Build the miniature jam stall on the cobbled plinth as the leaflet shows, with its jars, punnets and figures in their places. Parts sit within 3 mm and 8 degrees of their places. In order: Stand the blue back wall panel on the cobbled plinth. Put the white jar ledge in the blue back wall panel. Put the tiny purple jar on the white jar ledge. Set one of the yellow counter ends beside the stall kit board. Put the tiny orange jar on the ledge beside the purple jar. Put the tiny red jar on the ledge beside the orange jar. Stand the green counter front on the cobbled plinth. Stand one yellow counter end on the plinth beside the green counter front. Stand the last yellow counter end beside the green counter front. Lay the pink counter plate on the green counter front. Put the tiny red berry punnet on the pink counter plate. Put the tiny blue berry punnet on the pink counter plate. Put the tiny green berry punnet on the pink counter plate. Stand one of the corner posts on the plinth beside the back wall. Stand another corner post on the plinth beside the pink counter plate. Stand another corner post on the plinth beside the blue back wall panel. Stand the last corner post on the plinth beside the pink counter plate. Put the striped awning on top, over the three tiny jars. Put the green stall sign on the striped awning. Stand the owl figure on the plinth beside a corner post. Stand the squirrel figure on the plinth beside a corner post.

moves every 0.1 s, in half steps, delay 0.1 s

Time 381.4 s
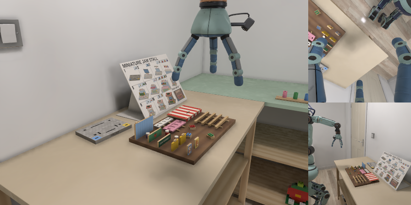C519 R530530393500600500464500407142t500418647i571541647m429541647e580451324

hold
R500496500
R500484500e500484500
R500468500e501466502
R498456501e503458500
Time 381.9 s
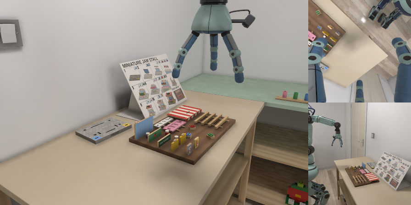C519 R530527393499600500464500407142t500418647i571541647m429541647e580450324

R497448500e502460499
R499450498e502460499
R500456500e502458499
R498456501e501456502
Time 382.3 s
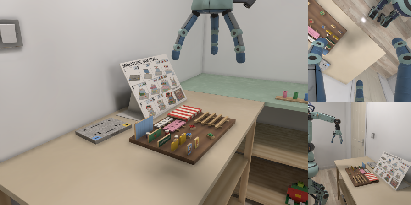C519 R529516393499600500464500407142t500418647i571541647m429541647e581441324

R498460501500500500500e501456502
R500464500e501456502
R500462500e501454502
R500470500e500454503
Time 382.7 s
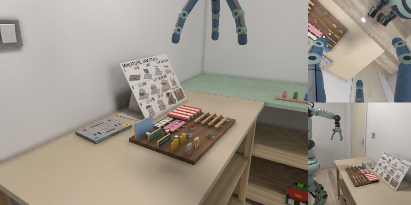C519 R529507393499600500464500407142t500418647i571541647m429541647e581431324

R501486502e498462504
R503500500
hold
hold
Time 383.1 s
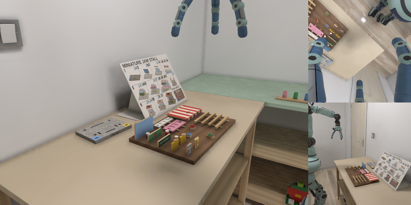C519 R529505393500600500465500407142t500418647i571541647m429541647e581423325

R502494499
hold
Rt500504502i498499501m502499501
Rt500530509i489495505m510494505
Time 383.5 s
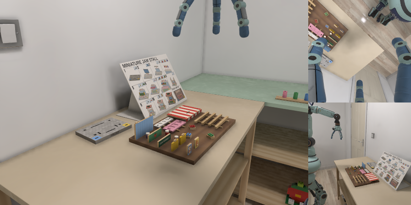C519 R529504393499600500464500407142t500419647i571541647m429541647e581424324

Rt500563508i470485510m529483510
Rt500587494i449475508m548471508
Rt500581477i452476503m546473503
Ri469484499m530482499
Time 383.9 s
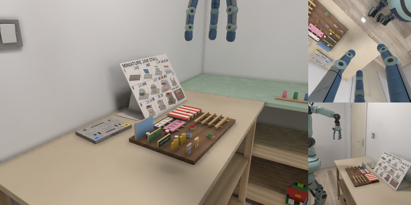C519 R530504393499600500464500407033t500508647i527519657m471516657e581424324

Rt500521486i486493498
Rt500507494i498499499m502499500
Rt500496503i496497494m508496493
Rt500487508i497496480m504498478
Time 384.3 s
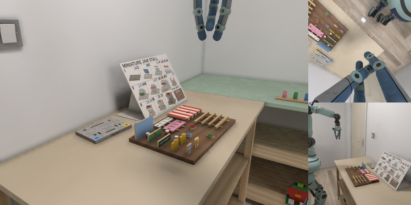C519 R530504393499600500464500407029t500530633i514513655m483509656e581424324

Rt500475513i499495462m500501461
Rt500475511i507500461m493505464
Rt500482508i506503476m494505475
Rt500490504i501503485m499503487
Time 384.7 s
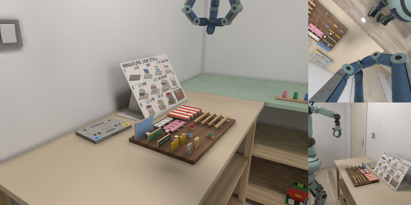C519 R530504393499600500464500407010t500508644i514506616m486507617e581424324

Rt500495501i502502495m498502495
Rt500496501
Ri501501499 B500499500
B500496499
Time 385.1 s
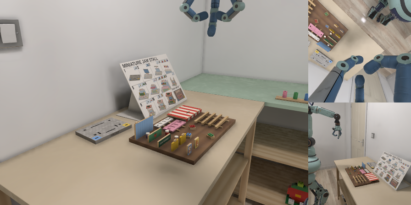C519 R530504393499600500464500407009t500500646i516509608m484510608e581424324

B500492497
B501488494
B501484493
B501479492
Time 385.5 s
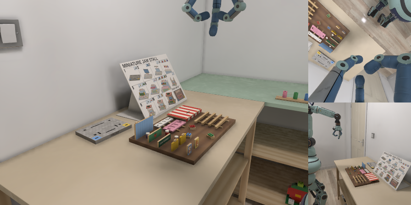C519 R532504397499600501463500407009t500500647i516509608m484510608e582424327

B501476490
B501473488
B501469487
B501467487
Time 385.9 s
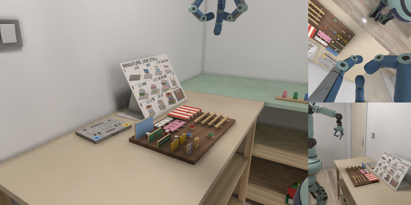C519 R538504409499600501460500408009t500500647i516509608m484510608e585424337

B501465486
B501465485
B501464485
B501463484
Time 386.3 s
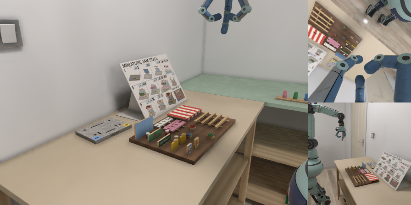C519 R547504426499600500456500410009t500500647i516509608m484510608e591424351

B501463484
B502463485
B502465486
B501467486
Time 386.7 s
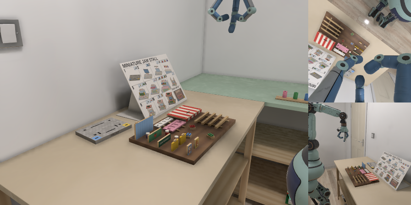C519 R558504445499600500452500412009t500500647i516509608m484510608e600424370

B501469487
B501471488
B501474490
B501478491
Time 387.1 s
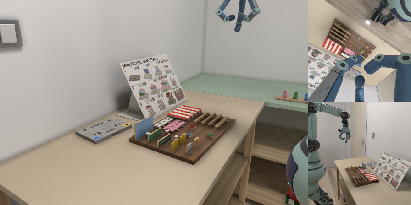C519 R566504457499600500449500414009t500500647i516509608m484510608e604424379

B501482493
B500486494
B500491496
B500495498
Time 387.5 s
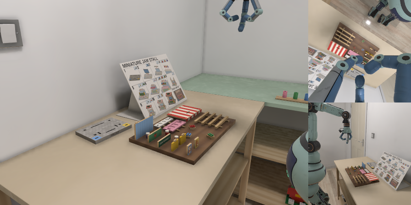C519 R572504464499600500447500415009t500500647i516509608m484510608e608424386

hold
hold
hold
hold
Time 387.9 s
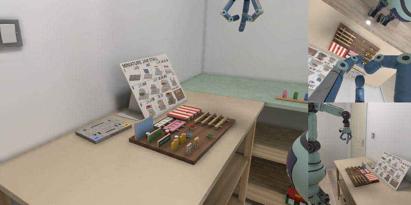C519 R572504465499600501447500415009t500500647i516509608m484510608e609424387

hold
R496496501
R487492503
R471502509501504502500
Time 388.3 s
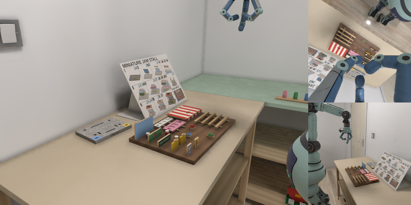C519 R571503465499600501447500415009t500500647i516509608m484510608e609424387

R455518516504508505500
R436532521507512505500
R425542524508514506500
R417550527508516509500
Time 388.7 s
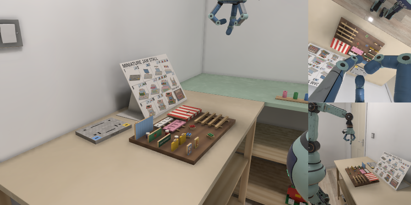C519 R560508469497600504441502419009t500500647i516509608m484510608e606424393

R415556527509516511500
R413558528509518511500
R413560528509518511500
R413560528509518511500
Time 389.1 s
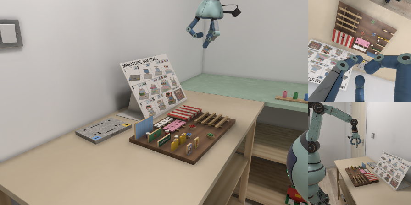C519 R541520475492599511431502428009t500500647i516509608m484510608e598427403

R415558527511516512500
R415562527511516512500
R415560527509518513500
R416562529508518512500
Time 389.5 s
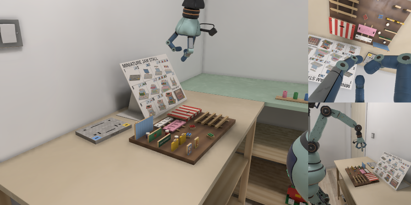C519 R522534481487597518422501437009t500500647i516509608m484510608e586432413

R416562529508518512500
R416562529508516515500
R417562527508516515500
R416562529509516513500
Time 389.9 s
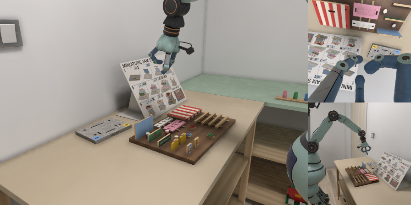C519 R503547487481595525415497448009t500500647i516509608m484510608e573442422

R414564530508516515500
R417564530508516515500
R420562530508516515500
R419564529506516516500
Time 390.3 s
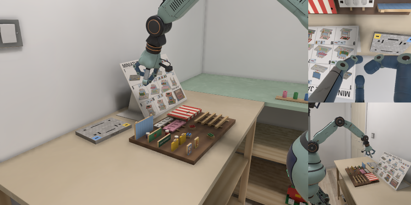C519 R485561494476592532409491459009t500500647i516509608m484510608e560455428

R417566530506516516500
R420566530508516515500
R420566530506516516500
R424564532506516516500
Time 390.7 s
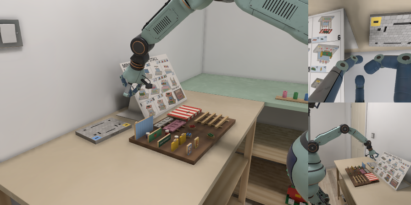C519 R466576500471588539406482470009t500500647i516509608m484510608e548473433

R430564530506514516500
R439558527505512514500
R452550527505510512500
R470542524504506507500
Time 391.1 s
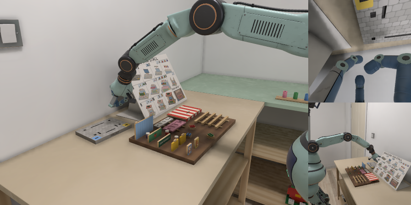C519 R452589506467584544406474479009t500500647i516509608m484510608e539496436

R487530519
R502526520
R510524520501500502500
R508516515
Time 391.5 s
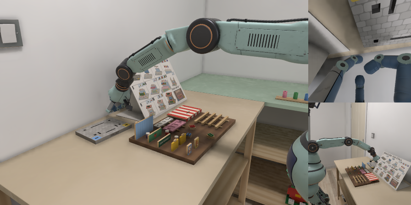C519 R450596510466582545406472480009t500500647i516509608m484510608e538509438

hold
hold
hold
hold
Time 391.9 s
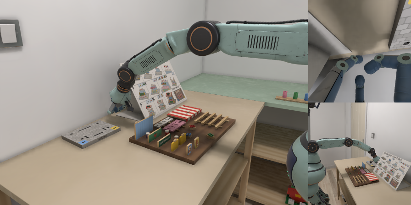C519 R450597511466582546406472480009t500500647i516509608m484510608e538511439

hold
hold
R499488498503494497500
R497476497506486495500
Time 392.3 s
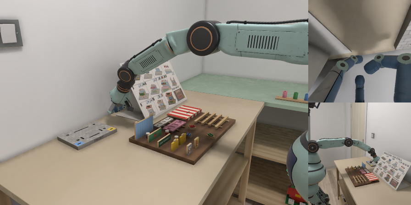C519 R450597511466582546406472480009t500500647i516509608m484510608e538511439

R493476495509476489500
R492480494515466484500
R488478492520460480500
R488478489523456477500
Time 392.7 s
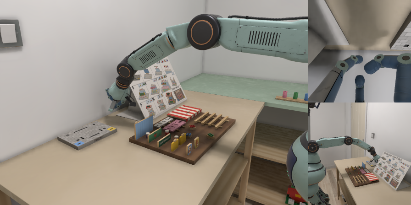C519 R448591510464581546411484458009t500500647i516509608m484510608e538506438

R485478489524452476500
R482476489524450476500
R481480485524450476500
R480484483526450475500
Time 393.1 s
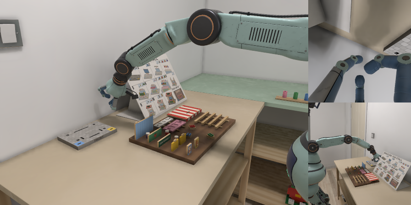C519 R445586508461579547432509427009t500500647i516509608m484510608e538503436

R478486484526452475500
R477488483527452473500
R478500484527452473500
R478510484527452476500
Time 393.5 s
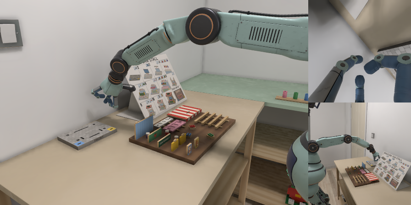C519 R440583504458577548467537413009t500500647i516509608m484510608e536502434

R482518489526456478500
R488522492526458478500
R492524494524460479500
R495526497521466482500
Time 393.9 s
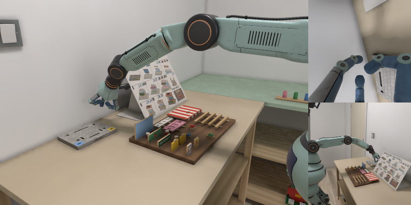C519 R436587502456575549505556417009t500500647i516509608m484510608e535506432

R496532498514478488500
R496538498508486493500
R499540498
R500532500
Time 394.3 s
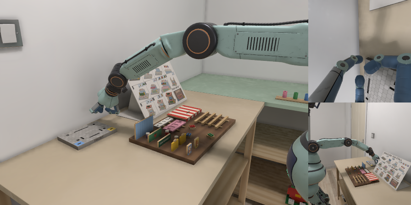C519 R436595501454575548523562425009t500500647i516509608m484510608e534512432

R500520500
hold
hold
hold
R502506496
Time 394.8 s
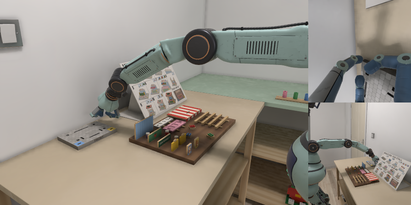C519 R436598501454575548522562425009t500500647i516509608m484510608e534516432

R501512492503500500500
R500516494
R500522497500500500500
R500524500
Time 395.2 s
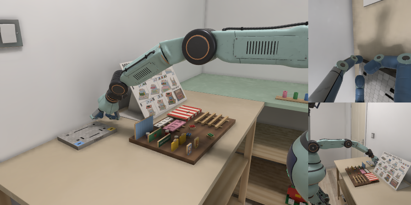C519 R436601500454574549522563426009t500500647i516509608m484510608e534518432

R500524500
R500518500
R500512500
hold
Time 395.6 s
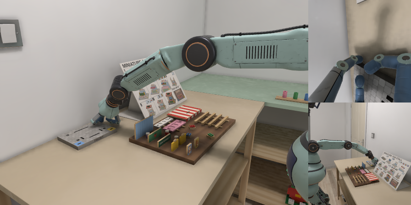C519 R436605500454574549522563426009t500500647i516509608m484510608e534522432

hold
hold
R494500490
R489500478
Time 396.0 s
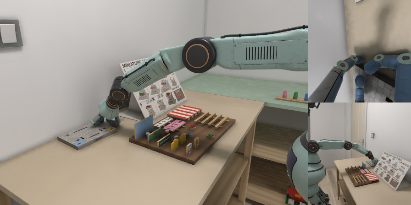C519 R436606500454574549522563426009t500500647i516509608m484510608e534522432

R487500467499500498500
R490498461497500497500
R490498455496500495500t500504498
R489498454496500495500
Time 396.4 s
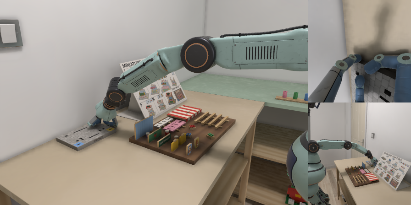C519 R434606494455575548523562425012t500496649i516509608m484510608e532521429

R489500454496500495500t500507497
R490500453496498495500t500508496
R490498450496498495500
R490498453t500510495
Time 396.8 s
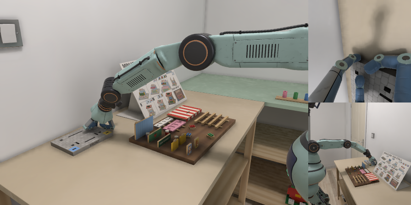C519 R432606485458578546525559423013t500494650i516509608m484510608e530519425

R490500453497500497500t500510494
R490500453496500495500t500509495
R489500451496500495500t500510494
R489500451496500495500
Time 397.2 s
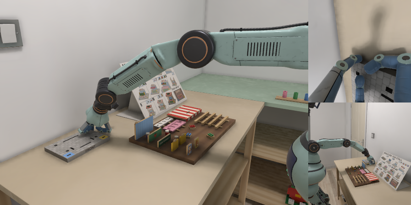C519 R430606475460580545526557422010t500498648i516509608m484510608e528517421

R489500451496498495500
R490500450496498495500t500509495
R490500453496500495500
R490500455496500495500t500509495
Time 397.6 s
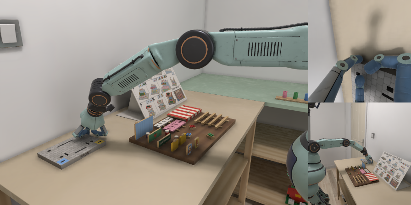C519 R428606466462582543529554421009t500500647i516509608m484510608e527517416

R493500461
R495500470499500498500
R496500480499500498500t500507495
hold
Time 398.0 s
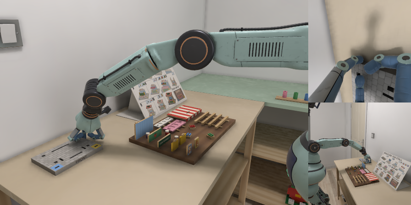C519 R427606459464584542529552420010t500501646i516509608m484510608e526517413

Rt500506496
hold
R500500497t500504498
R504500502t500503498
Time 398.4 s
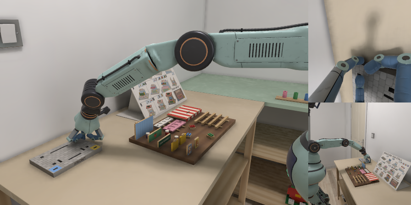C519 R426606458464584541530552420011t500503645i516509608m484510608e525517412

R509498511t500502499
R509484511
R504466505t500497502
R501456502t500495503
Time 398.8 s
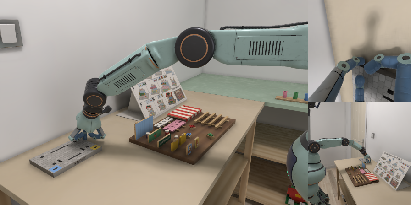C519 R428603459464584541530552420012t500505644i516509608m484510608e526512413

R500456500
R500456500
R500456500
R500470500
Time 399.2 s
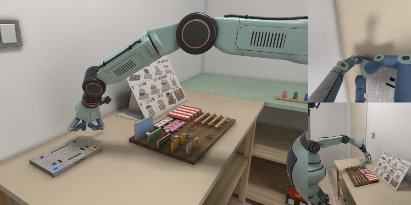C519 R428594459464584541530552420009t500500647i516509608m484510608e527504413

R500486500
hold
hold
B500501500
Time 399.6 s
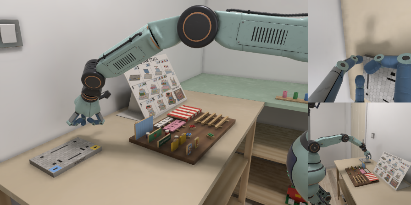C519 R428591459464584541530552420009t500500647i516509608m484510608e527503413

B500505500
B500512500
B500519500
B500525500
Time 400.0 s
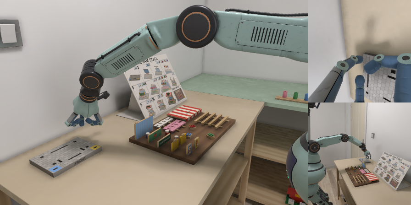C519 R426591457464584541530552420009t500500647i516509608m484510608e526503411

B499529500
B499532500
B500532501
B500531501
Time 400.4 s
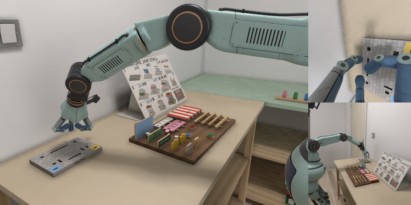C519 R419591445464584541530552420009t500500647i516509608m484510608e519503400

B500528500
B499525500
B499518500
B500512500
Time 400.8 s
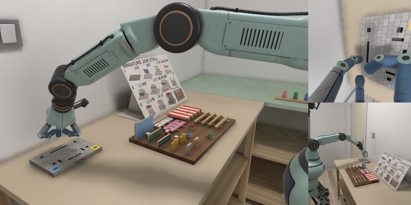C519 R412591434464584541530552420009t500500647i516509608m484510608e511503388

hold
hold
hold
hold
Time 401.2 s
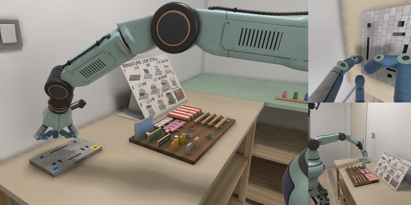C519 R412591433464584541530552420009t500500647i516509608m484510608e511503387

hold
hold
hold
R496494501502496499500
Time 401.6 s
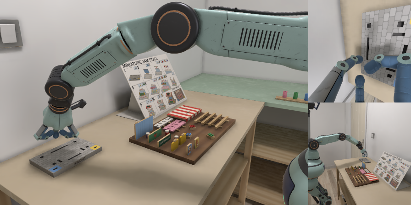C519 R412591433464584541530552420009t500500647i516509608m484510608e511503387

R491490502504488499500
R483494505507478499500
R475504508511468498500
R471514509516460500500
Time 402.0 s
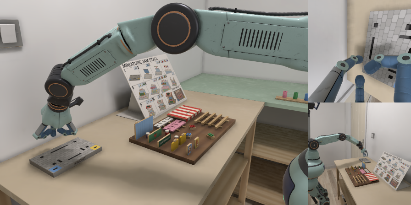C519 R409590434460582540540555427009t500500647i516509608m484510608e511503387

R471518509518458500500
R475522508517460498500
R480524507517464498500
R487524503511478501500
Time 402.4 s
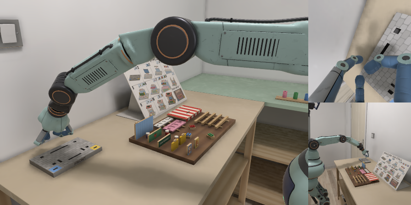C519 R403594436450578537560562449009t500500647i516509608m484510608e511509389

R493524501504490502500
R498516501501496502500
hold
hold
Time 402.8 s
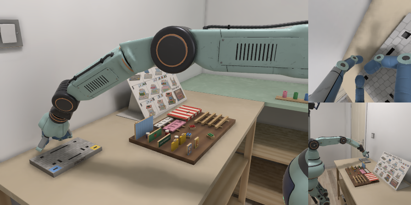C519 R401598436446577536563564457009t500500647i516509608m484510608e511514390

R498506501
R496512501
R497520500
R498522501
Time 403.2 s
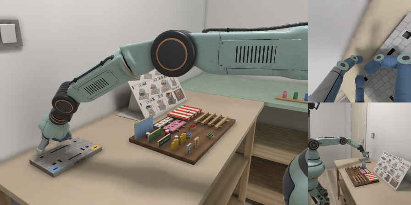C519 R401600436446577536563564457009t500500647i516509608m484510608e511516390

R500526500
R500526500
R500518500
R500512500
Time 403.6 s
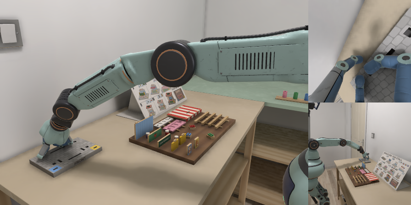C519 R401605436447577536563564457009t500500647i516509608m484510608e511522390

hold
hold
R507504496500502497500
R517504493m500500501
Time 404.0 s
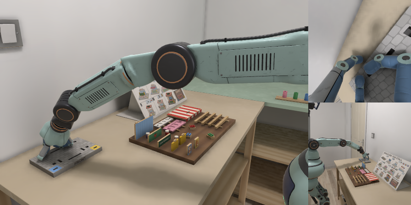C519 R401606436447577536563564457009t500500647i516509608m484509608e511523390

R530502489498500494500
R540502488495500491500i500501500
R546500489494500490500
R549500489494500490500
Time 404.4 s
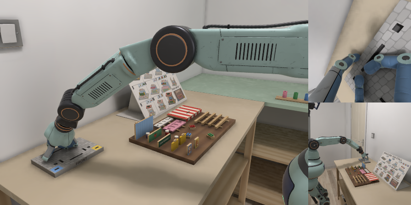C519 R407606434450580534566560455014t500492650i516509608m484509608e511514390

R549500489494500490500t500508496
R548500487492500488500t500509495
R548500487492500488500t500510495
R549500489494500490500t500511494
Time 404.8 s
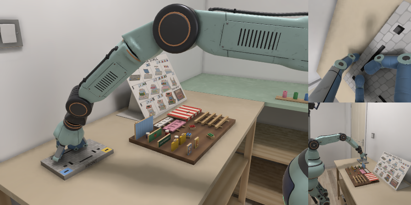C519 R417606431456585530570553452014t500492650i516510608m484509609e512503391

R549498489494500490500t500512494
R549500486492500488500t500513493
R548500485492500488500t500513493
R549500486492500488500t500514492
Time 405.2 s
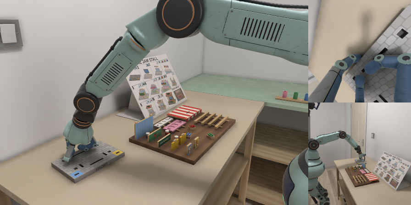C519 R427606429462589526573546450012t500496649i516510608m484509609e514495392

R548500487492500488500t500513492
R548500487492500488500t500512493
R548500487492500488500
R548498487492500488500
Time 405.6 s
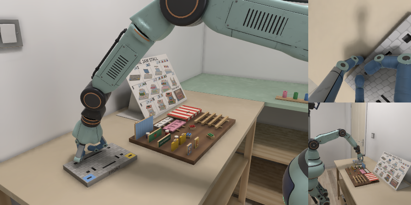C519 R436606426469593521576538448011t500503645i516510608m484509609e516489392

R548498487492500488500t500507496
R543498489494500490500
R537500491493500492500t500505497
R527498492495500494500t500505497
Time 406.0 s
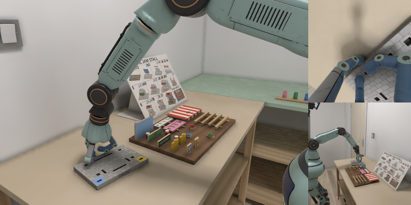C519 R446606424475596516579530446011t500503645i516510608m484509609e519483393

R517498493t500504497
Rt500504497
R504500499
Rt500504498
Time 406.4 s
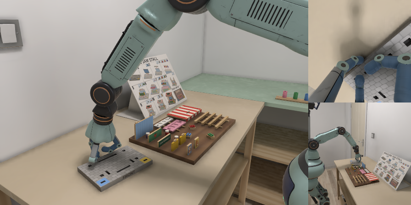C519 R448606423477596515579528446010t500502645i516510608m484509609e519482393

R500498500t500503498
R497498503
R494494505
R493478504t500502499
R496462501t500499501
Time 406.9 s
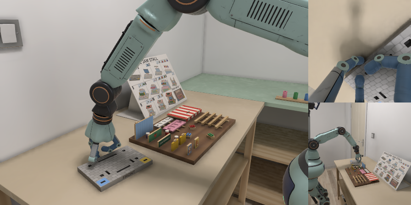C519 R448606424477596515579527446011t500504644i516510608m484509609e519483394

R500456500t500496502
R500456500t500496502
R500456500
R500458500
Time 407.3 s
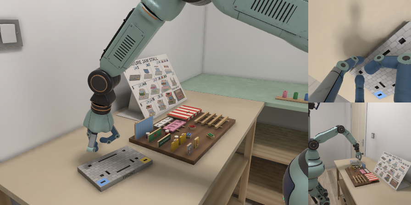C519 R447597424477596515579528446010t500501646i516510608m484509609e522477393

R500474500
hold
hold
hold
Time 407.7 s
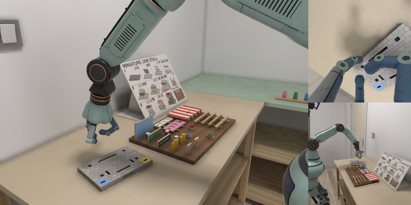C519 R447591424477596515579528446009t500500646i516510608m484509609e523473392

Rt500499501i500500501
Rt500488505i503502512m497502511
Rt500464509i518510531m482510531
Rt500442506i540523537m460523537
Rt500438497i548527524m452528524
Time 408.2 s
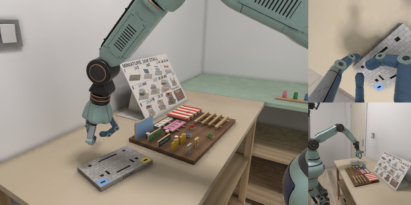C519 R447591424477596515579527446025t500486652i521512623m479512623e523473392

Ri534519508m466519508
Rt500475492i519511499m481511499
hold
Ri503502499m497502499
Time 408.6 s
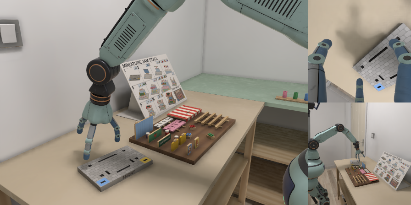C519 R447591424477596515579527446139t500424649i568539648m432539648e523473392

R500498500
R500486500
R501472502
R508468509499506498500
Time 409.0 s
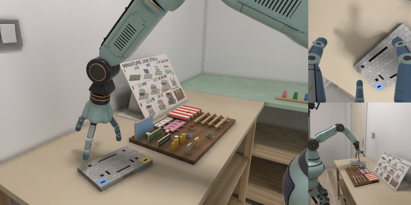C519 R447590424477596515579528446142t500418646i571541647m429541647e524472392

R517472520496514498500t500506500i495497500m505497500
R529474533490526498500t500513500i490494500m510494500
R542474548486536496500t500512500i490494500m510494500
R551474561485544495500t500509500i491495500m509495500
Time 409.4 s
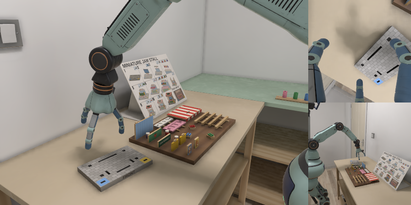C519 R452582430480597513571523433129t500428647i563536647m437536647e528467395

R558480569485550495500t500506500i490495500m509495500
R562484573483554493500t500505500i490495500m509495500
R565486574485554492500t500505500i491495500m509495500
R565490574486554491500t500506500i491494500m509495500
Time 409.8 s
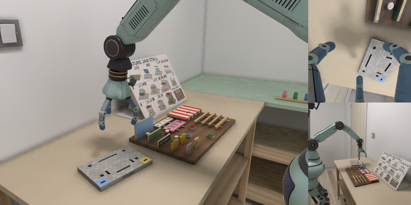C519 R464578443487599508545513412109t500435647i553531647m446531647e533466401

R561496572489552491500t500507500i490494500m510494500
R554502564492544491500t500508500i490494500m510494500
R548506554494538490500t500509500i490494500m510494500
R537510542496532493500t500509500i490494500m510494500
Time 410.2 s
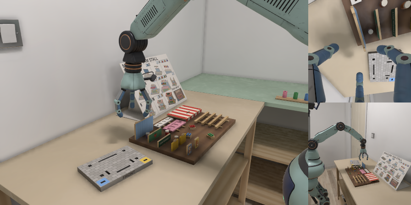C519 R477577458496600502509503400086t500444647i542524647m458524647e537468410

R525516531498522494500t500508500i489494500m511494500
R516522518497512497500t500511500i489494500m511494500
R508522509t500512500i489494500m511494500
R503514503t500512500i489493500m511493500
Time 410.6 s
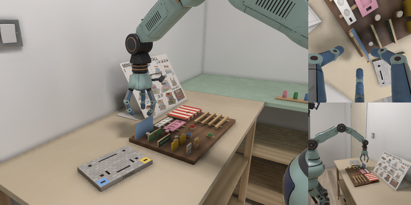C519 R484581465500600500491500400059t500455647i529517647m470517647e539473415

Rt500513500i495497500m507496500
Rt500513499i494497499m506497499
Rt500513499m504498499
Rt500506498i489494496m510494496
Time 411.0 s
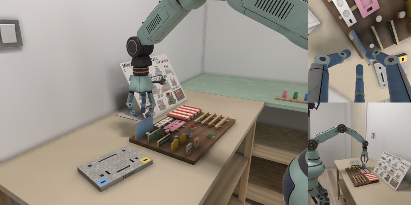C519 R484582466500600500491500400033t500472647i520512647m480512647e538474416

Rt500503500i499499500m501499500
R500502500t500505498i493495497m507496497
R504514499t500502501i504502502m497502502
R506526498t500503499i496497498m505497498
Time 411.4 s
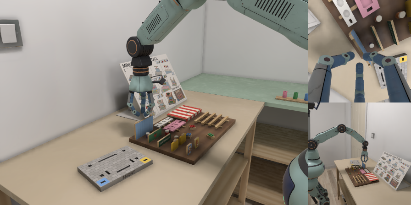C519 R484583466500600500491500400019t500480645i514508645m486508645e538474416

R504526499t500499502i504503502m496502502
R501522502t500499501
R500522500
R500520500
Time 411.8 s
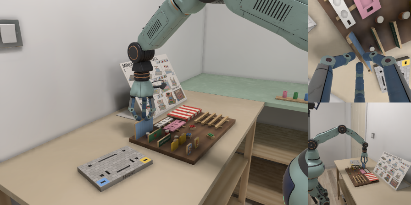C519 R485588466500600500491500400020t500481646i515509646m485509646e538476417

R500514500
R500508500i501500500
R500504500
R500502500
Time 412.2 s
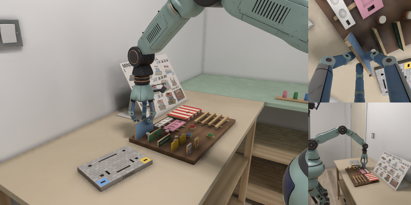C519 R485591466500600500491500400023t500480647i517510647m483509647e537478417

Rt500505500i496497500m504498500
hold
Rt500505500i495498500m505497500
Rt500505500i495498500m505497500
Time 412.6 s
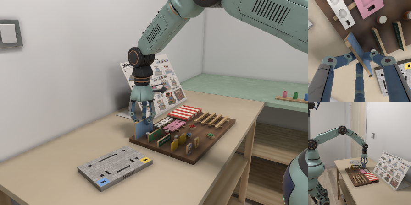C519 R485591466500600500491500400017t500484647i515508647m486508647e537478418

Rt500505500i495498500m505497500
Rt500505500i497498500m505497500
Rt500500499i500500499m506497499
Rt500499500m506497499
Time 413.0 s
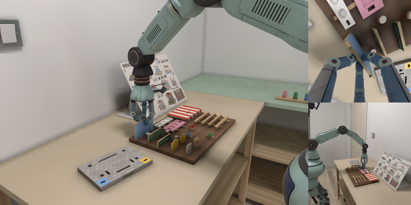C519 R485591466500600500491500400008t500489647i512507648m490505647e537478418

Rt500506497i491494495m507497496
Rt500514493i481489489m516492489
Rt500520488i472484481m523488481
Rt500520488i472484480m524487480
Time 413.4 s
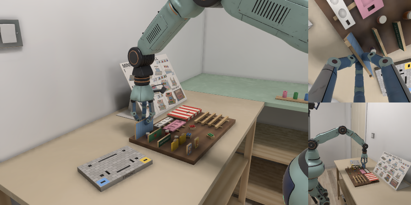C519 R485591466500600500491500400003t500491646i512506647m494502646e537478417

Rm524488481
hold
hold
R500492500t500518489
R500486500
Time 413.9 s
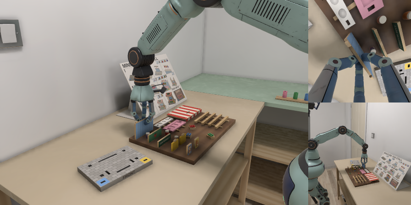C519 R485591465500600500491500400001t500493645i511506647m495502645e537478418

R500484500
R499482498
R495478494
R491476487500502500500
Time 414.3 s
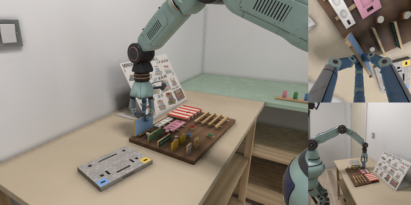C519 R485587465500600500491500400001t500493645i511506647m494502645e538476417

R483476472500504500500
R470476457500506500500
R457478439499508498500
R452484427499508498500
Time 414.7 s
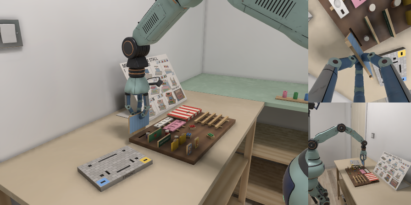C519 R480582458500600500487500401001t500493645i511506647m494502645e537472413

R447488421499508498500
R446492417499510498500
R446496420500510500500
R448500423500508500500
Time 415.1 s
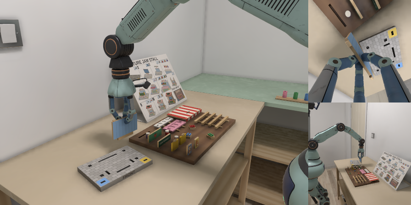C519 R468580440501600499480500402001t500493645i511506647m494502645e531470404

R456506435499508498500
R462512445499508498500
R470516457
R481520469498502501500
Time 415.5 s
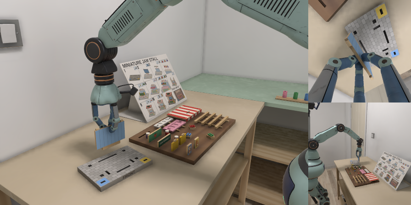C519 R459581426502600499475500403001t500493645i511506647m494502645e526473397

R488522484498502501500
R495524494
R499516498
hold
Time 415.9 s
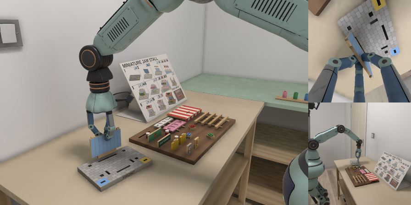C519 R456586422502600498474499404001t500493645i511506647m494502645e523477395

hold
hold
R500502500
R500506500
R501508502499498498500
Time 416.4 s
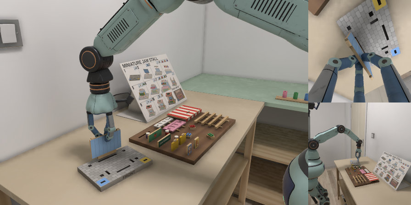C519 R456587422502600498474499404001t500493645i511506647m494502645e523477395

R501508502
R500508500497498500500
R500506500
R498504501
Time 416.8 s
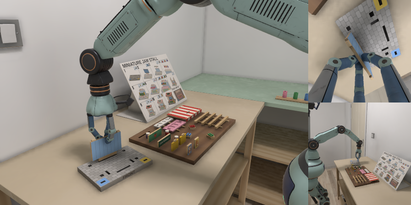C519 R456589423502600497475498403001t500493645i511506647m494502645e522478396

R498504501
R500506500
R500506500
R500508500
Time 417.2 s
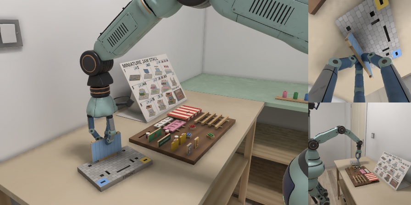C519 R456590423502600497475498403001t500493645i511506647m494502645e522479396

R500508500
R500508500
R500508500
hold
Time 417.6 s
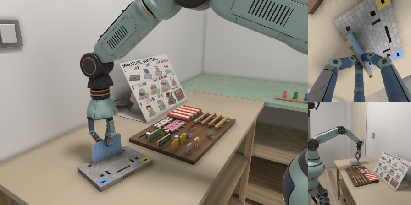C519 R456591423502600497475498403001t500493645i511506647m494502645e521480396

hold
Rt500514492i479487486m518491487
Rt500505497i492495496m507497496
Rt500499500i501500500m499500500
Rt500497500i502501500m497501500
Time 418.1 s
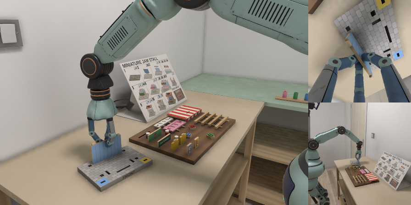C519 R456592423502600497475498403002t500492645i511507647m494502646e521480396

Rt500495500i504502500m496502500
Rt500493500i505503499m493505500
Rt500493501m493506501
Rt500496501i501501500
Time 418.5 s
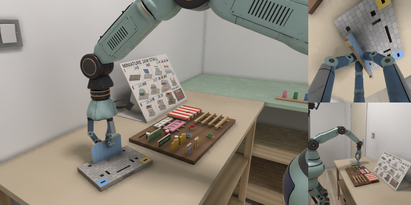C519 R456592423502600497475498403014t500485646i516509647m488505646e521480396

hold
R500494500
R500488500i499499500
R500482500
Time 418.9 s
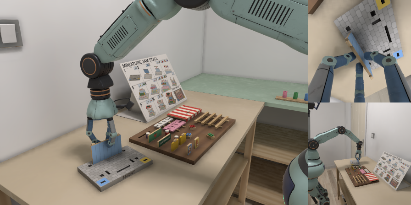C519 R456591423502600497475498403020t500483646i516510647m485509647e521480396

R500480500
R500486500
hold
hold
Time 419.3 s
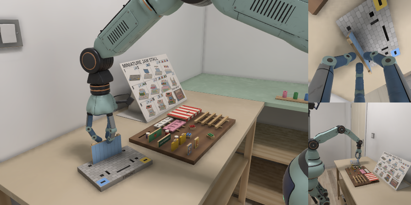C519 R456588423502600497475498403019t500482647i516509647m485509647e522478396

hold
R500486500
R501472502
R505472509500504500500
R512478519502512499500t500494500i505503500m495503500
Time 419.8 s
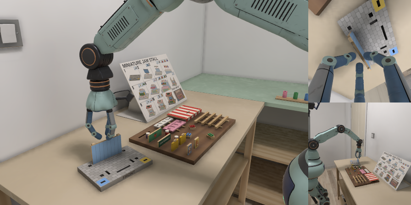C519 R457584423502600497475498403019t500482647i516509647m485509647e523476396

R522486534502526499500t500482500i515509500m485509500
R532492546502538499500t500476500i520512500m480512500
R540498558502546499500
R544500568503554500500
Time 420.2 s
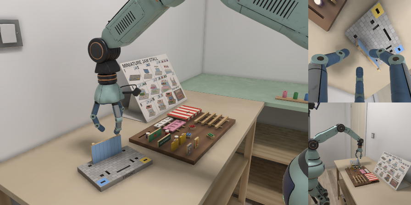C519 R462581431502600498454499411056t500462647i531518647m469518647e526473399

R548506573503558500500m496502500
R550508576502560499500
R552510577502562499500
R550512576503562500500
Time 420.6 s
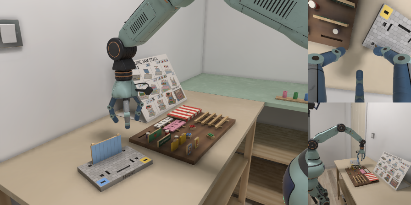C519 R473583448501600498420500440068t500457647i536521647m464521647e532472406

R549514574503562500500
R549514574502562499500
R550514576502562499500
R550518576503562500500
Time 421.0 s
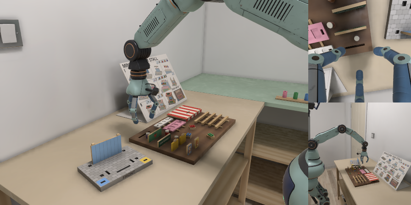C519 R484585464501600498401500484069t500457647i536521647m464521647e537475415

R549520574503562500500
R548520573503560500500
R544522568503556500500
R540524561503552500500
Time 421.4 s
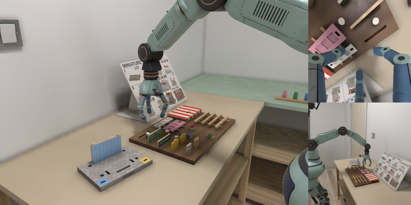C519 R495590481500600500405500531069t500457647i536521647m463521647e542480424

R532524549503542500500
R525526537500532500500
R514526522500518500500
R508524512
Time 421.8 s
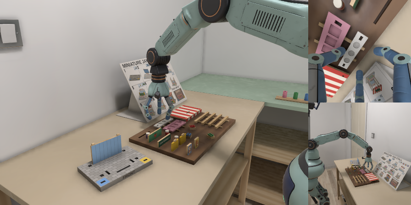C519 R501595490500600499418500557069t500457647i536521647m463521647e545487430

R503512503
R500502500
hold
R500500500
R500502500
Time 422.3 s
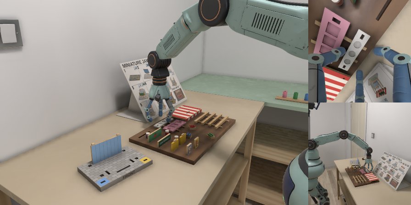C519 R502598491500600500418500558069t500457647i536521647m463521647e545490431

R500506500
R500512500501500502500
R500516500
R500518500
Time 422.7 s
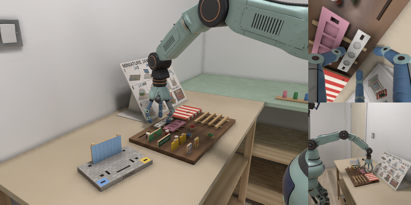C519 R502600491499600501418499558069t500457647i536521647m463521647e545490431

R500514500
R500508500
hold
hold
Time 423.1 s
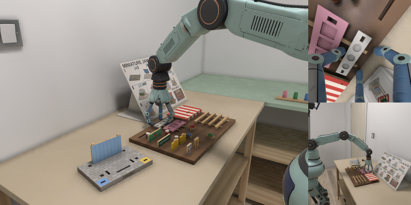C519 R502602491499600501418499558069t500457647i536521647m463521647e545492432

Rt500505500i496497500m505497500
hold
Rt500505500i495497500
Rt500505500i495497500m505497500
Rt500505500i495497500m505497500
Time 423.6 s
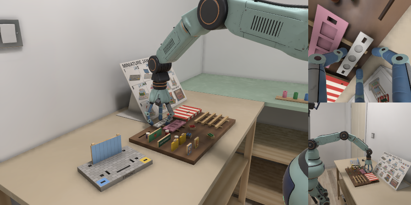C519 R502602491499600501418499558059t500462647i533519647m468518647e545492432

Rt500505500i495497500m505497500
Rt500505500i495497500m505497500
Rt500505500i495497500m505497500
Rt500505500i495497500m505497500
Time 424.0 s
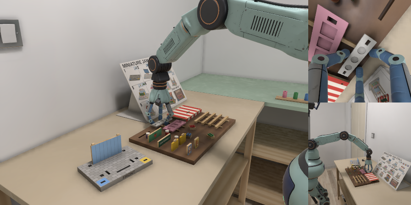C519 R502602491499600501418499558046t500468647i527515647m473515647e545492432

Rt500505500i495497500m505497500
Rt500501500i495497500m505497500
Ri495497500m500500499
Rt500500499i494496499m499500499
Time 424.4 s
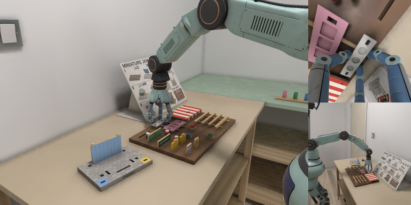C519 R502602491499600501418499558037t500472647i522513647m478513647e545492432

Rt500502499i498498499m502498499
Rt500506498i495496497m507495498
Rt500509497i492494495m511493496
Rt500511497i490493495m511493496
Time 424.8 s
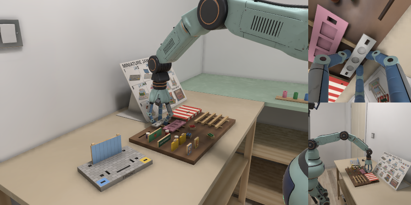C519 R502602491499600501418499558033t500471647i518512647m480512646e545492432

Rt500511497m507494497
Rm505494497
hold
Ri498494498
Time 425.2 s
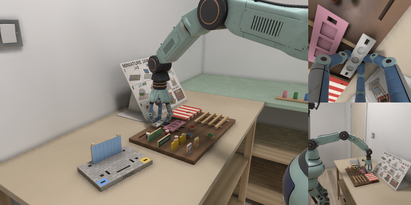C519 R502602491499600501418499558024t500472647i511511644m488511644e545492432

hold
R499490498
R495476494
R487468479500502500500
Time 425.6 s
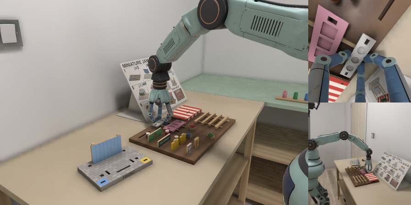C519 R501601491499600501418499558024t500471647i511511644m488511644e545491432

R475466463499504498500
R464466447499504498500
R455466433499506498500
R447466424497508497500
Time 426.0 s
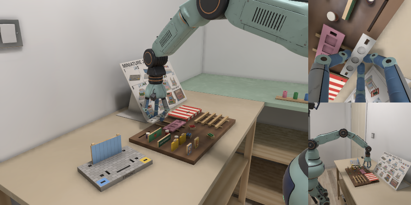C519 R495593481500600500420500560024t500471647i511511644m488511644e542482424

R444468418497506497500
R443470417496506498500
R443472417497508500500
R443476417499508498500i499493498m502493498
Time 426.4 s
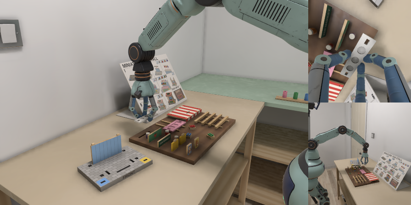C519 R484587466501600499423502564024t500471647i511511644m488511644e537477417

R444476418497506497500
R443480417496506498500
R443482417497506500500
R443486420499506498500
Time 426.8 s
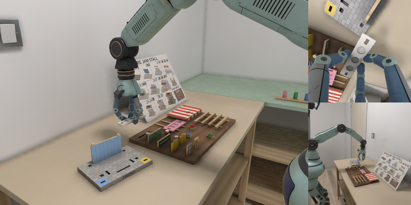C519 R470581445502600497427504568024t500471647i512510644m488511644e530473405

R448490426499506498500
R453498432497506500500
R460504442497506500500
R470512457
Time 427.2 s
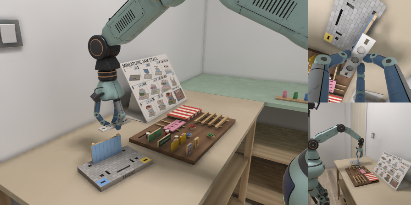C519 R460580430503600496430505571024t500471647i512510644m488511644e526474399

R479520470
R490524485
R496524493
R499516498
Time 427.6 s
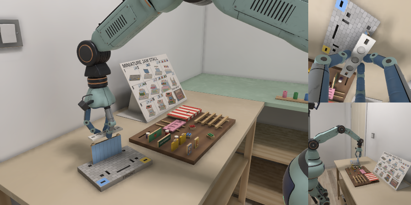C519 R455584423504600496431506572024t500471647i512510644m488511644e522478396

R500506500
hold
hold
hold
hold
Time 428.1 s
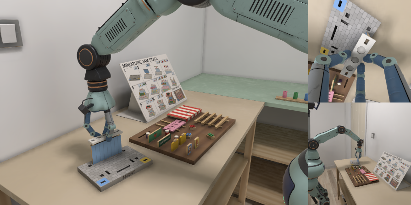C519 R455585423503600496431506572024t500471647i512510644m488511644e522479396

R500502500500502500500t500511496m501492498
R498506501
R498506501
R500504500
R500504500i497495498m504495497
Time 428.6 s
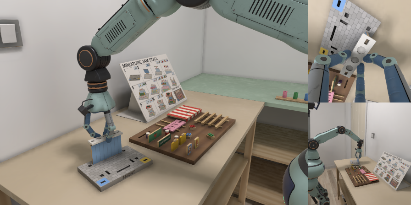C519 R455586423503600496431506573024t500471647i511510644m487510644e522479396

R500506500
R500508500
R500510500
hold
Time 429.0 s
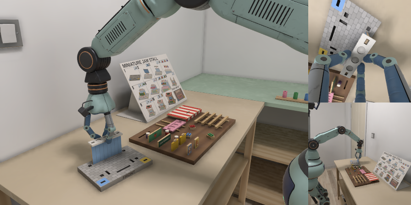C519 R455588423503600496431505573024t500471647i511510644m488511644e522480396

hold
R500502500499500498500t500508498i498496499m502495499
Rt500503499i499498499m501498499
Rt500499500i501500500m499500500
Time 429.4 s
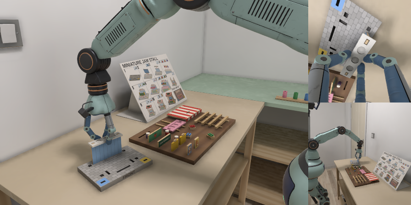C519 R455588423504600495431506573024t500471647i511510644m488511644e521481397

Rt500497500i503502500m497502500
Rt500495499i505503500m495503500
Rt500491500i517507502m484507502
Rt500495499m485505502
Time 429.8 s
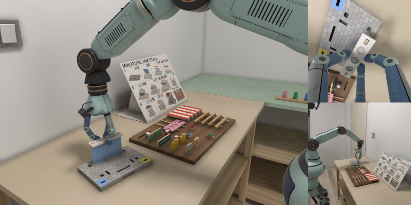C519 R455588423504600495431506573030t500468647i514512644m486512644e521481397

Rt500501500i512504502m489503502
Rt500503500m495501501
R500498500
R500494500
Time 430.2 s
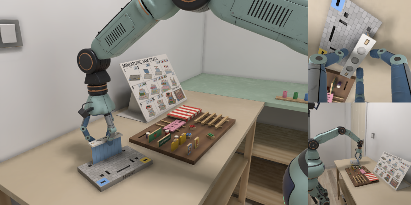C519 R455588423504600495431506573052t500465647i529518646m471517646e521481397

R500490500m499500500
R500488500
hold
R500498500
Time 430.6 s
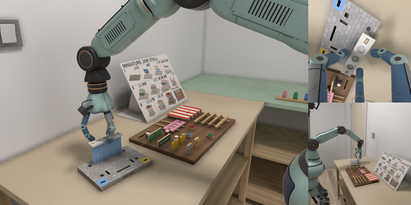C519 R455586423504600495431506573053t500465647i529518646m471517646e522480396

hold
hold
R501482502
R503466503t500506500i496497500m505497500
R508462506500494500500t500512500i491494500m510494500
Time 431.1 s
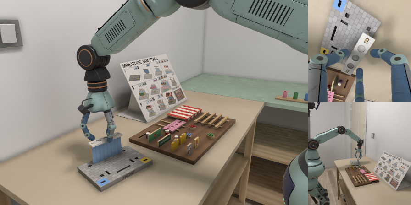C519 R455585423504600495431506573053t500465647i529518646m470517646e522479396

R515468514499486498500t500512500i491494500m510494500
R525474526496476498500t500511500i490494500m510494500
R533484535495466497500t500505500i496498500m504498500
R544498544492456494500t500503500i496498500m504498500
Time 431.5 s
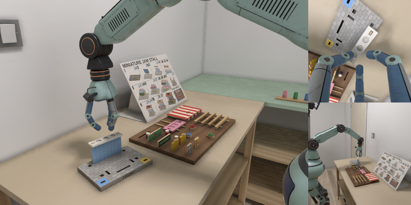C519 R458577426505600494424507565029t500478647i520512646m481511646e525474397

R552508553490448495500t500503499i498498499m503498499
R557516559488444495500t500506497i493496497m507496497
R558522560488442495500t500502499i499499499m501499499
R558530560486440496500t500498501i500500501m499501501
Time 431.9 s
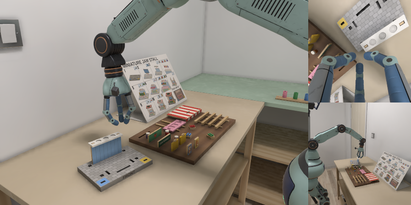C519 R470578438511599490406514531018t500484646i516509645m486508645e528475404

R557534559485438498500i502501502
R553538554485442498500
R547538547486448499500
R537536536486456499500
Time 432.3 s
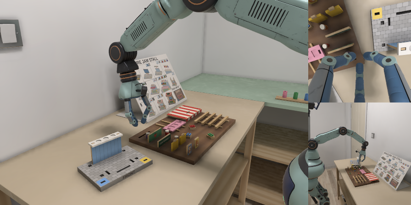C519 R482586451519597486403516484020t500482646i516509646m485509646e531482413

R529536530489462499500
R519534518494478500500
R508530509
R503518503500498500500
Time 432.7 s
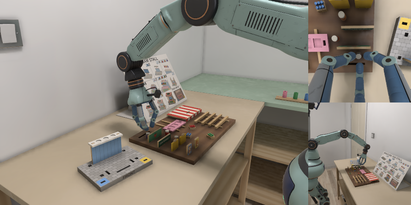C519 R489594457523596483411514458020t500482647i516509647m485509646e532490419

hold
R500500500
hold
R500502500
R500508500
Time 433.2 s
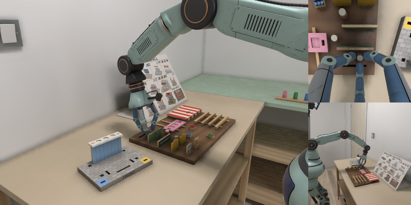C519 R490596458523596483411514457020t500482647i516509647m485509646e532491419

R499516498
R499518498
R500518500
R500514500
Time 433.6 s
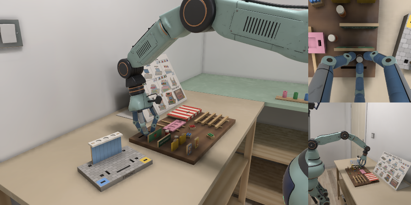C519 R489599457523596483411514457020t500482647i516509647m485509646e531493419

R500510500
hold
hold
Rt500505500i496498500m504498500
hold
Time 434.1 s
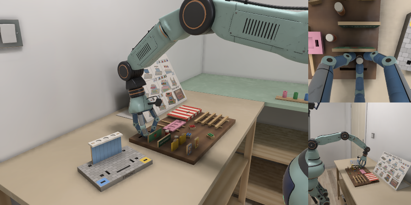C519 R489601457523596483411514457020t500482647i516509647m485509646e531495420

Rt500505500i496498500m504497500
Rt500501500m502499500
Rt500503498i495497497m504497497
Rt500507496i491495495m508495495
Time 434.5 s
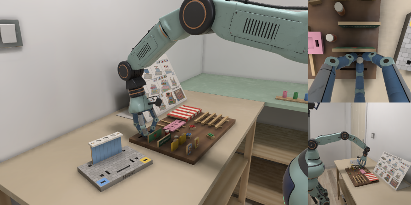C519 R489601457523596483411514457013t500486647i513508647m487508647e531495420

Rt500509495i489494493m511494493
Ri490494494m510494494
hold
Rm510495495
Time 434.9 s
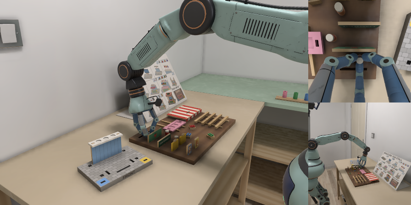C519 R489601457523596483411514457011t500487646i512507646m488507646e531495420

hold
R500498500
R499486498
R496474495
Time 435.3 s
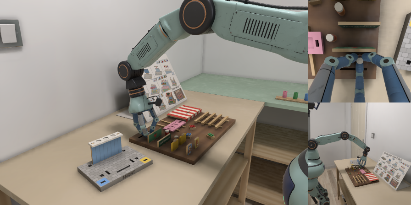C519 R489601457523596483411514457011t500487646i512507646m488507646e531495420

R485464486500504500500
R475458474500506500500
R464452459500508500500
R455452449500510500500
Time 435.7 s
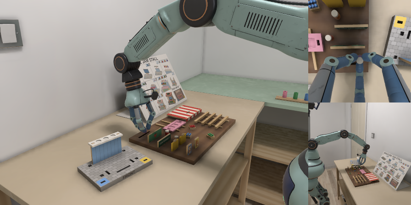C519 R485592453523596483410514460011t500487646i512507646m488507646e530490417

R446454441500510500500
R442456437501510502500
R446464438498510501500
R448470444498510501500
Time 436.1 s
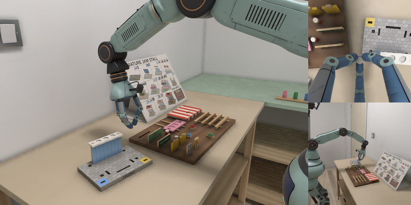C519 R473582440521596482407514467011t500487646i512507646m488507646e527485410

R454480450500508500500
R459488456500508500500
R471500467
R482508479498502501500
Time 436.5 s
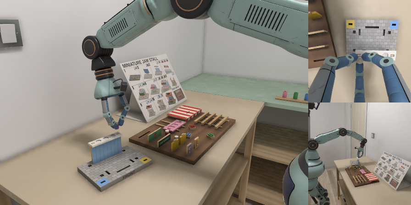C519 R464578429520596481405514473011t500487646i512507646m488507646e523485404

R489516488
R496520495
R500514500
hold
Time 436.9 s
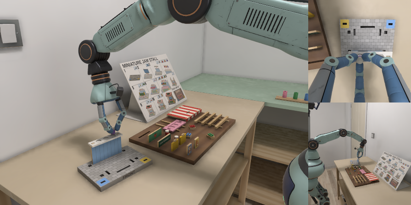C519 R462582427519596480405513473011t500487646i512507646m488507646e521488403

hold
R500500500
Rt500507497i491493495m511495495
R499504498501502502500
R499506498503502500500
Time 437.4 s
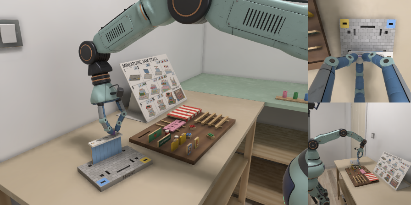C519 R462582427519596480405513473011t500487646i512507646m488507646e521488403

R498504501
R500504500
R500506500
R500506500
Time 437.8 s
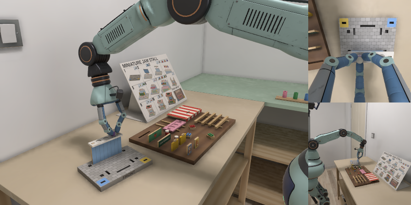C519 R462583427519596481404514474011t500487646i512506646m489507646e521488402

hold
R500504500
hold
hold
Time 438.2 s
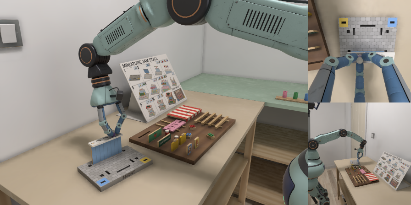C519 R462584427519596481404513474011t500487646i513506646m489507646e521489402

Rt500506497i492496496m507496496
Rt500502499i497499499m502499499
Rt500499500i501500500m499501500
Rt500497500i503501500m497502500
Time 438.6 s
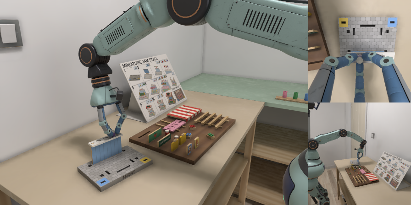C519 R462584427519596481404513474012t500486646i513507646m489507646e521489402

Ri502501500
hold
Rt500499500
R500498500
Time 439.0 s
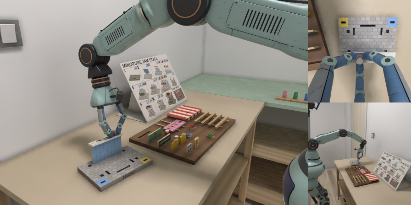C519 R462584427519596481404513474017t500483646i515508646m487508646e521489402

R500494500
R500490500
R500490500m499501501
R500492500t500499500i500501500
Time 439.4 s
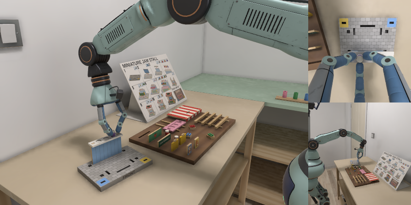C519 R462583427519596481404514474018t500483646i515508646m486509646e521488402

Rm499500500
Rm499500500
hold
hold
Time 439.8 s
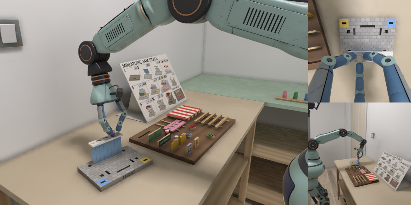C519 R462582427519596481404514474019t500482646i515508646m485509646e521488402

R501492502
R501480502
R508476503500502500500
R520480504503504500500t500498500i502501500m498501500
R533486511506510500500
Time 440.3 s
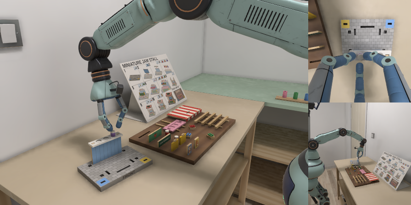C519 R463578428518596481404514476020t500482646i515509646m485509646e523483402

R544492514506518500500
R563498520508526501500i501501500
R579502526513532502500
R589508528514534504500
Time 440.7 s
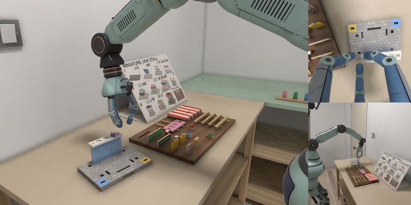C519 R472577431515597484402514488023t500480646i517510646m483510646e529474403

R592512529513536502500
R593514530513538502500
R592518531512538505500
R590520530512538505500
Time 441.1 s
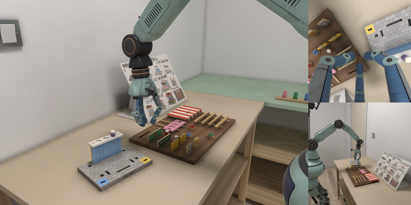C519 R492580437509599490402511517024t500480646i517510646m483510646e540461404

R586522528510536505500
R576524523508532503500
R569526521508530503500
R554526519507524505500
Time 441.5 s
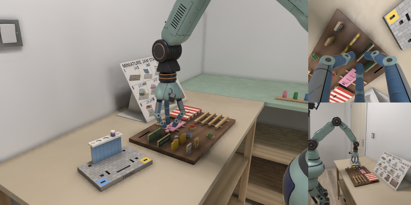C519 R511585444503600496410504544024t500480646i517510646m483510646e549455407

R542526514504520505500
R528526507503512503500
R514524504
R504518502502502499500
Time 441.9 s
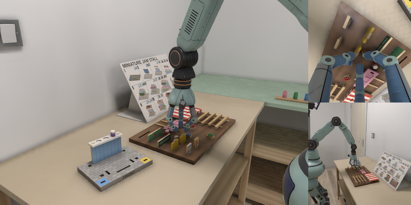C519 R521590447499600500418499557024t500480646i517510646m483510646e552455411

hold
hold
hold
R500510500
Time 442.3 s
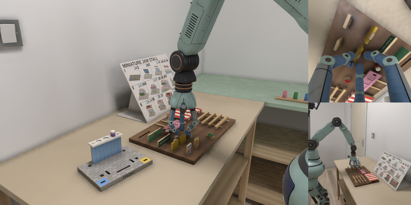C519 R521593447499600500419499558024t500480646i517510646m483510646e551456412

R498520501500498500500
R498520501
R499516498
R499514498
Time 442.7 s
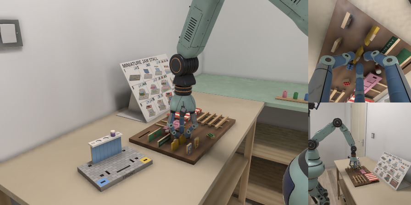C519 R521596448500600500418500558024t500480646i517510646m483510646e550458413

R500512500
R501510502
R500508500
hold
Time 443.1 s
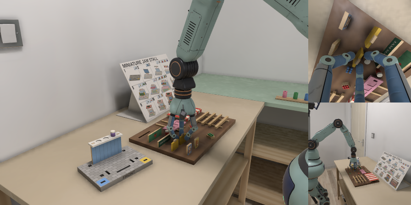C519 R521599447500600500418499557024t500480646i517510646m483510646e549460414

hold
Rt500504500i496498500m504498500
hold
Rt500504500i496498500m504497500
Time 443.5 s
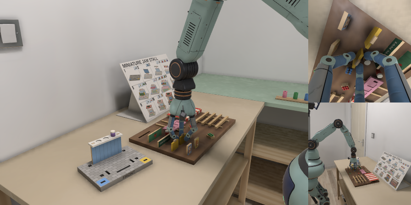C519 R521599447499600500418499557020t500482646i516509647m484509647e549460415

Rt500504500i496497500m504497500
Rt500504500i496497500m504497500
Rt500504500i496497500m504498500
Rt500499500i495497500m505497500
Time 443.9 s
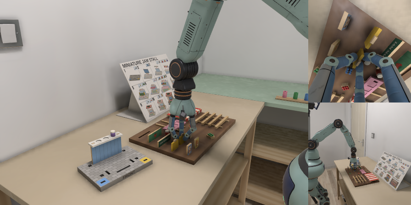C519 R521599447499600500418499557010t500486647i511507647m489506647e549460414

Rt500499500i495497500m500500499
Ri494497499m499500499
Rt500502499i498499498m502498499
Rt500510495i490493493m512493494
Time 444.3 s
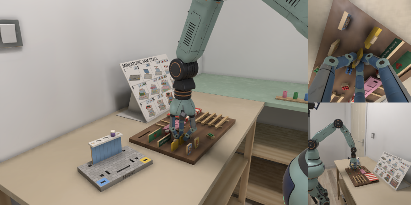C519 R521599447499600500418499557007t500485647i507505647m490506646e549460414

Rt500518490i482488486m522488486
Rt500522487i477485481m525485481
Rt500520488i476486480
Rt500520489i477486481
hold
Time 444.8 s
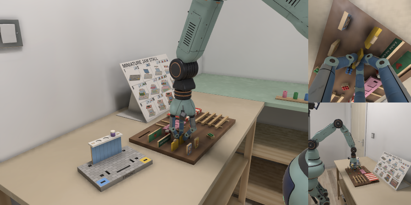C519 R521599447500600500418500557001t500487646i505504645m495504645e549460414

hold
R500494500
R500486500
R500484500
R500482500
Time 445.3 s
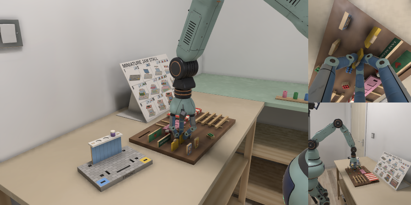C519 R521598447500600500418499557001t500488646i505504645m495504645e549459414

R497476503
R490468504
R480466507
R467468511
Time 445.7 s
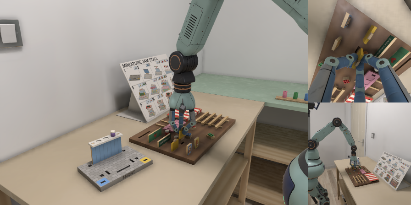C519 R520592448499600500418499557001t500488646i505504645m495504645e551456412

R448472519
R433478524500502497500
R422484526
R413490528
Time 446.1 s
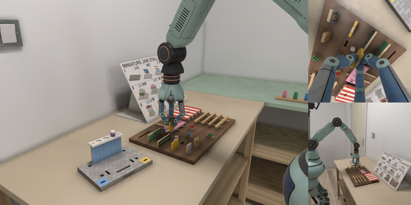C519 R509586451500600500418500558001t500488646i505504645m495504645e548457410

R416500529
R420508527
R433516521
R449522518500500500500
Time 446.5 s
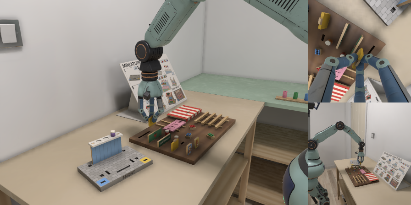C519 R491585458501600500419501558001t500488646i505504645m495504645e540468413

R464526513
R477530507
R487530503
R494528502
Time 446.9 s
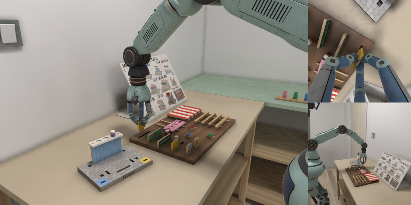C519 R482592461502600500419502558001t500488646i505504645m495504645e534479415

hold
R500504500
hold
hold
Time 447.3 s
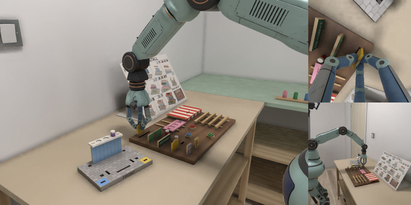C519 R481595461501600500419501558001t500488646i505504645m495504645e534480416

R501504502500502500500
R501508502499502498500
R500510500
R500506500
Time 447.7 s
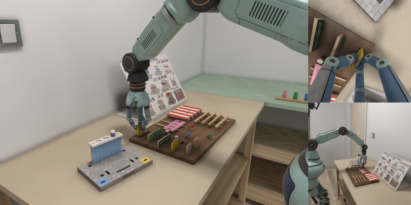C519 R482596461502600499419502559001t500488646i505504645m495504645e534481416

R500504500
R500504500
R500506500
R500506500
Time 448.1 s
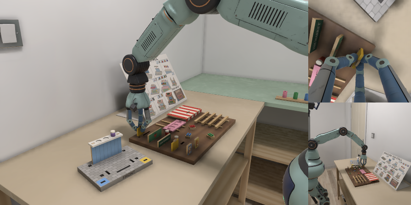C519 R482597461502600499419502559001t500488646i505504645m495504645e533482416

R500508500
R500508500
R500508500
R500508500
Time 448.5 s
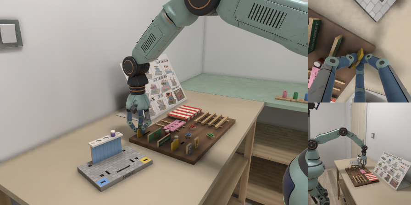C519 R482599461502600499419502559001t500488646i505504645m495504645e533483416

R500506500
hold
R500502500
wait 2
Rt500510495i488492492m512493492
Rt500499500i499500500m501500500
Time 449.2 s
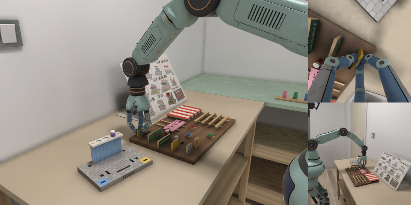C519 R482600461502600499419502559001t500488646i505504645m495504645e533484417

Rt500498500i502501500m498501500
Rt500496500i503502500m497502500
Rt500495500i507504500m494503500
Rt500495500i507503500m493503500
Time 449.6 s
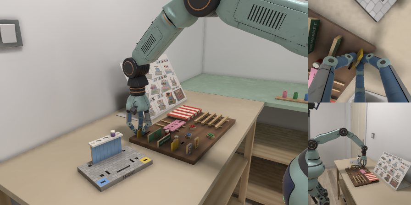C519 R482600461502600499419502559008t500483646i508505646m492506645e533484417

Rt500499500i506503501m494503501
Rt500502500
R500496500
R500492500t500501500i501500500
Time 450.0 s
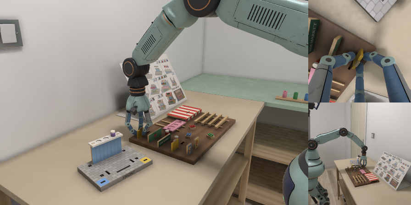C519 R482600461502600499419502559018t500481646i514509646m486509646e533484417

R500486500i501500500
R500480500m499500500
R500482500
hold
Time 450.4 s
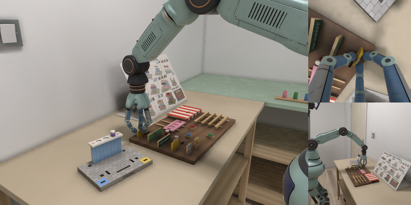C519 R482597461502600499419502559019t500482646i515509647m485509646e533482416

hold
hold
R500484500
R503470500
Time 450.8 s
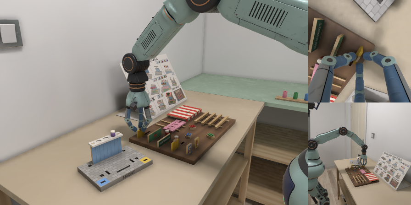C519 R482596461502600499419502559019t500482646i515509647m485509646e534481416

R513468497500498500500
R525474492500494500500t500497500i502501500m498501500
R543480486500490500500
R564484481500486500500i502501500
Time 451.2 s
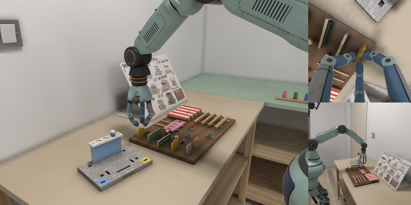C519 R484590460502600500418502557020t500482646i516509647m484509646e536475415

R581494477500482500500
R591502473498480501500
R585510473500482503500
R577516475501482502500
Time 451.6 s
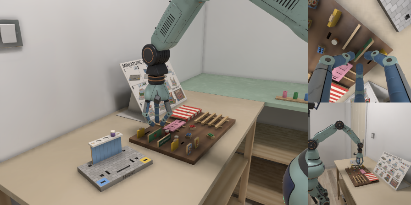C519 R501588455500600500411500546024t500480646i517510647m483510646e544463412

R559522480500486500500
R543526489499490498500
R526530493499494498500
R512528495500498500500
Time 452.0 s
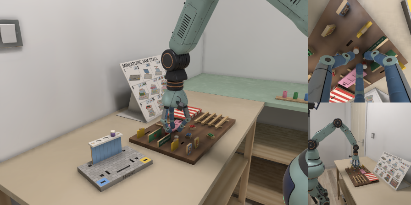C519 R515593451499600500407499536024t500479646i517510647m483510646e549459413

R504518499
hold
hold
hold
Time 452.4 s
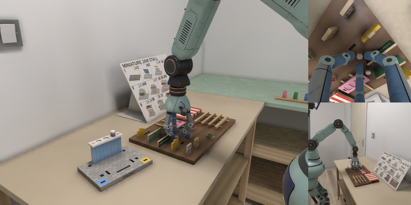C519 R517597450499600500406499535024t500479646i517510647m483510646e548461414

R499506498
R499514498
R500518500
R500516500
R500512500
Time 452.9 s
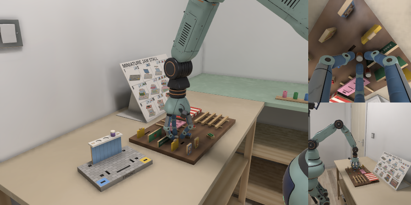C519 R517600450500600500406500535024t500479646i517510647m483510646e547463415

R500508500
R500504500
hold
Rt500504500i496498500m504498500
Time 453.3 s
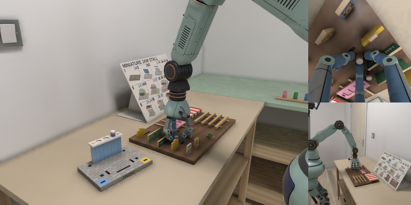C519 R517601450499600500406499535024t500479646i517510647m483510646e547464416

hold
Rt500504500i496497500m504498500
Rt500504500i495497500m504498500
Rt500504500i495497500m504498500
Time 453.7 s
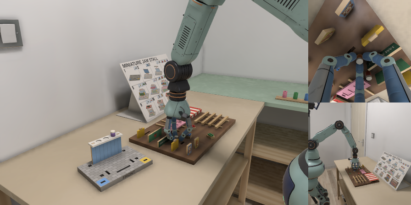C519 R517601450499600500406499535015t500484646i514508647m486508646e547464416

Rt500504500i497499500m504497500
Rt500502499i496498498m503498498
Rt500505497i492495495m507496495
Rt500507496i490494493m510495494
Rt500505497i492496495m507496496
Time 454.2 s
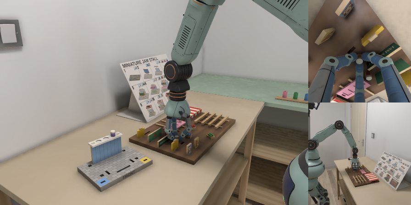C519 R517601450499600500406499535012t500485647i512507647m488507647e547464416

Ri493496496
hold
hold
R497488500
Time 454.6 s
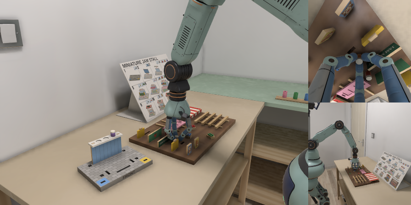C519 R517601450499600500406499535011t500486646i511506646m488506646e547464416

R492474497
R479464489
R463460482499504498500
R443456475497506500500
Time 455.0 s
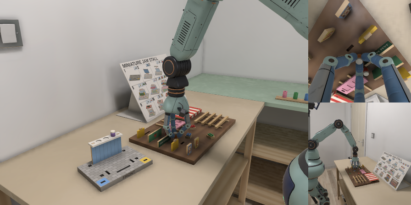C519 R513595448499600500407499536011t500485646i511506646m488506646e547460412

R431456467497506500500
R422456462497508500500
R418458461497508500500
R415462461497508500500
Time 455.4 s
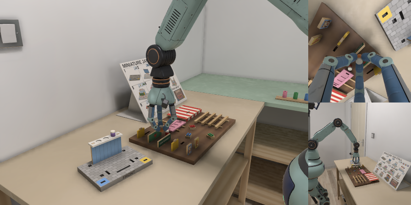C519 R500586442500600499408500540011t500485646i511506646m488506646e544458406

R415464461497508500500t500507497i492495495m509496495
R413468459498508501500i491494495m510495495
R413472459498508501500t500508497i490494495
R413478459497506500500
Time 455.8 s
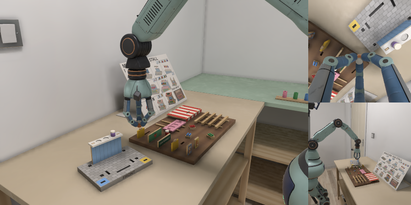C519 R481578433500600497411501546011t500486646i511506646m488506646e537459400

R420486464497506500500
R431496470498506501500
R446508475498504501500
R462518481498502501500
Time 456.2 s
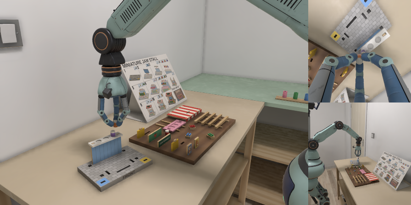C519 R462575424500600496414502550011t500486646i511506646m488507646e528468395

R475526487
R486530493
R496528498
R500518500
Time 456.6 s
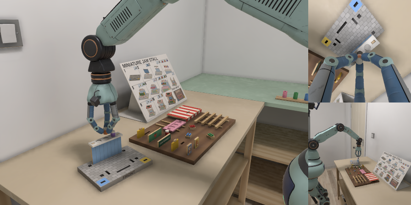C519 R457580422500600495414502551011t500486646i511506646m488507646e525472395

R500506500500502500500
hold
hold
hold
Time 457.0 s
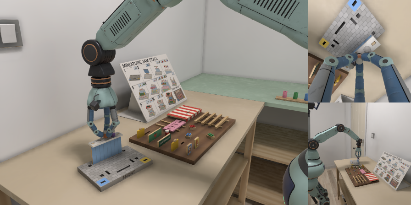C519 R457582422500600495414502552011t500486646i511506646m488507646e525473395

R501502502506500500500
R500504500510500502500
R500504500
R500504500
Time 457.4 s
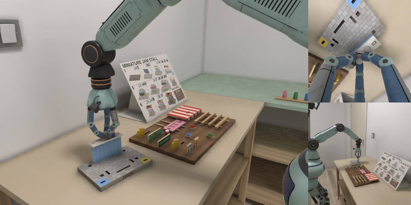C519 R457583422499600500414499552011t500486646i511506646m488507646e525472394

R501506502
R500506500
R500506500
R500504500
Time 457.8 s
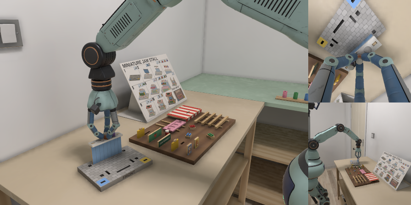C519 R457584422499600500414499552011t500486646i511506646m488507646e524473394

R500502500
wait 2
Rt500504498i495496497m505497497
Rt500499500i499500500m501500500
R500502500t500498500i502501500m498501500
Rt500497500i503502500m497502500
hold
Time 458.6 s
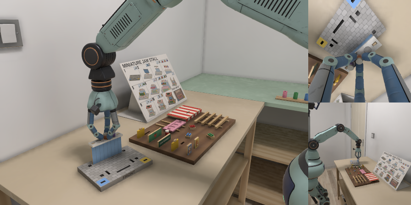C519 R457584422499600500414499552014t500484646i513507647m487507646e524473394

hold
R500498500
R500496500
R500492500i502501500
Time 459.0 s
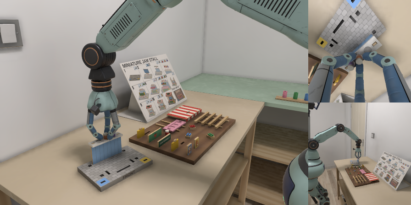C519 R457584422499600500414499552018t500482646i514508646m485509646e524473394

R500490500
R500490500m499500500
hold
Rt500499500
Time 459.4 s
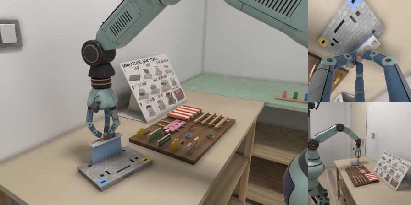C519 R457582422499600500414499552020t500482646i516509646m485509646e525472394

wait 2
R500486500
R504472502
R511470506502498499500
R519476515502496499500t500498500i502501500m498501500
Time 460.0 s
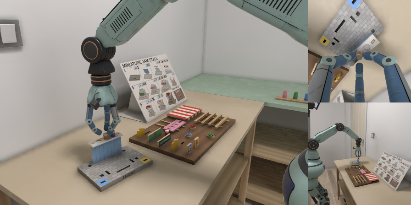C519 R458578422499600500414499551020t500482646i516509646m484509646e527469394

R532484528500492500500
R547492538500488500500i501501500
R562500549500484500500
R574508557499482498500
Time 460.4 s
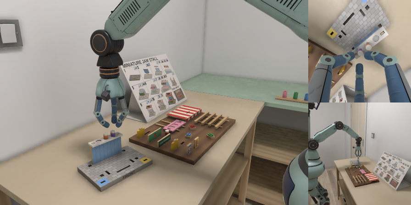C519 R466575429499600500411499545024t500480646i518510646m483510646e532464397

R577516560499482498500
R580520563500482500500
R578524562500480500500
R577526560502480499500
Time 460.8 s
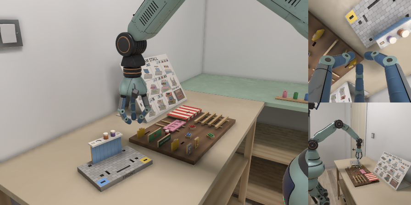C519 R481579441499600500406499534024t500480646i517510646m482510646e538461403

R573530559502482499500
R570532556500482500500
R562532549500484500500
R555532542502486499500
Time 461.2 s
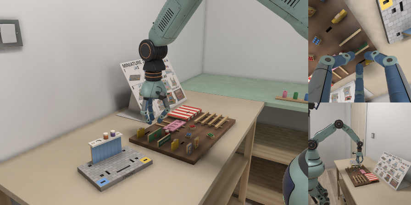C519 R497585454499600500402499519024t500480646i517510646m482510646e544462411

R545532533502488499500
R531530526500490500500
R519528515
R509524508
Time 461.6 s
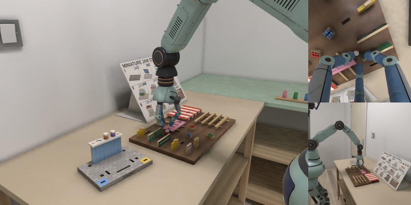C519 R507592462499600500400499510024t500480646i517510646m482510646e547465417

R503514503
hold
hold
R499508498
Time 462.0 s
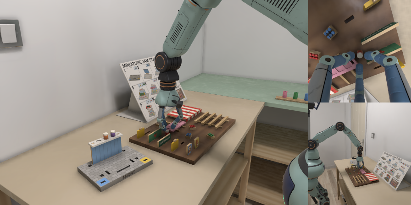C519 R509595463499600500400499509024t500480646i517510646m482510646e546467419

R499516498
R500520500
R500520500
R500516500
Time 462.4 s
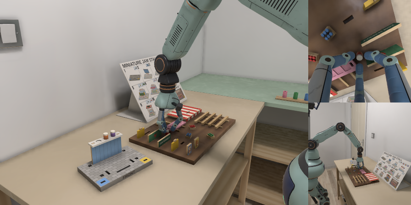C519 R508598463499600500400500509024t500480646i517510646m482510646e545469420

R500510500
hold
hold
Rt500504500i496498500m504498500
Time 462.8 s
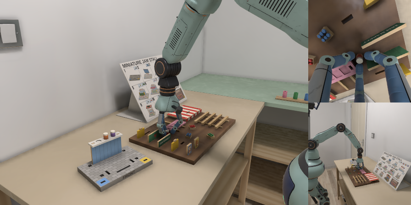C519 R508601463499600500400499509024t500480646i517510646m482510646e545471420

hold
Rt500504500i496498500m504498500
Rt500504500i496497500m504498500
Rt500504500i496497500m504498500
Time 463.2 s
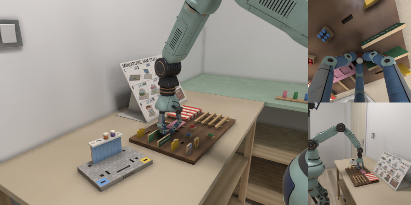C519 R508601463499600500400499509016t500484646i514508647m486508646e545471420

Rt500504500i496497500m504498500
Rt500502499i497498498m503499498
Rt500505497i493496495m507496496
Rt500508495i489494493m510494493
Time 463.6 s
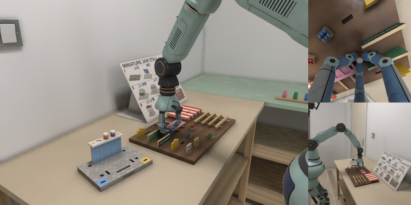C519 R509600463499600500400499509012t500486647i512507647m488507647e545471420

Rm510494494
hold
hold
R499484498t500507497
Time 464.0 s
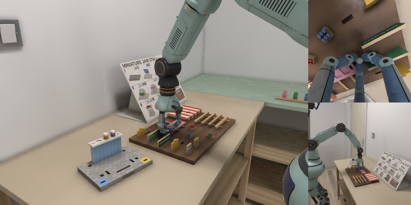C519 R509601463499600500400499509010t500486646i511507646m489506646e545471420

R496466495
R488458489
R477456483502502499500
R461452471502504499500
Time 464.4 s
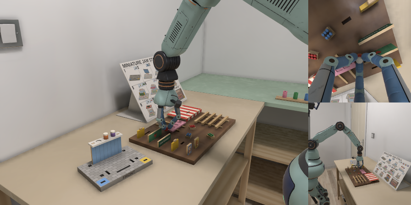C519 R506592460500600500400500510011t500486646i511507646m488506646e546465416

R447450458500506500500
R437452449497508500500
R433458445499506498500
R430464444500506500500
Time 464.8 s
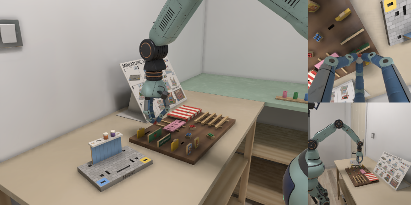C519 R494583451500600500401500514011t500486646i511507646m488506646e543461410

R429468443498506501500
R427474441498506501500
R426476440500508500500
R426480440500508500500
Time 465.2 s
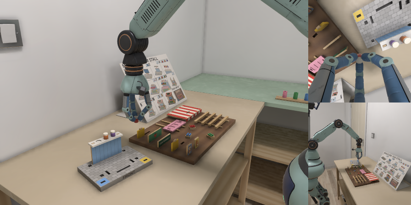C519 R478576438500600500402500519011t500486646i511507646m488506646e538460402

R423484440498506501500
R427492441498506501500
R435500448500506500500
R445506455500504500500
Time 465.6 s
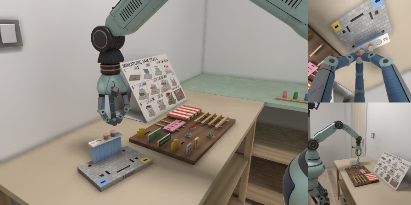C519 R462573425500600500403500524011t500486646i511507646m488506646e531464395

R454516463498504501500
R468524475
R478528484
R489528491500500500500
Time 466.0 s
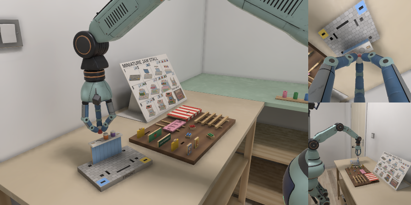C519 R453577418500600499404500527011t500486646i511507646m488506646e525471392

R496528495
R499518498
hold
hold
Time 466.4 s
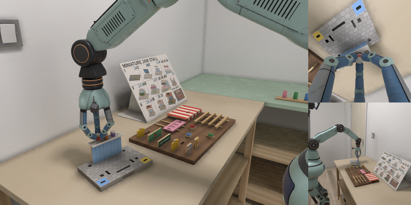C519 R452582417500600499404500527011t500486646i511507646m488506646e522474392

R501500502
R498502501
R498504501499500498500
R500506500t500508496i491494495m509494495
R500506500
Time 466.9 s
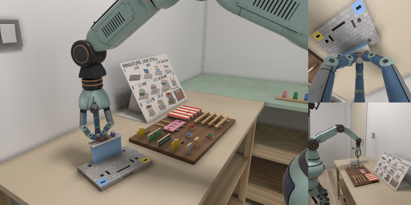C519 R452582417501600499404501527011t500486646i511507646m488506646e522475392

R500504500
R500504500
R500506500
hold
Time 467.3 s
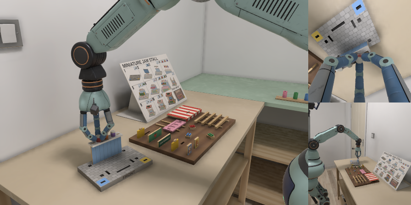C519 R452583417501600499404501527011t500486646i511506646m488506646e522476392

R500502500
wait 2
Rt500506497i493495496m507496496
Rt500502499i498498499m502499499
Rt500499500i501501500m499500500
Rt500497500i502501500m498501500
Ri502501500m498501500
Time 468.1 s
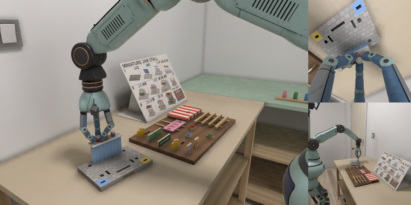C519 R452584417501600499404501527013t500485646i513507646m487507646e522476392

hold
Ri502501500
R500496500m499501500
R500494500t500499500
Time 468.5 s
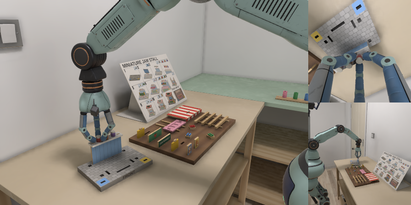C519 R452584417501600499404501527017t500483646i515508646m486508646e522476392

R500490500m499501500
R500488500t500499501
Rm499501501
hold
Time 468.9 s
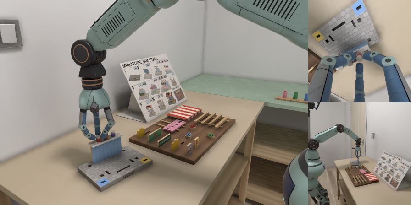C519 R452581417501600499404501527019t500482646i515509646m485509646e522475392

hold
hold
R501484502
R503470503
R509470508499502498500
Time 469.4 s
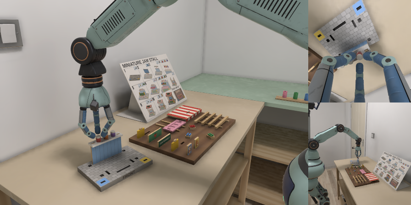C519 R452578417501600499404501527020t500482647i515509646m484509647e523473392

R519476515499504498500t500498500i502501501m499501500
R533484532500508500500
R549492547501512502500i502501500
R564504558500514500500
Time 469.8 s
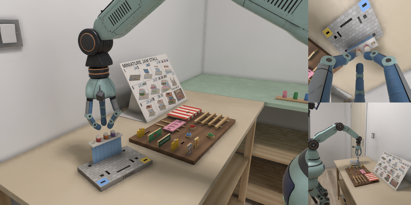C519 R458575423501600499405501531023t500480647i517509647m483510647e526469393

R574514566500516500500
R575522567500516500500
R578526570503518500500
R575530567503518500500
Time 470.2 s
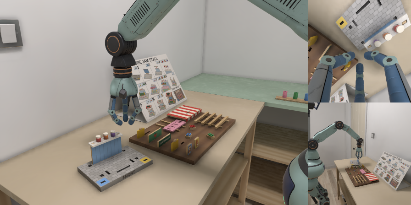C519 R474578437500600499409501542024t500480647i517510646m483510647e533465400

R571532563502516499500
R563534556500514500500
R554534549500514500500
R544534538502512499500
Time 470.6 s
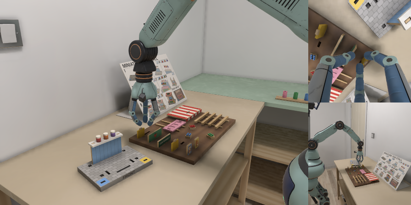C519 R489585451499600499415500553024t500480647i517510646m483510647e539465408

R535534531503508500500
R519530518501504502500
R509526508500502500500
R504516502
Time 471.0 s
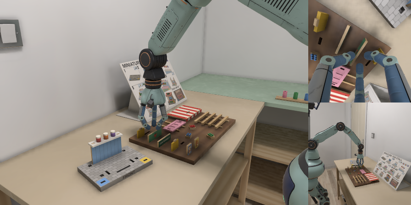C519 R495593456499600500418500558024t500480647i517510646m483510647e541468414

hold
hold
hold
R498508501
R498518501
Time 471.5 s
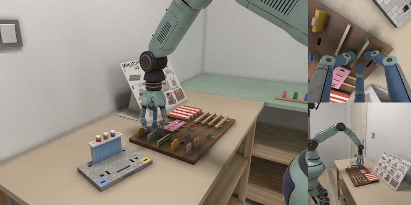C519 R496594456499600500418500558024t500480647i517510646m483510647e540469414

R500522500
R500522500
R500516500
R500510500
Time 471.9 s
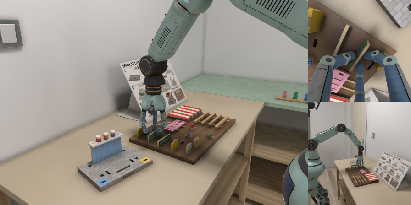C519 R496598456500600500418500558024t500480647i517510646m483510647e539472416

hold
hold
Rt500506500i496498500m505497500
hold
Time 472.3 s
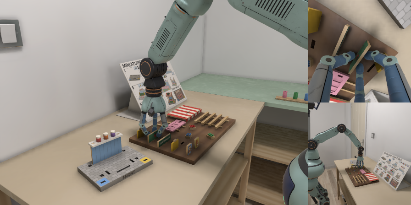C519 R496599456499600500418500558024t500480647i517510646m483510647e539473416

Rt500506500i496498500m505497500
Rt500506500i496498500m505497500
Rt500506500i496498500m505497500
Rt500501499i496497500m501499499
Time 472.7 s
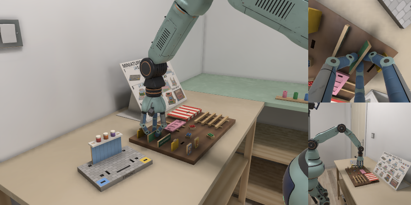C519 R496599456499600500418500558011t500488647i513508647m489507648e539473416

Ri495497500
Rt500500499i495496500
Rt500503499i498498499m502498499
Rt500511495i490494493m512492494
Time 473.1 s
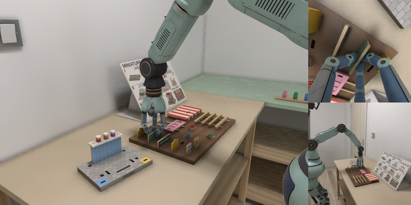C519 R496599456499600500418500558008t500487647i509506648m490507647e539473416

Rt500519490i482488485m520487486
Rt500523487i477485481m523485482
Rt500522487i480485483
Rm520485484
hold
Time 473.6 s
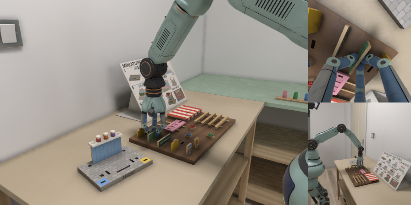C519 R496600456500600500418500558001t500489646i505505645m494505645e539473416

Rt500521487i481484484
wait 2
R497492500
R497486500i482484484m519484484
R500484500
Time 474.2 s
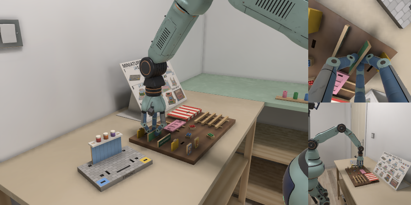C519 R495598456500600500418500558001t500489646i505505645m494505645e539473416

R500482500
R498480494
R494478484500502500500i482483484m518484484
R484476466500504500500
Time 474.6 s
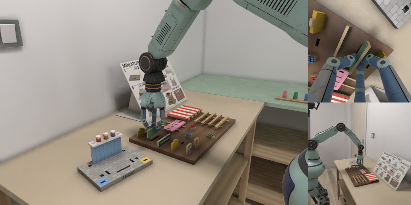C519 R495594456499600500418500558001t500489646i505505645m494505645e540470414

R475476447500506500500
R466480428499508498500i483483484m518483484
R461486417499508498500
R456492408499508498500
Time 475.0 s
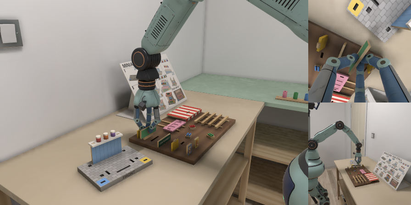C519 R489589442500600500422500562001t500489646i506505645m494505645e538465408

R456496408499510498500i479486482m521486482
R456500408499510498500
R460504415500508500500
R464508423500508500500
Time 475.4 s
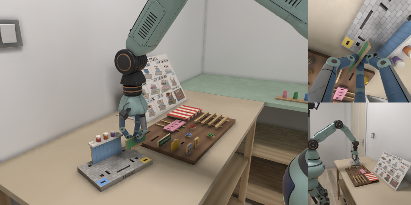C519 R478589420501600500427501568001t500489646i505505645m495505645e532463395

R469512434499508498500
R474518449
R481522463498502501500
R490524480498502501500
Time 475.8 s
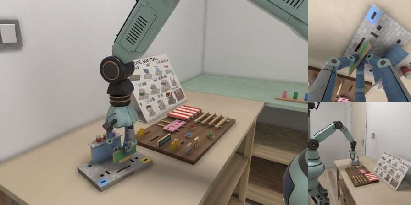C519 R473592409501600500429501571001t500489646i505505645m495505645e528465390

R498522491
R499514498
hold
hold
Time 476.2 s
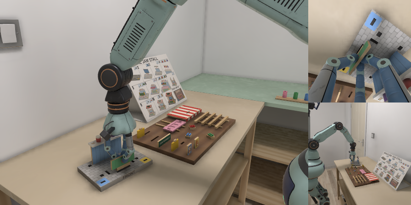C519 R472596407501600499430501571001t500489646i505505645m495505645e526468389

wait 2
R500502500499502498500
R500504500
R501506502
R501504502
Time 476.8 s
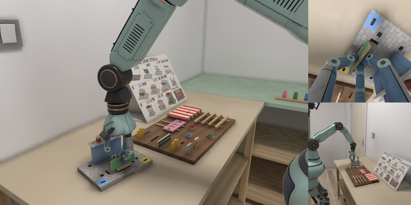C519 R472597407502600498430502572001t500489646i505505645m495505645e525468390

R500504500
R500506500
R500506500
R500508500
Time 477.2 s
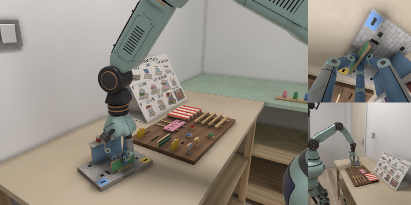C519 R472598407502600498430502572001t500489646i505505645m495505645e525469390

R500508500m521486483
R500508500
R500508500
R500508500
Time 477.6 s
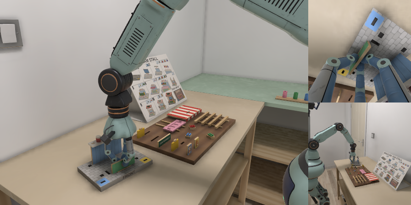C519 R472599407502600498430502572001t500489646i505505645m495505645e524470390

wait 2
Rt500511494i489492492m511492492
Rt500499500i499500500m501500500
Rt500498500i502501500m498501500
Rt500496500i503502500m497502500
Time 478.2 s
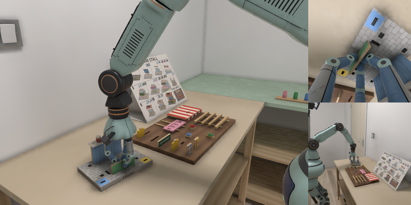C519 R472600407502600498430502572004t500487647i506506645m494506645e524470390

Rt500495500i506502500m494502500
Rt500495500i506502501m494502501
Rt500498500i506501501m494502501
Ri504501501m496501501
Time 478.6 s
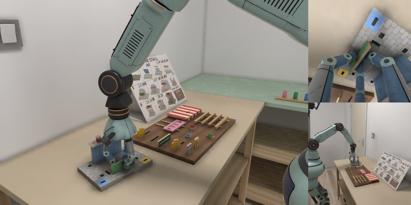C519 R472600407502600498430502572015t500482647i512508646m488508646e524471390

R500496500
R500492500
R500488500
R500482500
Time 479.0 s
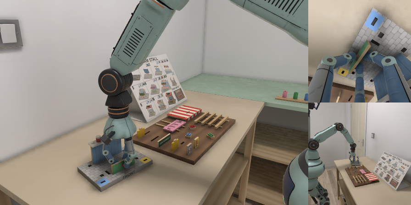C519 R472599407502600499430502572019t500482647i515509646m485509646e524470390

R500484500
hold
R500498500
hold
hold
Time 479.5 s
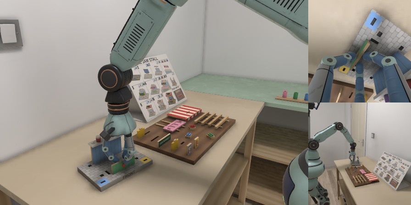C519 R472596407502600498430502572019t500482647i515509646m485509646e525468390

R500486500
R501470502
R512468508500498500500
R524472519500496500500t500498500i502501500m498501500
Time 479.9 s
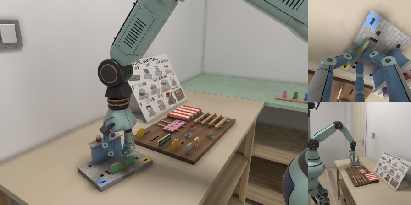C519 R473592407501600499430502572019t500482647i515509646m485509646e527466389

R545476533500494500500
R564476545500492500500
R577482555500490500500
R584488559501490502500
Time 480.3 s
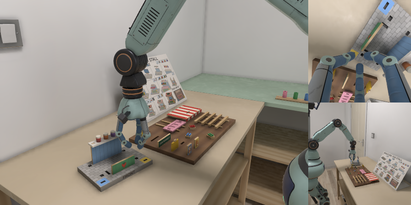C519 R484587415501600499426502568023t500480647i517510646m484510646e534459392

R585494561501490502500
R581500556500490500500
R575506552502490499500
R564510545503492500500
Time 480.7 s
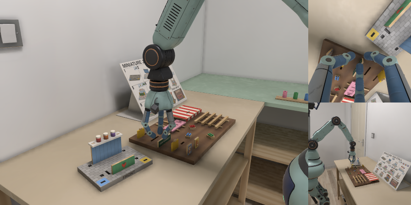C519 R502586428500600499421500562023t500480647i517510646m483510646e543453399

R550514536501494502500
R539520527500494500500
R523524517
R509524508
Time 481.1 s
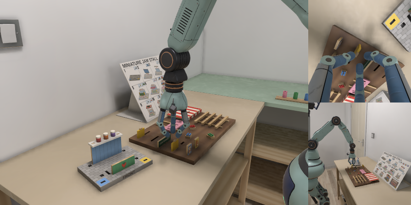C519 R513590436499600500418499558023t500480647i517510646m483510646e548454405

R503516503
hold
hold
R500510500
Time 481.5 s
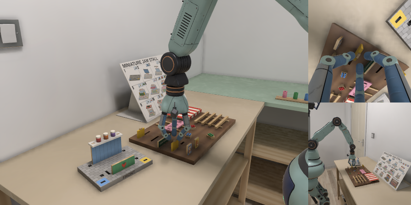C519 R513592436499600500418499558023t500480647i517510646m483510646e547455406

R500520500
R500522500
R500516500
R499514498
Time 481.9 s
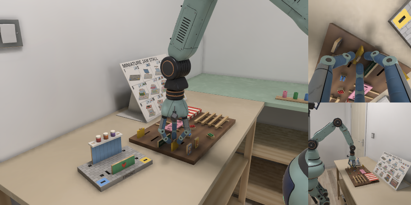C519 R513596436499600500418500558023t500480647i517510646m483510646e545457407

R499514498
R500512500
R500508500
hold
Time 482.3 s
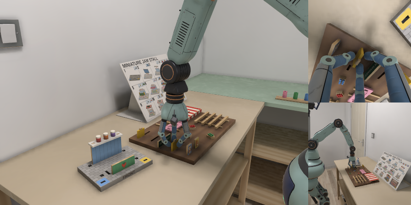C519 R513599436499600500418500558023t500480647i517510646m483510646e544459408

hold
Rt500505500i496498500m503498500
hold
Rt500505500i496498500m503498500
Rt500505500i496497500m504498500
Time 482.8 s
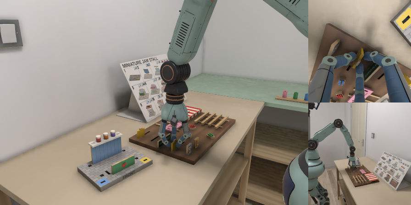C519 R513599436499600500418499558017t500484647i514509646m485509646e544460409

Rt500505500i496497500m504498500
Rt500505500i496497500m504498500
Rt500500499i500499500m504497500
Ri501500499m504497500
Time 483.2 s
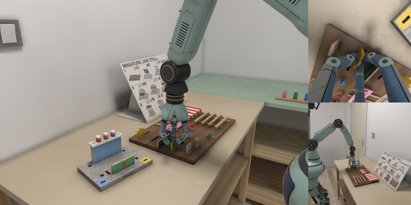C519 R513599436499600500418499558010t500488647i511507647m489507647e544460409

Rm505496499
Rt500505498i495497497m504497497
Rt500514494i485491492m513492491
Rt500520489i477486485m520487484
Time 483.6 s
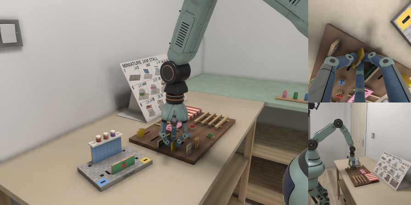C519 R513599436499600500418499558007t500487647i511507646m493505647e544460409

Rt500522487i478485484m521485482
Ri481486485
Rm520485483
hold
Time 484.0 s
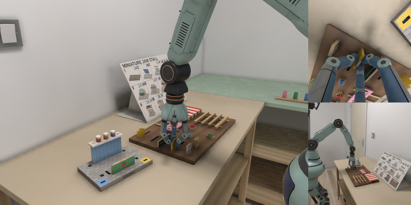C519 R513599436499600500418500558001t500489646i505505644m495505645e544460409

hold
R500494500
R500486500
R500482500i482485485m519484484
R500482500
R495480497500496500500
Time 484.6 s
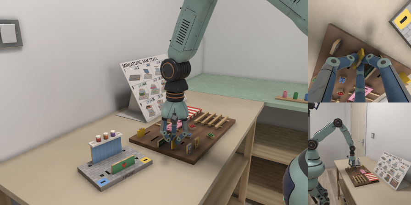C519 R513597436499600500418499558001t500489646i505505644m495505645e545458408

R486476491500492500500
R471470483500480500500
R458468470500466500500i483484485m518483484
R446472462500456500500
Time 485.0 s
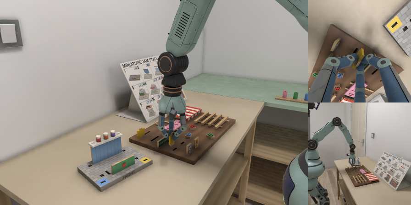C519 R509590433499600500412499548001t500489646i505505644m495505645e545454403

R435472456500450500500
R429474453499446498500
R423476448499442498500
R420482445500440500500
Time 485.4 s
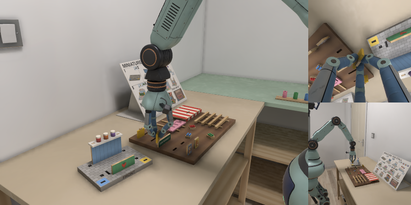C519 R494584423500600500401500510001t500488646i506505644m495504645e540454395

R420486445498440501500
R418490447498442501500i484484486m517483485
R420498448498444501500
R428508451498446501500
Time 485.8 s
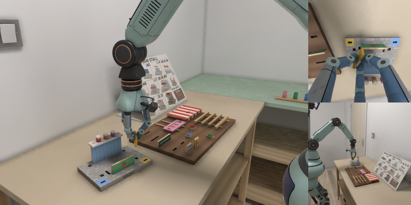C519 R479582413500600500404500471001t500488646i506504644m495504645e535457390

R438514456498452501500
R450522467498460501500
R462530475500468503500
R474536483500480503500t499522486i485484486m516482485
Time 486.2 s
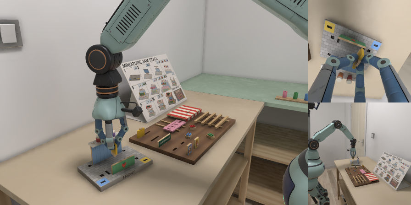C519 R464585403500600499422500438001t500488646i506504644m495504645e527464386

R484540488500490500500
R492538494500496500500
R497532500
R500518500t499522486i486484487
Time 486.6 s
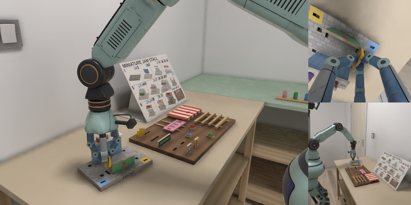C519 R460593400500600499429500430001t500488646i506504644m494504645e522471385

hold
R500500500
hold
Rt499523486m515482486
R501504502502500499500t499523486i487483488
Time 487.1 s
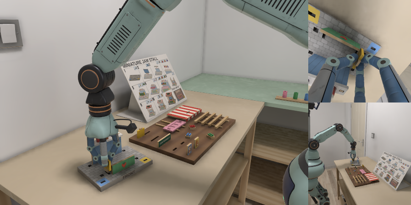C519 R460595400500600499428499430001t500488646i506504644m495504645e521472385

R503506503503498497500
R500506503
R500506503
R500504500
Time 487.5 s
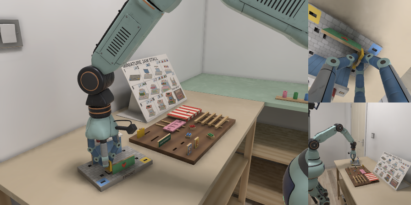C519 R460596401501600500429501429001t500488646i506504644m495504645e521473385

R500504500
R500506500t499523485i488483488m514482486
R500508500
R500512500
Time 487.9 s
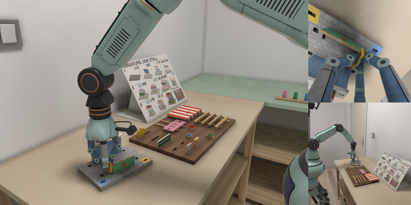C519 R461597401501600500429501429001t500488646i506504644m495504645e520474385

R500512500
R500508500
R501508502
Rt499523486i489483489m513481487
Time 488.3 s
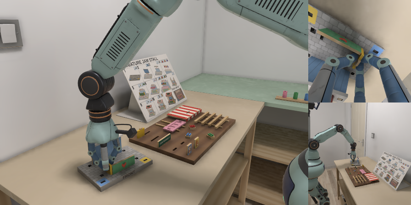C519 R461599401501600500429501430001t500488646i506504644m494504645e520475385

hold
hold
Rt500512493i493493495m508492494
Rt500500499i499500500m501500500
R500502500t500498500i502501500m498501500
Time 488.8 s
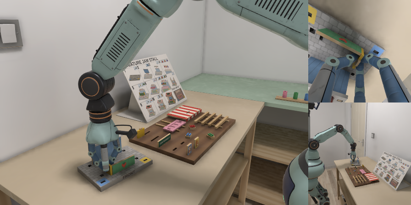C519 R461600401501600500429501430002t500487646i506504645m494504645e520475385

Rt500496500i504502500m496502500
Rt500495500i506502500m493503500
Ri507503501m492503500
Rt500499500m494503501
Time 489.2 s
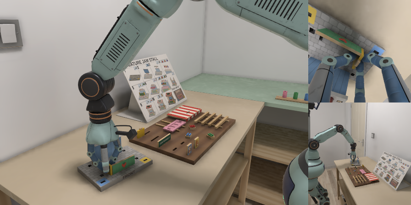C519 R461600401501600500429501429013t500482646i511507645m489507645e519476385

Ri503502501
R500496500
R500492500
R500486500
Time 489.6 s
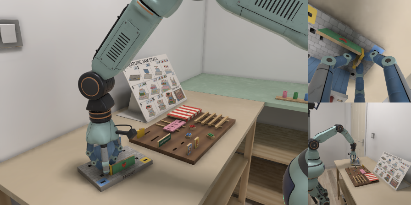C519 R461599401501600500429501430019t500482646i515509646m485509646e520475385

R500480500
R500482500
hold
hold
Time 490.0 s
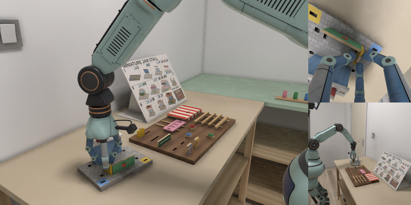C519 R461596401501600500429501430019t500482646i515509646m485509646e521473385

hold
R500482500
R500460500t500498500i503501500m498501500
R503442503
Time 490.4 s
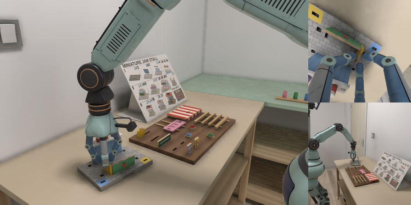C519 R460593401501600500429501430019t500482646i515509646m485509646e521472385

R505432509
R507428517499494498500
R508432527499486498500
R510444536500482500500
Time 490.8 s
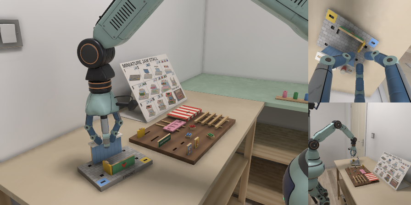C519 R462578403501600500432501427024t500480646i517510646m483510646e527463384

R516458542500482500500
R519470555500482500500
R523482565500480500500
R529498581500476500500
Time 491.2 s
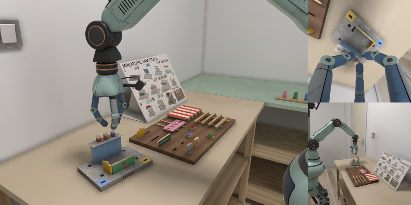C519 R465569414500600500443500418024t500480646i517510646m483510646e532458388

R532512591500474500500
R535524597500472500500
R534532593500470500500
R532540591500470500500
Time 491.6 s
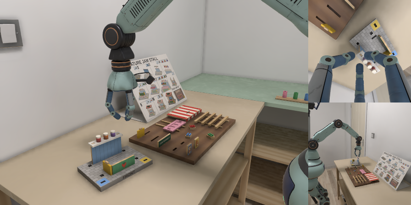C519 R473573434500600500461500408024t500480646i517510646m483510646e535461397

R530542586501472502500
R528546577501474502500
R524544567501478502500
R518540554501482502500
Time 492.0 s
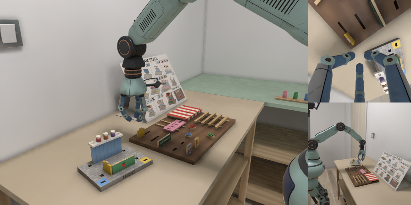C519 R479582453500600499481499402024t500480646i517510646m483510646e536469408

R516540542501484502500
R511536525503490500500
R505528512
R501516504500500500500
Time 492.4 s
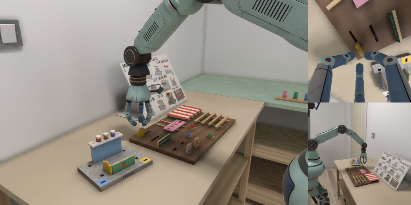C519 R482591460500600500491500400024t500480646i517510646m483510646e536476414

hold
hold
hold
R499512498
R499524498
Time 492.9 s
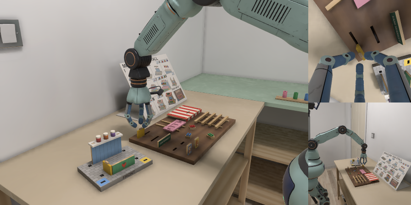C519 R482592461499600500491500400024t500480646i517510646m483510646e535477415

R500524500
R500518500
R500516500
R500516500
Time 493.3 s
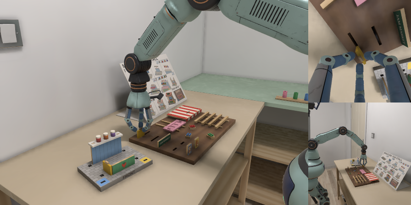C519 R482597461500600500491500400024t500480646i517510646m483510646e534480416

R500512500
R500508500
hold
hold
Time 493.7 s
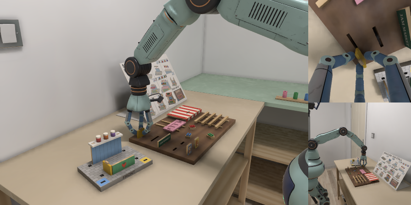C519 R482599461499600500491500400024t500480646i517510646m483510646e534482417

Rt500504500i497498500m504498500
hold
Rt500504500i497498500m504498500
Rt500504500i497498500m504497500
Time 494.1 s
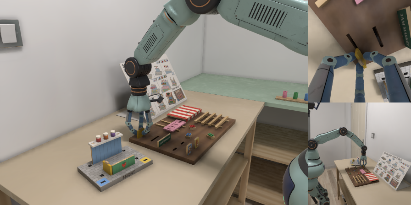C519 R482599461499600500491500400017t500483646i515508646m486508646e534482417

Rt500504500i497498500m504497500
Rt500504500i496498500m504497500
Rt500504500i496498500m504498500
Rt500505500i500501500m505498500
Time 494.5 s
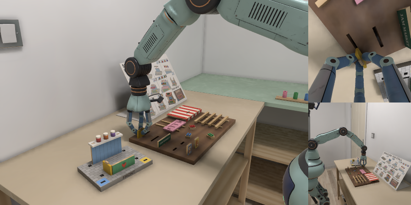C519 R482599461499600500491500400009t500488647i512507647m490505647e534482417

Rt500505500i501501500m500501500
Rt500503498i493496497m506497497
Rt500510494i483490491m515492490
Rt500516489i475485483m523487483
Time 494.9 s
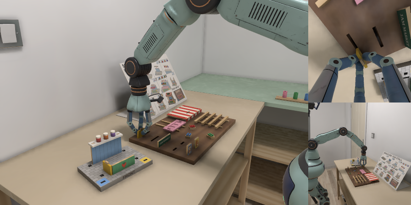C519 R482599461499600500491500400005t500491646i512507647m493504646e534482417

Rt500518488i474485481m523488482
Rt500518488i474485481
Rm523488482
hold
hold
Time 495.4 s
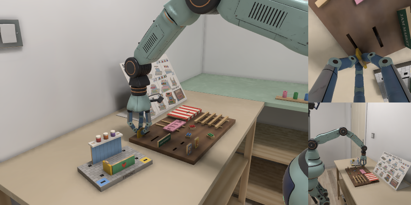C519 R482599461499600500491500400001t500493645i511506646m494502645e534482417

R500494500
R500486500
R500482500
R500484500
R499480496500504500500
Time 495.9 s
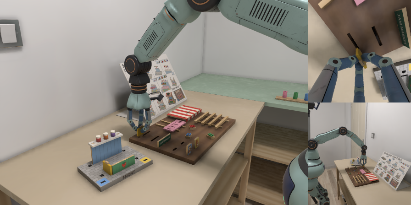C519 R482597461499600500491500400001t500493645i511506646m494502645e534480416

R499476487500512500500
R499476477500526500500
R498482467498540501500
R497486460498548501500
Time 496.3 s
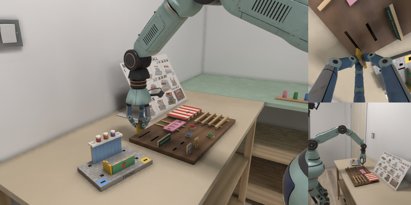C519 R482592458499600500480500402001t500493645i511506646m494502645e535476414

R497488454497556500500
R497488452497560500500
R496492450497560500500
R496494447497562500500
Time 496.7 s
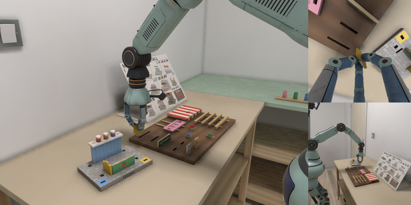C519 R481589448498600499442499419001t500493645i511506646m494502645e535470409

R495496446497564500500
R496500447496562501500
R496502447496562501500
R496502447496562498500
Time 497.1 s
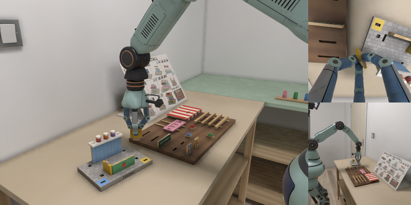C519 R480589436497600498411497455001t500493645i511506646m494502645e535465403

R498504449496560498500
R497508452497558500500
R497510457497552500500
R497516466497542500500
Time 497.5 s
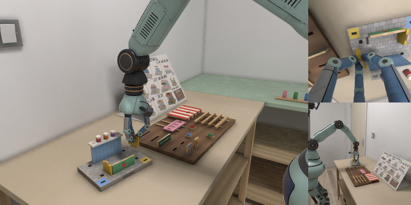C519 R480590425496600497400496499001t500493645i511506646m494502645e534463398

R499520474497534500500
R500524484497520500500
R499524493
R500514497
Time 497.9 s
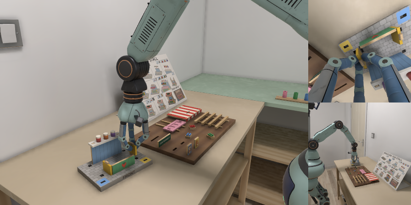C519 R479594419496600496403497524001t500493645i511506646m494502645e532464397

hold
R500500500
hold
hold
R499502498
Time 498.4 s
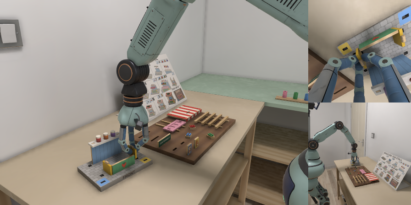C519 R479596419496600496403497524001t500493645i511506646m494502645e531465397

R496504495501498502500
R497506497
R499506498
R500504500
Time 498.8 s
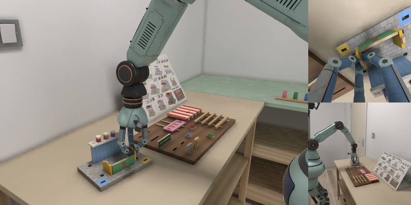C519 R479597418495600497403496523001t500493645i511506646m494502645e530466397

R500504500
R500506500
R500508500
R500508500
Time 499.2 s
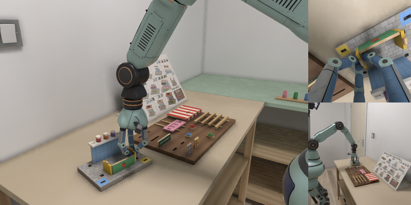C519 R479598418495600497403496523001t500493645i511506646m494502645e530466397

R500508500
R500508500
R500508500
hold
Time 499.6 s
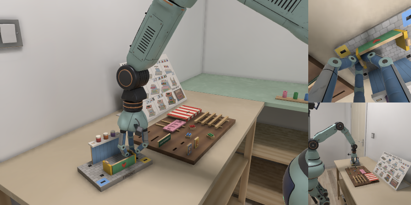C519 R479600418495600497403496523001t500493645i511506646m494502645e529468397

hold
R500500500
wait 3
Rt500511494i484490490m515493490
Rt500502499i497498499m503499499
Rt500498500i501501500m499501500
Rt500496500i503502500m496502500
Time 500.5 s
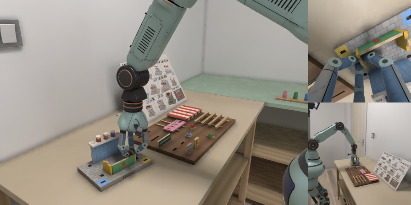C519 R479600418495600497403496523002t500492645i511507647m494502645e529468397

Rt500493500i505503499m493505500
Ri505503500m493505501
Rt500495501i502501500m494505501
Rm497503501
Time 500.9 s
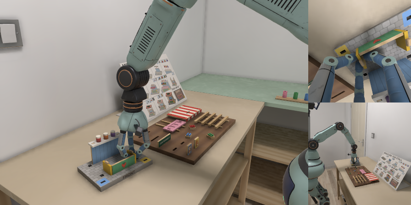C519 R479600418495600497403496523015t500485646i516510646m488506645e529468397

R500498500t500498501i499499500
R500494500
R500490500
R500484500
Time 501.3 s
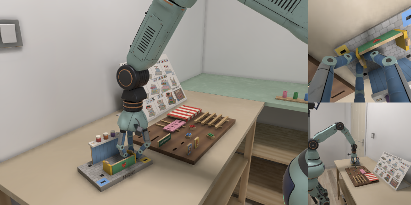C519 R479599418495600497403496523019t500483647i516509646m485508646e529467397

R500482500
R500488500
hold
hold
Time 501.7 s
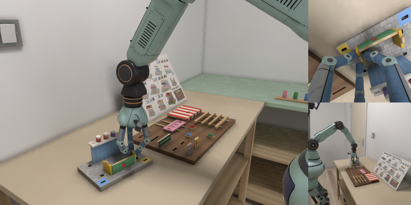C519 R479596418495600497403496523019t500483647i516509646m485508646e531465396

R500486500
R503472503
R508472512500502500500
R514478525500504500500t500494500i505503500m494503500
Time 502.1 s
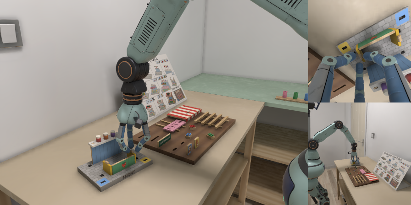C519 R479593418495600497403496523019t500483647i516509646m485508646e532463396

R527482548499508498500t500482500i515509500m484509500
R538486568500512497500t500473500i525514500m475515500
R547492581502514499500t500477500
R551496588502516499500
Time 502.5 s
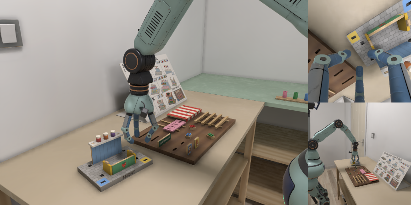C519 R484589428496600497404497529051t500465647i529517647m471516647e536461400

R552500590500516497500
R552504590502516496500
R552506590503516497500
R552508590503516497500
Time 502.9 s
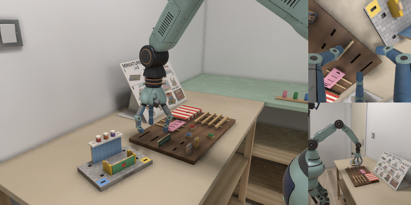C519 R496589448497600498409498540079t500452647i541523646m459524646e542462410

R552510590503516497500
R550512587503514497500
R545516575502512499500
R537518563502512499500
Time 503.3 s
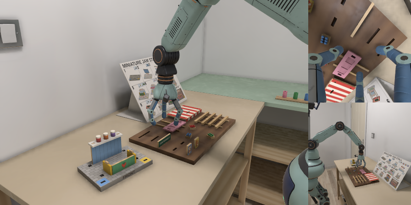C519 R507591468498600499414499551079t500452647i541524646m459524646e548467420

R531520553503510497500
R523522541502508499500
R513522523
R508522512
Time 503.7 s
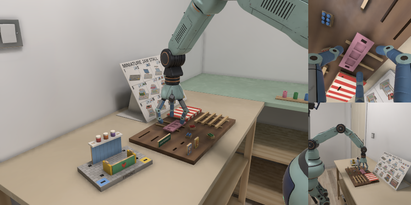C519 R514595480499600500418500557079t500452647i541524646m459524646e551474427

R503514503
hold
hold
hold
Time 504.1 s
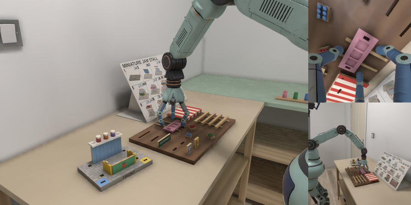C519 R515598482499600500418499558079t500452647i541524646m459524646e551476428

R500506500
R500512500
R500514500
R500516500
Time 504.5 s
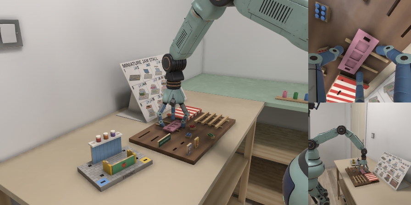C519 R515600481499600500418499558079t500452647i541524646m459524646e550477429

R500514500
R498508501
R498502501
hold
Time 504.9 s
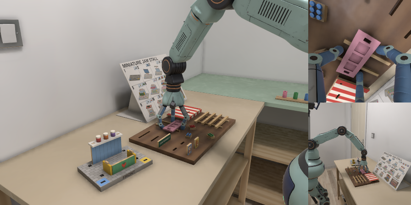C519 R515602482499600500418499558079t500452647i541524646m459524646e550479429

Rt500505500i496498500m504497500
R500500500
Rt500505500i496498500m504497500
Rt500505500i496498500m504498500
Rt500505500i496498500m504498500
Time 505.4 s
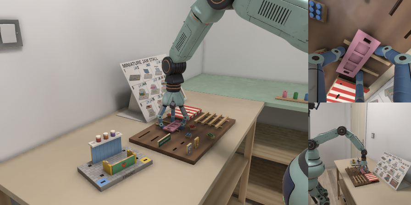C519 R515602482499600500418499558070t500457647i538522646m462521646e550479429

Rt500501500i496498500m504498500
Ri496497500m499500500
Ri496497500
Ri496497500
Ri496497500
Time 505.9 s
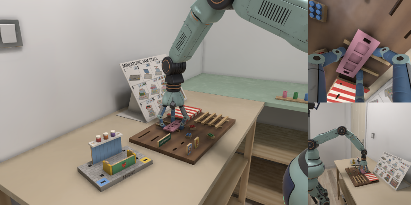C519 R515602482499600500418499558065t500458647i533520647m465521647e550479429

Rt500504499i497498499m503498499
Rt500507498i493495498m508495498
Rt500511498i489493497m512493498
R500500500502500499500t500510498i489492497
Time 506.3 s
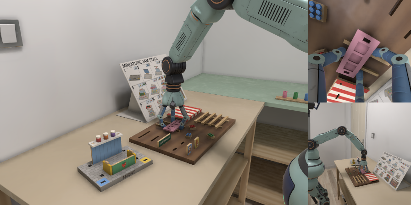C519 R515602481499600500418499558062t500459647i532520647m466520646e550479429

Rm507494499
hold
Rm507493498
hold
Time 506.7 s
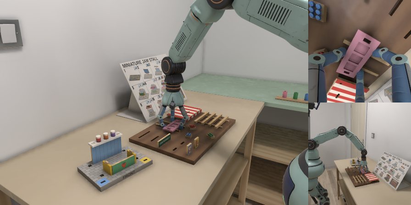C519 R515602481500600501418499558060t500460647i531519646m468520646e550479429

hold
R500490497
R498476494
R488468481500502500500i492491497m505494498
R477466464500504500500i498491498m502494499
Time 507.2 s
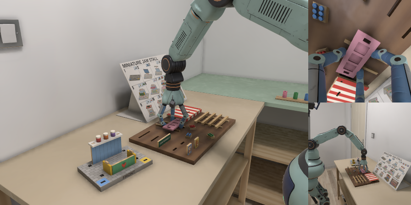C519 R515599480500600501418499558054t500460647i525519645m471519645e550475427

R464462449500504500500i501492499
R455462436498506501500
R451462426498506501500i500492499m500493499
R450466422499506498500
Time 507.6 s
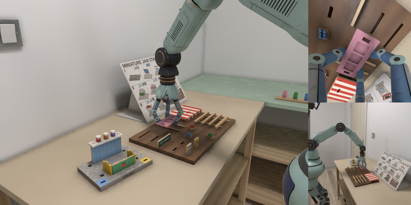C519 R507591470499600501421499561054t500459647i526517645m472518645e547469421

R447468421499506498500
R447470421498506501500i500492499m499493500
R444472418498506501500
R443476417500506500500
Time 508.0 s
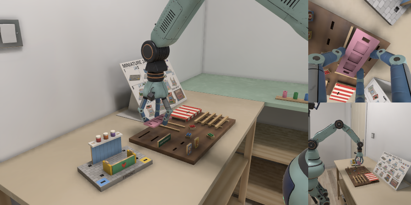C519 R496584453499600501423499564055t500458647i526517645m471518645e543461410

R444480418500506500500i501492499m499492499
R444484418498506501500
R444490418498508501500
R444496418497508500500
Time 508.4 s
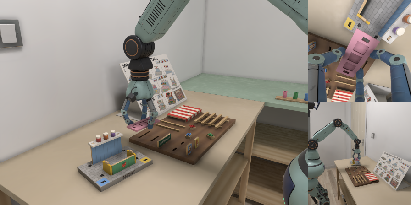C519 R483580434499600501427498568055t500458647i526517645m471518646e539458399

R451506426497506500500
R457516436498504501500
R468526451
R474534461500502500500
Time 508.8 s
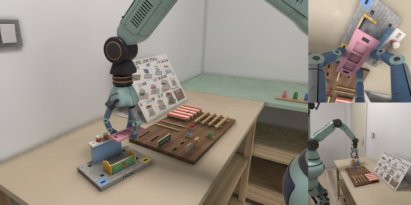C519 R472581418499600500430499572055t500458647i526516645m471518646e533460392

R482538476
R488544484498502501500
R495540491
R497532497
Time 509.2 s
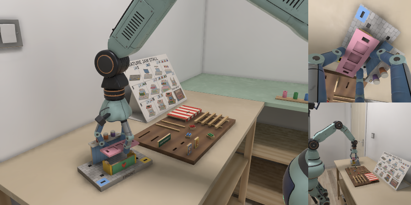C519 R468589412499600500431499573055t500458647i526516645m471518646e527466390

R500518500
hold
hold
R500500500
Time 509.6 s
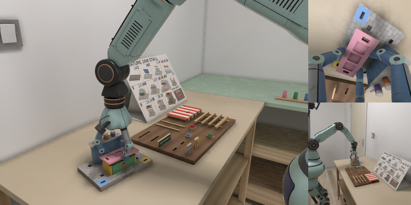C519 R468594411499600500431499573055t500458647i526516645m471518646e526468391

hold
R497502503502500499500
R495504504502502496500
R496506501
R499506498
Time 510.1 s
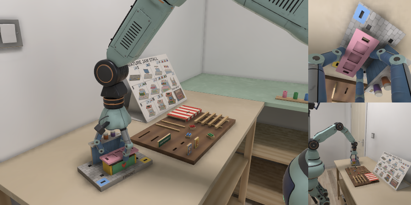C519 R467594412500600500432500573055t500458647i526516645m471518646e525469391

R502506499
R500506500
R500508500
R500508500
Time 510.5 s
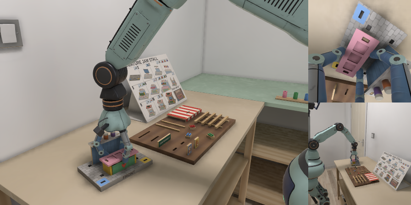C519 R467595411500600500432500573055t500458647i526516645m471518646e524470391

R500506500
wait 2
Rt500506499i501497500m499497500
Rt500500499i499500500m500500501
Rt500498500i502501500m498501500
Rt500496500i504502500m496502500
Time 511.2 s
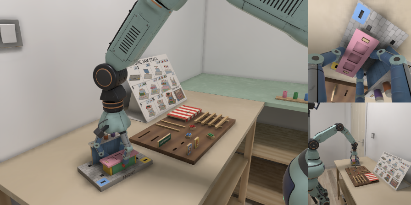C519 R467596411500600500432500573057t500456646i526517645m471518646e524471391

Rt500492501i513506501m489505500
Rt500493500i514506501m489505500
Rt500499500i510504501m493503500
Rt500503499
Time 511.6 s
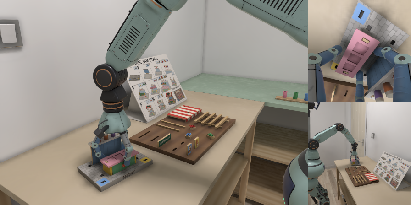C519 R467597411500600500432500573078t500449647i538523646m461523646e524471391

R500498500
R500494500t500502500
R500492500
R500490500
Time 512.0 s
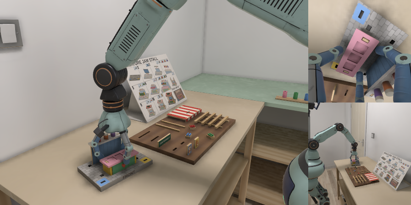C519 R467596411500600500432500573077t500453646i540523647m460523646e524471391

R500490500
hold
hold
hold
R501486502
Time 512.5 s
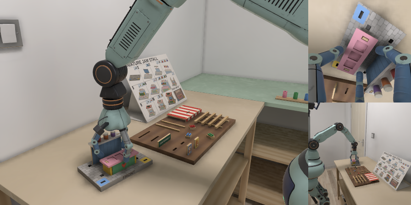C519 R467594411500600500432500573077t500453647i540523647m460523646e525470391

R503472503t500506500i495497500m505497500
R512470511500496500500t500512500i490494500m510494500
R524474521500492500500t500512500i490494500m510494500
R540478537500486500500t500512500i490494500m510494500
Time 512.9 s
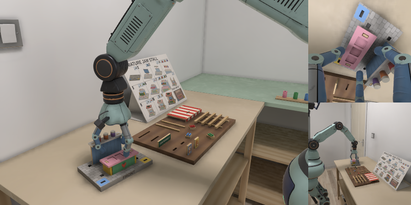C519 R468590413500600501431500572067t500459647i536521647m464521646e527466391

R555480553499478498500t500512500i489494500m510494500
R567486564499472498500t500502500i498499500m502499500
R574494568500470500500t500505498i493496498m506496498
R578498570500470500500t500501500i499499500m501500500
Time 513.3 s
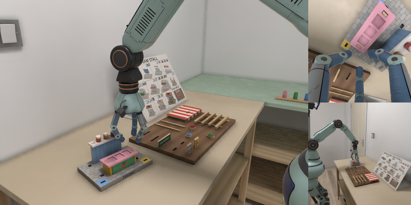C519 R482585425500600500419500558043t500471647i526515647m474515646e536459398

R578500570500470500500t500505499i495497499m504497499
R576502572500468500500t500507498i492496497m507496498
R577506573502468499500t500501500i499500500m500500501
R576508572502468499500t500502500i497498500m503499500
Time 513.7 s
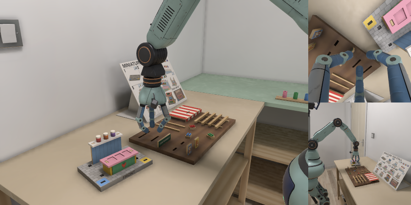C519 R497586439499600500408499540031t500477645i520512645m479512645e543457404

R576508569500468500500t500498501i502501501m499501501
R579510572500468500500t500503500i496498499m504498499
R575512570502470499500t500498501i503501501m499501501
R574514568502470499500
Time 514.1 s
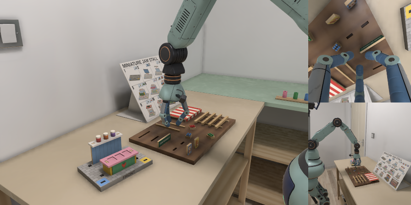C519 R514587455499600500401499517029t500477646i519511645m480512645e551457413

R568514565502472499500
R563516559500474500500
R556520552500476500500
R545520543502480499500
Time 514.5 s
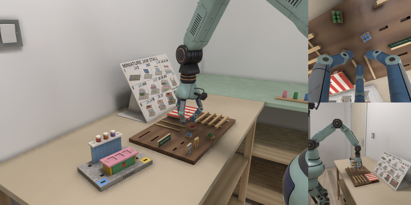C519 R529591469499600500400499495033t500476646i521512646m479513646e558461422

R536522532502486499500
R520522520
R509522508500498500500
hold
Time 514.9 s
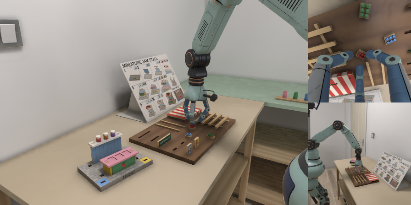C519 R537596477499600500401499484033t500476646i522512646m479513646e561465427

hold
R500500500
hold
R500502500
R500508500
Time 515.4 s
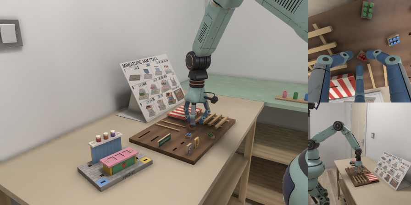C519 R538597477499600500401499484033t500476646i522512646m479513646e561466428

R499514498
R499518498
R500518500
R498514501
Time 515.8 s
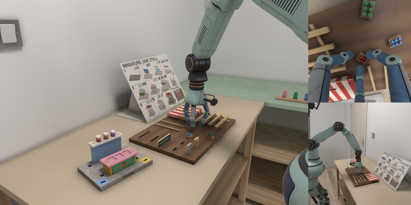C519 R538600477499600500401499484033t500476646i522512646m479513646e560468429

R498508501
R500504500
hold
Rt500506500i495498500m504497500
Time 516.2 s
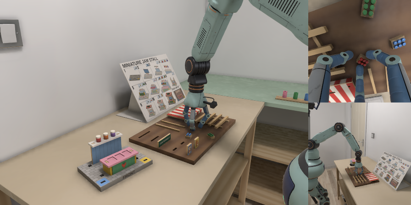C519 R538602477499600500401499484033t500476646i522512646m479513646e560469430

Rt500502500i499500500m501499500
Rt500504499i494497498m506496498
Rt500505500i496498500m504498500
Rt500504501i497498501
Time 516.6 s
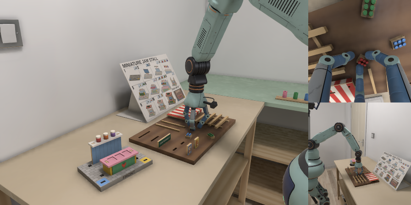C519 R538602477499600500401499484027t500479646i519511646m482511646e560469430

Rt500504501i502501501m498501501
Rt500501499i498499499m502499499
Rt500503498i494497497m506496497
Rt500506496i489494495m511494495
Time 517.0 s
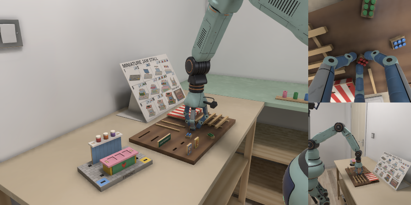C519 R538602477499600500401499484021t500484647i518510647m483510647e560469430

hold
hold
hold
hold
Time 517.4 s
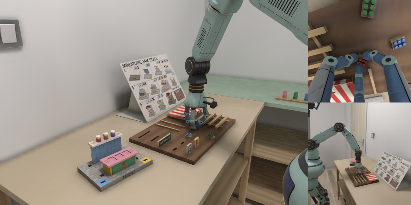C519 R538602477499600500401499484015t500487644i516507646m485507645e560469430

hold
R499490498
R495478494
R484474482502506499500i490497495
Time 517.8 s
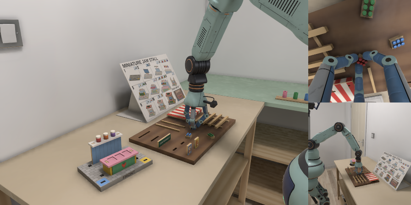C519 R537600477499600500401499484015t500488644i516507646m485507645e560469430

R469474468502512499500t500502499
R453474453500518500500m510497495
R441476442500524503500i490498496
R436480434498528501500
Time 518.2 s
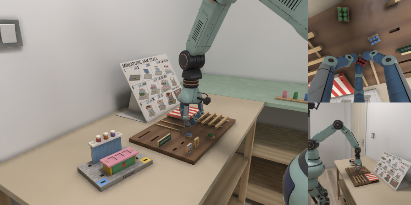C519 R528594467499600501400499497015t500487644i516507645m485506645e556462422

R431480428500530500500
R427482426500530500500
R430486426498530501500m510498496
R427486426500530503500
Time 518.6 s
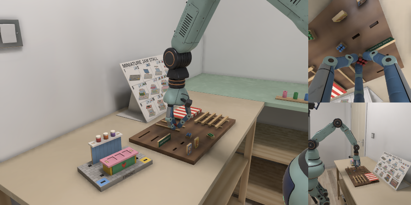C519 R514591453499600501402499517015t500487644i516507645m485506645e550459414

R428488427500530503500
R430490426498530501500
R428490427498530501500
R428492427500530503500
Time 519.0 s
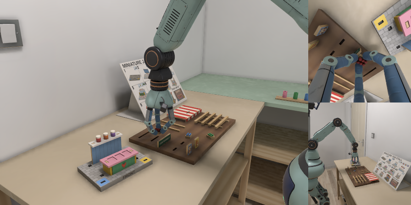C519 R498588436499600502408498539015t500487644i516507645m485506645e543457404

R428494427500530503500
R432496429500528503500
R436498434500526503500
R442504440498524501500
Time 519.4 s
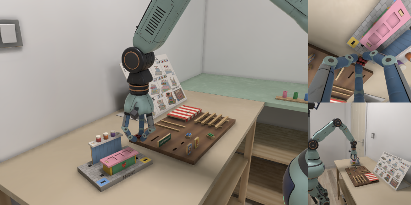C519 R483587420497600503419496559015t500487644i516507645m485506645e536458395

R449506449498520501500
R460510461500516503500
R471514470500512503500
R483518483
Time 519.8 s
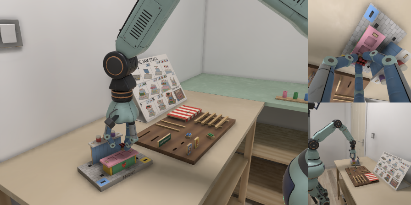C519 R472589410497600503429496570015t500487644i516507645m485506645e530461389

R493520492
R499514498
hold
hold
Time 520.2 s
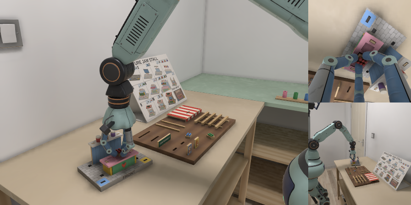C519 R471592408497600502430496571015t500487644i516507645m485506645e528464388

hold
R501500502500498500500
R498502501499496498500
R498504501499496498500
R500506500
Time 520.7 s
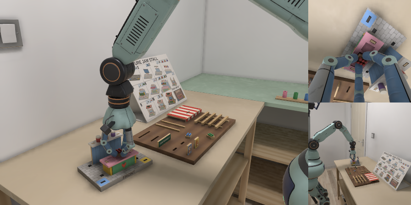C519 R471592408497600502428496570015t500487644i516507645m485506645e528464389

hold
R500504500
R500506500
R500506500
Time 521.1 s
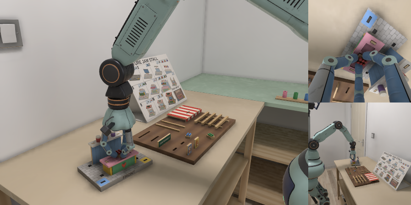C519 R471593408497600502428497569015t500487644i516507645m485506645e527465389

hold
R500500500
Ri489499496
hold
hold
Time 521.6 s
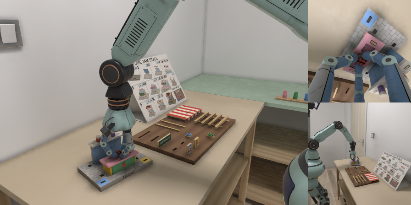C519 R471593408497600502428497569015t500487644i516507645m485506645e527465389

Ri490498496
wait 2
Rt500501500i495499498m505499498
Rt500499500i501500500m499500500
Rt500498500i502501500m498501500
Rt500496500i503502500m496502500
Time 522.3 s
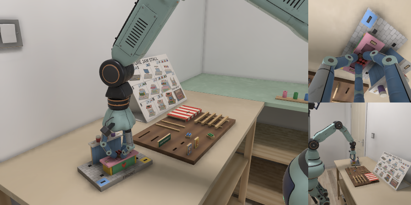C519 R471593408497600502428497569018t500486644i517508646m483507645e527465389

Ri503502500m497502500
Ri502502500
Rt500499500
Rm499501500
R500498500
R500496500
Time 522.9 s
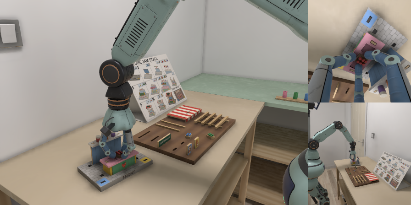C519 R471593408497600502428497569024t500483644i520510645m481508645e527465389

R500492500t500497501m500501501
R500490500t500495502i500501501m500502501
R500492500t500495502i501502501m500502501
R500496500
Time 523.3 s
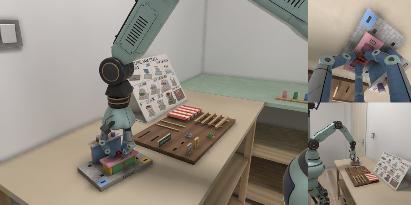C519 R471591408497600502428497569028t500479646i520510646m480510646e528464389

R500498500m499501500
Rt500499500
Rt500499500
R501492502
R501480502
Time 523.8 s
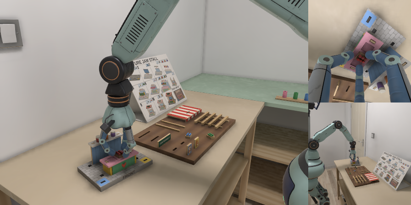C519 R471591408497600502428497569031t500477646i521511646m479511646e528464389

R508476506500506500500
R516480512500516500500t500498500i501501500m499501500
R523484520500530500500t500496500i503502500m497502500
R529488527498542501500
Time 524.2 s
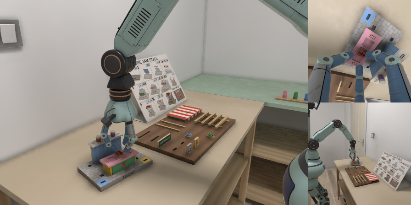C519 R473587410497600502432496573032t500476646i521512646m479512646e531461389

R533494532497550500500
R539496535499556498500
R541498538500560500500
R544500538498562501500
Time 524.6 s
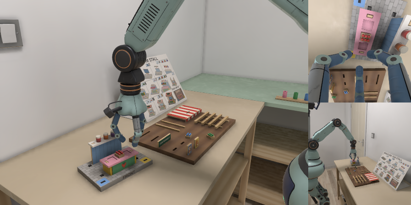C519 R480585417498600502463498593038t500473646i523513646m476513646e535457392

R544500538497562500500
R543500540499564498500
R543502540500564500500
R544504538500562500500
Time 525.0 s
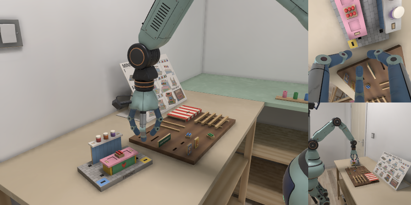C519 R489585425498600501511499599038t500473646i523513646m476513646e539455396

R541504538500562500500
R541506538500562500500
R543506540497564500500
R543506540497562500500
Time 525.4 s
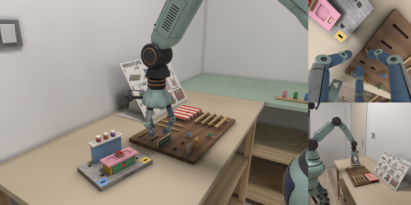C519 R499586434498600502556500583038t500473646i523513646m476513646e544455401

R544506538500562500500
R544508538500564500500
R543508540499564498500
R543510540499562498500
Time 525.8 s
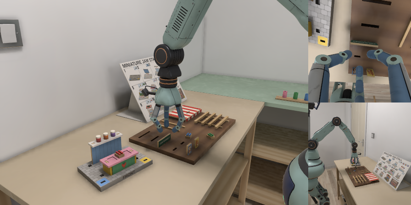C519 R509587442498600501588501547038t500473646i523513646m476513646e548455406

R541510538502562499500
R541512538502562499500
R539514535500560500500
R536514532500556500500
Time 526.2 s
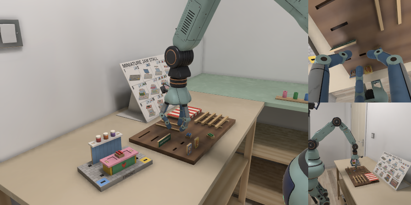C519 R518590451499600501600501500038t500473646i523513646m476513646e551456412

R531516529499548498500
R527518524499540498500
R520522517502528499500
R511522509
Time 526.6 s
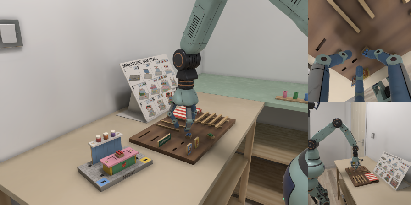C519 R525593458499600500593500463038t500473646i523513646m476513646e554459417

R505518503500502500500
hold
hold
R500500500
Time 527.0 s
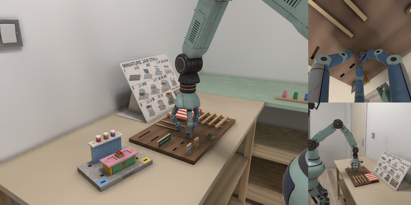C519 R527597459500600500591500458038t500473646i523513646m476513646e554461419

R499508498
R499516498
R499520498
R499522498
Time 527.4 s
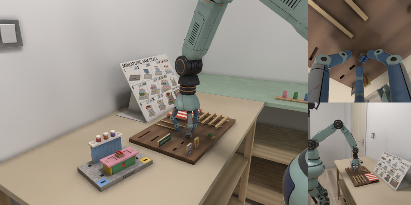C519 R527599459500600500591500458038t500473646i523513646m476513646e553462420

R500516500
R500508500
R500504500
R500502500500502500500
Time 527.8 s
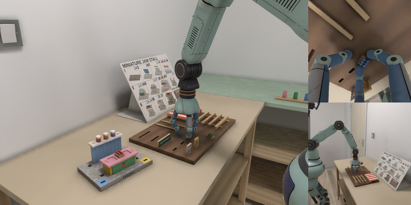C519 R527602459500600500591500458038t500473646i523513646m476513646e552465421

hold
Rt500506500i495498500m505498500
Rt500502500i499500500m501500500
Rt500504498i494497498m506497498
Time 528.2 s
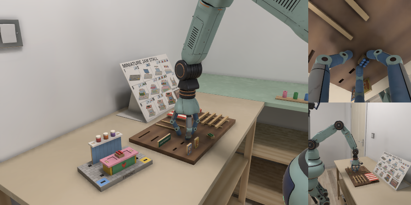C519 R527602459500600500591500458034t500475646i522513646m478513646e552465421

Rt500505500i496498500m504498500
Rt500503501i497498501m503498501
Rt500502501i502501501m498501501
Rt500502500i500499500m501500500
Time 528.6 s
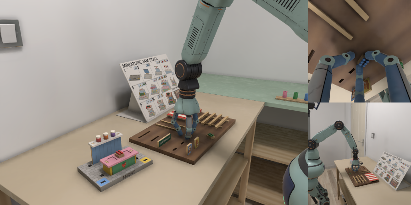C519 R527602459500600500591500458027t500479647i519511647m481511647e552465421

Rt500503499i495497498m505498498
Rt500506497i490495496m510495496
Rt500507497i488494495m512493495
Rm511495495
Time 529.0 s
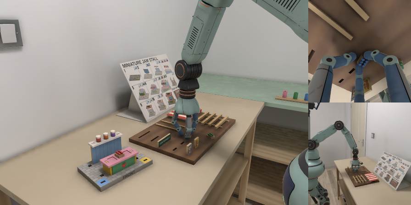C519 R527602459500600500591500458021t500484645i518508646m482509646e552465421

hold
hold
Rm510498496
hold
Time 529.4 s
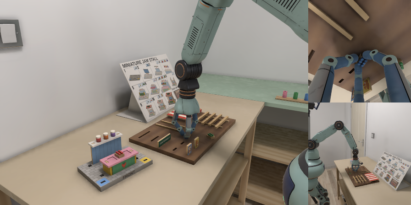C519 R527602459500600500591500458017t500488643i518506646m482506645e552465421

hold
hold
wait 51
R499488498
R495476494500498500500
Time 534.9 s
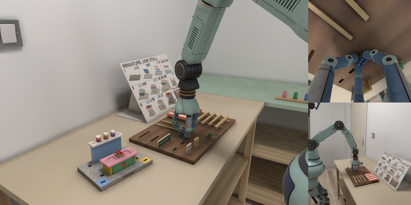C519 R527602459500600500591500458017t500488643i518506646m482506645e552465421

R483470483500490500500
R466470471502480499500
R449472457502472499500
R437472446500464500500
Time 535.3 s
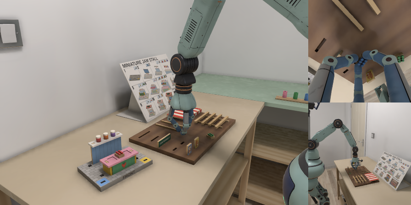C519 R521595454500600501595500468017t500488643i518506646m482506645e551460417

R430474439500460500500
R428476436502458499500
R424478431502456499500
R422480433500458500500
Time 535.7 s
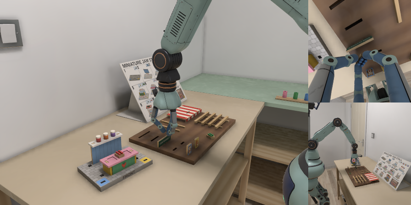C519 R503589438500600502600500502017t500488643i518506646m482506645e544456404

R422482433500458500500
R422484433500456500500
R422486433500456500500
R422490433500458500500
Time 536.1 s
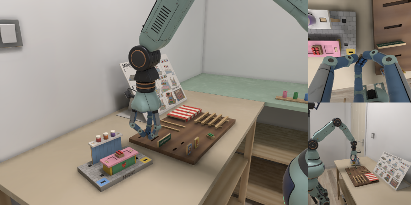C519 R488586425500600503595499531017t500488643i518506646m482506645e539457397

R423494434499460498500
R429498437499462498500
R437504446500466500500
R445510453500470500500
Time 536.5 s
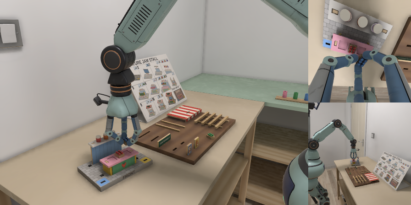C519 R472585411501600503581498558017t500488643i518506646m482506645e531460389

R458516465500478500500
R472522474500486500500
R487524488
R495526497
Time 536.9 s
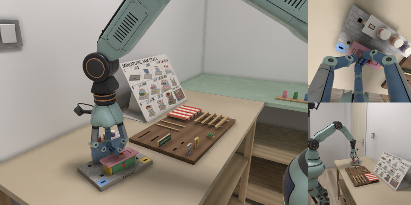C519 R464589403501600504572497570017t500488643i518506646m482506645e525466385

R497516500
hold
hold
hold
hold
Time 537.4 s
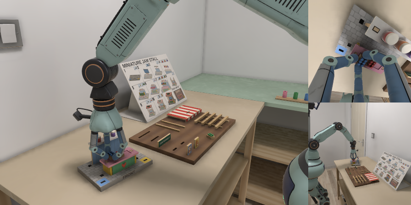C519 R463591403501600504572497569017t500488643i518506646m482506645e524468385

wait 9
R502502499
R503506500498500501500
R503506500
R500506500
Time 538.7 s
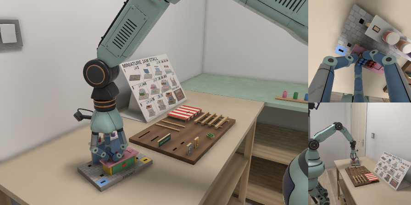C519 R464592403500600503572498569017t500488643i518506646m482506645e524468385

R500506500
R500504500
R500504500
R500506500
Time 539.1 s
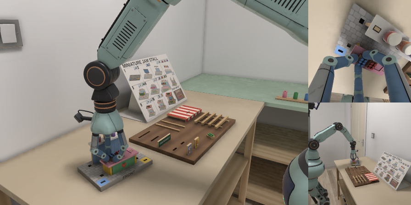C519 R464593403500600503572498569017t500488643i518506646m482506645e523469385

hold
R500500500
hold
hold
hold
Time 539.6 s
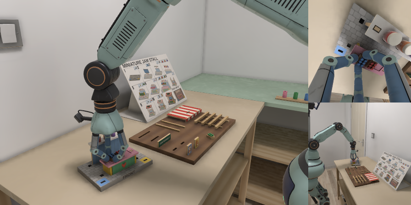C519 R464593403500600503572498569017t500488643i518506645m482506645e523469385

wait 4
Ri490498496m509499497
Rt500496501i495501498m505501498
Rt500489503i501505501m498505501
Rt500487503i505507501m495507501
Ri505507501m495507502
Rt500493501m496505501
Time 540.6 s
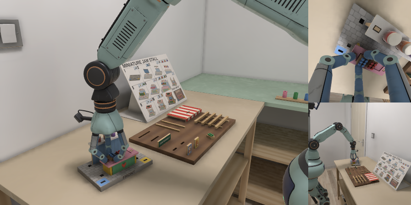C519 R464593403500600503572498569026t500480645i520510646m480509646e523469385

Rt500496501i502502500m496504501
Rt500499500
hold
R500498500m497503502
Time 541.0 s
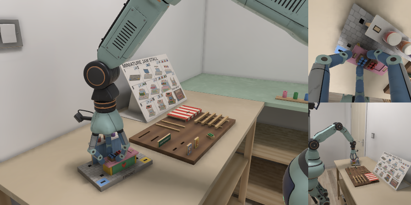C519 R464593403500600503572498569037t500473646i523514646m478513646e523469385

R500496500
R500492500i500499500
R500488500m501499499
Rm502498499
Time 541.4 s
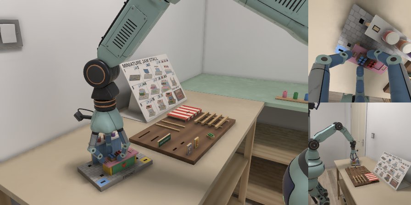C519 R464592403500600503572498569039t500474646i523513646m475516648e524468385

Rm502498499
hold
hold
R503488500m500499500
R504476502500498500500
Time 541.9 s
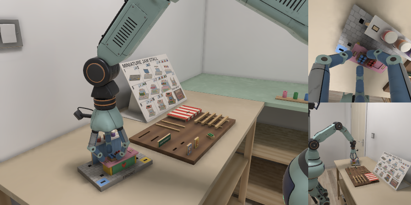C519 R464591403500600503572498569037t500474646i523513646m477514647e524468385

R514476509500490500500
R526482517500480500500t500499500i500501500m499500500
R537486524500468500500
R545488527499458498500
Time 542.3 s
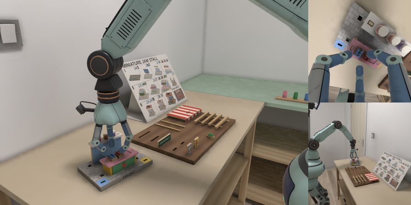C519 R467586405499600503566498575037t500473646i523513646m477513647e527463386

R555492532499450498500
R559494536499444498500
R561496537500440497500
R563498538500440497500
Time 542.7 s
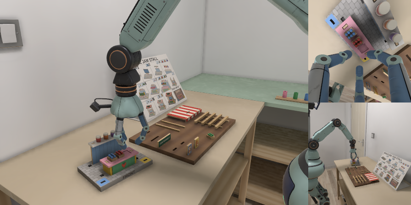C519 R478584412499600502534498594038t500473646i523514646m476513647e534457390

R564498540499440498500
R565500541500436497500
R564500540500436497500
R563502538499438498500
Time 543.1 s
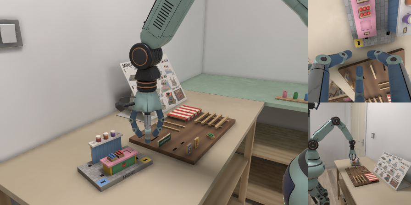C519 R493584421499600502487498599038t500473646i523514646m476513647e541453394

R564502540499438498500
R564502540500438497500
R564502540502438499500
R566504538502438499500
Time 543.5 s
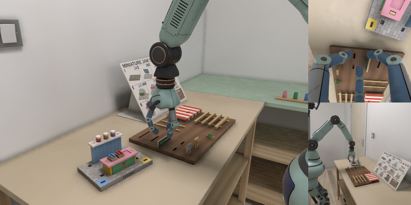C519 R507584430499600501443498582038t500473646i523514646m476513647e547450399

R566506538500438497500
R564506540499438498500
R565508541499436498500
R564508540502438499500
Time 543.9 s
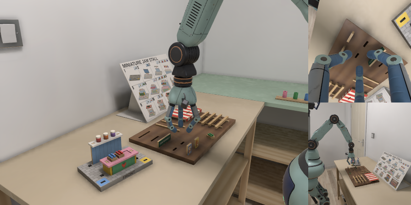C519 R521585439499600501412499547038t500473646i523514646m476513647e554449404

R563510538502438499500
R564510540500438500500
R560512538499440498500
R560516538502440499500
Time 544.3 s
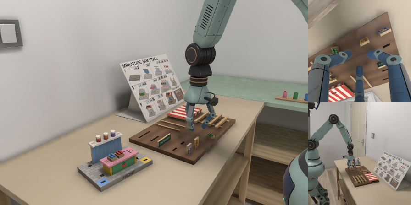C519 R535587447499600500400499502038t500473646i523514646m476513647e560449411

R556518533502444499500
R549518529502450499500
R541522525500460500500
R530524519500470500500
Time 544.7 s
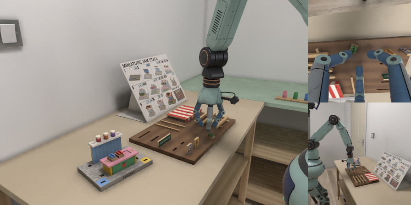C519 R548591455499600500408499460038t500473646i523514646m476513647e565452417

R519526513502484499500
R510524505502496499500
R503516500
hold
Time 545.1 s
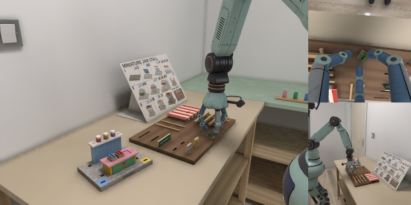C519 R552597458499600500415499448038t500473646i523514646m476513647e566456422

hold
hold
R500506500
R498512501
R498516501
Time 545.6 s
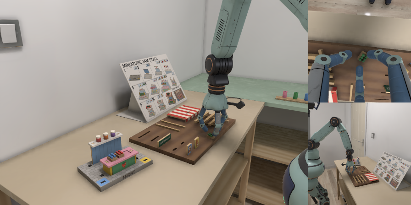C519 R553598458499600500415500448038t500473646i523514646m476513647e566457423

R500518500
R500514500
R500508500
hold
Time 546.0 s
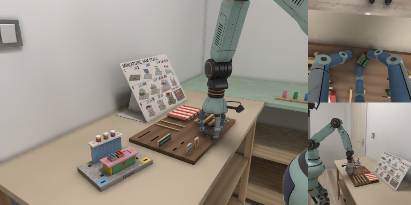C519 R552601458499600500415500448038t500473646i523514646m476513647e565459425

hold
Rt500505500i496497500m505497500
Rt500502500i499499500m502499500
Rt500504499i495496498m506497498
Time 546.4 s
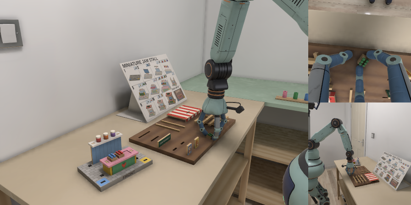C519 R552602458499600500415500448034t500475646i521513646m478512647e565459425

Rt500504500i496498500m505498500
Ri497498501
Rt500503501i502502501m498501501
Rt500504500
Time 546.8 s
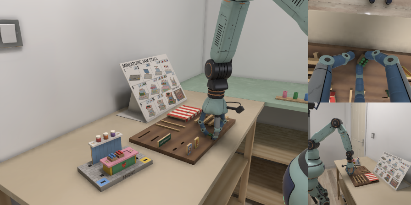C519 R552602458499600500415500448027t500480646i520511647m481510647e565459425

Rt500501499i496498498m504498498
Rt500504498i491495497m510495497
Rt500506497i487492495m513493495
Rm512494495
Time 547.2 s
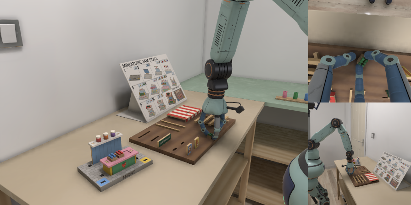C519 R552602458499600500415500448020t500484645i518508646m483507646e565459425

hold
hold
hold
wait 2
R497486500
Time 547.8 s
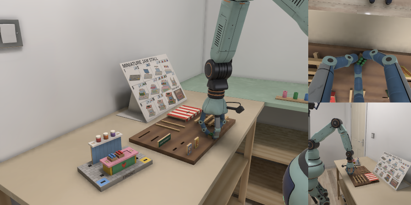C519 R552602458499600500415500448017t500487643i518506645m483505646e565459425

R496470498
R488464492500498500500
R476464484
R456464475499496498500
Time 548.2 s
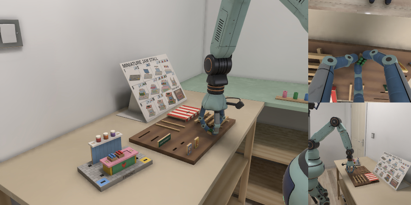C519 R551597457499600501415500448017t500487643i518506645m483505646e565456422

R440466468497494500500
R425470460498492501500
R418476455498492501500
R417482454498494501500
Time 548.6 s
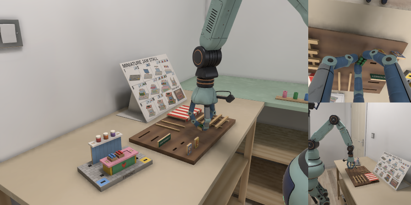C519 R538589450499600500417499444017t500487643i518506645m483505646e561451413

R417486454498494501500
R415490452498492501500
R411492450500492503500
R414494453500492503500
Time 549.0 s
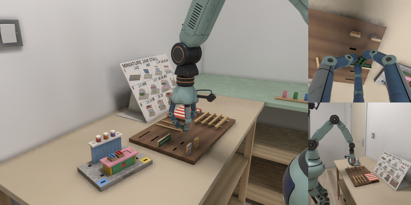C519 R519586439499600499420499440017t500487643i518506645m483505646e553450405

R415496452498492501500
R415498452498494501500
R414500453498494501500
R418502455498492501500
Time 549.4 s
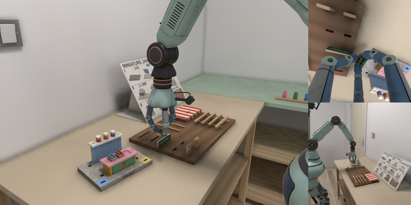C519 R500585429499600499424498435017t500487643i518506645m483505646e544453399

R424506455500492503500
R432508462498494504500
R443512468498496501500
R455516476498498501500
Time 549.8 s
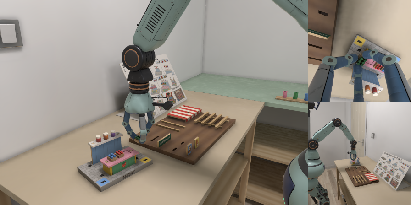C519 R483586419498600498427497431017t500487643i518506645m483505646e536458394

R467518481500498503500
R482520489
R493520495
hold
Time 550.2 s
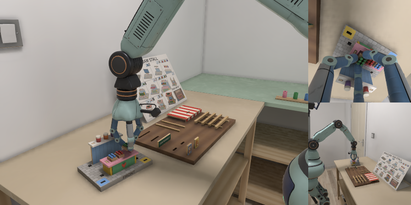C519 R476590415497600498428497430017t500487643i518506645m483505646e531462393

hold
R501500502
hold
hold
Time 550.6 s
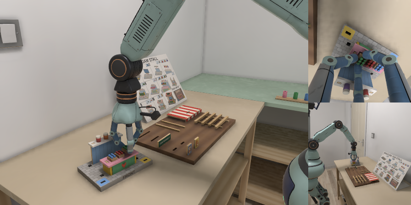C519 R475591415497600498428496430017t500487643i518506645m483505646e530463393

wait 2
R498504501499498498500
R498506501
hold
R499504498
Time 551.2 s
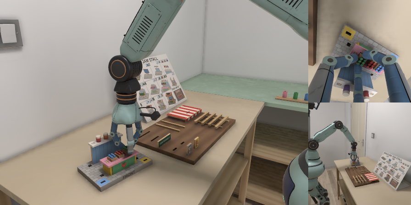C519 R475592415498600498429497430017t500487643i518506645m483505646e530464394

R500506500
R500506500
R500504500
R500504500
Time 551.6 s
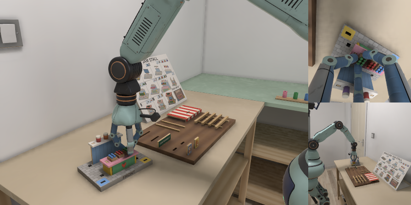C519 R475593415497600498429496430017t500487643i518506645m483505646e530465394

hold
hold
R500500500
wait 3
Ri490498496m510498496
Rt500495501i495501498m505501498
Rt500490502i502505500m498505500
Rt500488503i505506501m494507501
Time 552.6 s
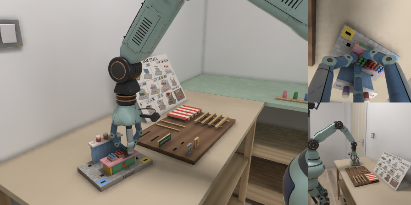C519 R475593415497600498429496430019t500484644i519506646m483505645e530465394

Ri504507501m494508501
Rt500494502i503505501m495506501
Rt500495502i501502501m497505501
Rt500495502m498503501
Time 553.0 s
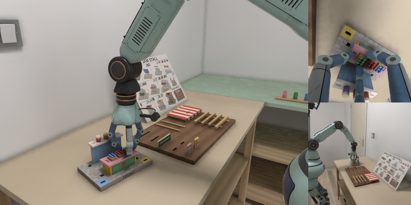C519 R475593415497600498429497430035t500476646i522513646m477514646e530465394

R500498500t500498500m499501500
R500494500t500501499
R500490500m500499500
Rt500501500m501498500
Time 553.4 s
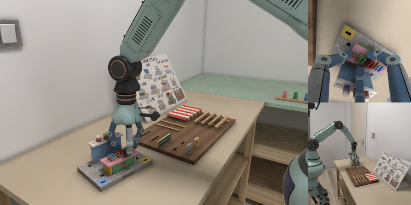C519 R475592415497600498429497430038t500473647i523513647m476515647e530464393

hold
hold
hold
R501488502
R503476503500502500500
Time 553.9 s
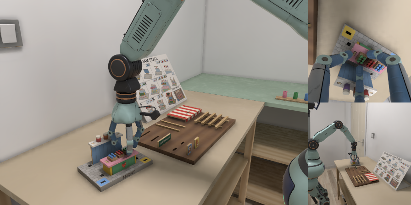C519 R475591415497600498429497430037t500474647i523513647m477513647e530464393

R514476509500510500500
R523484517497522500500t500505500i495497500m504498500
R530490525497534500500
R538492531497546500500t500505500i495497500m504497500
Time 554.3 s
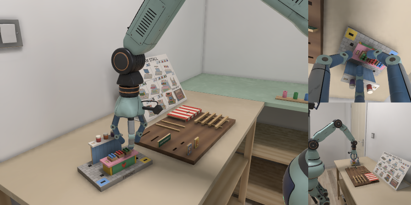C519 R479587418497600497421496439032t500476647i521512647m479512647e534459395

R543494534496554498500t500501500i498499499m501499500
R547494538494560500500t500505498i494496497m506497498
R548496540494562500500t500501500i499499500m502499500
R548496540496562498500t500503499i496498499m503498499
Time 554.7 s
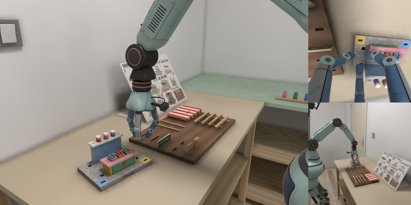C519 R487585424496600495404494471024t500480646i516510646m482510646e539457398

R550498541495564497500t500505498i493496497m506496497
R550500539493562498500t500499501i502501501m500500501
R550500541493562498500
R548500540493562495500i505503502
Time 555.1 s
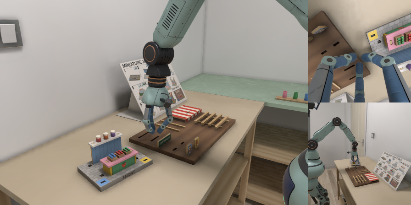C519 R499585434493600493403496525016t500483646i513508645m486508645e546455405

R548502540493562495500
R548502540493562495500
R551502540493564495500
R551502540493564495500
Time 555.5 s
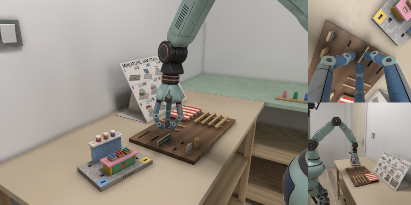C519 R509585442493599491422500563022t500481647i517509647m484509647e550454409

R550502541493562495500
R548502540493562495500
R548502540492562494500
R550502539492562494500
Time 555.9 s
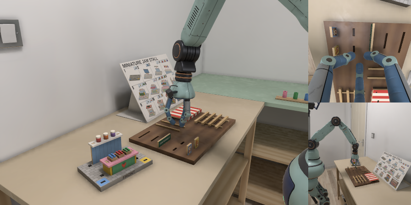C519 R520586451491599489461507592022t500481647i517510647m484509647e556455414

R550504539492562494500
R550504541492562494500
R548504540491560492500
R548504540491562492500
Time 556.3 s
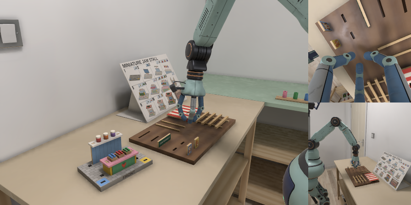C519 R531586460490599487509514599022t500481647i517510647m484509647e562456420

R548504540491562492500
R550504539491560492500
R548504540492560491500
R548506540491562489500
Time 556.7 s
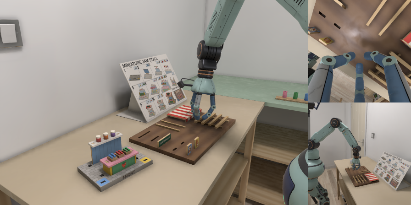C519 R542587469488598484554520582022t500481647i517510647m484509647e568459426

R548506540489562491500
R548506540489560491500
R551506540489562491500
R550508539491562489500
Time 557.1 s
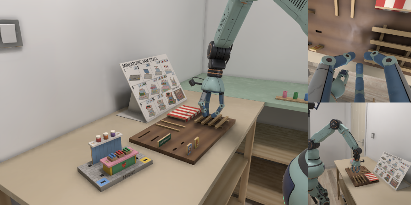C519 R553588478487598482587520546022t500481647i517510647m484509647e574463432

R548508540489560488500
R548508540488560489500
R548510540488562489500
R547510538489560488500
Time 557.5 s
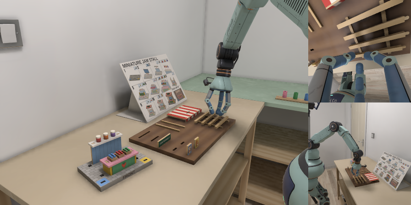C519 R564590487486597480599515499022t500481647i517510647m484509647e581468438

R544510535491554489500
R542512532491550489500
R535516528492544491500
R530516525493536492500
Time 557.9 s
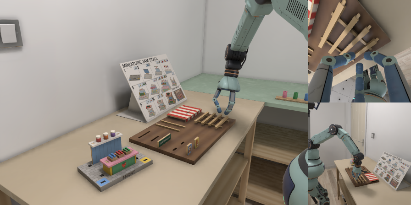C519 R574592495484596478590505457022t500481647i517510647m484509647e587475443

R517518517496520495500
R509520508
R504512502
hold
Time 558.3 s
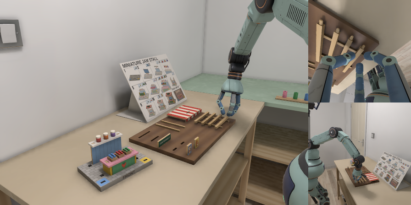C519 R578597498484596477581500442022t500481647i517510647m484509647e590481446

hold
R498506501
R498514501
R500518500
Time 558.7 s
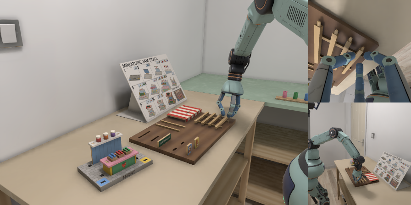C519 R578598498484596478582500442022t500481647i517510647m484509647e590481446

R500516500
R500514500
R500510500
hold
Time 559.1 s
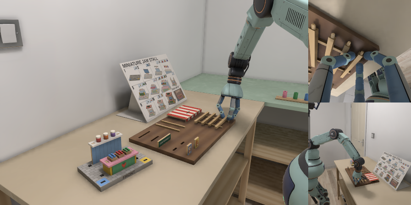C519 R578601499484596478582500442022t500481647i517510647m484509647e590484447

hold
Rt500506500i496498500m505497500
hold
Rt500506499i496498500m505497499
Rt500501499i496497500m507496499
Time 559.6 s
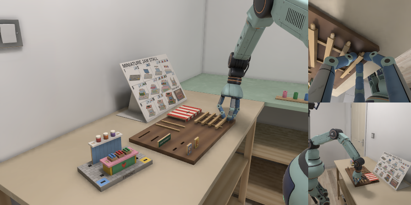C519 R578601498484596478582500442016t500485647i514509647m485509648e590484447

Ri496496500m502499499
Ri495496500
Rt500507497i494496496m509494495
Rt500513494i489493492m516490491
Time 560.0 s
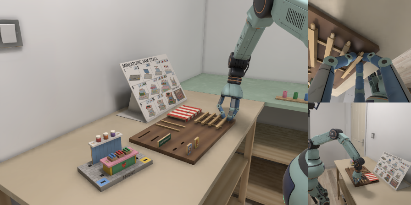C519 R578601498484596478582500442014t500484647i510507648m486508648e590484447

Rt500518491i485490488m521487487
Rt500515493i491491493m511491493
Rt500513494i495492496m504493497
Ri496492496m504492497
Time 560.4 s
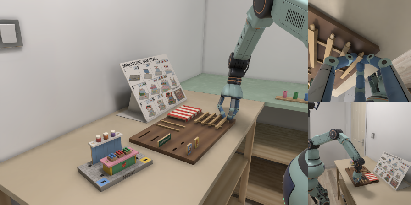C519 R578601499484596478582500442005t500486647i506506644m494506644e590484447

Ri496491496
R500498500m504491496
R497488500
R490476498500498500500
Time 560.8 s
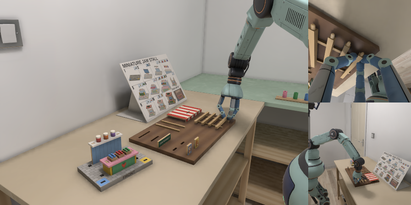C519 R578601499484596478582500442006t500485647i506506645m493506645e590484447

R475466493500486506500t500514492i497490496m503491496
R455460489498472513500
R440456486497464518500
R428452481497456524500t500514493i498490496m502491497
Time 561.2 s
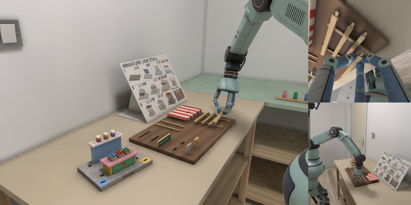C519 R571593497481595475589505455006t500485646i507506645m493506645e588480445

R421450476498452525500t500516492i496489495m503489496
R417450472498452528500t500517491i494488494m505488495
R416450468498452531500t500518491i493487493m506487494
R414450466501452534500
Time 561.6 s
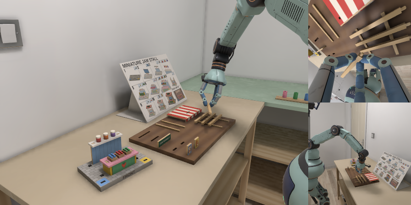C519 R553582491474590465596524489005t500485647i506505644m493505645e581476442

R416454465501454534500t500518490i494487493
R414456463502454536500m505487494
R415454461503454537500
R416456456505454539500t500519490i495487494
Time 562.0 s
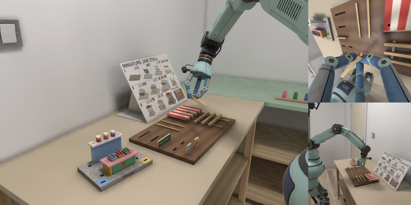C519 R534571482466583456585547523005t500485647i506505644m493505645e575473439

R418458455506456540500
R418458455506458540500i496487494m504487495
R419460454507462539500
R418462449507462542500
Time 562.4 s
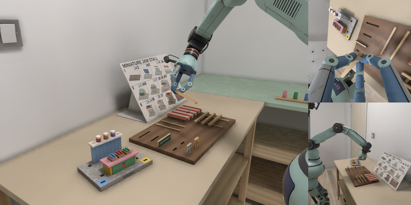C519 R515561472459575448555566551005t500485647i506505644m493505645e568471435

R418462447510462545500
R420464445510464545500
R421466444511466543500
R423468443513466545500
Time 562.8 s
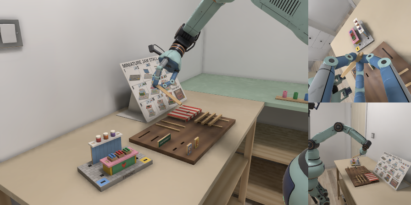C519 R497553460452565441516573567005t500485647i506505644m493505645e561469430

R422470438513466548500t500518491i498489496m502490496
R422472435514468549500t500519490i496488495m503488495
R422474435514472549500t500520489i495487494m504487495
R423478434514474549500i496487494m503487495
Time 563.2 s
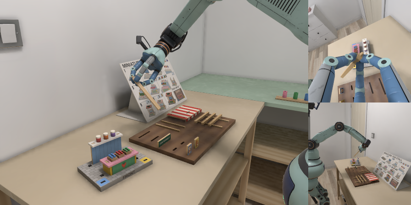C519 R477545444446552434468560573005t500485647i507505644m493505645e553468424

R424484431515474551500
R424488428516476552500
R427496429516478552500
R431504430517480549500
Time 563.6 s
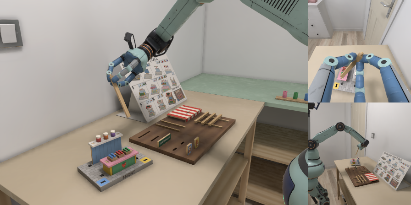C519 R462542430442541429439536571005t500485647i506505644m493505645e547468420

R439516437516484545500
R447524443514486541500
R459532453511490530500
R468540464506496519500t500515492i500491497m500492497
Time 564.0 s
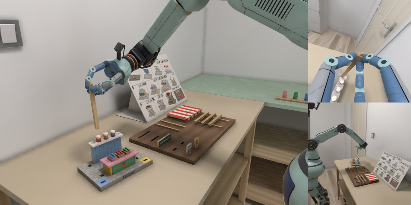C519 R450546417440530426424506564005t500485647i506505644m493505645e539473416

R479546476502500509500
R487550485
R493546492
R499536498500500500500
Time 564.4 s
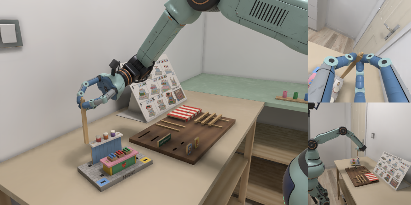C519 R445556412439528426423500563006t500485647i507505644m493505645e534480416

R500520500
hold
hold
R501520502
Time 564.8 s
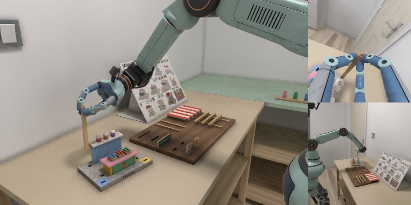C519 R445560411439528426423500563006t500485647i507505644m493505645e533484416

R501542504
R501552504
R500550503502498499500
R501540502
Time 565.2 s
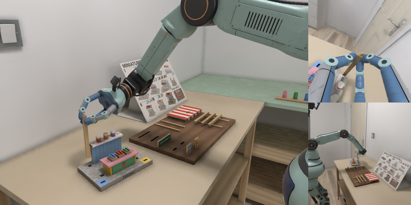C519 R445569412440528425422500563006t500485647i507505644m493505645e531489418

R501528502
R501516502
R500506500
hold
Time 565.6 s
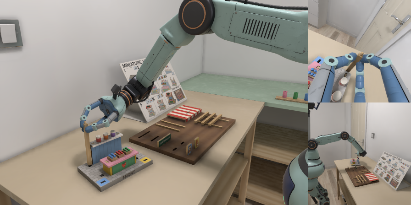C519 R445574412440529425422500563006t500485647i507505644m493505645e530495419

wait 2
R500500500499500498500
R500502500
R502504499
R500504500
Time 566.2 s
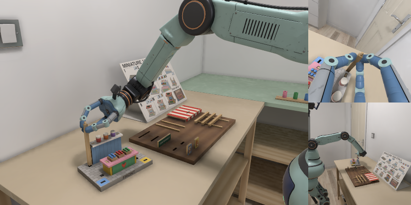C519 R445574412440529425422501563006t500485647i507505644m493505645e530495419

R500504500
R500504500
R500504500
hold
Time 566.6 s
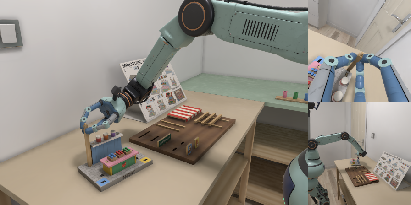C519 R445575412440529425422501563006t500485647i507505644m493505645e530496419

R500502500
R500504500
R500508500
R500510500
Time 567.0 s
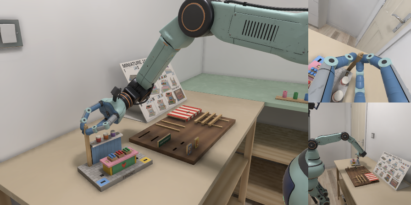C519 R445576412440529425422501563006t500485647i507505644m493505645e530496419

R500510500
R500508500
R500506500
hold
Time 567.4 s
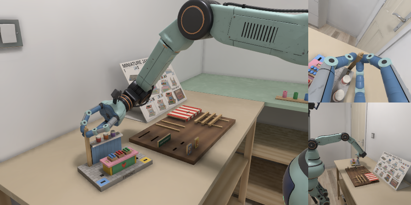C519 R445578412440529425422501563006t500485647i507505644m493505645e530498420

R500500500t500516491i497490496m501491497
Rt500517491i496489496m502490497
hold
Ri497489496
hold
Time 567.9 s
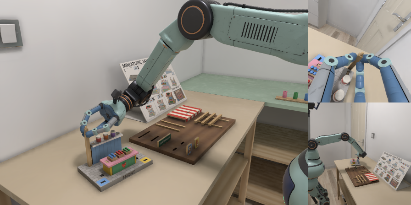C519 R445578412440529425422501563006t500485647i506506645m493506645e530498420

hold
Rt500516492i495493496m504494497
Rt500507497i499496499m501496499
Rt500499500i501500500m499500500
Rt500497500i503501500m497501500
Rt500496500i504502500m496502500
Rt500497499i504502500m496502500
Ri503501500
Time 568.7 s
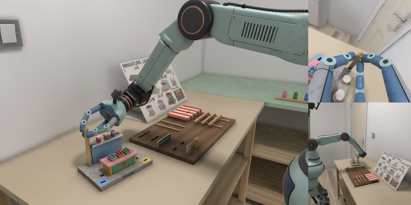C519 R445578412440529425422501563013t500481647i509507645m490507645e530498420

Rt500501500i505502501m495502501
Rt500501500i505502501m495502501
R501500502i504501501
R504498505i503501501m497501501
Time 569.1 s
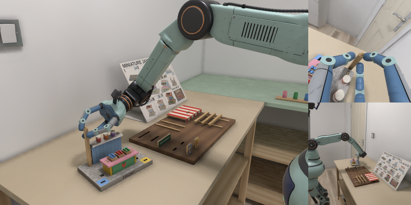C519 R445578412440529425422501563020t500481646i515509646m485509646e530498420

R507496508
R508496509
R505498506
hold
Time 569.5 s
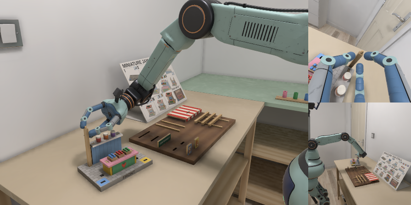C519 R447577414440529425422501563022t500481646i516510646m483510646e530497420

R500500500
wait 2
R506496510
R518492524
R529488533499502498500
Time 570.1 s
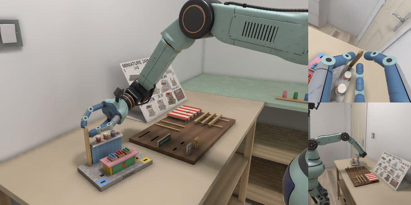C519 R447577415440529425422501563023t500481646i517510646m483510646e531497421

R535486536498502494500
R540488539494504481500
R544492544489510467500
R554498549484516458500
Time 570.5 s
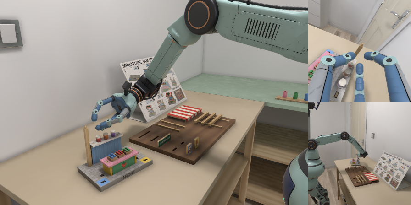C519 R455574423441531426424508564023t500481646i517510646m483510646e536494425

R562500555483518451500
R567502561482522446500
R571504563481524445500
R574506563481528445500
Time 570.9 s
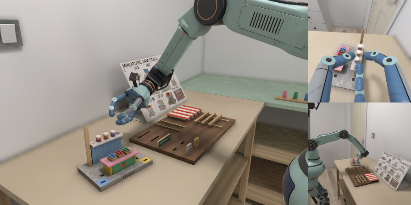C519 R468574435443543430443541571023t500481646i517510646m483510646e543488429

R571506563484530445500
R571506563485532447500
R571510563485532447500
R571510563485534449500
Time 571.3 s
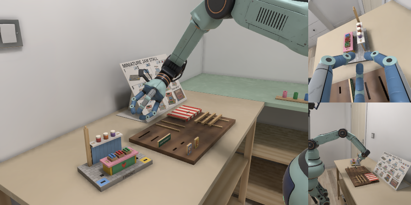C519 R485576449448556436483567572023t500481646i517510646m483510646e551484433

R574510563486538448500
R574510563488540450500
R573512561489542451500
R571512560489542454500
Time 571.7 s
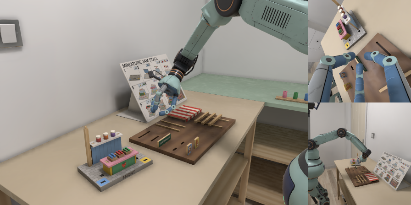C519 R501579463454568443530573562023t500481646i517510646m483510646e559483437

R571512560490544455500
R573514561492546454500
R570514561493546456500
R570514561496548459500
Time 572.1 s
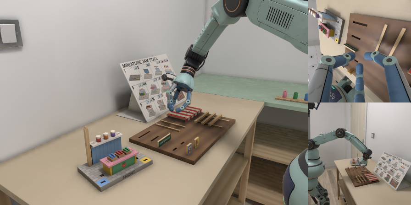C519 R517582477462578451571559539023t500481646i517510646m483510646e566484441

R571516560495550461500
R573518561495554461500
R573518561498554462500
R571518560501552465500
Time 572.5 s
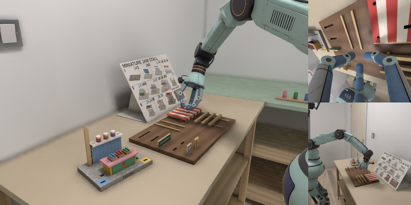C519 R534586491469587461594535503023t500481646i517510646m483510646e572486444

R569520557501552467500
R564520555502552469500
R558522550503548473500
R550522544503542479500
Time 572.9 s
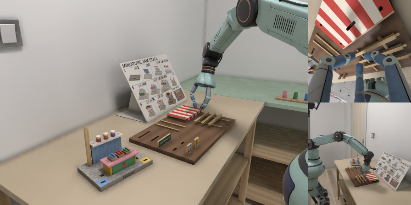C519 R549590505478593471593511465023t500481646i517510646m483510646e578491447

R540524534504534483500
R527522522504520489500
R513522512502508496500
R505516506
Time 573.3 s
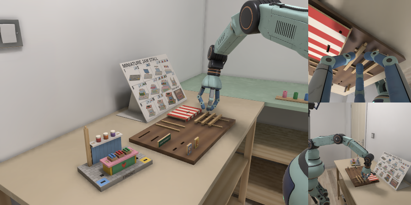C519 R559595512484596478582501443023t500481646i517510646m483510646e581496449

hold
hold
R497504500
R497510500
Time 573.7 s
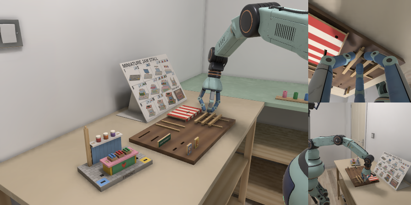C519 R559597513484596478581500442023t500481646i517510646m483510646e582498450

R498516501
R498516501
R500514500
R500510500
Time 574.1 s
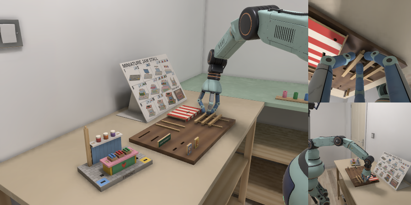C519 R559600513484596478581500442023t500481646i517510646m483510646e582501450

hold
hold
Rt500504500i497498500m504497500
hold
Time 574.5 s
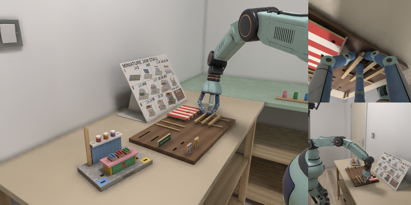C519 R559601513484596478581501442023t500481646i517510646m483510647e582502451

Rt500504500i496497500m504497500
Rt500505500i496497500m505497500
Rt500499500i496497500m501500500
Ri495497500
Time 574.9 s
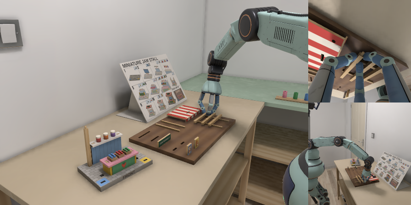C519 R559601513484596478581501442015t500485647i513508647m487508648e582501451

Rt500499499i495497499
Rt500506498i497497498m507496497
Rt500513495i492494494m514492493
Rt500517492i486491489m519488488
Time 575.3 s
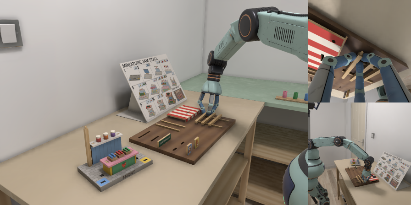C519 R559601513484596478581500442008t500485646i508506646m491507646e582502451

Rt500515493i488491491m511490492
Rt500511495i491493494m508493495
hold
hold
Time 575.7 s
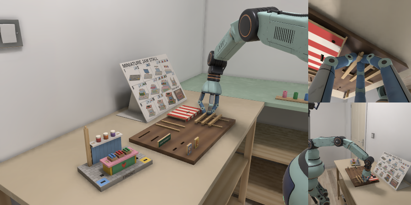C519 R559601513484596478581501442005t500485646i506506645m494506644e582502451

R499488498
R493476492500498500500
R482470479500486506500
R468468464498472513500
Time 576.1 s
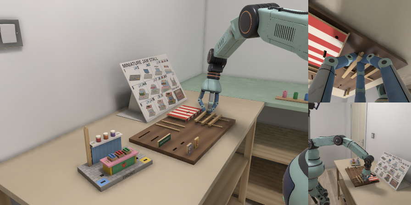C519 R558598512484596478583501444005t500485646i507506645m494506644e581499450

R458466452497464518500
R450466443497456524500i491492494m509492494
R443466435498450528500t500513493i489491492m510491492
R436464431498448531500t500515493i487490491m512490491
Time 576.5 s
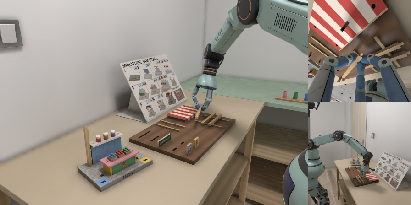C519 R548591501477593471595514471005t500485647i507506645m494506644e578489446

R435464429501448534500t500516492i486490490m513490490
R432466426500448537500
R434466425502448538500
R433468423505448539500
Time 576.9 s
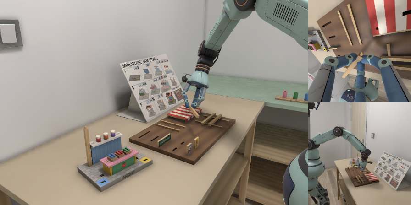C519 R533583484468586461592538509005t500486646i506506644m495506644e573479441

R433468423506450540500
R432470426504452541500
R431470425507452544500
R432472426509456543500
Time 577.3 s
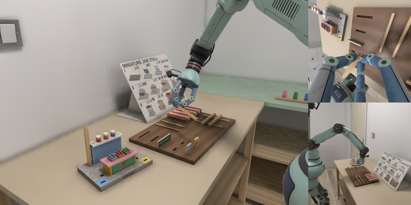C519 R518576467460578451567561543005t500486646i506506644m495506644e567472435

R433472423510458545500
R433472423511458549500
R434474425511460549500
R432476426514462549500
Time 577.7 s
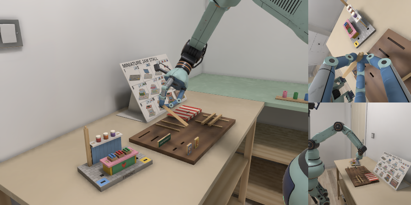C519 R503569450452567443525572564005t500486646i506506644m495506644e561468430

R431476425515464551500
R433476423515466551500
R430478423516468552500
R430480423518468554500
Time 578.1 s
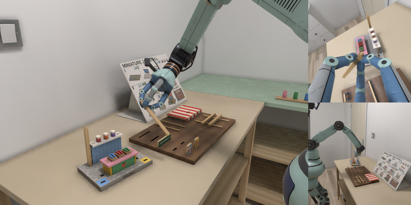C519 R487563433445555437479564574005t500486646i506506644m495506644e555465424

R432482426518472554500
R433484423518474554500
R435486426519478552500
R438492429518480551500
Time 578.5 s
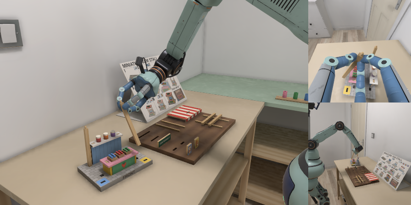C519 R472559416440541431442537572005t500486646i506506644m495506644e547466418

R445498437517482546500
R450504446514486541500
R460512458511492528500
R475520471505498514500
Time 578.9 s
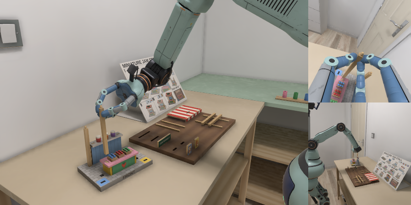C519 R460559402438530428426507567005t500486646i506506644m495506644e539470413

R487528485t500513494i489491493m510491493
R493536495t500511495i492493495m507493495
R499538498500500500500i492493494
R500534500
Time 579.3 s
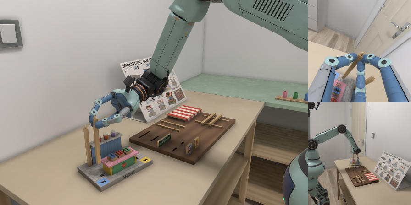C519 R457566399437528428425503566005t500485647i507506645m495506644e535475413

R500518500
R500506500
hold
hold
R503512503
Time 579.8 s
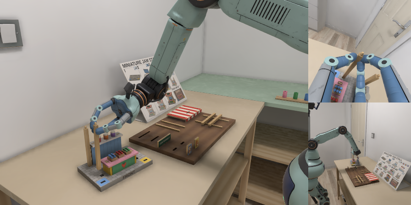C519 R457569399437528428425503566005t500485647i507506645m494506644e534479414

R505522503500498497500
R504522505499498496500
R503518503
R503512500
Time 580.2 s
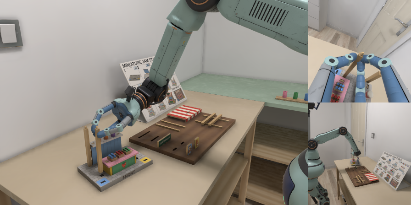C519 R458573400438529427425504566005t500485647i507506645m494506644e533481415

R500504500500498500500
R500500500
hold
hold
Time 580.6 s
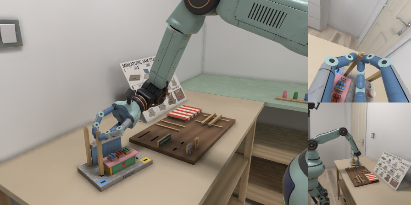C519 R458574400439529426424505565005t500485647i507506645m494506644e533483416

hold
R500502500
hold
R500504500
R500504500
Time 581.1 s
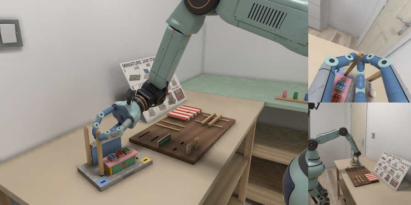C519 R458574400439529426424505565005t500485647i507506645m494506644e533483416

R500504500
R500504500
R500504500
R500504500
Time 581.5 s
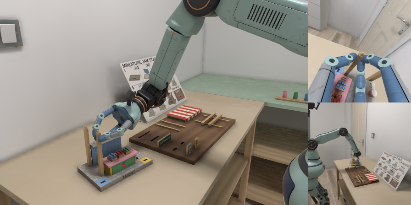C519 R458575400439529426424505565005t500485647i507506645m494506644e532484416

R500504500
R500506500
R500508500
R500510500
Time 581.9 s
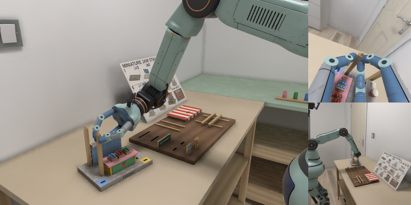C519 R458577400439529426424505565005t500485647i507506645m494506644e532484416

R500510500
hold
hold
R500500500t500513494i490492493m509492493
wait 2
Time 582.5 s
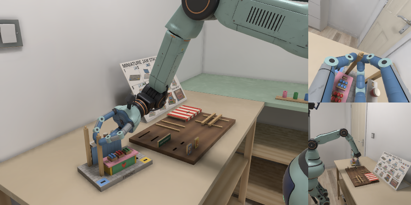C519 R458578400439529426424505565005t500485647i507506645m495506644e532486417

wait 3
Rt500506497i495496497m505496497
Rt500500499i499500500m501500500
Rt500498500i502501500m498501500
Rt500496500i504502500m496502500
Rt500496500i506503500m493503500
Rt500496500i507502501m492502501
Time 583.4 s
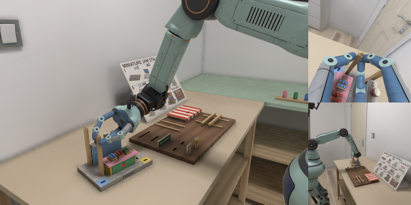C519 R458578400439529426424505565010t500482647i509508645m493508644e532486416

Rt500499500m493501502
Ri504501501
Rm497500501
R503498503i502500501
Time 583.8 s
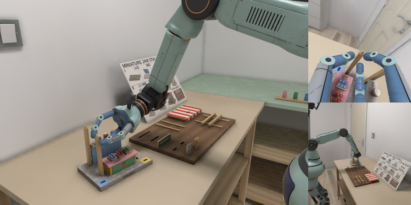C519 R458578400439529426424505565022t500480647i515510646m485510646e532486416

R505496506
R508496509
R508498509
hold
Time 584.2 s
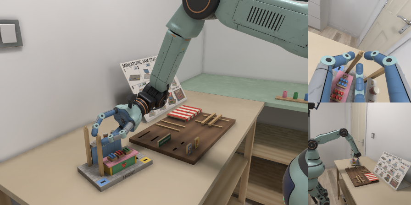C519 R459577401439529426424505565024t500480647i517510647m483510646e532485417

hold
hold
R511494512
R522488528
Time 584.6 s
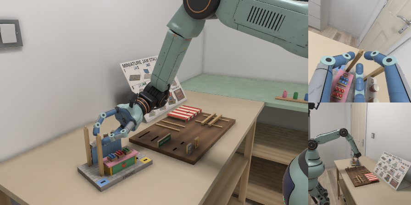C519 R460577402439529426424505565024t500480647i517510647m483510646e533485417

R530488535498502494500
R532490536497504487500t500501500
R538494541492508475500
R548498548487512464500
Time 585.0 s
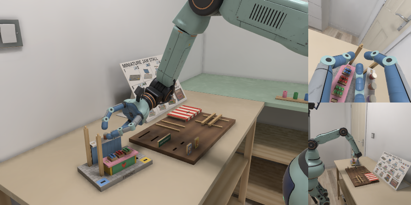C519 R466575408439531427426509566023t500480647i517510647m483510646e537482421

R555500556483516456500
R561502561482520452500
R565504565482524446500
R567504567481526445500
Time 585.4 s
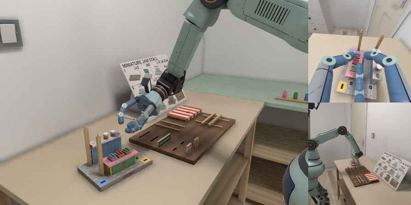C519 R478575421441541430442539572023t500481647i517510647m483510646e545478425

R569506570482528446500
R569508570482530446500
R567508567484532448500
R567508567485532449500
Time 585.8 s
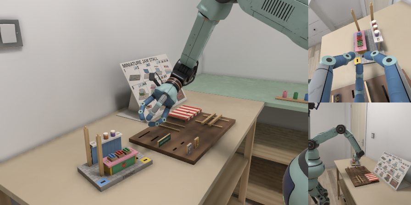C519 R493577436446555436480566573023t500481647i517510647m483510646e554474430

R571510568485536449500
R571510568486538451500
R569510570486540451500
R568510568487540452500
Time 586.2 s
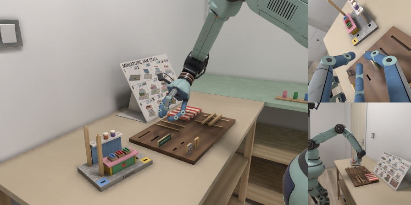C519 R509579452452567443526573563023t500481647i517510647m483510646e562473433

R568512568490542453500
R568512568492544454500
R567512567493546458500
R568514568493548458500
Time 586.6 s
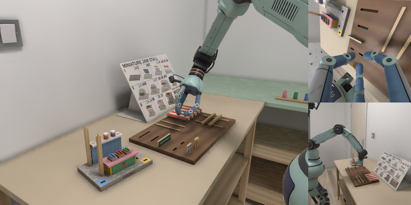C519 R526582469461578452571559538023t500481647i517510647m483510646e570475438

R569514567496550459500
R569514567497550460500
R567514567497552463500
R567516567498552464500
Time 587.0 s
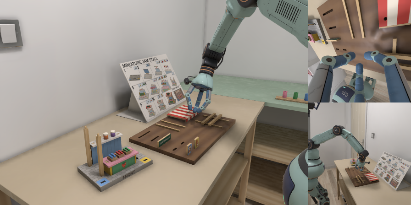C519 R542585484469587461594535503023t500481647i517510647m483510646e576478442

R567518567499554466500
R565520565501554467500
R559520558502548472500
R552520553504544475500
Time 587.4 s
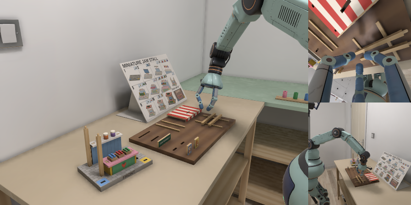C519 R555589497477593470594514469023t500481647i517510647m483510646e581482445

R541522541504536480500
R533522532504528486500
R520522520502516493500
R509520511
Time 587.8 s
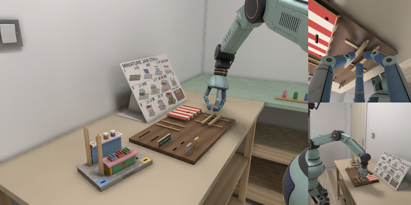C519 R565594507483596477583501444023t500481647i517510647m483510646e584488448

R503512503502500499500
R500504500
hold
R500500500
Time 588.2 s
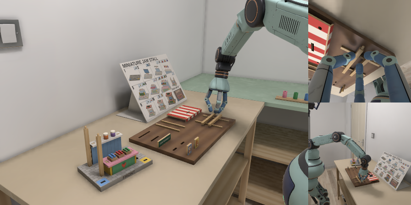C519 R566597509484596478581500442023t500481647i517510647m483510646e585491449

hold
R498508501
R497514503500498500500
R497518503
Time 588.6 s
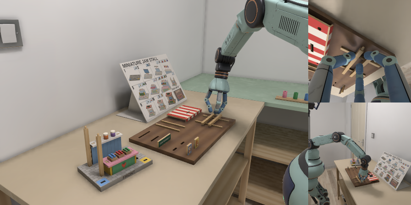C519 R566598509484596478581500442023t500481647i517510647m483510646e585491449

R498518501
R498514501
R500510500
hold
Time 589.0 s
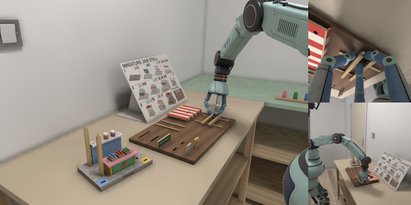C519 R566601509484596478582500442023t500481647i517510647m483510646e584494449

hold
Rt500506500i495498500m504498500
hold
Rt500506500i495497500m504498500
Rt500500499i495497500m500499500
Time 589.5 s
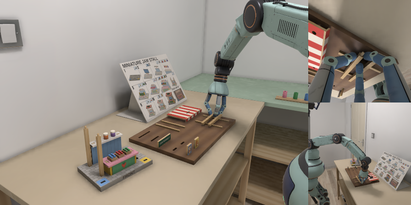C519 R566601509484596478582500442016t500485647i514509647m486509647e584495450

Rt500500499i495496499m499500500
Rt500504498i498498498m502499499
Rt500510497i494495496m509495496
Rt500516493i488492491m516490491
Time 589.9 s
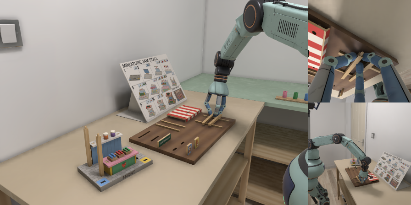C519 R566601509484596478582500442014t500484647i510507647m486509647e584495450

Rt500517492i483488489m517488489
Rt500517491i487488490m511489492
Rt500516491i487489490m511490491
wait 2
R499488498
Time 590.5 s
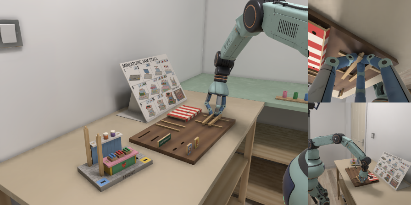C519 R566601509484596478582500442005t500487647i506507644m494507644e584495450

R493476495498498501500
R482472486498486507500
R470472478498474513500
R458470470497462518500
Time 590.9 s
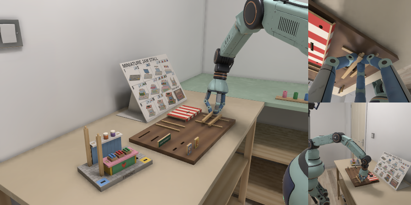C519 R564597508483596477584502446005t500487647i506507644m494507644e584491449

R454470466497456524500
R449472460498452528500
R443472457498448531500
R438470453501448534500
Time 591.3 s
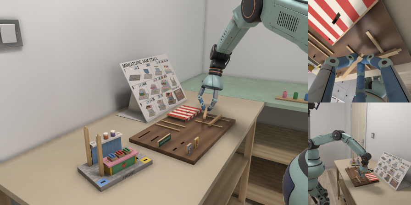C519 R554591500476592469596517475005t500487647i506507644m494507644e581487446

R438472453502448536500
R438474453503448537500
R438476453502450538500
R439476452503450540500
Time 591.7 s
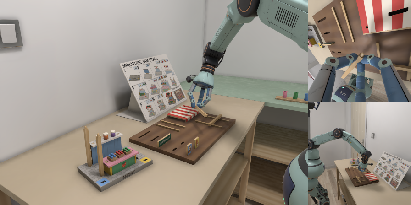C519 R538584488466584458588544519005t500487647i506507644m494507644e575483443

R438476453506452543500
R438476453509454543500
R439478452509456543500
R436478452510458545500
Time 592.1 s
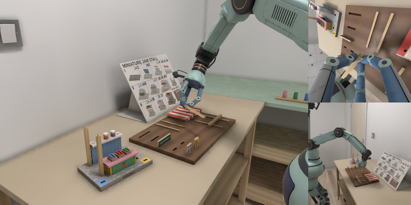C519 R526579478459576450562564546005t500487647i506507644m494507643e571481441

R436480452510458547500
R438480453511460549500
R436482452514462549500
R436482452515466551500
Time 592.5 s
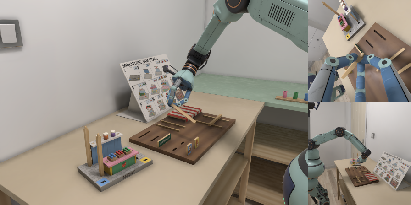C519 R511574467452565441519573566005t500487647i506507644m494507643e565481439

R436482452515466551500
R435484450516466552500
R435486450516468555500
R436488452516472555500
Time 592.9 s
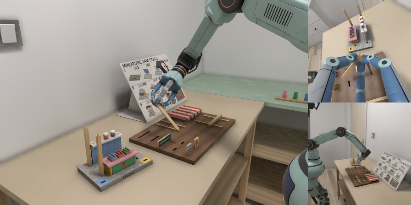C519 R495569455445551434468560573005t500487647i506507644m494507643e558482436

R436490452518474554500
R439494452519478552500
R442496455518480551500
R446502460517484546500
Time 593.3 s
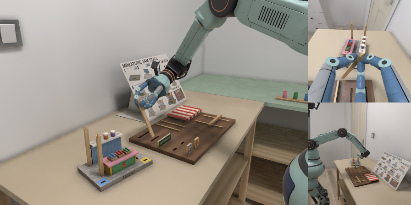C519 R483567445441540430438534571005t500487647i506507644m494507643e552484434

R453508464514486541500
R465516472508492527500
R474522480506496516500
R484526488
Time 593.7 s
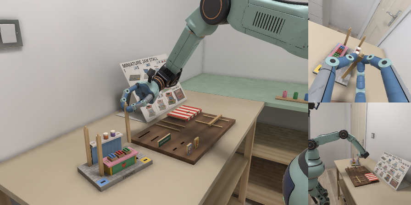C519 R472569437438529427425505565005t500487647i506507644m494507643e546491432

R493526495500500503500
R499518498
hold
hold
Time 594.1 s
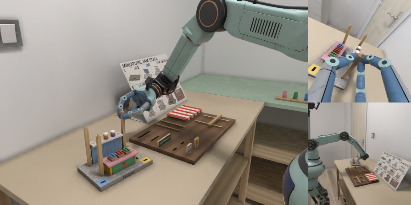C519 R470573436438528427424503565005t500487647i506507644m494507643e545494432

hold
R500502500502500499500
R499504498
R497504497503500500500
R497504497
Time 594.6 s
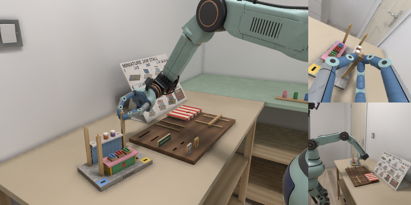C519 R470574435438529427424503565005t500487647i506507644m494507643e544494432

R499502498
R500504500
R500504500
R500504500
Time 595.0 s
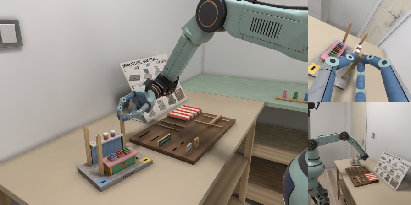C519 R469575435438529427424502565005t500487647i506507644m494507643e544494432

R500504500
R500504500
R500504500
R500504500
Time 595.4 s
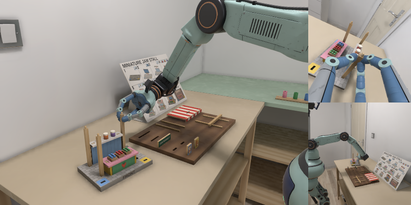C519 R469576435438529427424502565005t500487647i506507644m494507643e544494432

R500506500
R500508500
R500510500
R500510500
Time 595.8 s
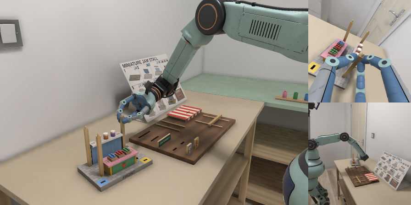C519 R470577435438529427424502565005t500487647i506507644m494507643e544496432

hold
R500500500
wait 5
Rt500513494i490491493m509492494
Rt500505498i496496498m503497498
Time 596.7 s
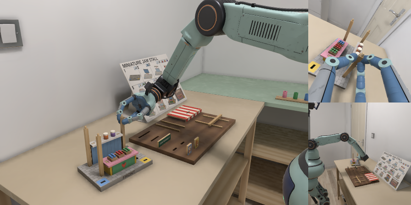C519 R469578435438529427424502565005t500487647i505507644m494507643e544496432

Rt500499500i501500500m499500500
Rt500497500i502501500m497502500
Rt500496500i504502500m496502500
Rt500497499m498501500
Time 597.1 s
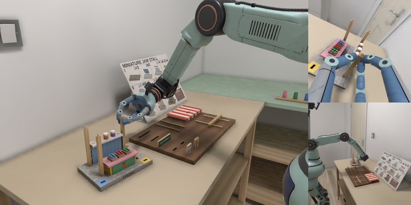C519 R470578435438529427424502565009t500484647i507508645m492508644e544496432

Ri504502500
Rt500498500i505501501m496500502
Rt500499500i505500501m495500502
R501498502i505500502m494501502
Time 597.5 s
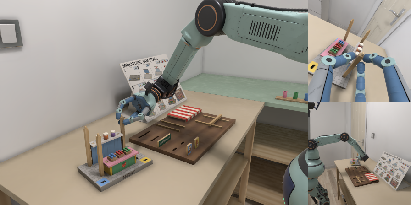C519 R469578435438529427424502565016t500481647i511510645m490509644e544496432

R504498505
R507498508
R508496509i501500500
R507496508i501500500m499500501
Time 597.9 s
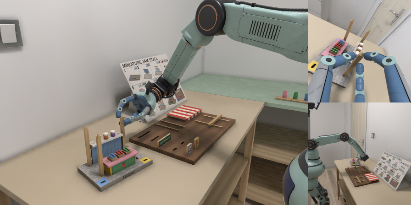C519 R470577436438529427424502565022t500480647i516510646m484510646e544496433

hold
hold
hold
R511496512
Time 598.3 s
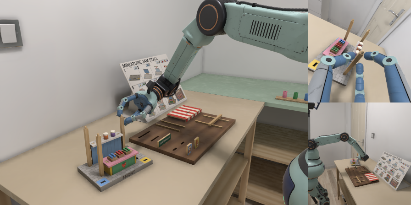C519 R471577437438529427424502565023t500480647i517510646m483510647e545496433

R522490526
R529488530499502496500
R531490529495504488500
R535494528490506477500
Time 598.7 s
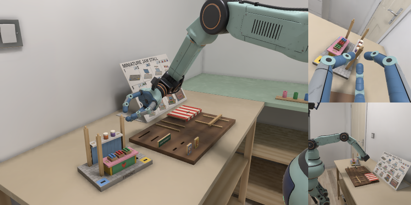C519 R476575442438530428425505566023t500480647i517510646m483510647e548495435

R542498532488512465500
R550500536484516458500
R557502538481520451500
R560504541481522448500
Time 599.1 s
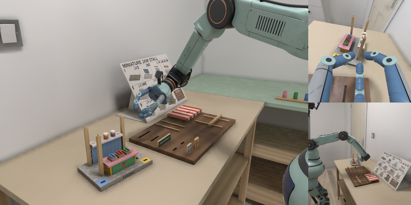C519 R486575449440539430437531571023t500480647i517510646m483510647e553492437

R565506544481526445500
R567506543482528446500
R565508541482530446500
R564508540484532448500
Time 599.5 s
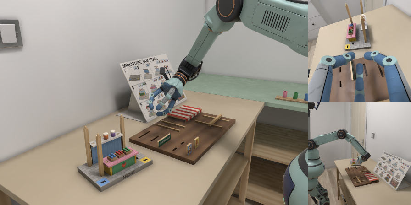C519 R501577459445552435471561574023t500480647i517510646m483510647e560487439

R564508542484534448500
R565510541483534451500
R567512543485538449500
R563510541487538452500
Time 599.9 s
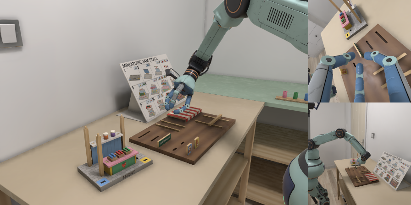C519 R515579468451564441517573566023t500480647i517510646m483510647e567484441

R564510540489540454500
R564510540489542454500
R564510540490544455500
R564512542491546457500
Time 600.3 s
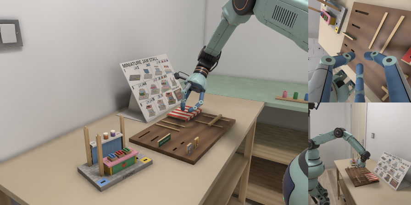C519 R530582478458575449560565547023t500480647i517510646m483510647e572482442

R564514540493546458500
R564516540494548460500
R564514540494550460500
R564514540495550461500
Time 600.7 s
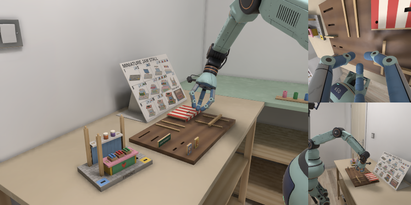C519 R545585487466584459589543515023t500480647i517510646m483510647e578481444

R561516539498550464500
R564518540499552466500
R563518538499554466500
R557518535500550470500
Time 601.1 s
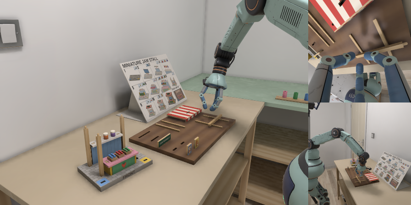C519 R559589496475591468596518477023t500480647i517510646m483510647e583482445

R549520531503544473500
R542522527504540478500
R535522522504532483500
R523524514502518490500
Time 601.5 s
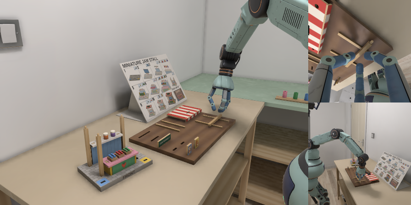C519 R570594503483596477584502447023t500480647i517510646m483510647e586484446

R511522506
R504514502
hold
hold
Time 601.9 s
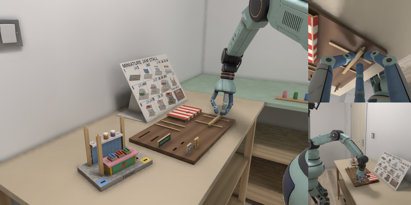C519 R572597505484596478582500443023t500480647i517510646m483510647e587487448

R500506500
R501512502
R500516503
R498516501
R499512498
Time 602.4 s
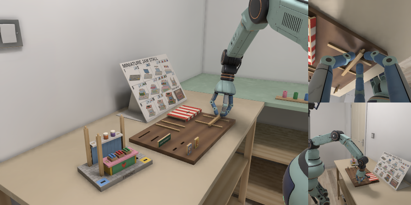C519 R572599505484596478582500443023t500480647i517510646m483510647e587488448

R500508500
hold
hold
Rt500505500i496498500m505497500
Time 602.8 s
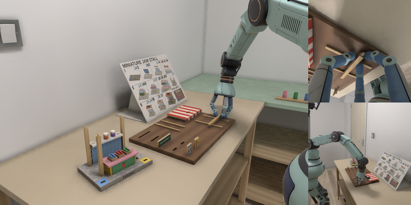C519 R572601505484596478582500443023t500480647i517510646m483510647e587490449

hold
Rt500505500i496497500m505497500
Rt500501500i496497500m505497499
Ri496497500m501499499
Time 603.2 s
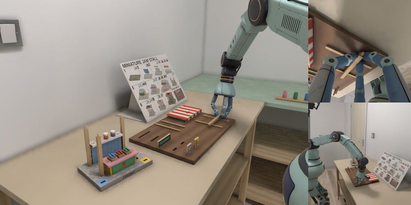C519 R572601505484596478582500443015t500484647i513508647m487508647e587490449

Rt500500499
Rt500508497i494496496m507495496
Rt500514494i488493492m514491492
Rt500518491i484490488m518488488
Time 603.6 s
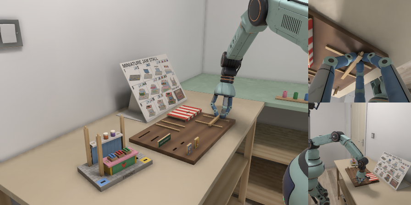C519 R572601505484596478582500443009t500485647i509507646m491507646e587490449

Ri488489491m513489491
Ri490489492m511488492
Rm510488492
Ri490489492
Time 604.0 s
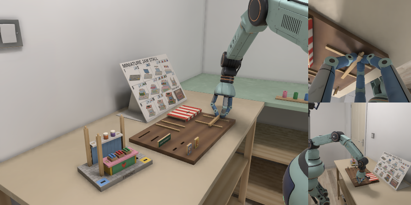C519 R572601505484596478582500443005t500486646i506506644m494506644e587490449

R500498500
R497488497i491488492m509487492
R495478494
R484472485500488506500
R472472474499472514500i492488493m508486493
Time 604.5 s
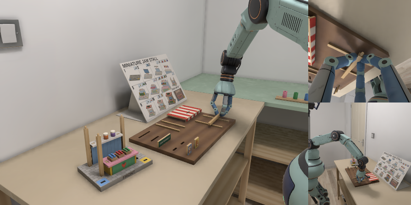C519 R572599504484596478582500443005t500486646i507506644m494506644e587487448

R461470468497462521500
R456472462497458524500
R450472456498452528500
R446472451500448530500
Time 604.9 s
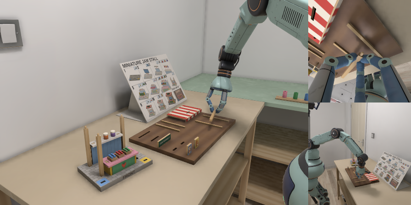C519 R564592497478593472593512466005t500485647i507506644m494506645e585482445

R445472450499448533500t500517491i493488494m507486493
R441472448500448537500
R442474450503450537500
R444474448505450539500t500516492i487491490m514490490
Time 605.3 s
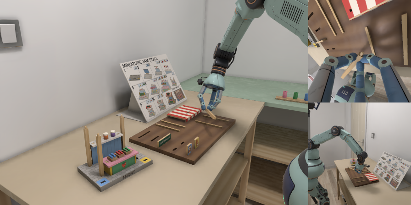C519 R551586486469587462593536505005t500485647i507505645m494505645e581477442

R442474447506452540500
R441478448507454542500
R441478448509454543500
R440478447510456545500
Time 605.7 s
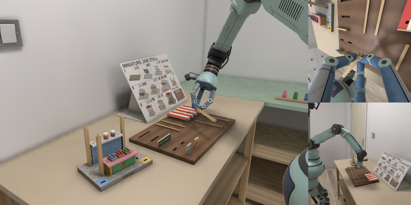C519 R538580474460579453571559539005t500485647i506506644m495506645e576473439

R441480448510458545500
R442480447511458546500
R441480448514460549500
R440480447514462549500
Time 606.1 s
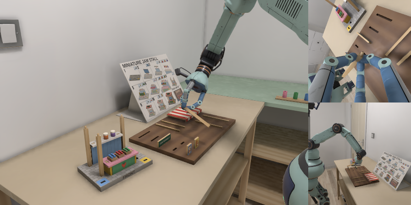C519 R524575461452568445531572562005t500485647i506506644m495506645e571471436

R442482447514464549500
R441484448515466551500
R440486447516468552500
R438486445518470554500
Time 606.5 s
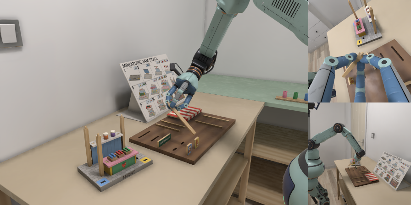C519 R511571449446556437485567573005t500485647i506506644m495506645e565471434

R440488444519472555500
R440490447521474554500
R441492448519478552500
R445496450519482549500
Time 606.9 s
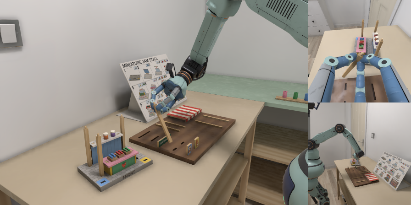C519 R497568437440542432446541573005t500485647i506506644m495506645e558473431

R450504456518484545500
R459508462516486539500i488490491m513488489
R466514471511492528500
R476522479506496516500
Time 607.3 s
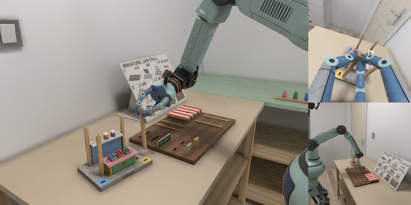C519 R486568427437531429427509568005t500485647i506506644m495506645e551477429

R485528486
R493526495
R499516498
hold
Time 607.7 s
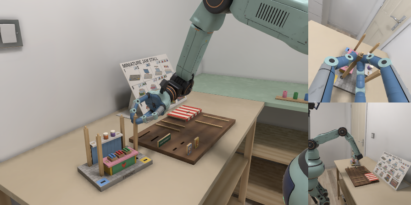C519 R482573423436528428426502567005t500485647i506506644m495506644e548482429

hold
hold
R499502498500500497500
R499502496502500496500
R500502497
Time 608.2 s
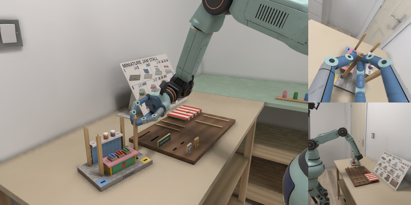C519 R482574423436529429426502567005t500485647i506506644m495506644e547482429

R500504500
hold
R500504500
R500506500
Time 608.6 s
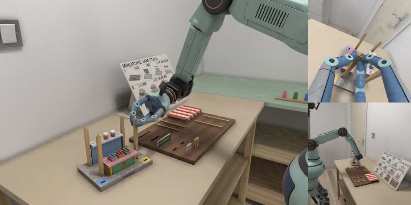C519 R482575423437530429426503567005t500485647i506506644m495506644e547482429

hold
R500504500i487491491m513490490
R500504500
R500506500
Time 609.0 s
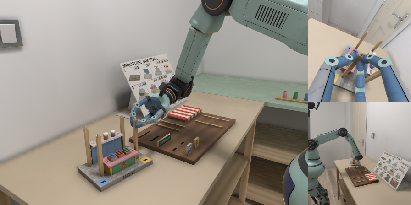C519 R482575423437530429426503567005t500485647i506506644m495506644e547483430

R500510500
R500510500
R500508500
R500506500
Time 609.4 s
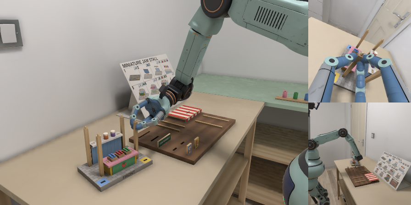C519 R482577423437530429426503567005t500485647i506506644m495506644e547484430

hold
R500500500
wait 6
Rt500514493i490492492m510491492
Rt500506496i499497497m501496497
Rt500498499i508502501m491502501
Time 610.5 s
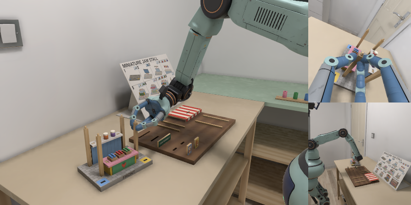C519 R482578423437530429426503567005t500485647i506506644m495506644e547485430

Rt500495500i510504503m488504502
Rt500495500i511504503m487504503
Ri507503502m492503502
R501500502t500499501i502501501m498501501
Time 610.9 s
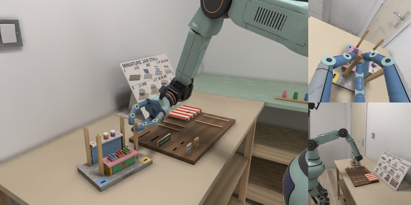C519 R482578423437530429426503567021t500481646i515509646m484509646e547485430

R504498505t500501500
R507496508t500501500
R508496509
R507498508
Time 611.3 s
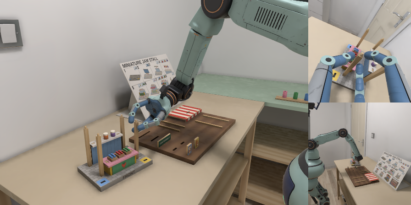C519 R483577424437530429426503567024t500480647i518510647m482510647e547484431

Rm501500500
R500500500499500498500
hold
hold
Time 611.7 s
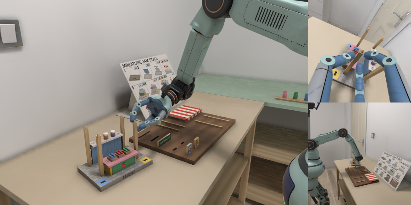C519 R483577425437530429426503567024t500480647i517510647m483510647e548484431

hold
hold
R512494514
R524488527
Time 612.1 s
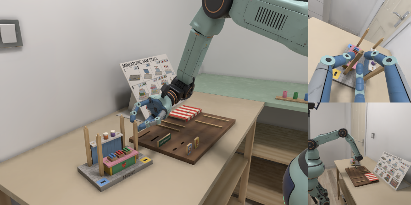C519 R484577425437530428426503567024t500480647i517510647m483510647e548484431

R529486536506498500500
R529490542514496501500t500494500i505503500m495503500
R535496555527492500500t500482500i515509500m484509500
R542500569538488498500t500472500i525514500m475514500
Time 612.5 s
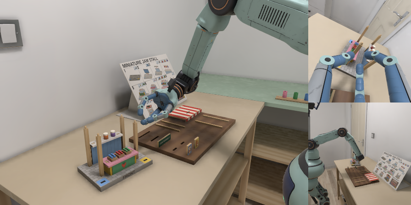C519 R490575434438535430424498565030t500477647i520512647m481512647e553482433

R549504580546486497500t500466500i531518500m469518500
R551508588551482498500t500463499i533519499m467519499
R551512591550478496500t500467500i527516500m473516500
R551512591550476493500t500478500i520512499m480512499
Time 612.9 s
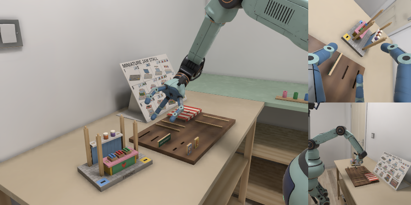C519 R501577452447559439417478551115t500433647i556532648m444532648e559478435

R550514590550474493500t500492500m489506499
R548516591549472492500t500498499i504502499
R548520588546472489500
R548520588545470487500
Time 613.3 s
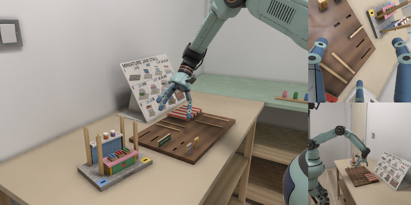C519 R513581473461581456408468523142t500419647i571541647m429541647e563477436

R547522587542468487500
R548524588542466484500
R546526585539466481500
R543526582537466481500
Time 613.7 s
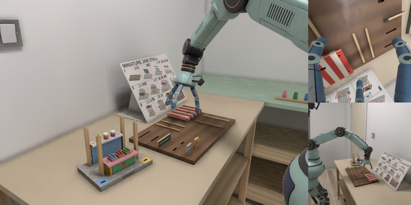C519 R524586493479595476403476490142t500418646i571541647m429541647e565481439

R539528575532468482500
R535528567528472481500
R528530553522476483500
R522530540518480487500
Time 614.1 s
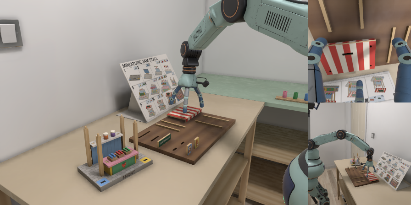C519 R533591510495600494407494464142t500418646i571541647m429541647e564487441

R513528523512490492500
R506526510
R501516504
hold
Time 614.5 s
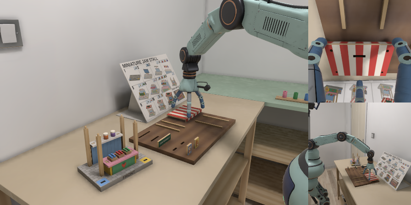C519 R536597515500600501409500458142t500418646i571541647m429541647e564493443

hold
hold
R502508499
R502514499497500500500
R502518499
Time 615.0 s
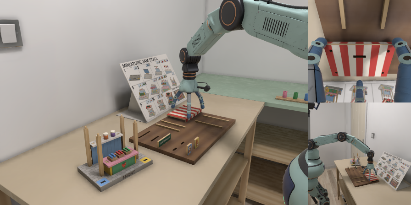C519 R536598514500600501409500458142t500418646i571541647m429541647e564494443

R501516502
R500512500
R502510499
hold
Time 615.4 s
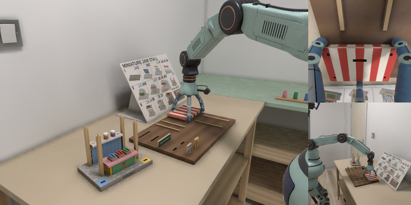C519 R536601514500600500409500458142t500418646i571541647m429541647e564496444

hold
Rt500506500i496498500m505497500
hold
Rt500505500i496498500
Ri500499500m501500500
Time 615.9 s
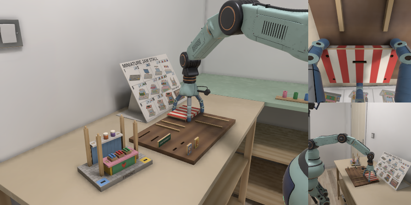C519 R536602514500600500409500458140t500423646i568539647m432539646e564496444

Rt500503502i495498502m506496503
Rt500504502i492496503m510494504
Rt500504502
Rt500505501i493498501
Ri494500501m509495502
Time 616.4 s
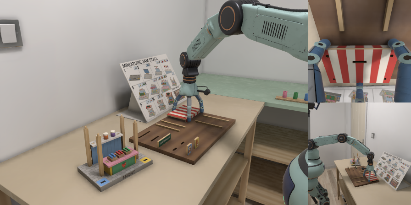C519 R536602514500600500409500458135t500425648i564536648m433539647e564496444

Ri495501501m509494502
hold
R497498500
R497488497
R496476493i494502501m509493503
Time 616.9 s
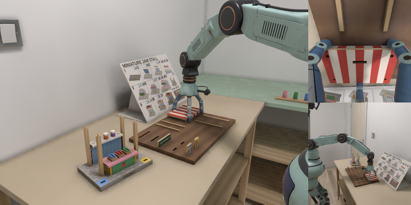C519 R536602514500600500409500458134t500426647i564536648m433539646e564496444

R487468479
R474464464500502500500
R462458445500504500500i495497501m509495503
R455456433500504500500
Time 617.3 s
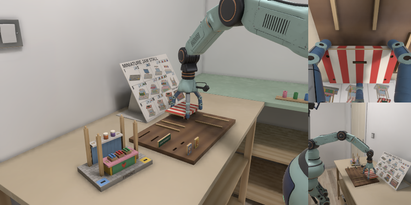C519 R533595510500600500409500459134t500426647i564537648m432539646e562488441

R451456426499504498500
R448458423499504498500
R447460421497504500500
R447460421497504500500i495501501
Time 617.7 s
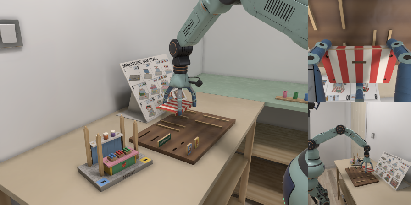C519 R522586494500600501408501462133t500426648i564534648m432539646e556473431

R447462421500504500500
R446462420500504500500
R446464420497504500500
R444466418497504500500
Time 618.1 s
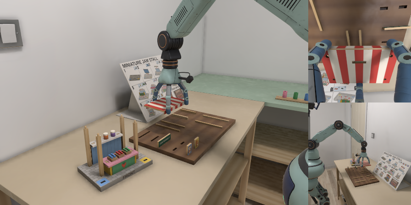C519 R509576474500600500406501465133t500427648i563534648m432539646e551461417

R447468419499506498500
R447468419i494502501
R443468417498504501500
R444470418498504501500
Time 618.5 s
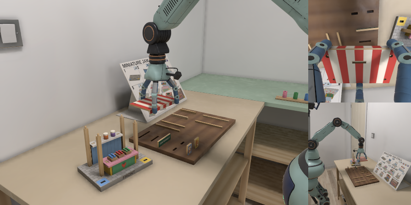C519 R498570458501600500405501468133t500427648i563535648m432539646e548456408

R444470418499504498500
R444474418499506498500
R443478414
R443480417498504501500
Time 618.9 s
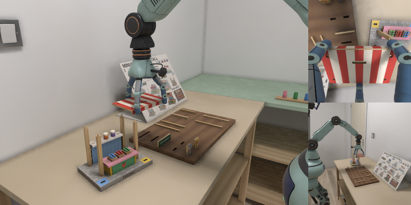C519 R484563437501600500404501472133t500427648i563535648m432539646e543452396

R446486420498504501500
R448494423500504500500
R455504433500504500500
R465512448
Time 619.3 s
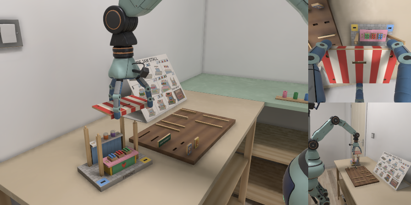C519 R474560421501600500403501475133t500427648i563535648m432539646e540452390

R475520463
R483526475
R492530488
R496528495
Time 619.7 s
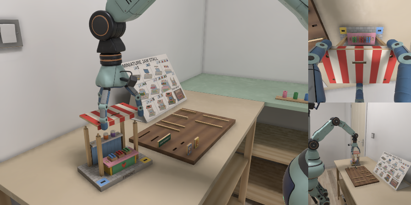C519 R468565412501600500403501476133t500427648i563535648m432539646e535455387

R499520498
hold
hold
hold
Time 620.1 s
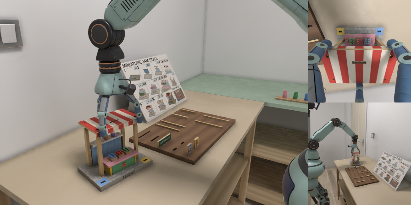C519 R467569412501600500403501476133t500427648i563535648m432539646e534457387

R500502500
R500504500
R500504500497500500500
R500504500
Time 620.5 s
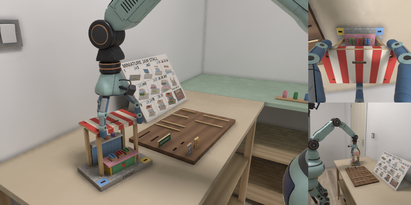C519 R467569412501600499403501476133t500427648i563535648m432539646e534457387

hold
hold
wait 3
R502502499
R502504499
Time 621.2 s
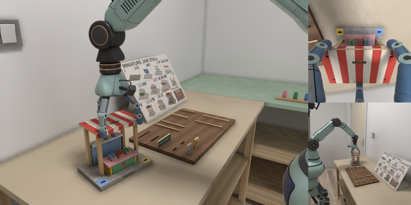C519 R467570412501600498403501476133t500427648i563535648m432539646e533457388

R499504498
R500504500
R500506500
R500506500t500501500i494502501m510495503
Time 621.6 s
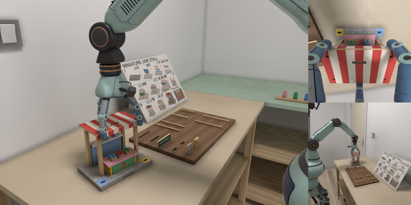C519 R467571411501600498403501476133t500427648i563535648m432539646e533457388

R500508500
R500508500
R500506500
hold
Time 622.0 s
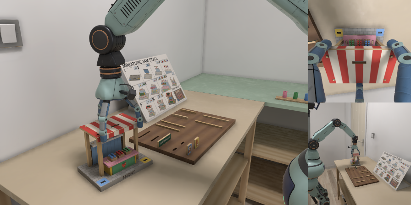C519 R467573411501600498403501476133t500427647i563536648m432539646e532458388

hold
Ri497501501m505498502
Rt500500501i500500501m500500501
Rt500498500i502501500m498501500
Rt500495500i504502500m498501500
Rt500495500
hold
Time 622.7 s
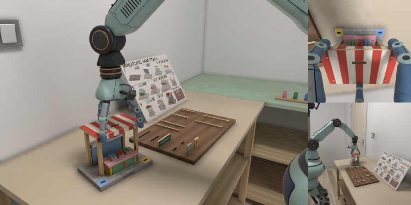C519 R467573411501600498403501476142t500422648i567538648m428541646e532458388

Rt500497499i502502499
Ri503502499
Rt500498499
R500496500i502502499
R500492500t500499500
R500488500
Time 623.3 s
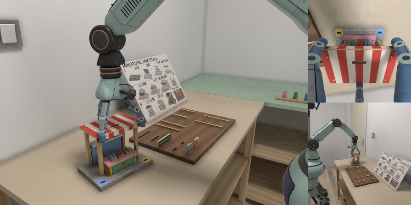C519 R467572411501600498403501476142t500419647i570540647m428541646e532458388

R500490500m501500501
hold
hold
hold
R500484500
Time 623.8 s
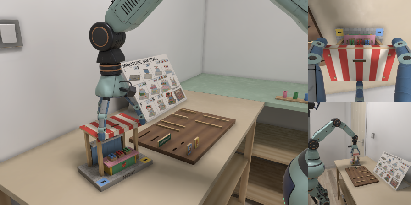C519 R467571411501600498403501476142t500418647i571541647m429541647e533457388

R501468502
R508466509500504500500
R519470518502510499500t500506500i495497500m505497500
R535472533502522499500t500512500i490494500m510494500
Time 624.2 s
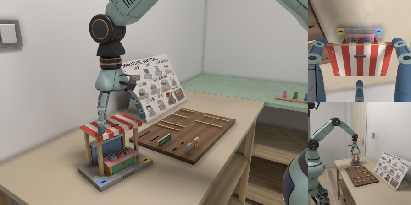C519 R468565412501600498403501477142t500418647i571541647m429541647e535455387

R552474550500532500500t500511500i491495500
R567482564500540500500t500509499i491495499m508495499
R573488571502546499500t500506499i491495499m509495499
R575498573502548499500t500505500i491495500m509495500
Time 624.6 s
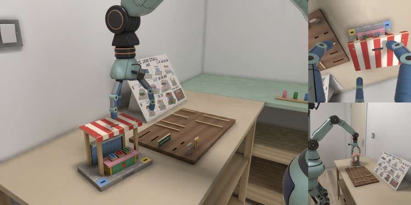C519 R479560422501600499400501500121t500431647i559534647m440534647e543449391

R573508571503546500500t500506500i490494500m510494500
R567518564503542500500t500507500i489494500m511494500
R558526553502538499500t500508500i490494500m510494500
R547538544502534499500t500508500i490494500m510494500
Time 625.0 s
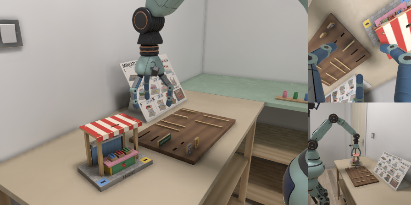C519 R495562438500600499406500534097t500439646i547527647m452527647e550446397

R536546535500528500500t500508500i490494500m510494500
R525556526501522502500t500508500i490494500m510494500
R517566517503516500500t500508500i489494500m511494500
R509574508502510499500t500512500i489494500m511494500
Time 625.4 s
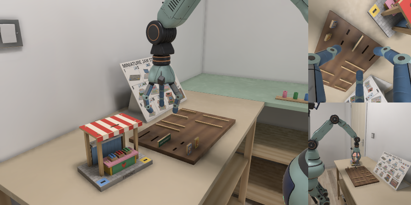C519 R503572446500600499416500554072t500449646i535520647m464520647e551450403

R503576503t500512500i489494500m511494500
R500572500t500512500i489494500m511494500
R500562500t500512500i495497500m505497500
R500548500t500512500i495497500m505497500
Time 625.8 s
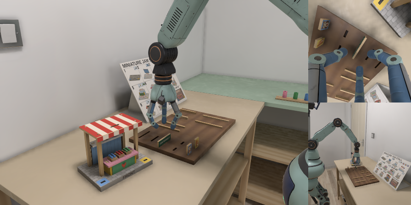C519 R504588447501600500418501558043t500464647i522513647m477513647e545459409

R500536500t500512500m504498500
R500518500t500501499i495497498m505497498
Rt500504498i492495496m509495496
R500500500t500502499i498499499m502499499
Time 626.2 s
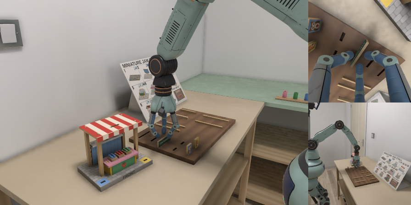C519 R504596447500600500418500558026t500476646i517510647m483510647e542464411

Rt500506499i497498499m503498499
Rt500505499i497498499m503498499
hold
R500500500t500499502i505503502m495503502
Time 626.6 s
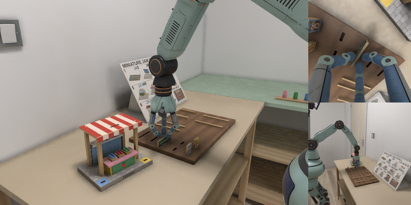C519 R504596447500600500418500558016t500481645i512507644m488507644e542464411

R500506500
R500514500
R499520498
R499520498
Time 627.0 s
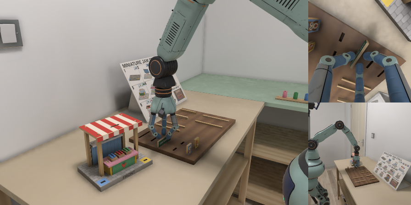C519 R504597447500600500418500558023t500480647i516510646m484509646e542465412

R500514500
R501508502500500503500
hold
R500502500
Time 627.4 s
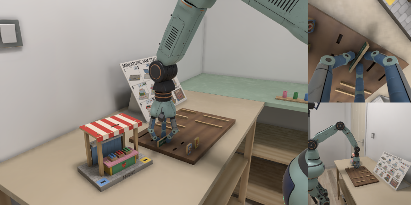C519 R504601447499600500418499558024t500480647i517510646m483510646e541467413

hold
Rt500505500i496498500m504498500
hold
Rt500505500i496498500m504498500
Rt500505500i496498500m504498500
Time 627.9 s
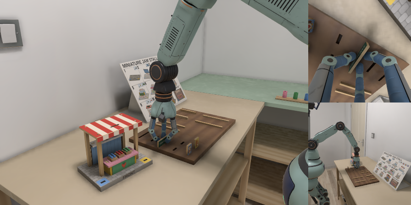C519 R504601447499600500418499558018t500483647i515509646m485509646e541467413

Rt500505500i496498500m504498500
Rt500505500i496497500m504497500
Rt500500499i496497500m500499500
Ri495497500
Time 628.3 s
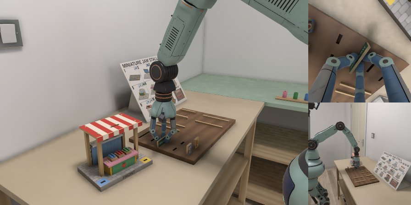C519 R504601447499600500418499558010t500488647i511507647m489507647e541467413

R500500500t500500499i495496499
Rt500506498i496497497m505497497
Rt500513494i490493492m514492492
Rt500519490i483489487m520488487
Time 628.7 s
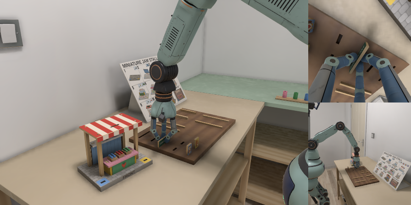C519 R504601447499600500418499558007t500487647i507505647m489506646e541467413

Rt500519490i483487487
Ri484487487m514489489
Rm514488490
Rt500517490
hold
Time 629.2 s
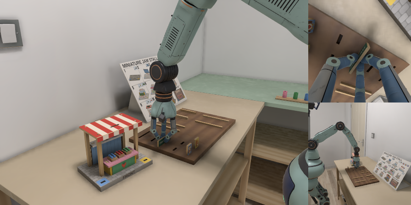C519 R504601447499600500418499558002t500489646i505505645m494505645e541467413

R500498500
R500492500i485486487m513488489
R500488500
R500488500
R500482497
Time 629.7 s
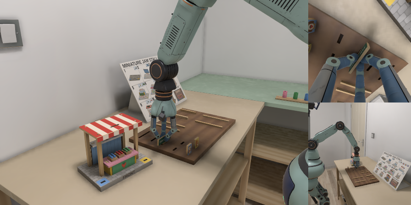C519 R504599447499600500418499558001t500489646i505505645m494505644e542465412

R502470487t500518490i486485488m512487490
R505458472500502497500
R507450454500504497500i483488487m516489488
R504444438500506500500
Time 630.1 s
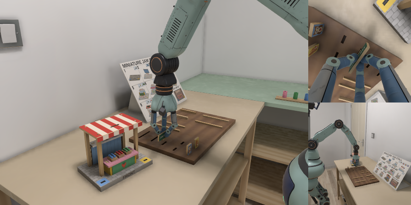C519 R505593444500600500419500558001t500488647i506505645m494505644e544460409

R499440423500506500500
R490440416499508498500
R479442415497508497500
R465444421500508497500
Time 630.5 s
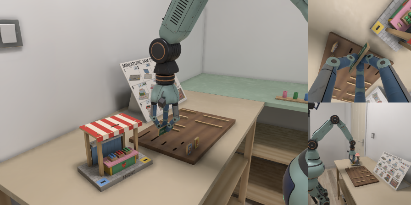C519 R504579426500600501422499563001t500489646i505505645m494505644e549446394

R455448428500508497500
R444454440499506498500
R435460453499506498500
R431468467499506498500
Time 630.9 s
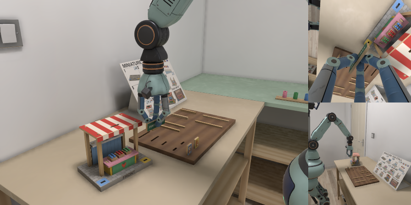C519 R495569412501600501425500566001t500489646i505505645m494505644e549443386

R429474480497506500500
R427482492498506501500
R427490505500504500500
R434498516500504500500
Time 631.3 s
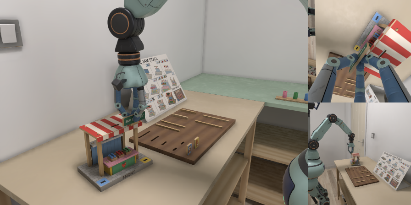C519 R479562407502600500429501570001t500489646i505505645m494505644e543446384

R447504525
R463510525
R479514516
R491512508
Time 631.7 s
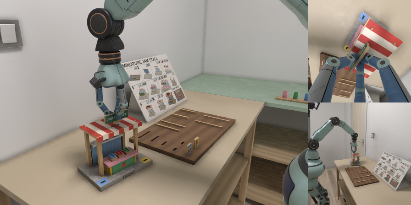C519 R467563412503600500430502571001t500489646i505505645m494505644e535454386

R497506503
hold
hold
hold
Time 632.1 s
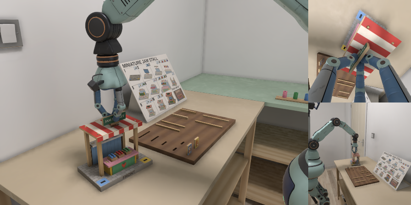C519 R466565413502600500430501571001t500489646i505505645m494505644e534456387

R500500500499500498500
R500504500496502495500
R500506500496502495500
R498504501
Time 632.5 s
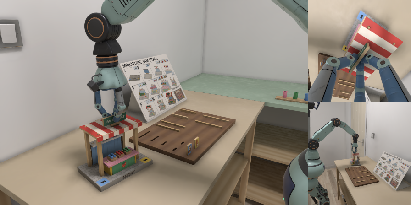C519 R466565412504600499430504572001t500489646i505505645m494505644e533457388

R500504500
R500506500
R500506500
R500506500
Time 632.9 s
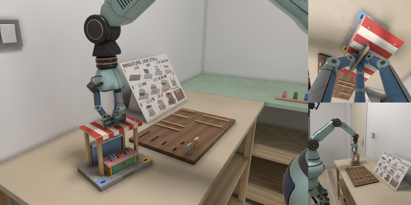C519 R466566413505600498431504572001t500489646i505505645m494505644e533458388

R500508500
R500508500
R500506500
hold
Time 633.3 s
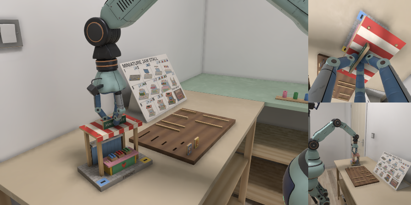C519 R466568413505600498431504572001t500489646i505505645m494505644e532458388

hold
Rt500509496i491494494m509494495
Rt500499500i499500500m501500500
Rt500498500i502501500m498501500
Rt500496500i503502500m496502500
Rt500495499i506503500m495502500
Ri507502500m494502501
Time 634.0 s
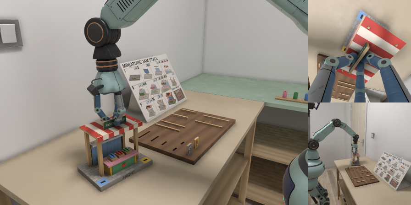C519 R466568413505600498431505572007t500485647i508506646m492507645e532459388

Rt500498500i506502501m495502502
Rm496501501
R500496500
R500490500
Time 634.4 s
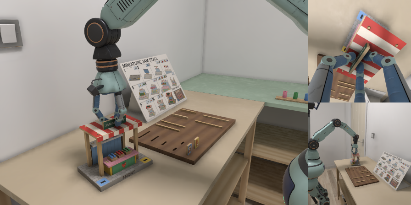C519 R466568413505600498431504572018t500482647i514509646m486509646e532459388

R500482500i501500500
R500476500
R500478500
hold
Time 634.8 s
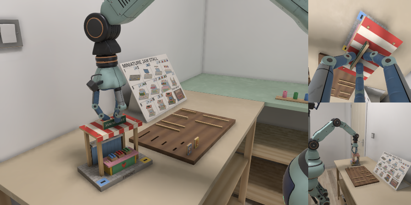C519 R466564413504600498431504572019t500482647i515509646m485509646e533457388

hold
hold
R500482500
R500464500t500499500i501500500m499501500
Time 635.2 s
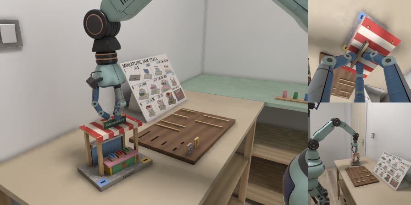C519 R466563413505600498431504572019t500482647i515509646m485509646e534456388

R507460502
R514464504502500499500
R522474504505506496500
R532486506507512496500
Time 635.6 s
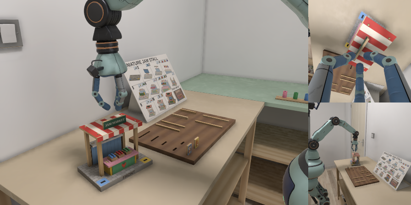C519 R468555413505600499430504572021t500481647i516509646m484510646e537452386

R549498510512518495500
R564510513516524491500
R575528516520528490500
R582540518525532492500
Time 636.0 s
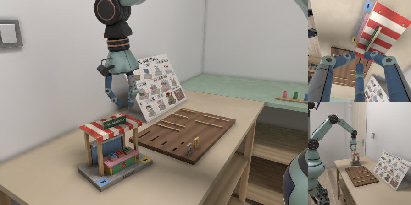C519 R478554415509599506441500581021t500481647i516509646m484510646e542447385

R585548518527534492500
R582552518529534493500
R581556517527532495500
R578558516529532496500
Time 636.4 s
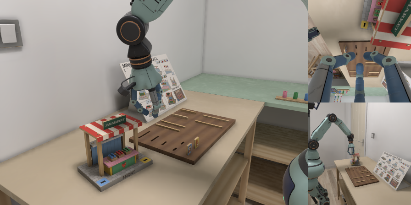C519 R499566420519595524465484592021t500481647i516509646m484510646e545445384

R575560516530532498500
R571560515531530499500
R564558513528526502500
R553554512525522502500
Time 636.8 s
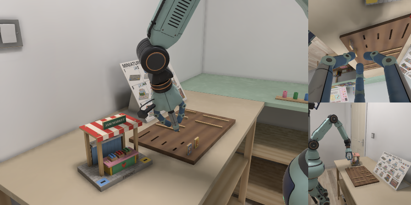C519 R516579424527588538487464592021t500481647i516509646m484510646e540450386

R543548510523520501500
R532544506517516501500
R521538503511510501500
R510530502
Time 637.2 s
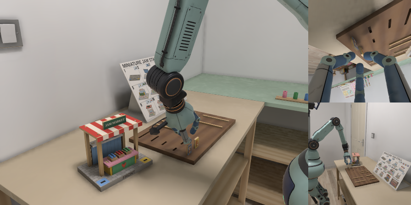C519 R525590426533582546500451587021t500481647i516509646m484510646e533457388

R504516502
hold
hold
hold
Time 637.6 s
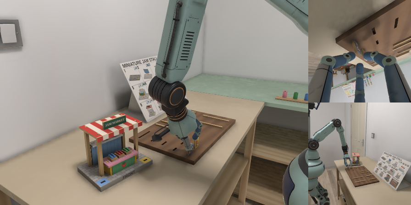C519 R526593426533582547500450587021t500481647i516509646m484510646e532459389

R500510497
R502522496
R502522499
R500516500
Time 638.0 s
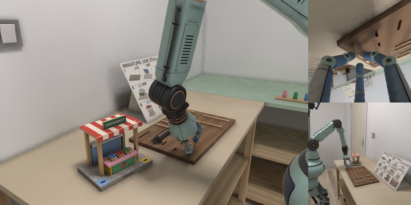C519 R526596426533582547500450587021t500481647i516509646m484510646e531461389

R498514501498500501500
R500514500
R500510500
R500508500
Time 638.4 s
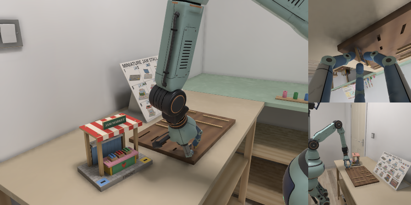C519 R526599426533582547500451587021t500481647i516509646m484510646e529463390

hold
hold
Rt500505500i496498500m503498500
hold
Rt500505500i496498500m503498500
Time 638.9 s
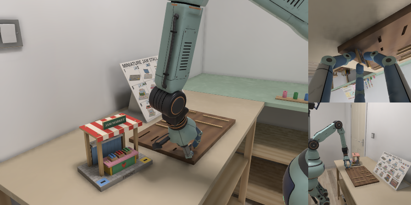C519 R526599426532582547500451587018t500483647i515508646m485509646e529464390

Rt500505500i496498500m503498500
Rt500505500i496498500m503498500
Rt500505500i499500500m504498500
Rt500500499i500500499m504498500
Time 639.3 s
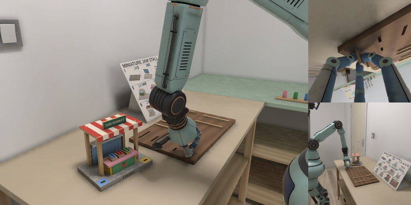C519 R526599426532582547500451587010t500488647i512507647m488507646e529464390

Rm504498500
Rm505497500
Rm505497500
Rt500504498i494497497m506497496
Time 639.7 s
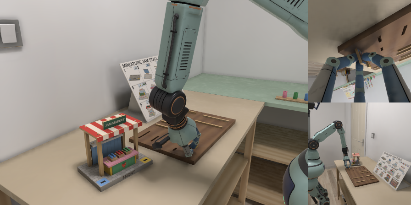C519 R526599426532582547500451587008t500488646i513507647m491505647e529464390

Rt500512494i484491491m514492489
Rt500518489i476486483m522488481
Rt500518489i475485481m523488481
Ri475486482
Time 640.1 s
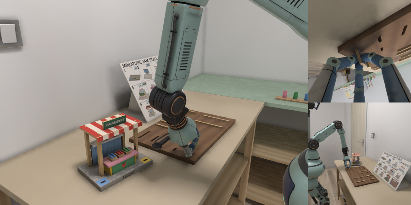C519 R526599426532582547500451587002t500492644i511506646m495501645e529464390

Rm522489482
hold
hold
R500492500
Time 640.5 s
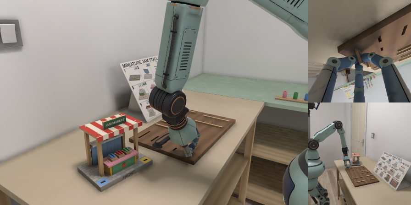C519 R526599426532582547500451587001t500492644i511506645m495501645e529464390

R500486500
R500484500
R499482498
R493474495
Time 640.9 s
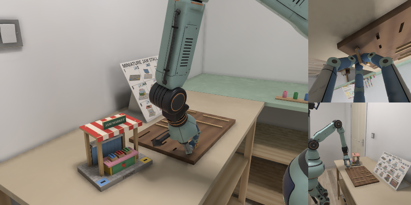C519 R526596426532582547500451587001t500492644i511506645m495501645e530462390

R488466492
R477466486
R467472481
R469486482
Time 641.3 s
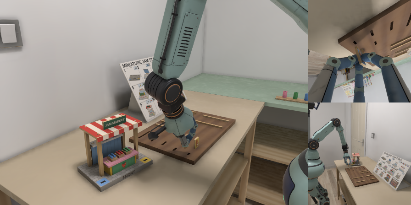C519 R522589424532582547500451587001t500492644i511506645m495501645e533457386

R473496484
R484500490
hold
hold
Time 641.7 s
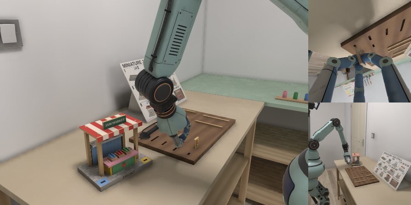C519 R517588421532582547500451587001t500492644i511506645m495501645e532457384

hold
B499502500
B497509500
B494517501
B492523501
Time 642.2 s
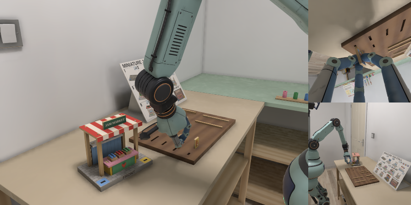C519 R517588420532582546500451587001t500492644i511506645m495501645e531457382

B491523501
B493518500
B497508500
hold
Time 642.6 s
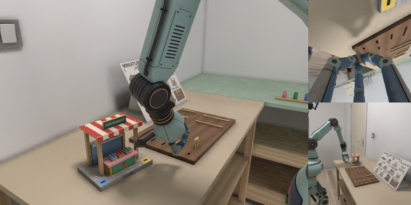C519 R515588409532582547500450587001t500492644i511506645m495501645e529457372

hold
hold
hold
hold
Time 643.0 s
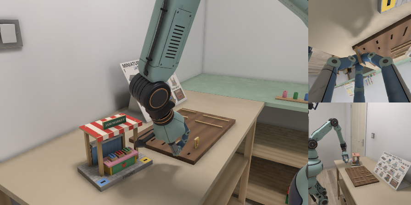C519 R515588410532582547500451587001t500492644i511506645m495501645e529457372

hold
R500492494
R498484486
R495482473500502500500
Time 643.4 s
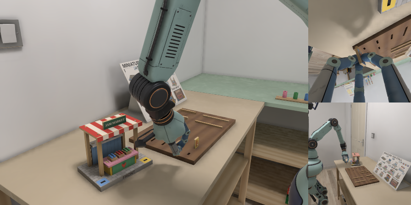C519 R515588409532582547500451587001t500492644i511506645m495501645e529457372

R488486460500504500500
R476492449498504501500
R464498444498504501500
R450504443498506501500
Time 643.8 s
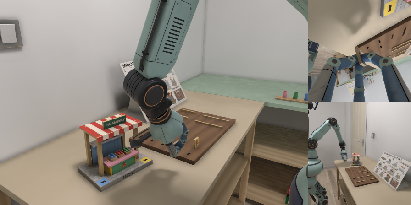C519 R512584400533583546502451587001t500492644i511506645m495501645e530455366

R438508448500506500500
R426510456498506501500
R416512462498508501500
R408514471500508503500
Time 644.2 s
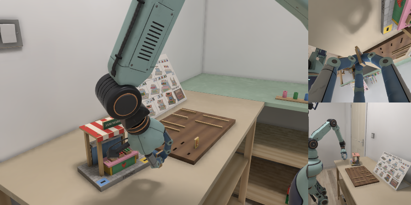C519 R496586388534583544507451587001t500492644i511506645m495501645e521463359

R409514481500506503500
R411514490498506501500
R414514499498506501500
R423514506500504503500
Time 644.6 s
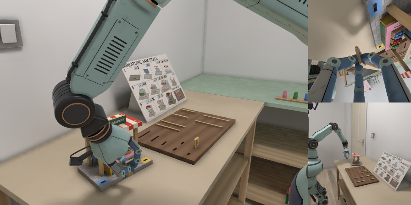C519 R476589384536583542512452587001t500492644i511506645m495501645e513476357

R434512513500504503500
R448510516
R459512517
R474514512501500502500
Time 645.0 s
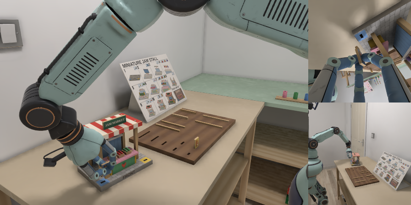C519 R464591386537584540515452586001t500492644i511506645m495501645e509485358

R488514508
R497510503
hold
R500500500
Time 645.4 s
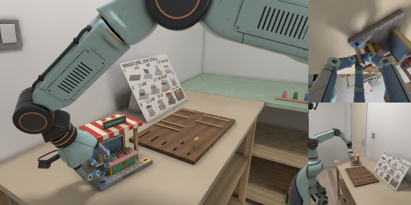C519 R460594388537584541515452586001t500492644i511506645m495501645e508490359

hold
hold
R501504502
R503506503
R501506504499498498500
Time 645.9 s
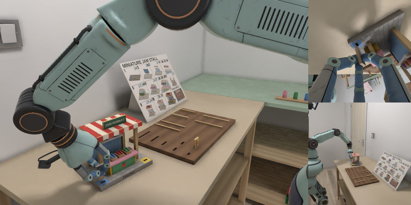C519 R460594388536584541515452586001t500492644i511506645m495501645e508490359

R501506504
R501508504
R501508504500498500500
R501506502
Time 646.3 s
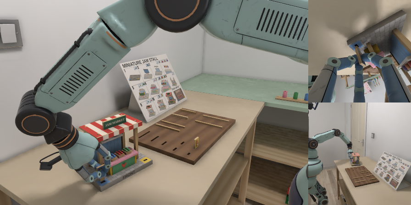C519 R461596389536584541514452587001t500492644i511506645m495501645e507491360

R501504502
R500504500
R500506500
R500506500
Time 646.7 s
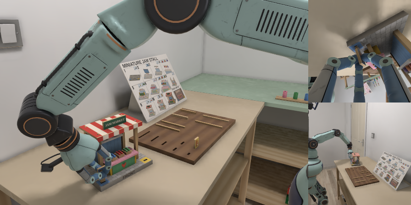C519 R461597389536584541513452587001t500492644i511506645m495501645e507492360

R500508500
R500508500
R498508501
R498508501
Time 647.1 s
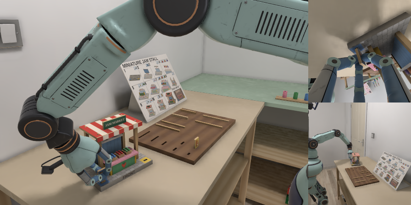C519 R461599389536584541513452587001t500492644i511506645m495501645e507493360

R500508500
hold
hold
Rt500513493i481489488m517491488
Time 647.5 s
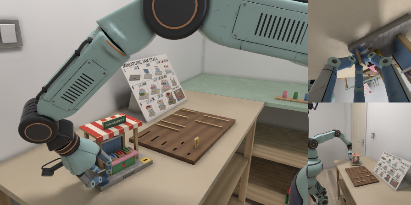C519 R461600389536584541513452587001t500492644i511506645m495501645e507494360

Rt500504498i493496497m506497497
Rt500499500i501500500m499500500
Rt500497500i502501500m497501500
Ri502501499m497502499
hold
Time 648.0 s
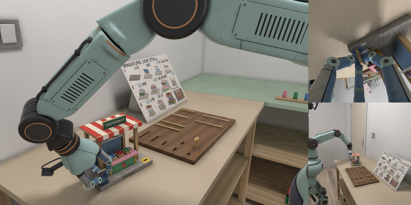C519 R461600389536584541513452587005t500490645i513507646m493502645e507494360

Rt500499500i501501500m499501500
hold
hold
R499496498t500498500i499499500m497503500
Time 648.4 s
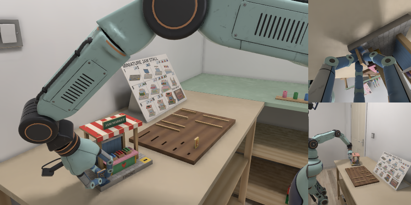C519 R461600389536584541513452587009t500488645i514508646m491503645e507494360

R496490495t500497501i500500501m496504501
R493486492t500496502m496504502
R492484491
R495488494499500498500m498501501
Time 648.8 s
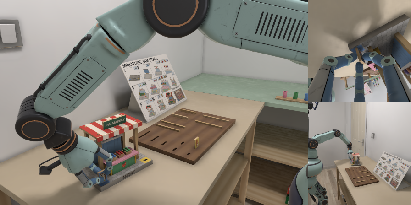C519 R460598388536584541513452587015t500485646i514508647m487507646e507493359

Rt500499500m499501500
hold
hold
R493486492
R487468485t500498500i502501500m498501500
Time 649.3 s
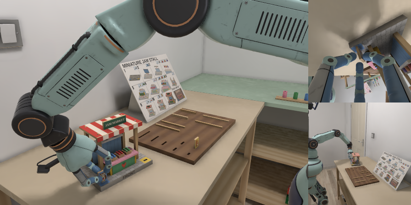C519 R459597388536584540513452587017t500484646i514508647m486508646e507493359

R483450480
R480438477
R480432477t500499500
R483434478
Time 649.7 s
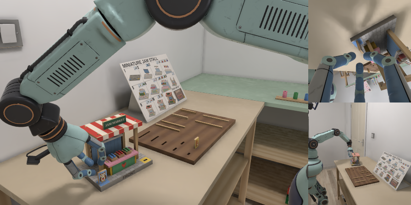C519 R456587384536584541513452587020t500482646i516509647m484509646e508489356

R494444481
R509458489501502502500
R526466499499510508500
R539470505496520517500
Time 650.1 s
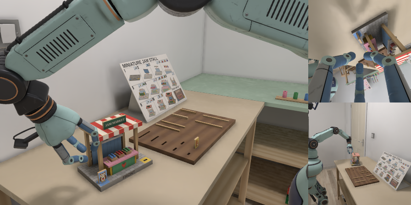C519 R454574380536584541514452587021t500481646i516509647m484509646e510483354

R557476514494530524500
R571484520493536528500
R582490529491542529500
R588494537488548529500
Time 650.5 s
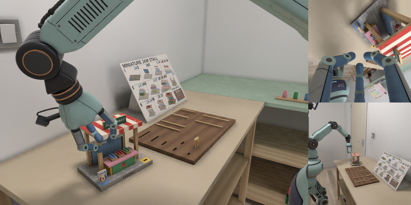C519 R466569382528591531539460583021t500481646i516509647m484509646e521464359

R592500544484550530500
R592506547483552529500
R590510551481554524500
R586514552479552521500
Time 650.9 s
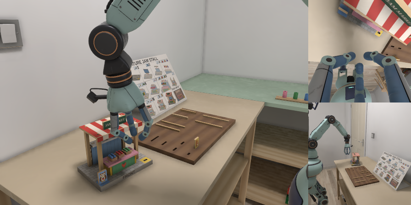C519 R486570391514598512575482563021t500481646i516509647m484509646e538447368

R584516556477554520500
R581518559476554518500
R577520563474554515500
R576522569471554512500
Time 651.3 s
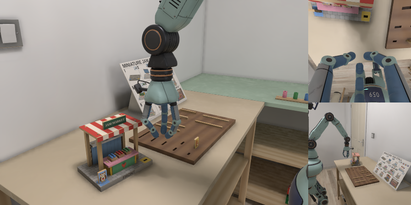C519 R507574405497599490597505523021t500481646i516509647m484509646e552442383

R574526568470552511500
R571528571468552509500
R563528572467550505500
R559530570467546502500
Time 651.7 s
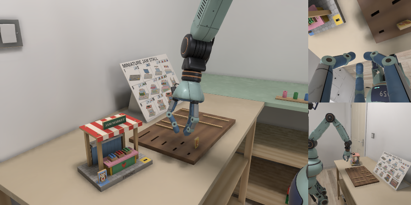C519 R521579418483595472598513485021t500481646i516509647m484509646e558447396

R551532567467542499500
R542530559470536500500
R534530550475530498500
R523528538480522499500
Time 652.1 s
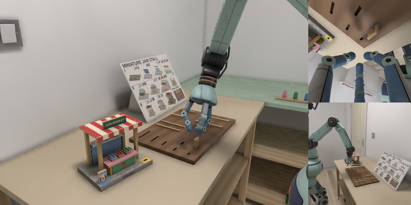C519 R532585433471585457588506452021t500481646i516509647m484509646e565459414

R511528525489512499500
R505524512
R501514504
hold
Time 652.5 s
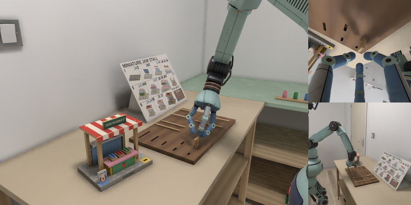C519 R535591438466581452582500443021t500481646i516509647m484509646e568467422

hold
hold
R500508500502502499500
R500516500
R497518500
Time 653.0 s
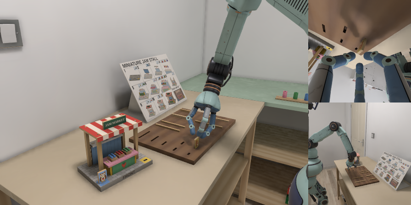C519 R535592439466582453582500442021t500481646i516509647m484509646e568468422

R497518500502500499500
R500518500
R500516500
R500514500
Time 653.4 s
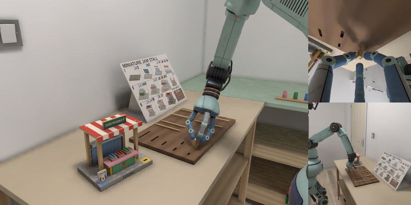C519 R535596439467582453582500442021t500481646i516509647m484509646e567470424

R500514500
R498510501
R498506501
R500504500
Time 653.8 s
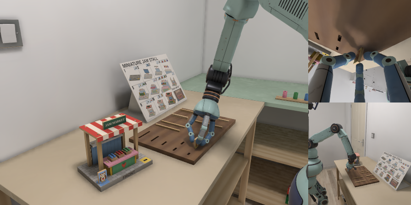C519 R535599439467582453582500442021t500481646i516509647m484509646e567473425

hold
hold
Rt500505500i496497500m504498500
hold
Rt500505500i495497500m504498500
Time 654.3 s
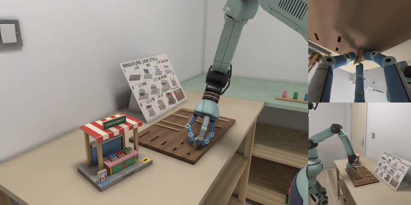C519 R535600439467582454582500442019t500482646i515509647m485509646e567473425

Rt500505500i495497500m504498500
Rt500505500i495497500m504497500
Rt500499500i499499500m504497500
Rm505497499
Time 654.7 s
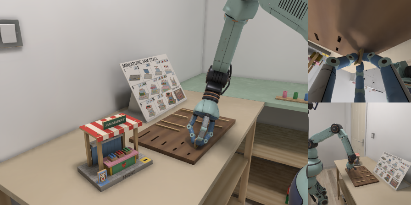C519 R535599439467582454582500442009t500487647i510506648m489507647e567473425

Rm505496499
Rt500503499i497498499m501499499
Rt500512495i487493493m509494494
Rt500519490i479488485m518489486
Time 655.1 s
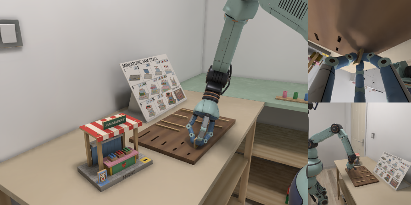C519 R535600439467582454582500442007t500485647i510506647m493505647e567473425

Rt500522487i476485481m523485481
Ri479485482
Ri477485481
Rm522486482
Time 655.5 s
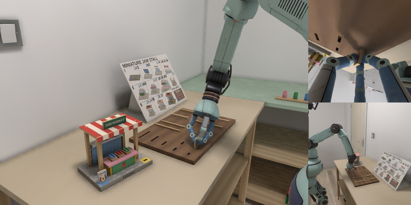C519 R535600439467582454582500442001t500488646i505504645m495504645e567473425

hold
hold
R500492500
R500486500
R500484500
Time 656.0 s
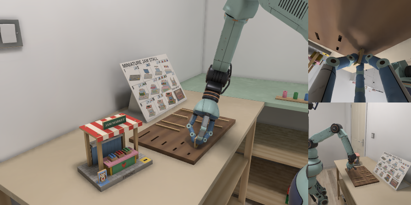C519 R535598439467582454582500442001t500488646i505504645m495504645e567472425

R500484500
R496480498
R488476492500502500500
R471476485500504500500
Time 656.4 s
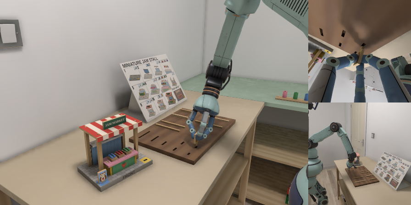C519 R534594438467582454582500442001t500488646i505504645m495504645e567469423

R456478480500506500500
R439480473500508500500
R427486466500508500500
R418490461500510500500
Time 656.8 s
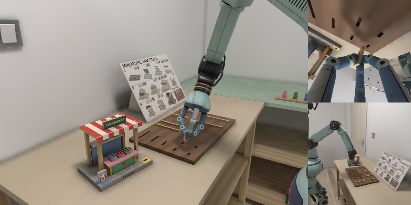C519 R521589432465583456578500438001t500488646i505504645m495504645e561464416

R413494459500512500500
R416500459498510501500
R422504462498510501500
R433508469500510500500
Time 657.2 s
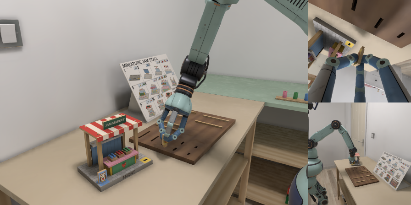C519 R504589424462582458574500432001t500488646i505504645m495504645e553463412

R442512474501508502500
R456518480501506502500
R471520485
R483522493498502501500
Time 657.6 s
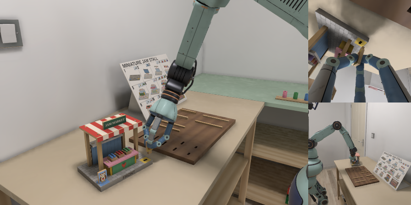C519 R493592419460583461570500428001t500488646i505504645m495504645e546466408

R493522498
R500516500
hold
hold
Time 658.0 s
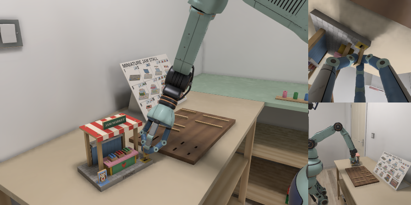C519 R491596418459582460570500428001t500488646i505504645m495504645e544469409

hold
R497500500503502500500
R493502498504504502500
R495502497501504502500
R499502498
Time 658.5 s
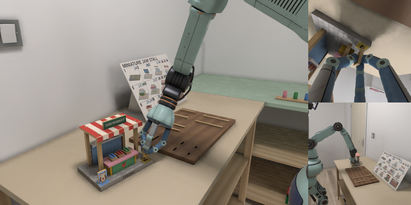C519 R490596418458583462568501427001t500488646i505504645m495504645e544469408

R498504501
R498506501
R500506500
R500506500
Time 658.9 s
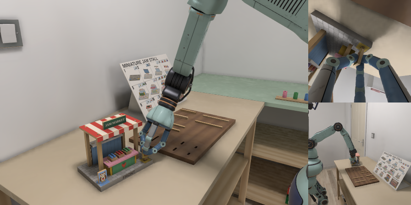C519 R490597418458582462568501427001t500488646i505504645m495504645e543469409

R500508500
R500510500
R500508500
R500508500
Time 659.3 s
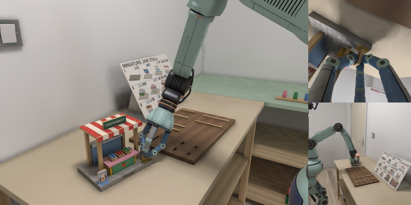C519 R490599418458582462568501427001t500488646i505504645m495504645e543471409

hold
hold
hold
R500502500t500511495i488492492m512492492
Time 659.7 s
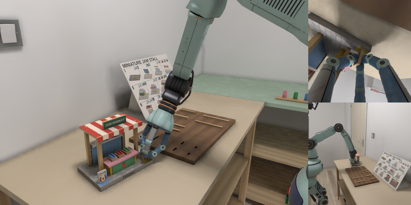C519 R490600418458582462568501427001t500488646i505504645m495504645e543471409

Rt500501500i499500500m501500500
Rt500498500i502501500m498501500
Rt500496500i504502500m497502500
R500502500t500496499m497501499
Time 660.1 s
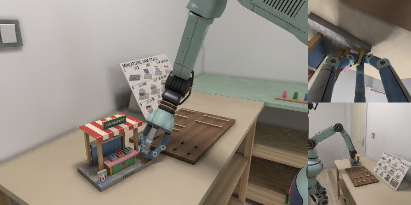C519 R490600418458582462568501427005t500486647i506506646m493506646e543472410

hold
Rt500501500i504502500m496502500
Rt500501500i504501500m496502501
R501498502i504501501m496501501
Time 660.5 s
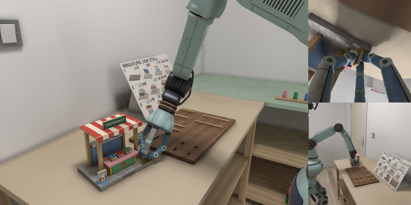C519 R490600418458582462568501427011t500483646i510507645m490507645e543472410

R504492502t500499500
R507488505i502500501m498500501
R509484508
R508486506i501500500
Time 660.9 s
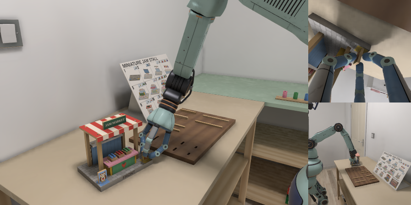C519 R491599419458582463568501427016t500483646i513508646m486508646e543470409

R503492503
hold
hold
hold
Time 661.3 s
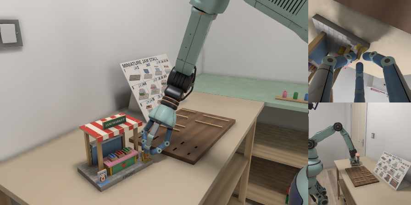C519 R492597420458582462568501427017t500483646i514508646m486508647e545469409

R507488505t500488500i511507500m489506500
R515474511t500476500i521512500m479512500
R521464511t500475500i523513500m478513500
R524462509
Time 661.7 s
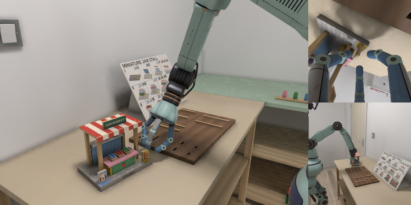C519 R494593421458582463568502427049t500466647i527516647m472516647e546467409

R530454503
R534448499
R534450499
R530458498
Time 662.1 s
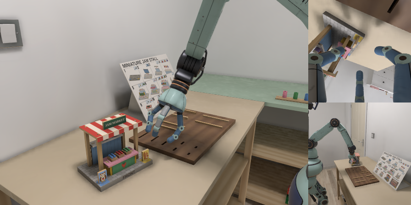C519 R501582422457582463568502426073t500455646i539522646m462522647e552459406

R524466500
R518476500
R508484501
hold
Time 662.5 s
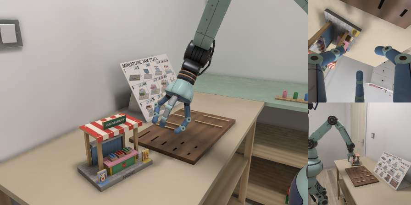C519 R506575422457582463568502426073t500455646i539522646m462522647e557452403

R500500500
hold
hold
hold
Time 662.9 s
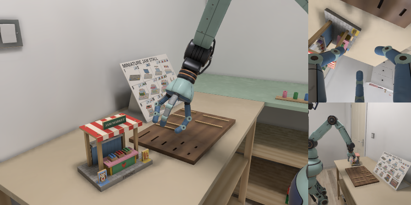C519 R506575422458582462568501427073t500455646i539522646m462522647e558452403

hold
hold
hold
hold
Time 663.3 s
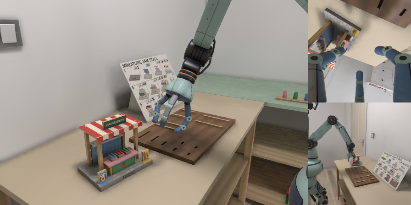C519 R506575422458582462568501427073t500455646i539522646m462522647e558452403

done
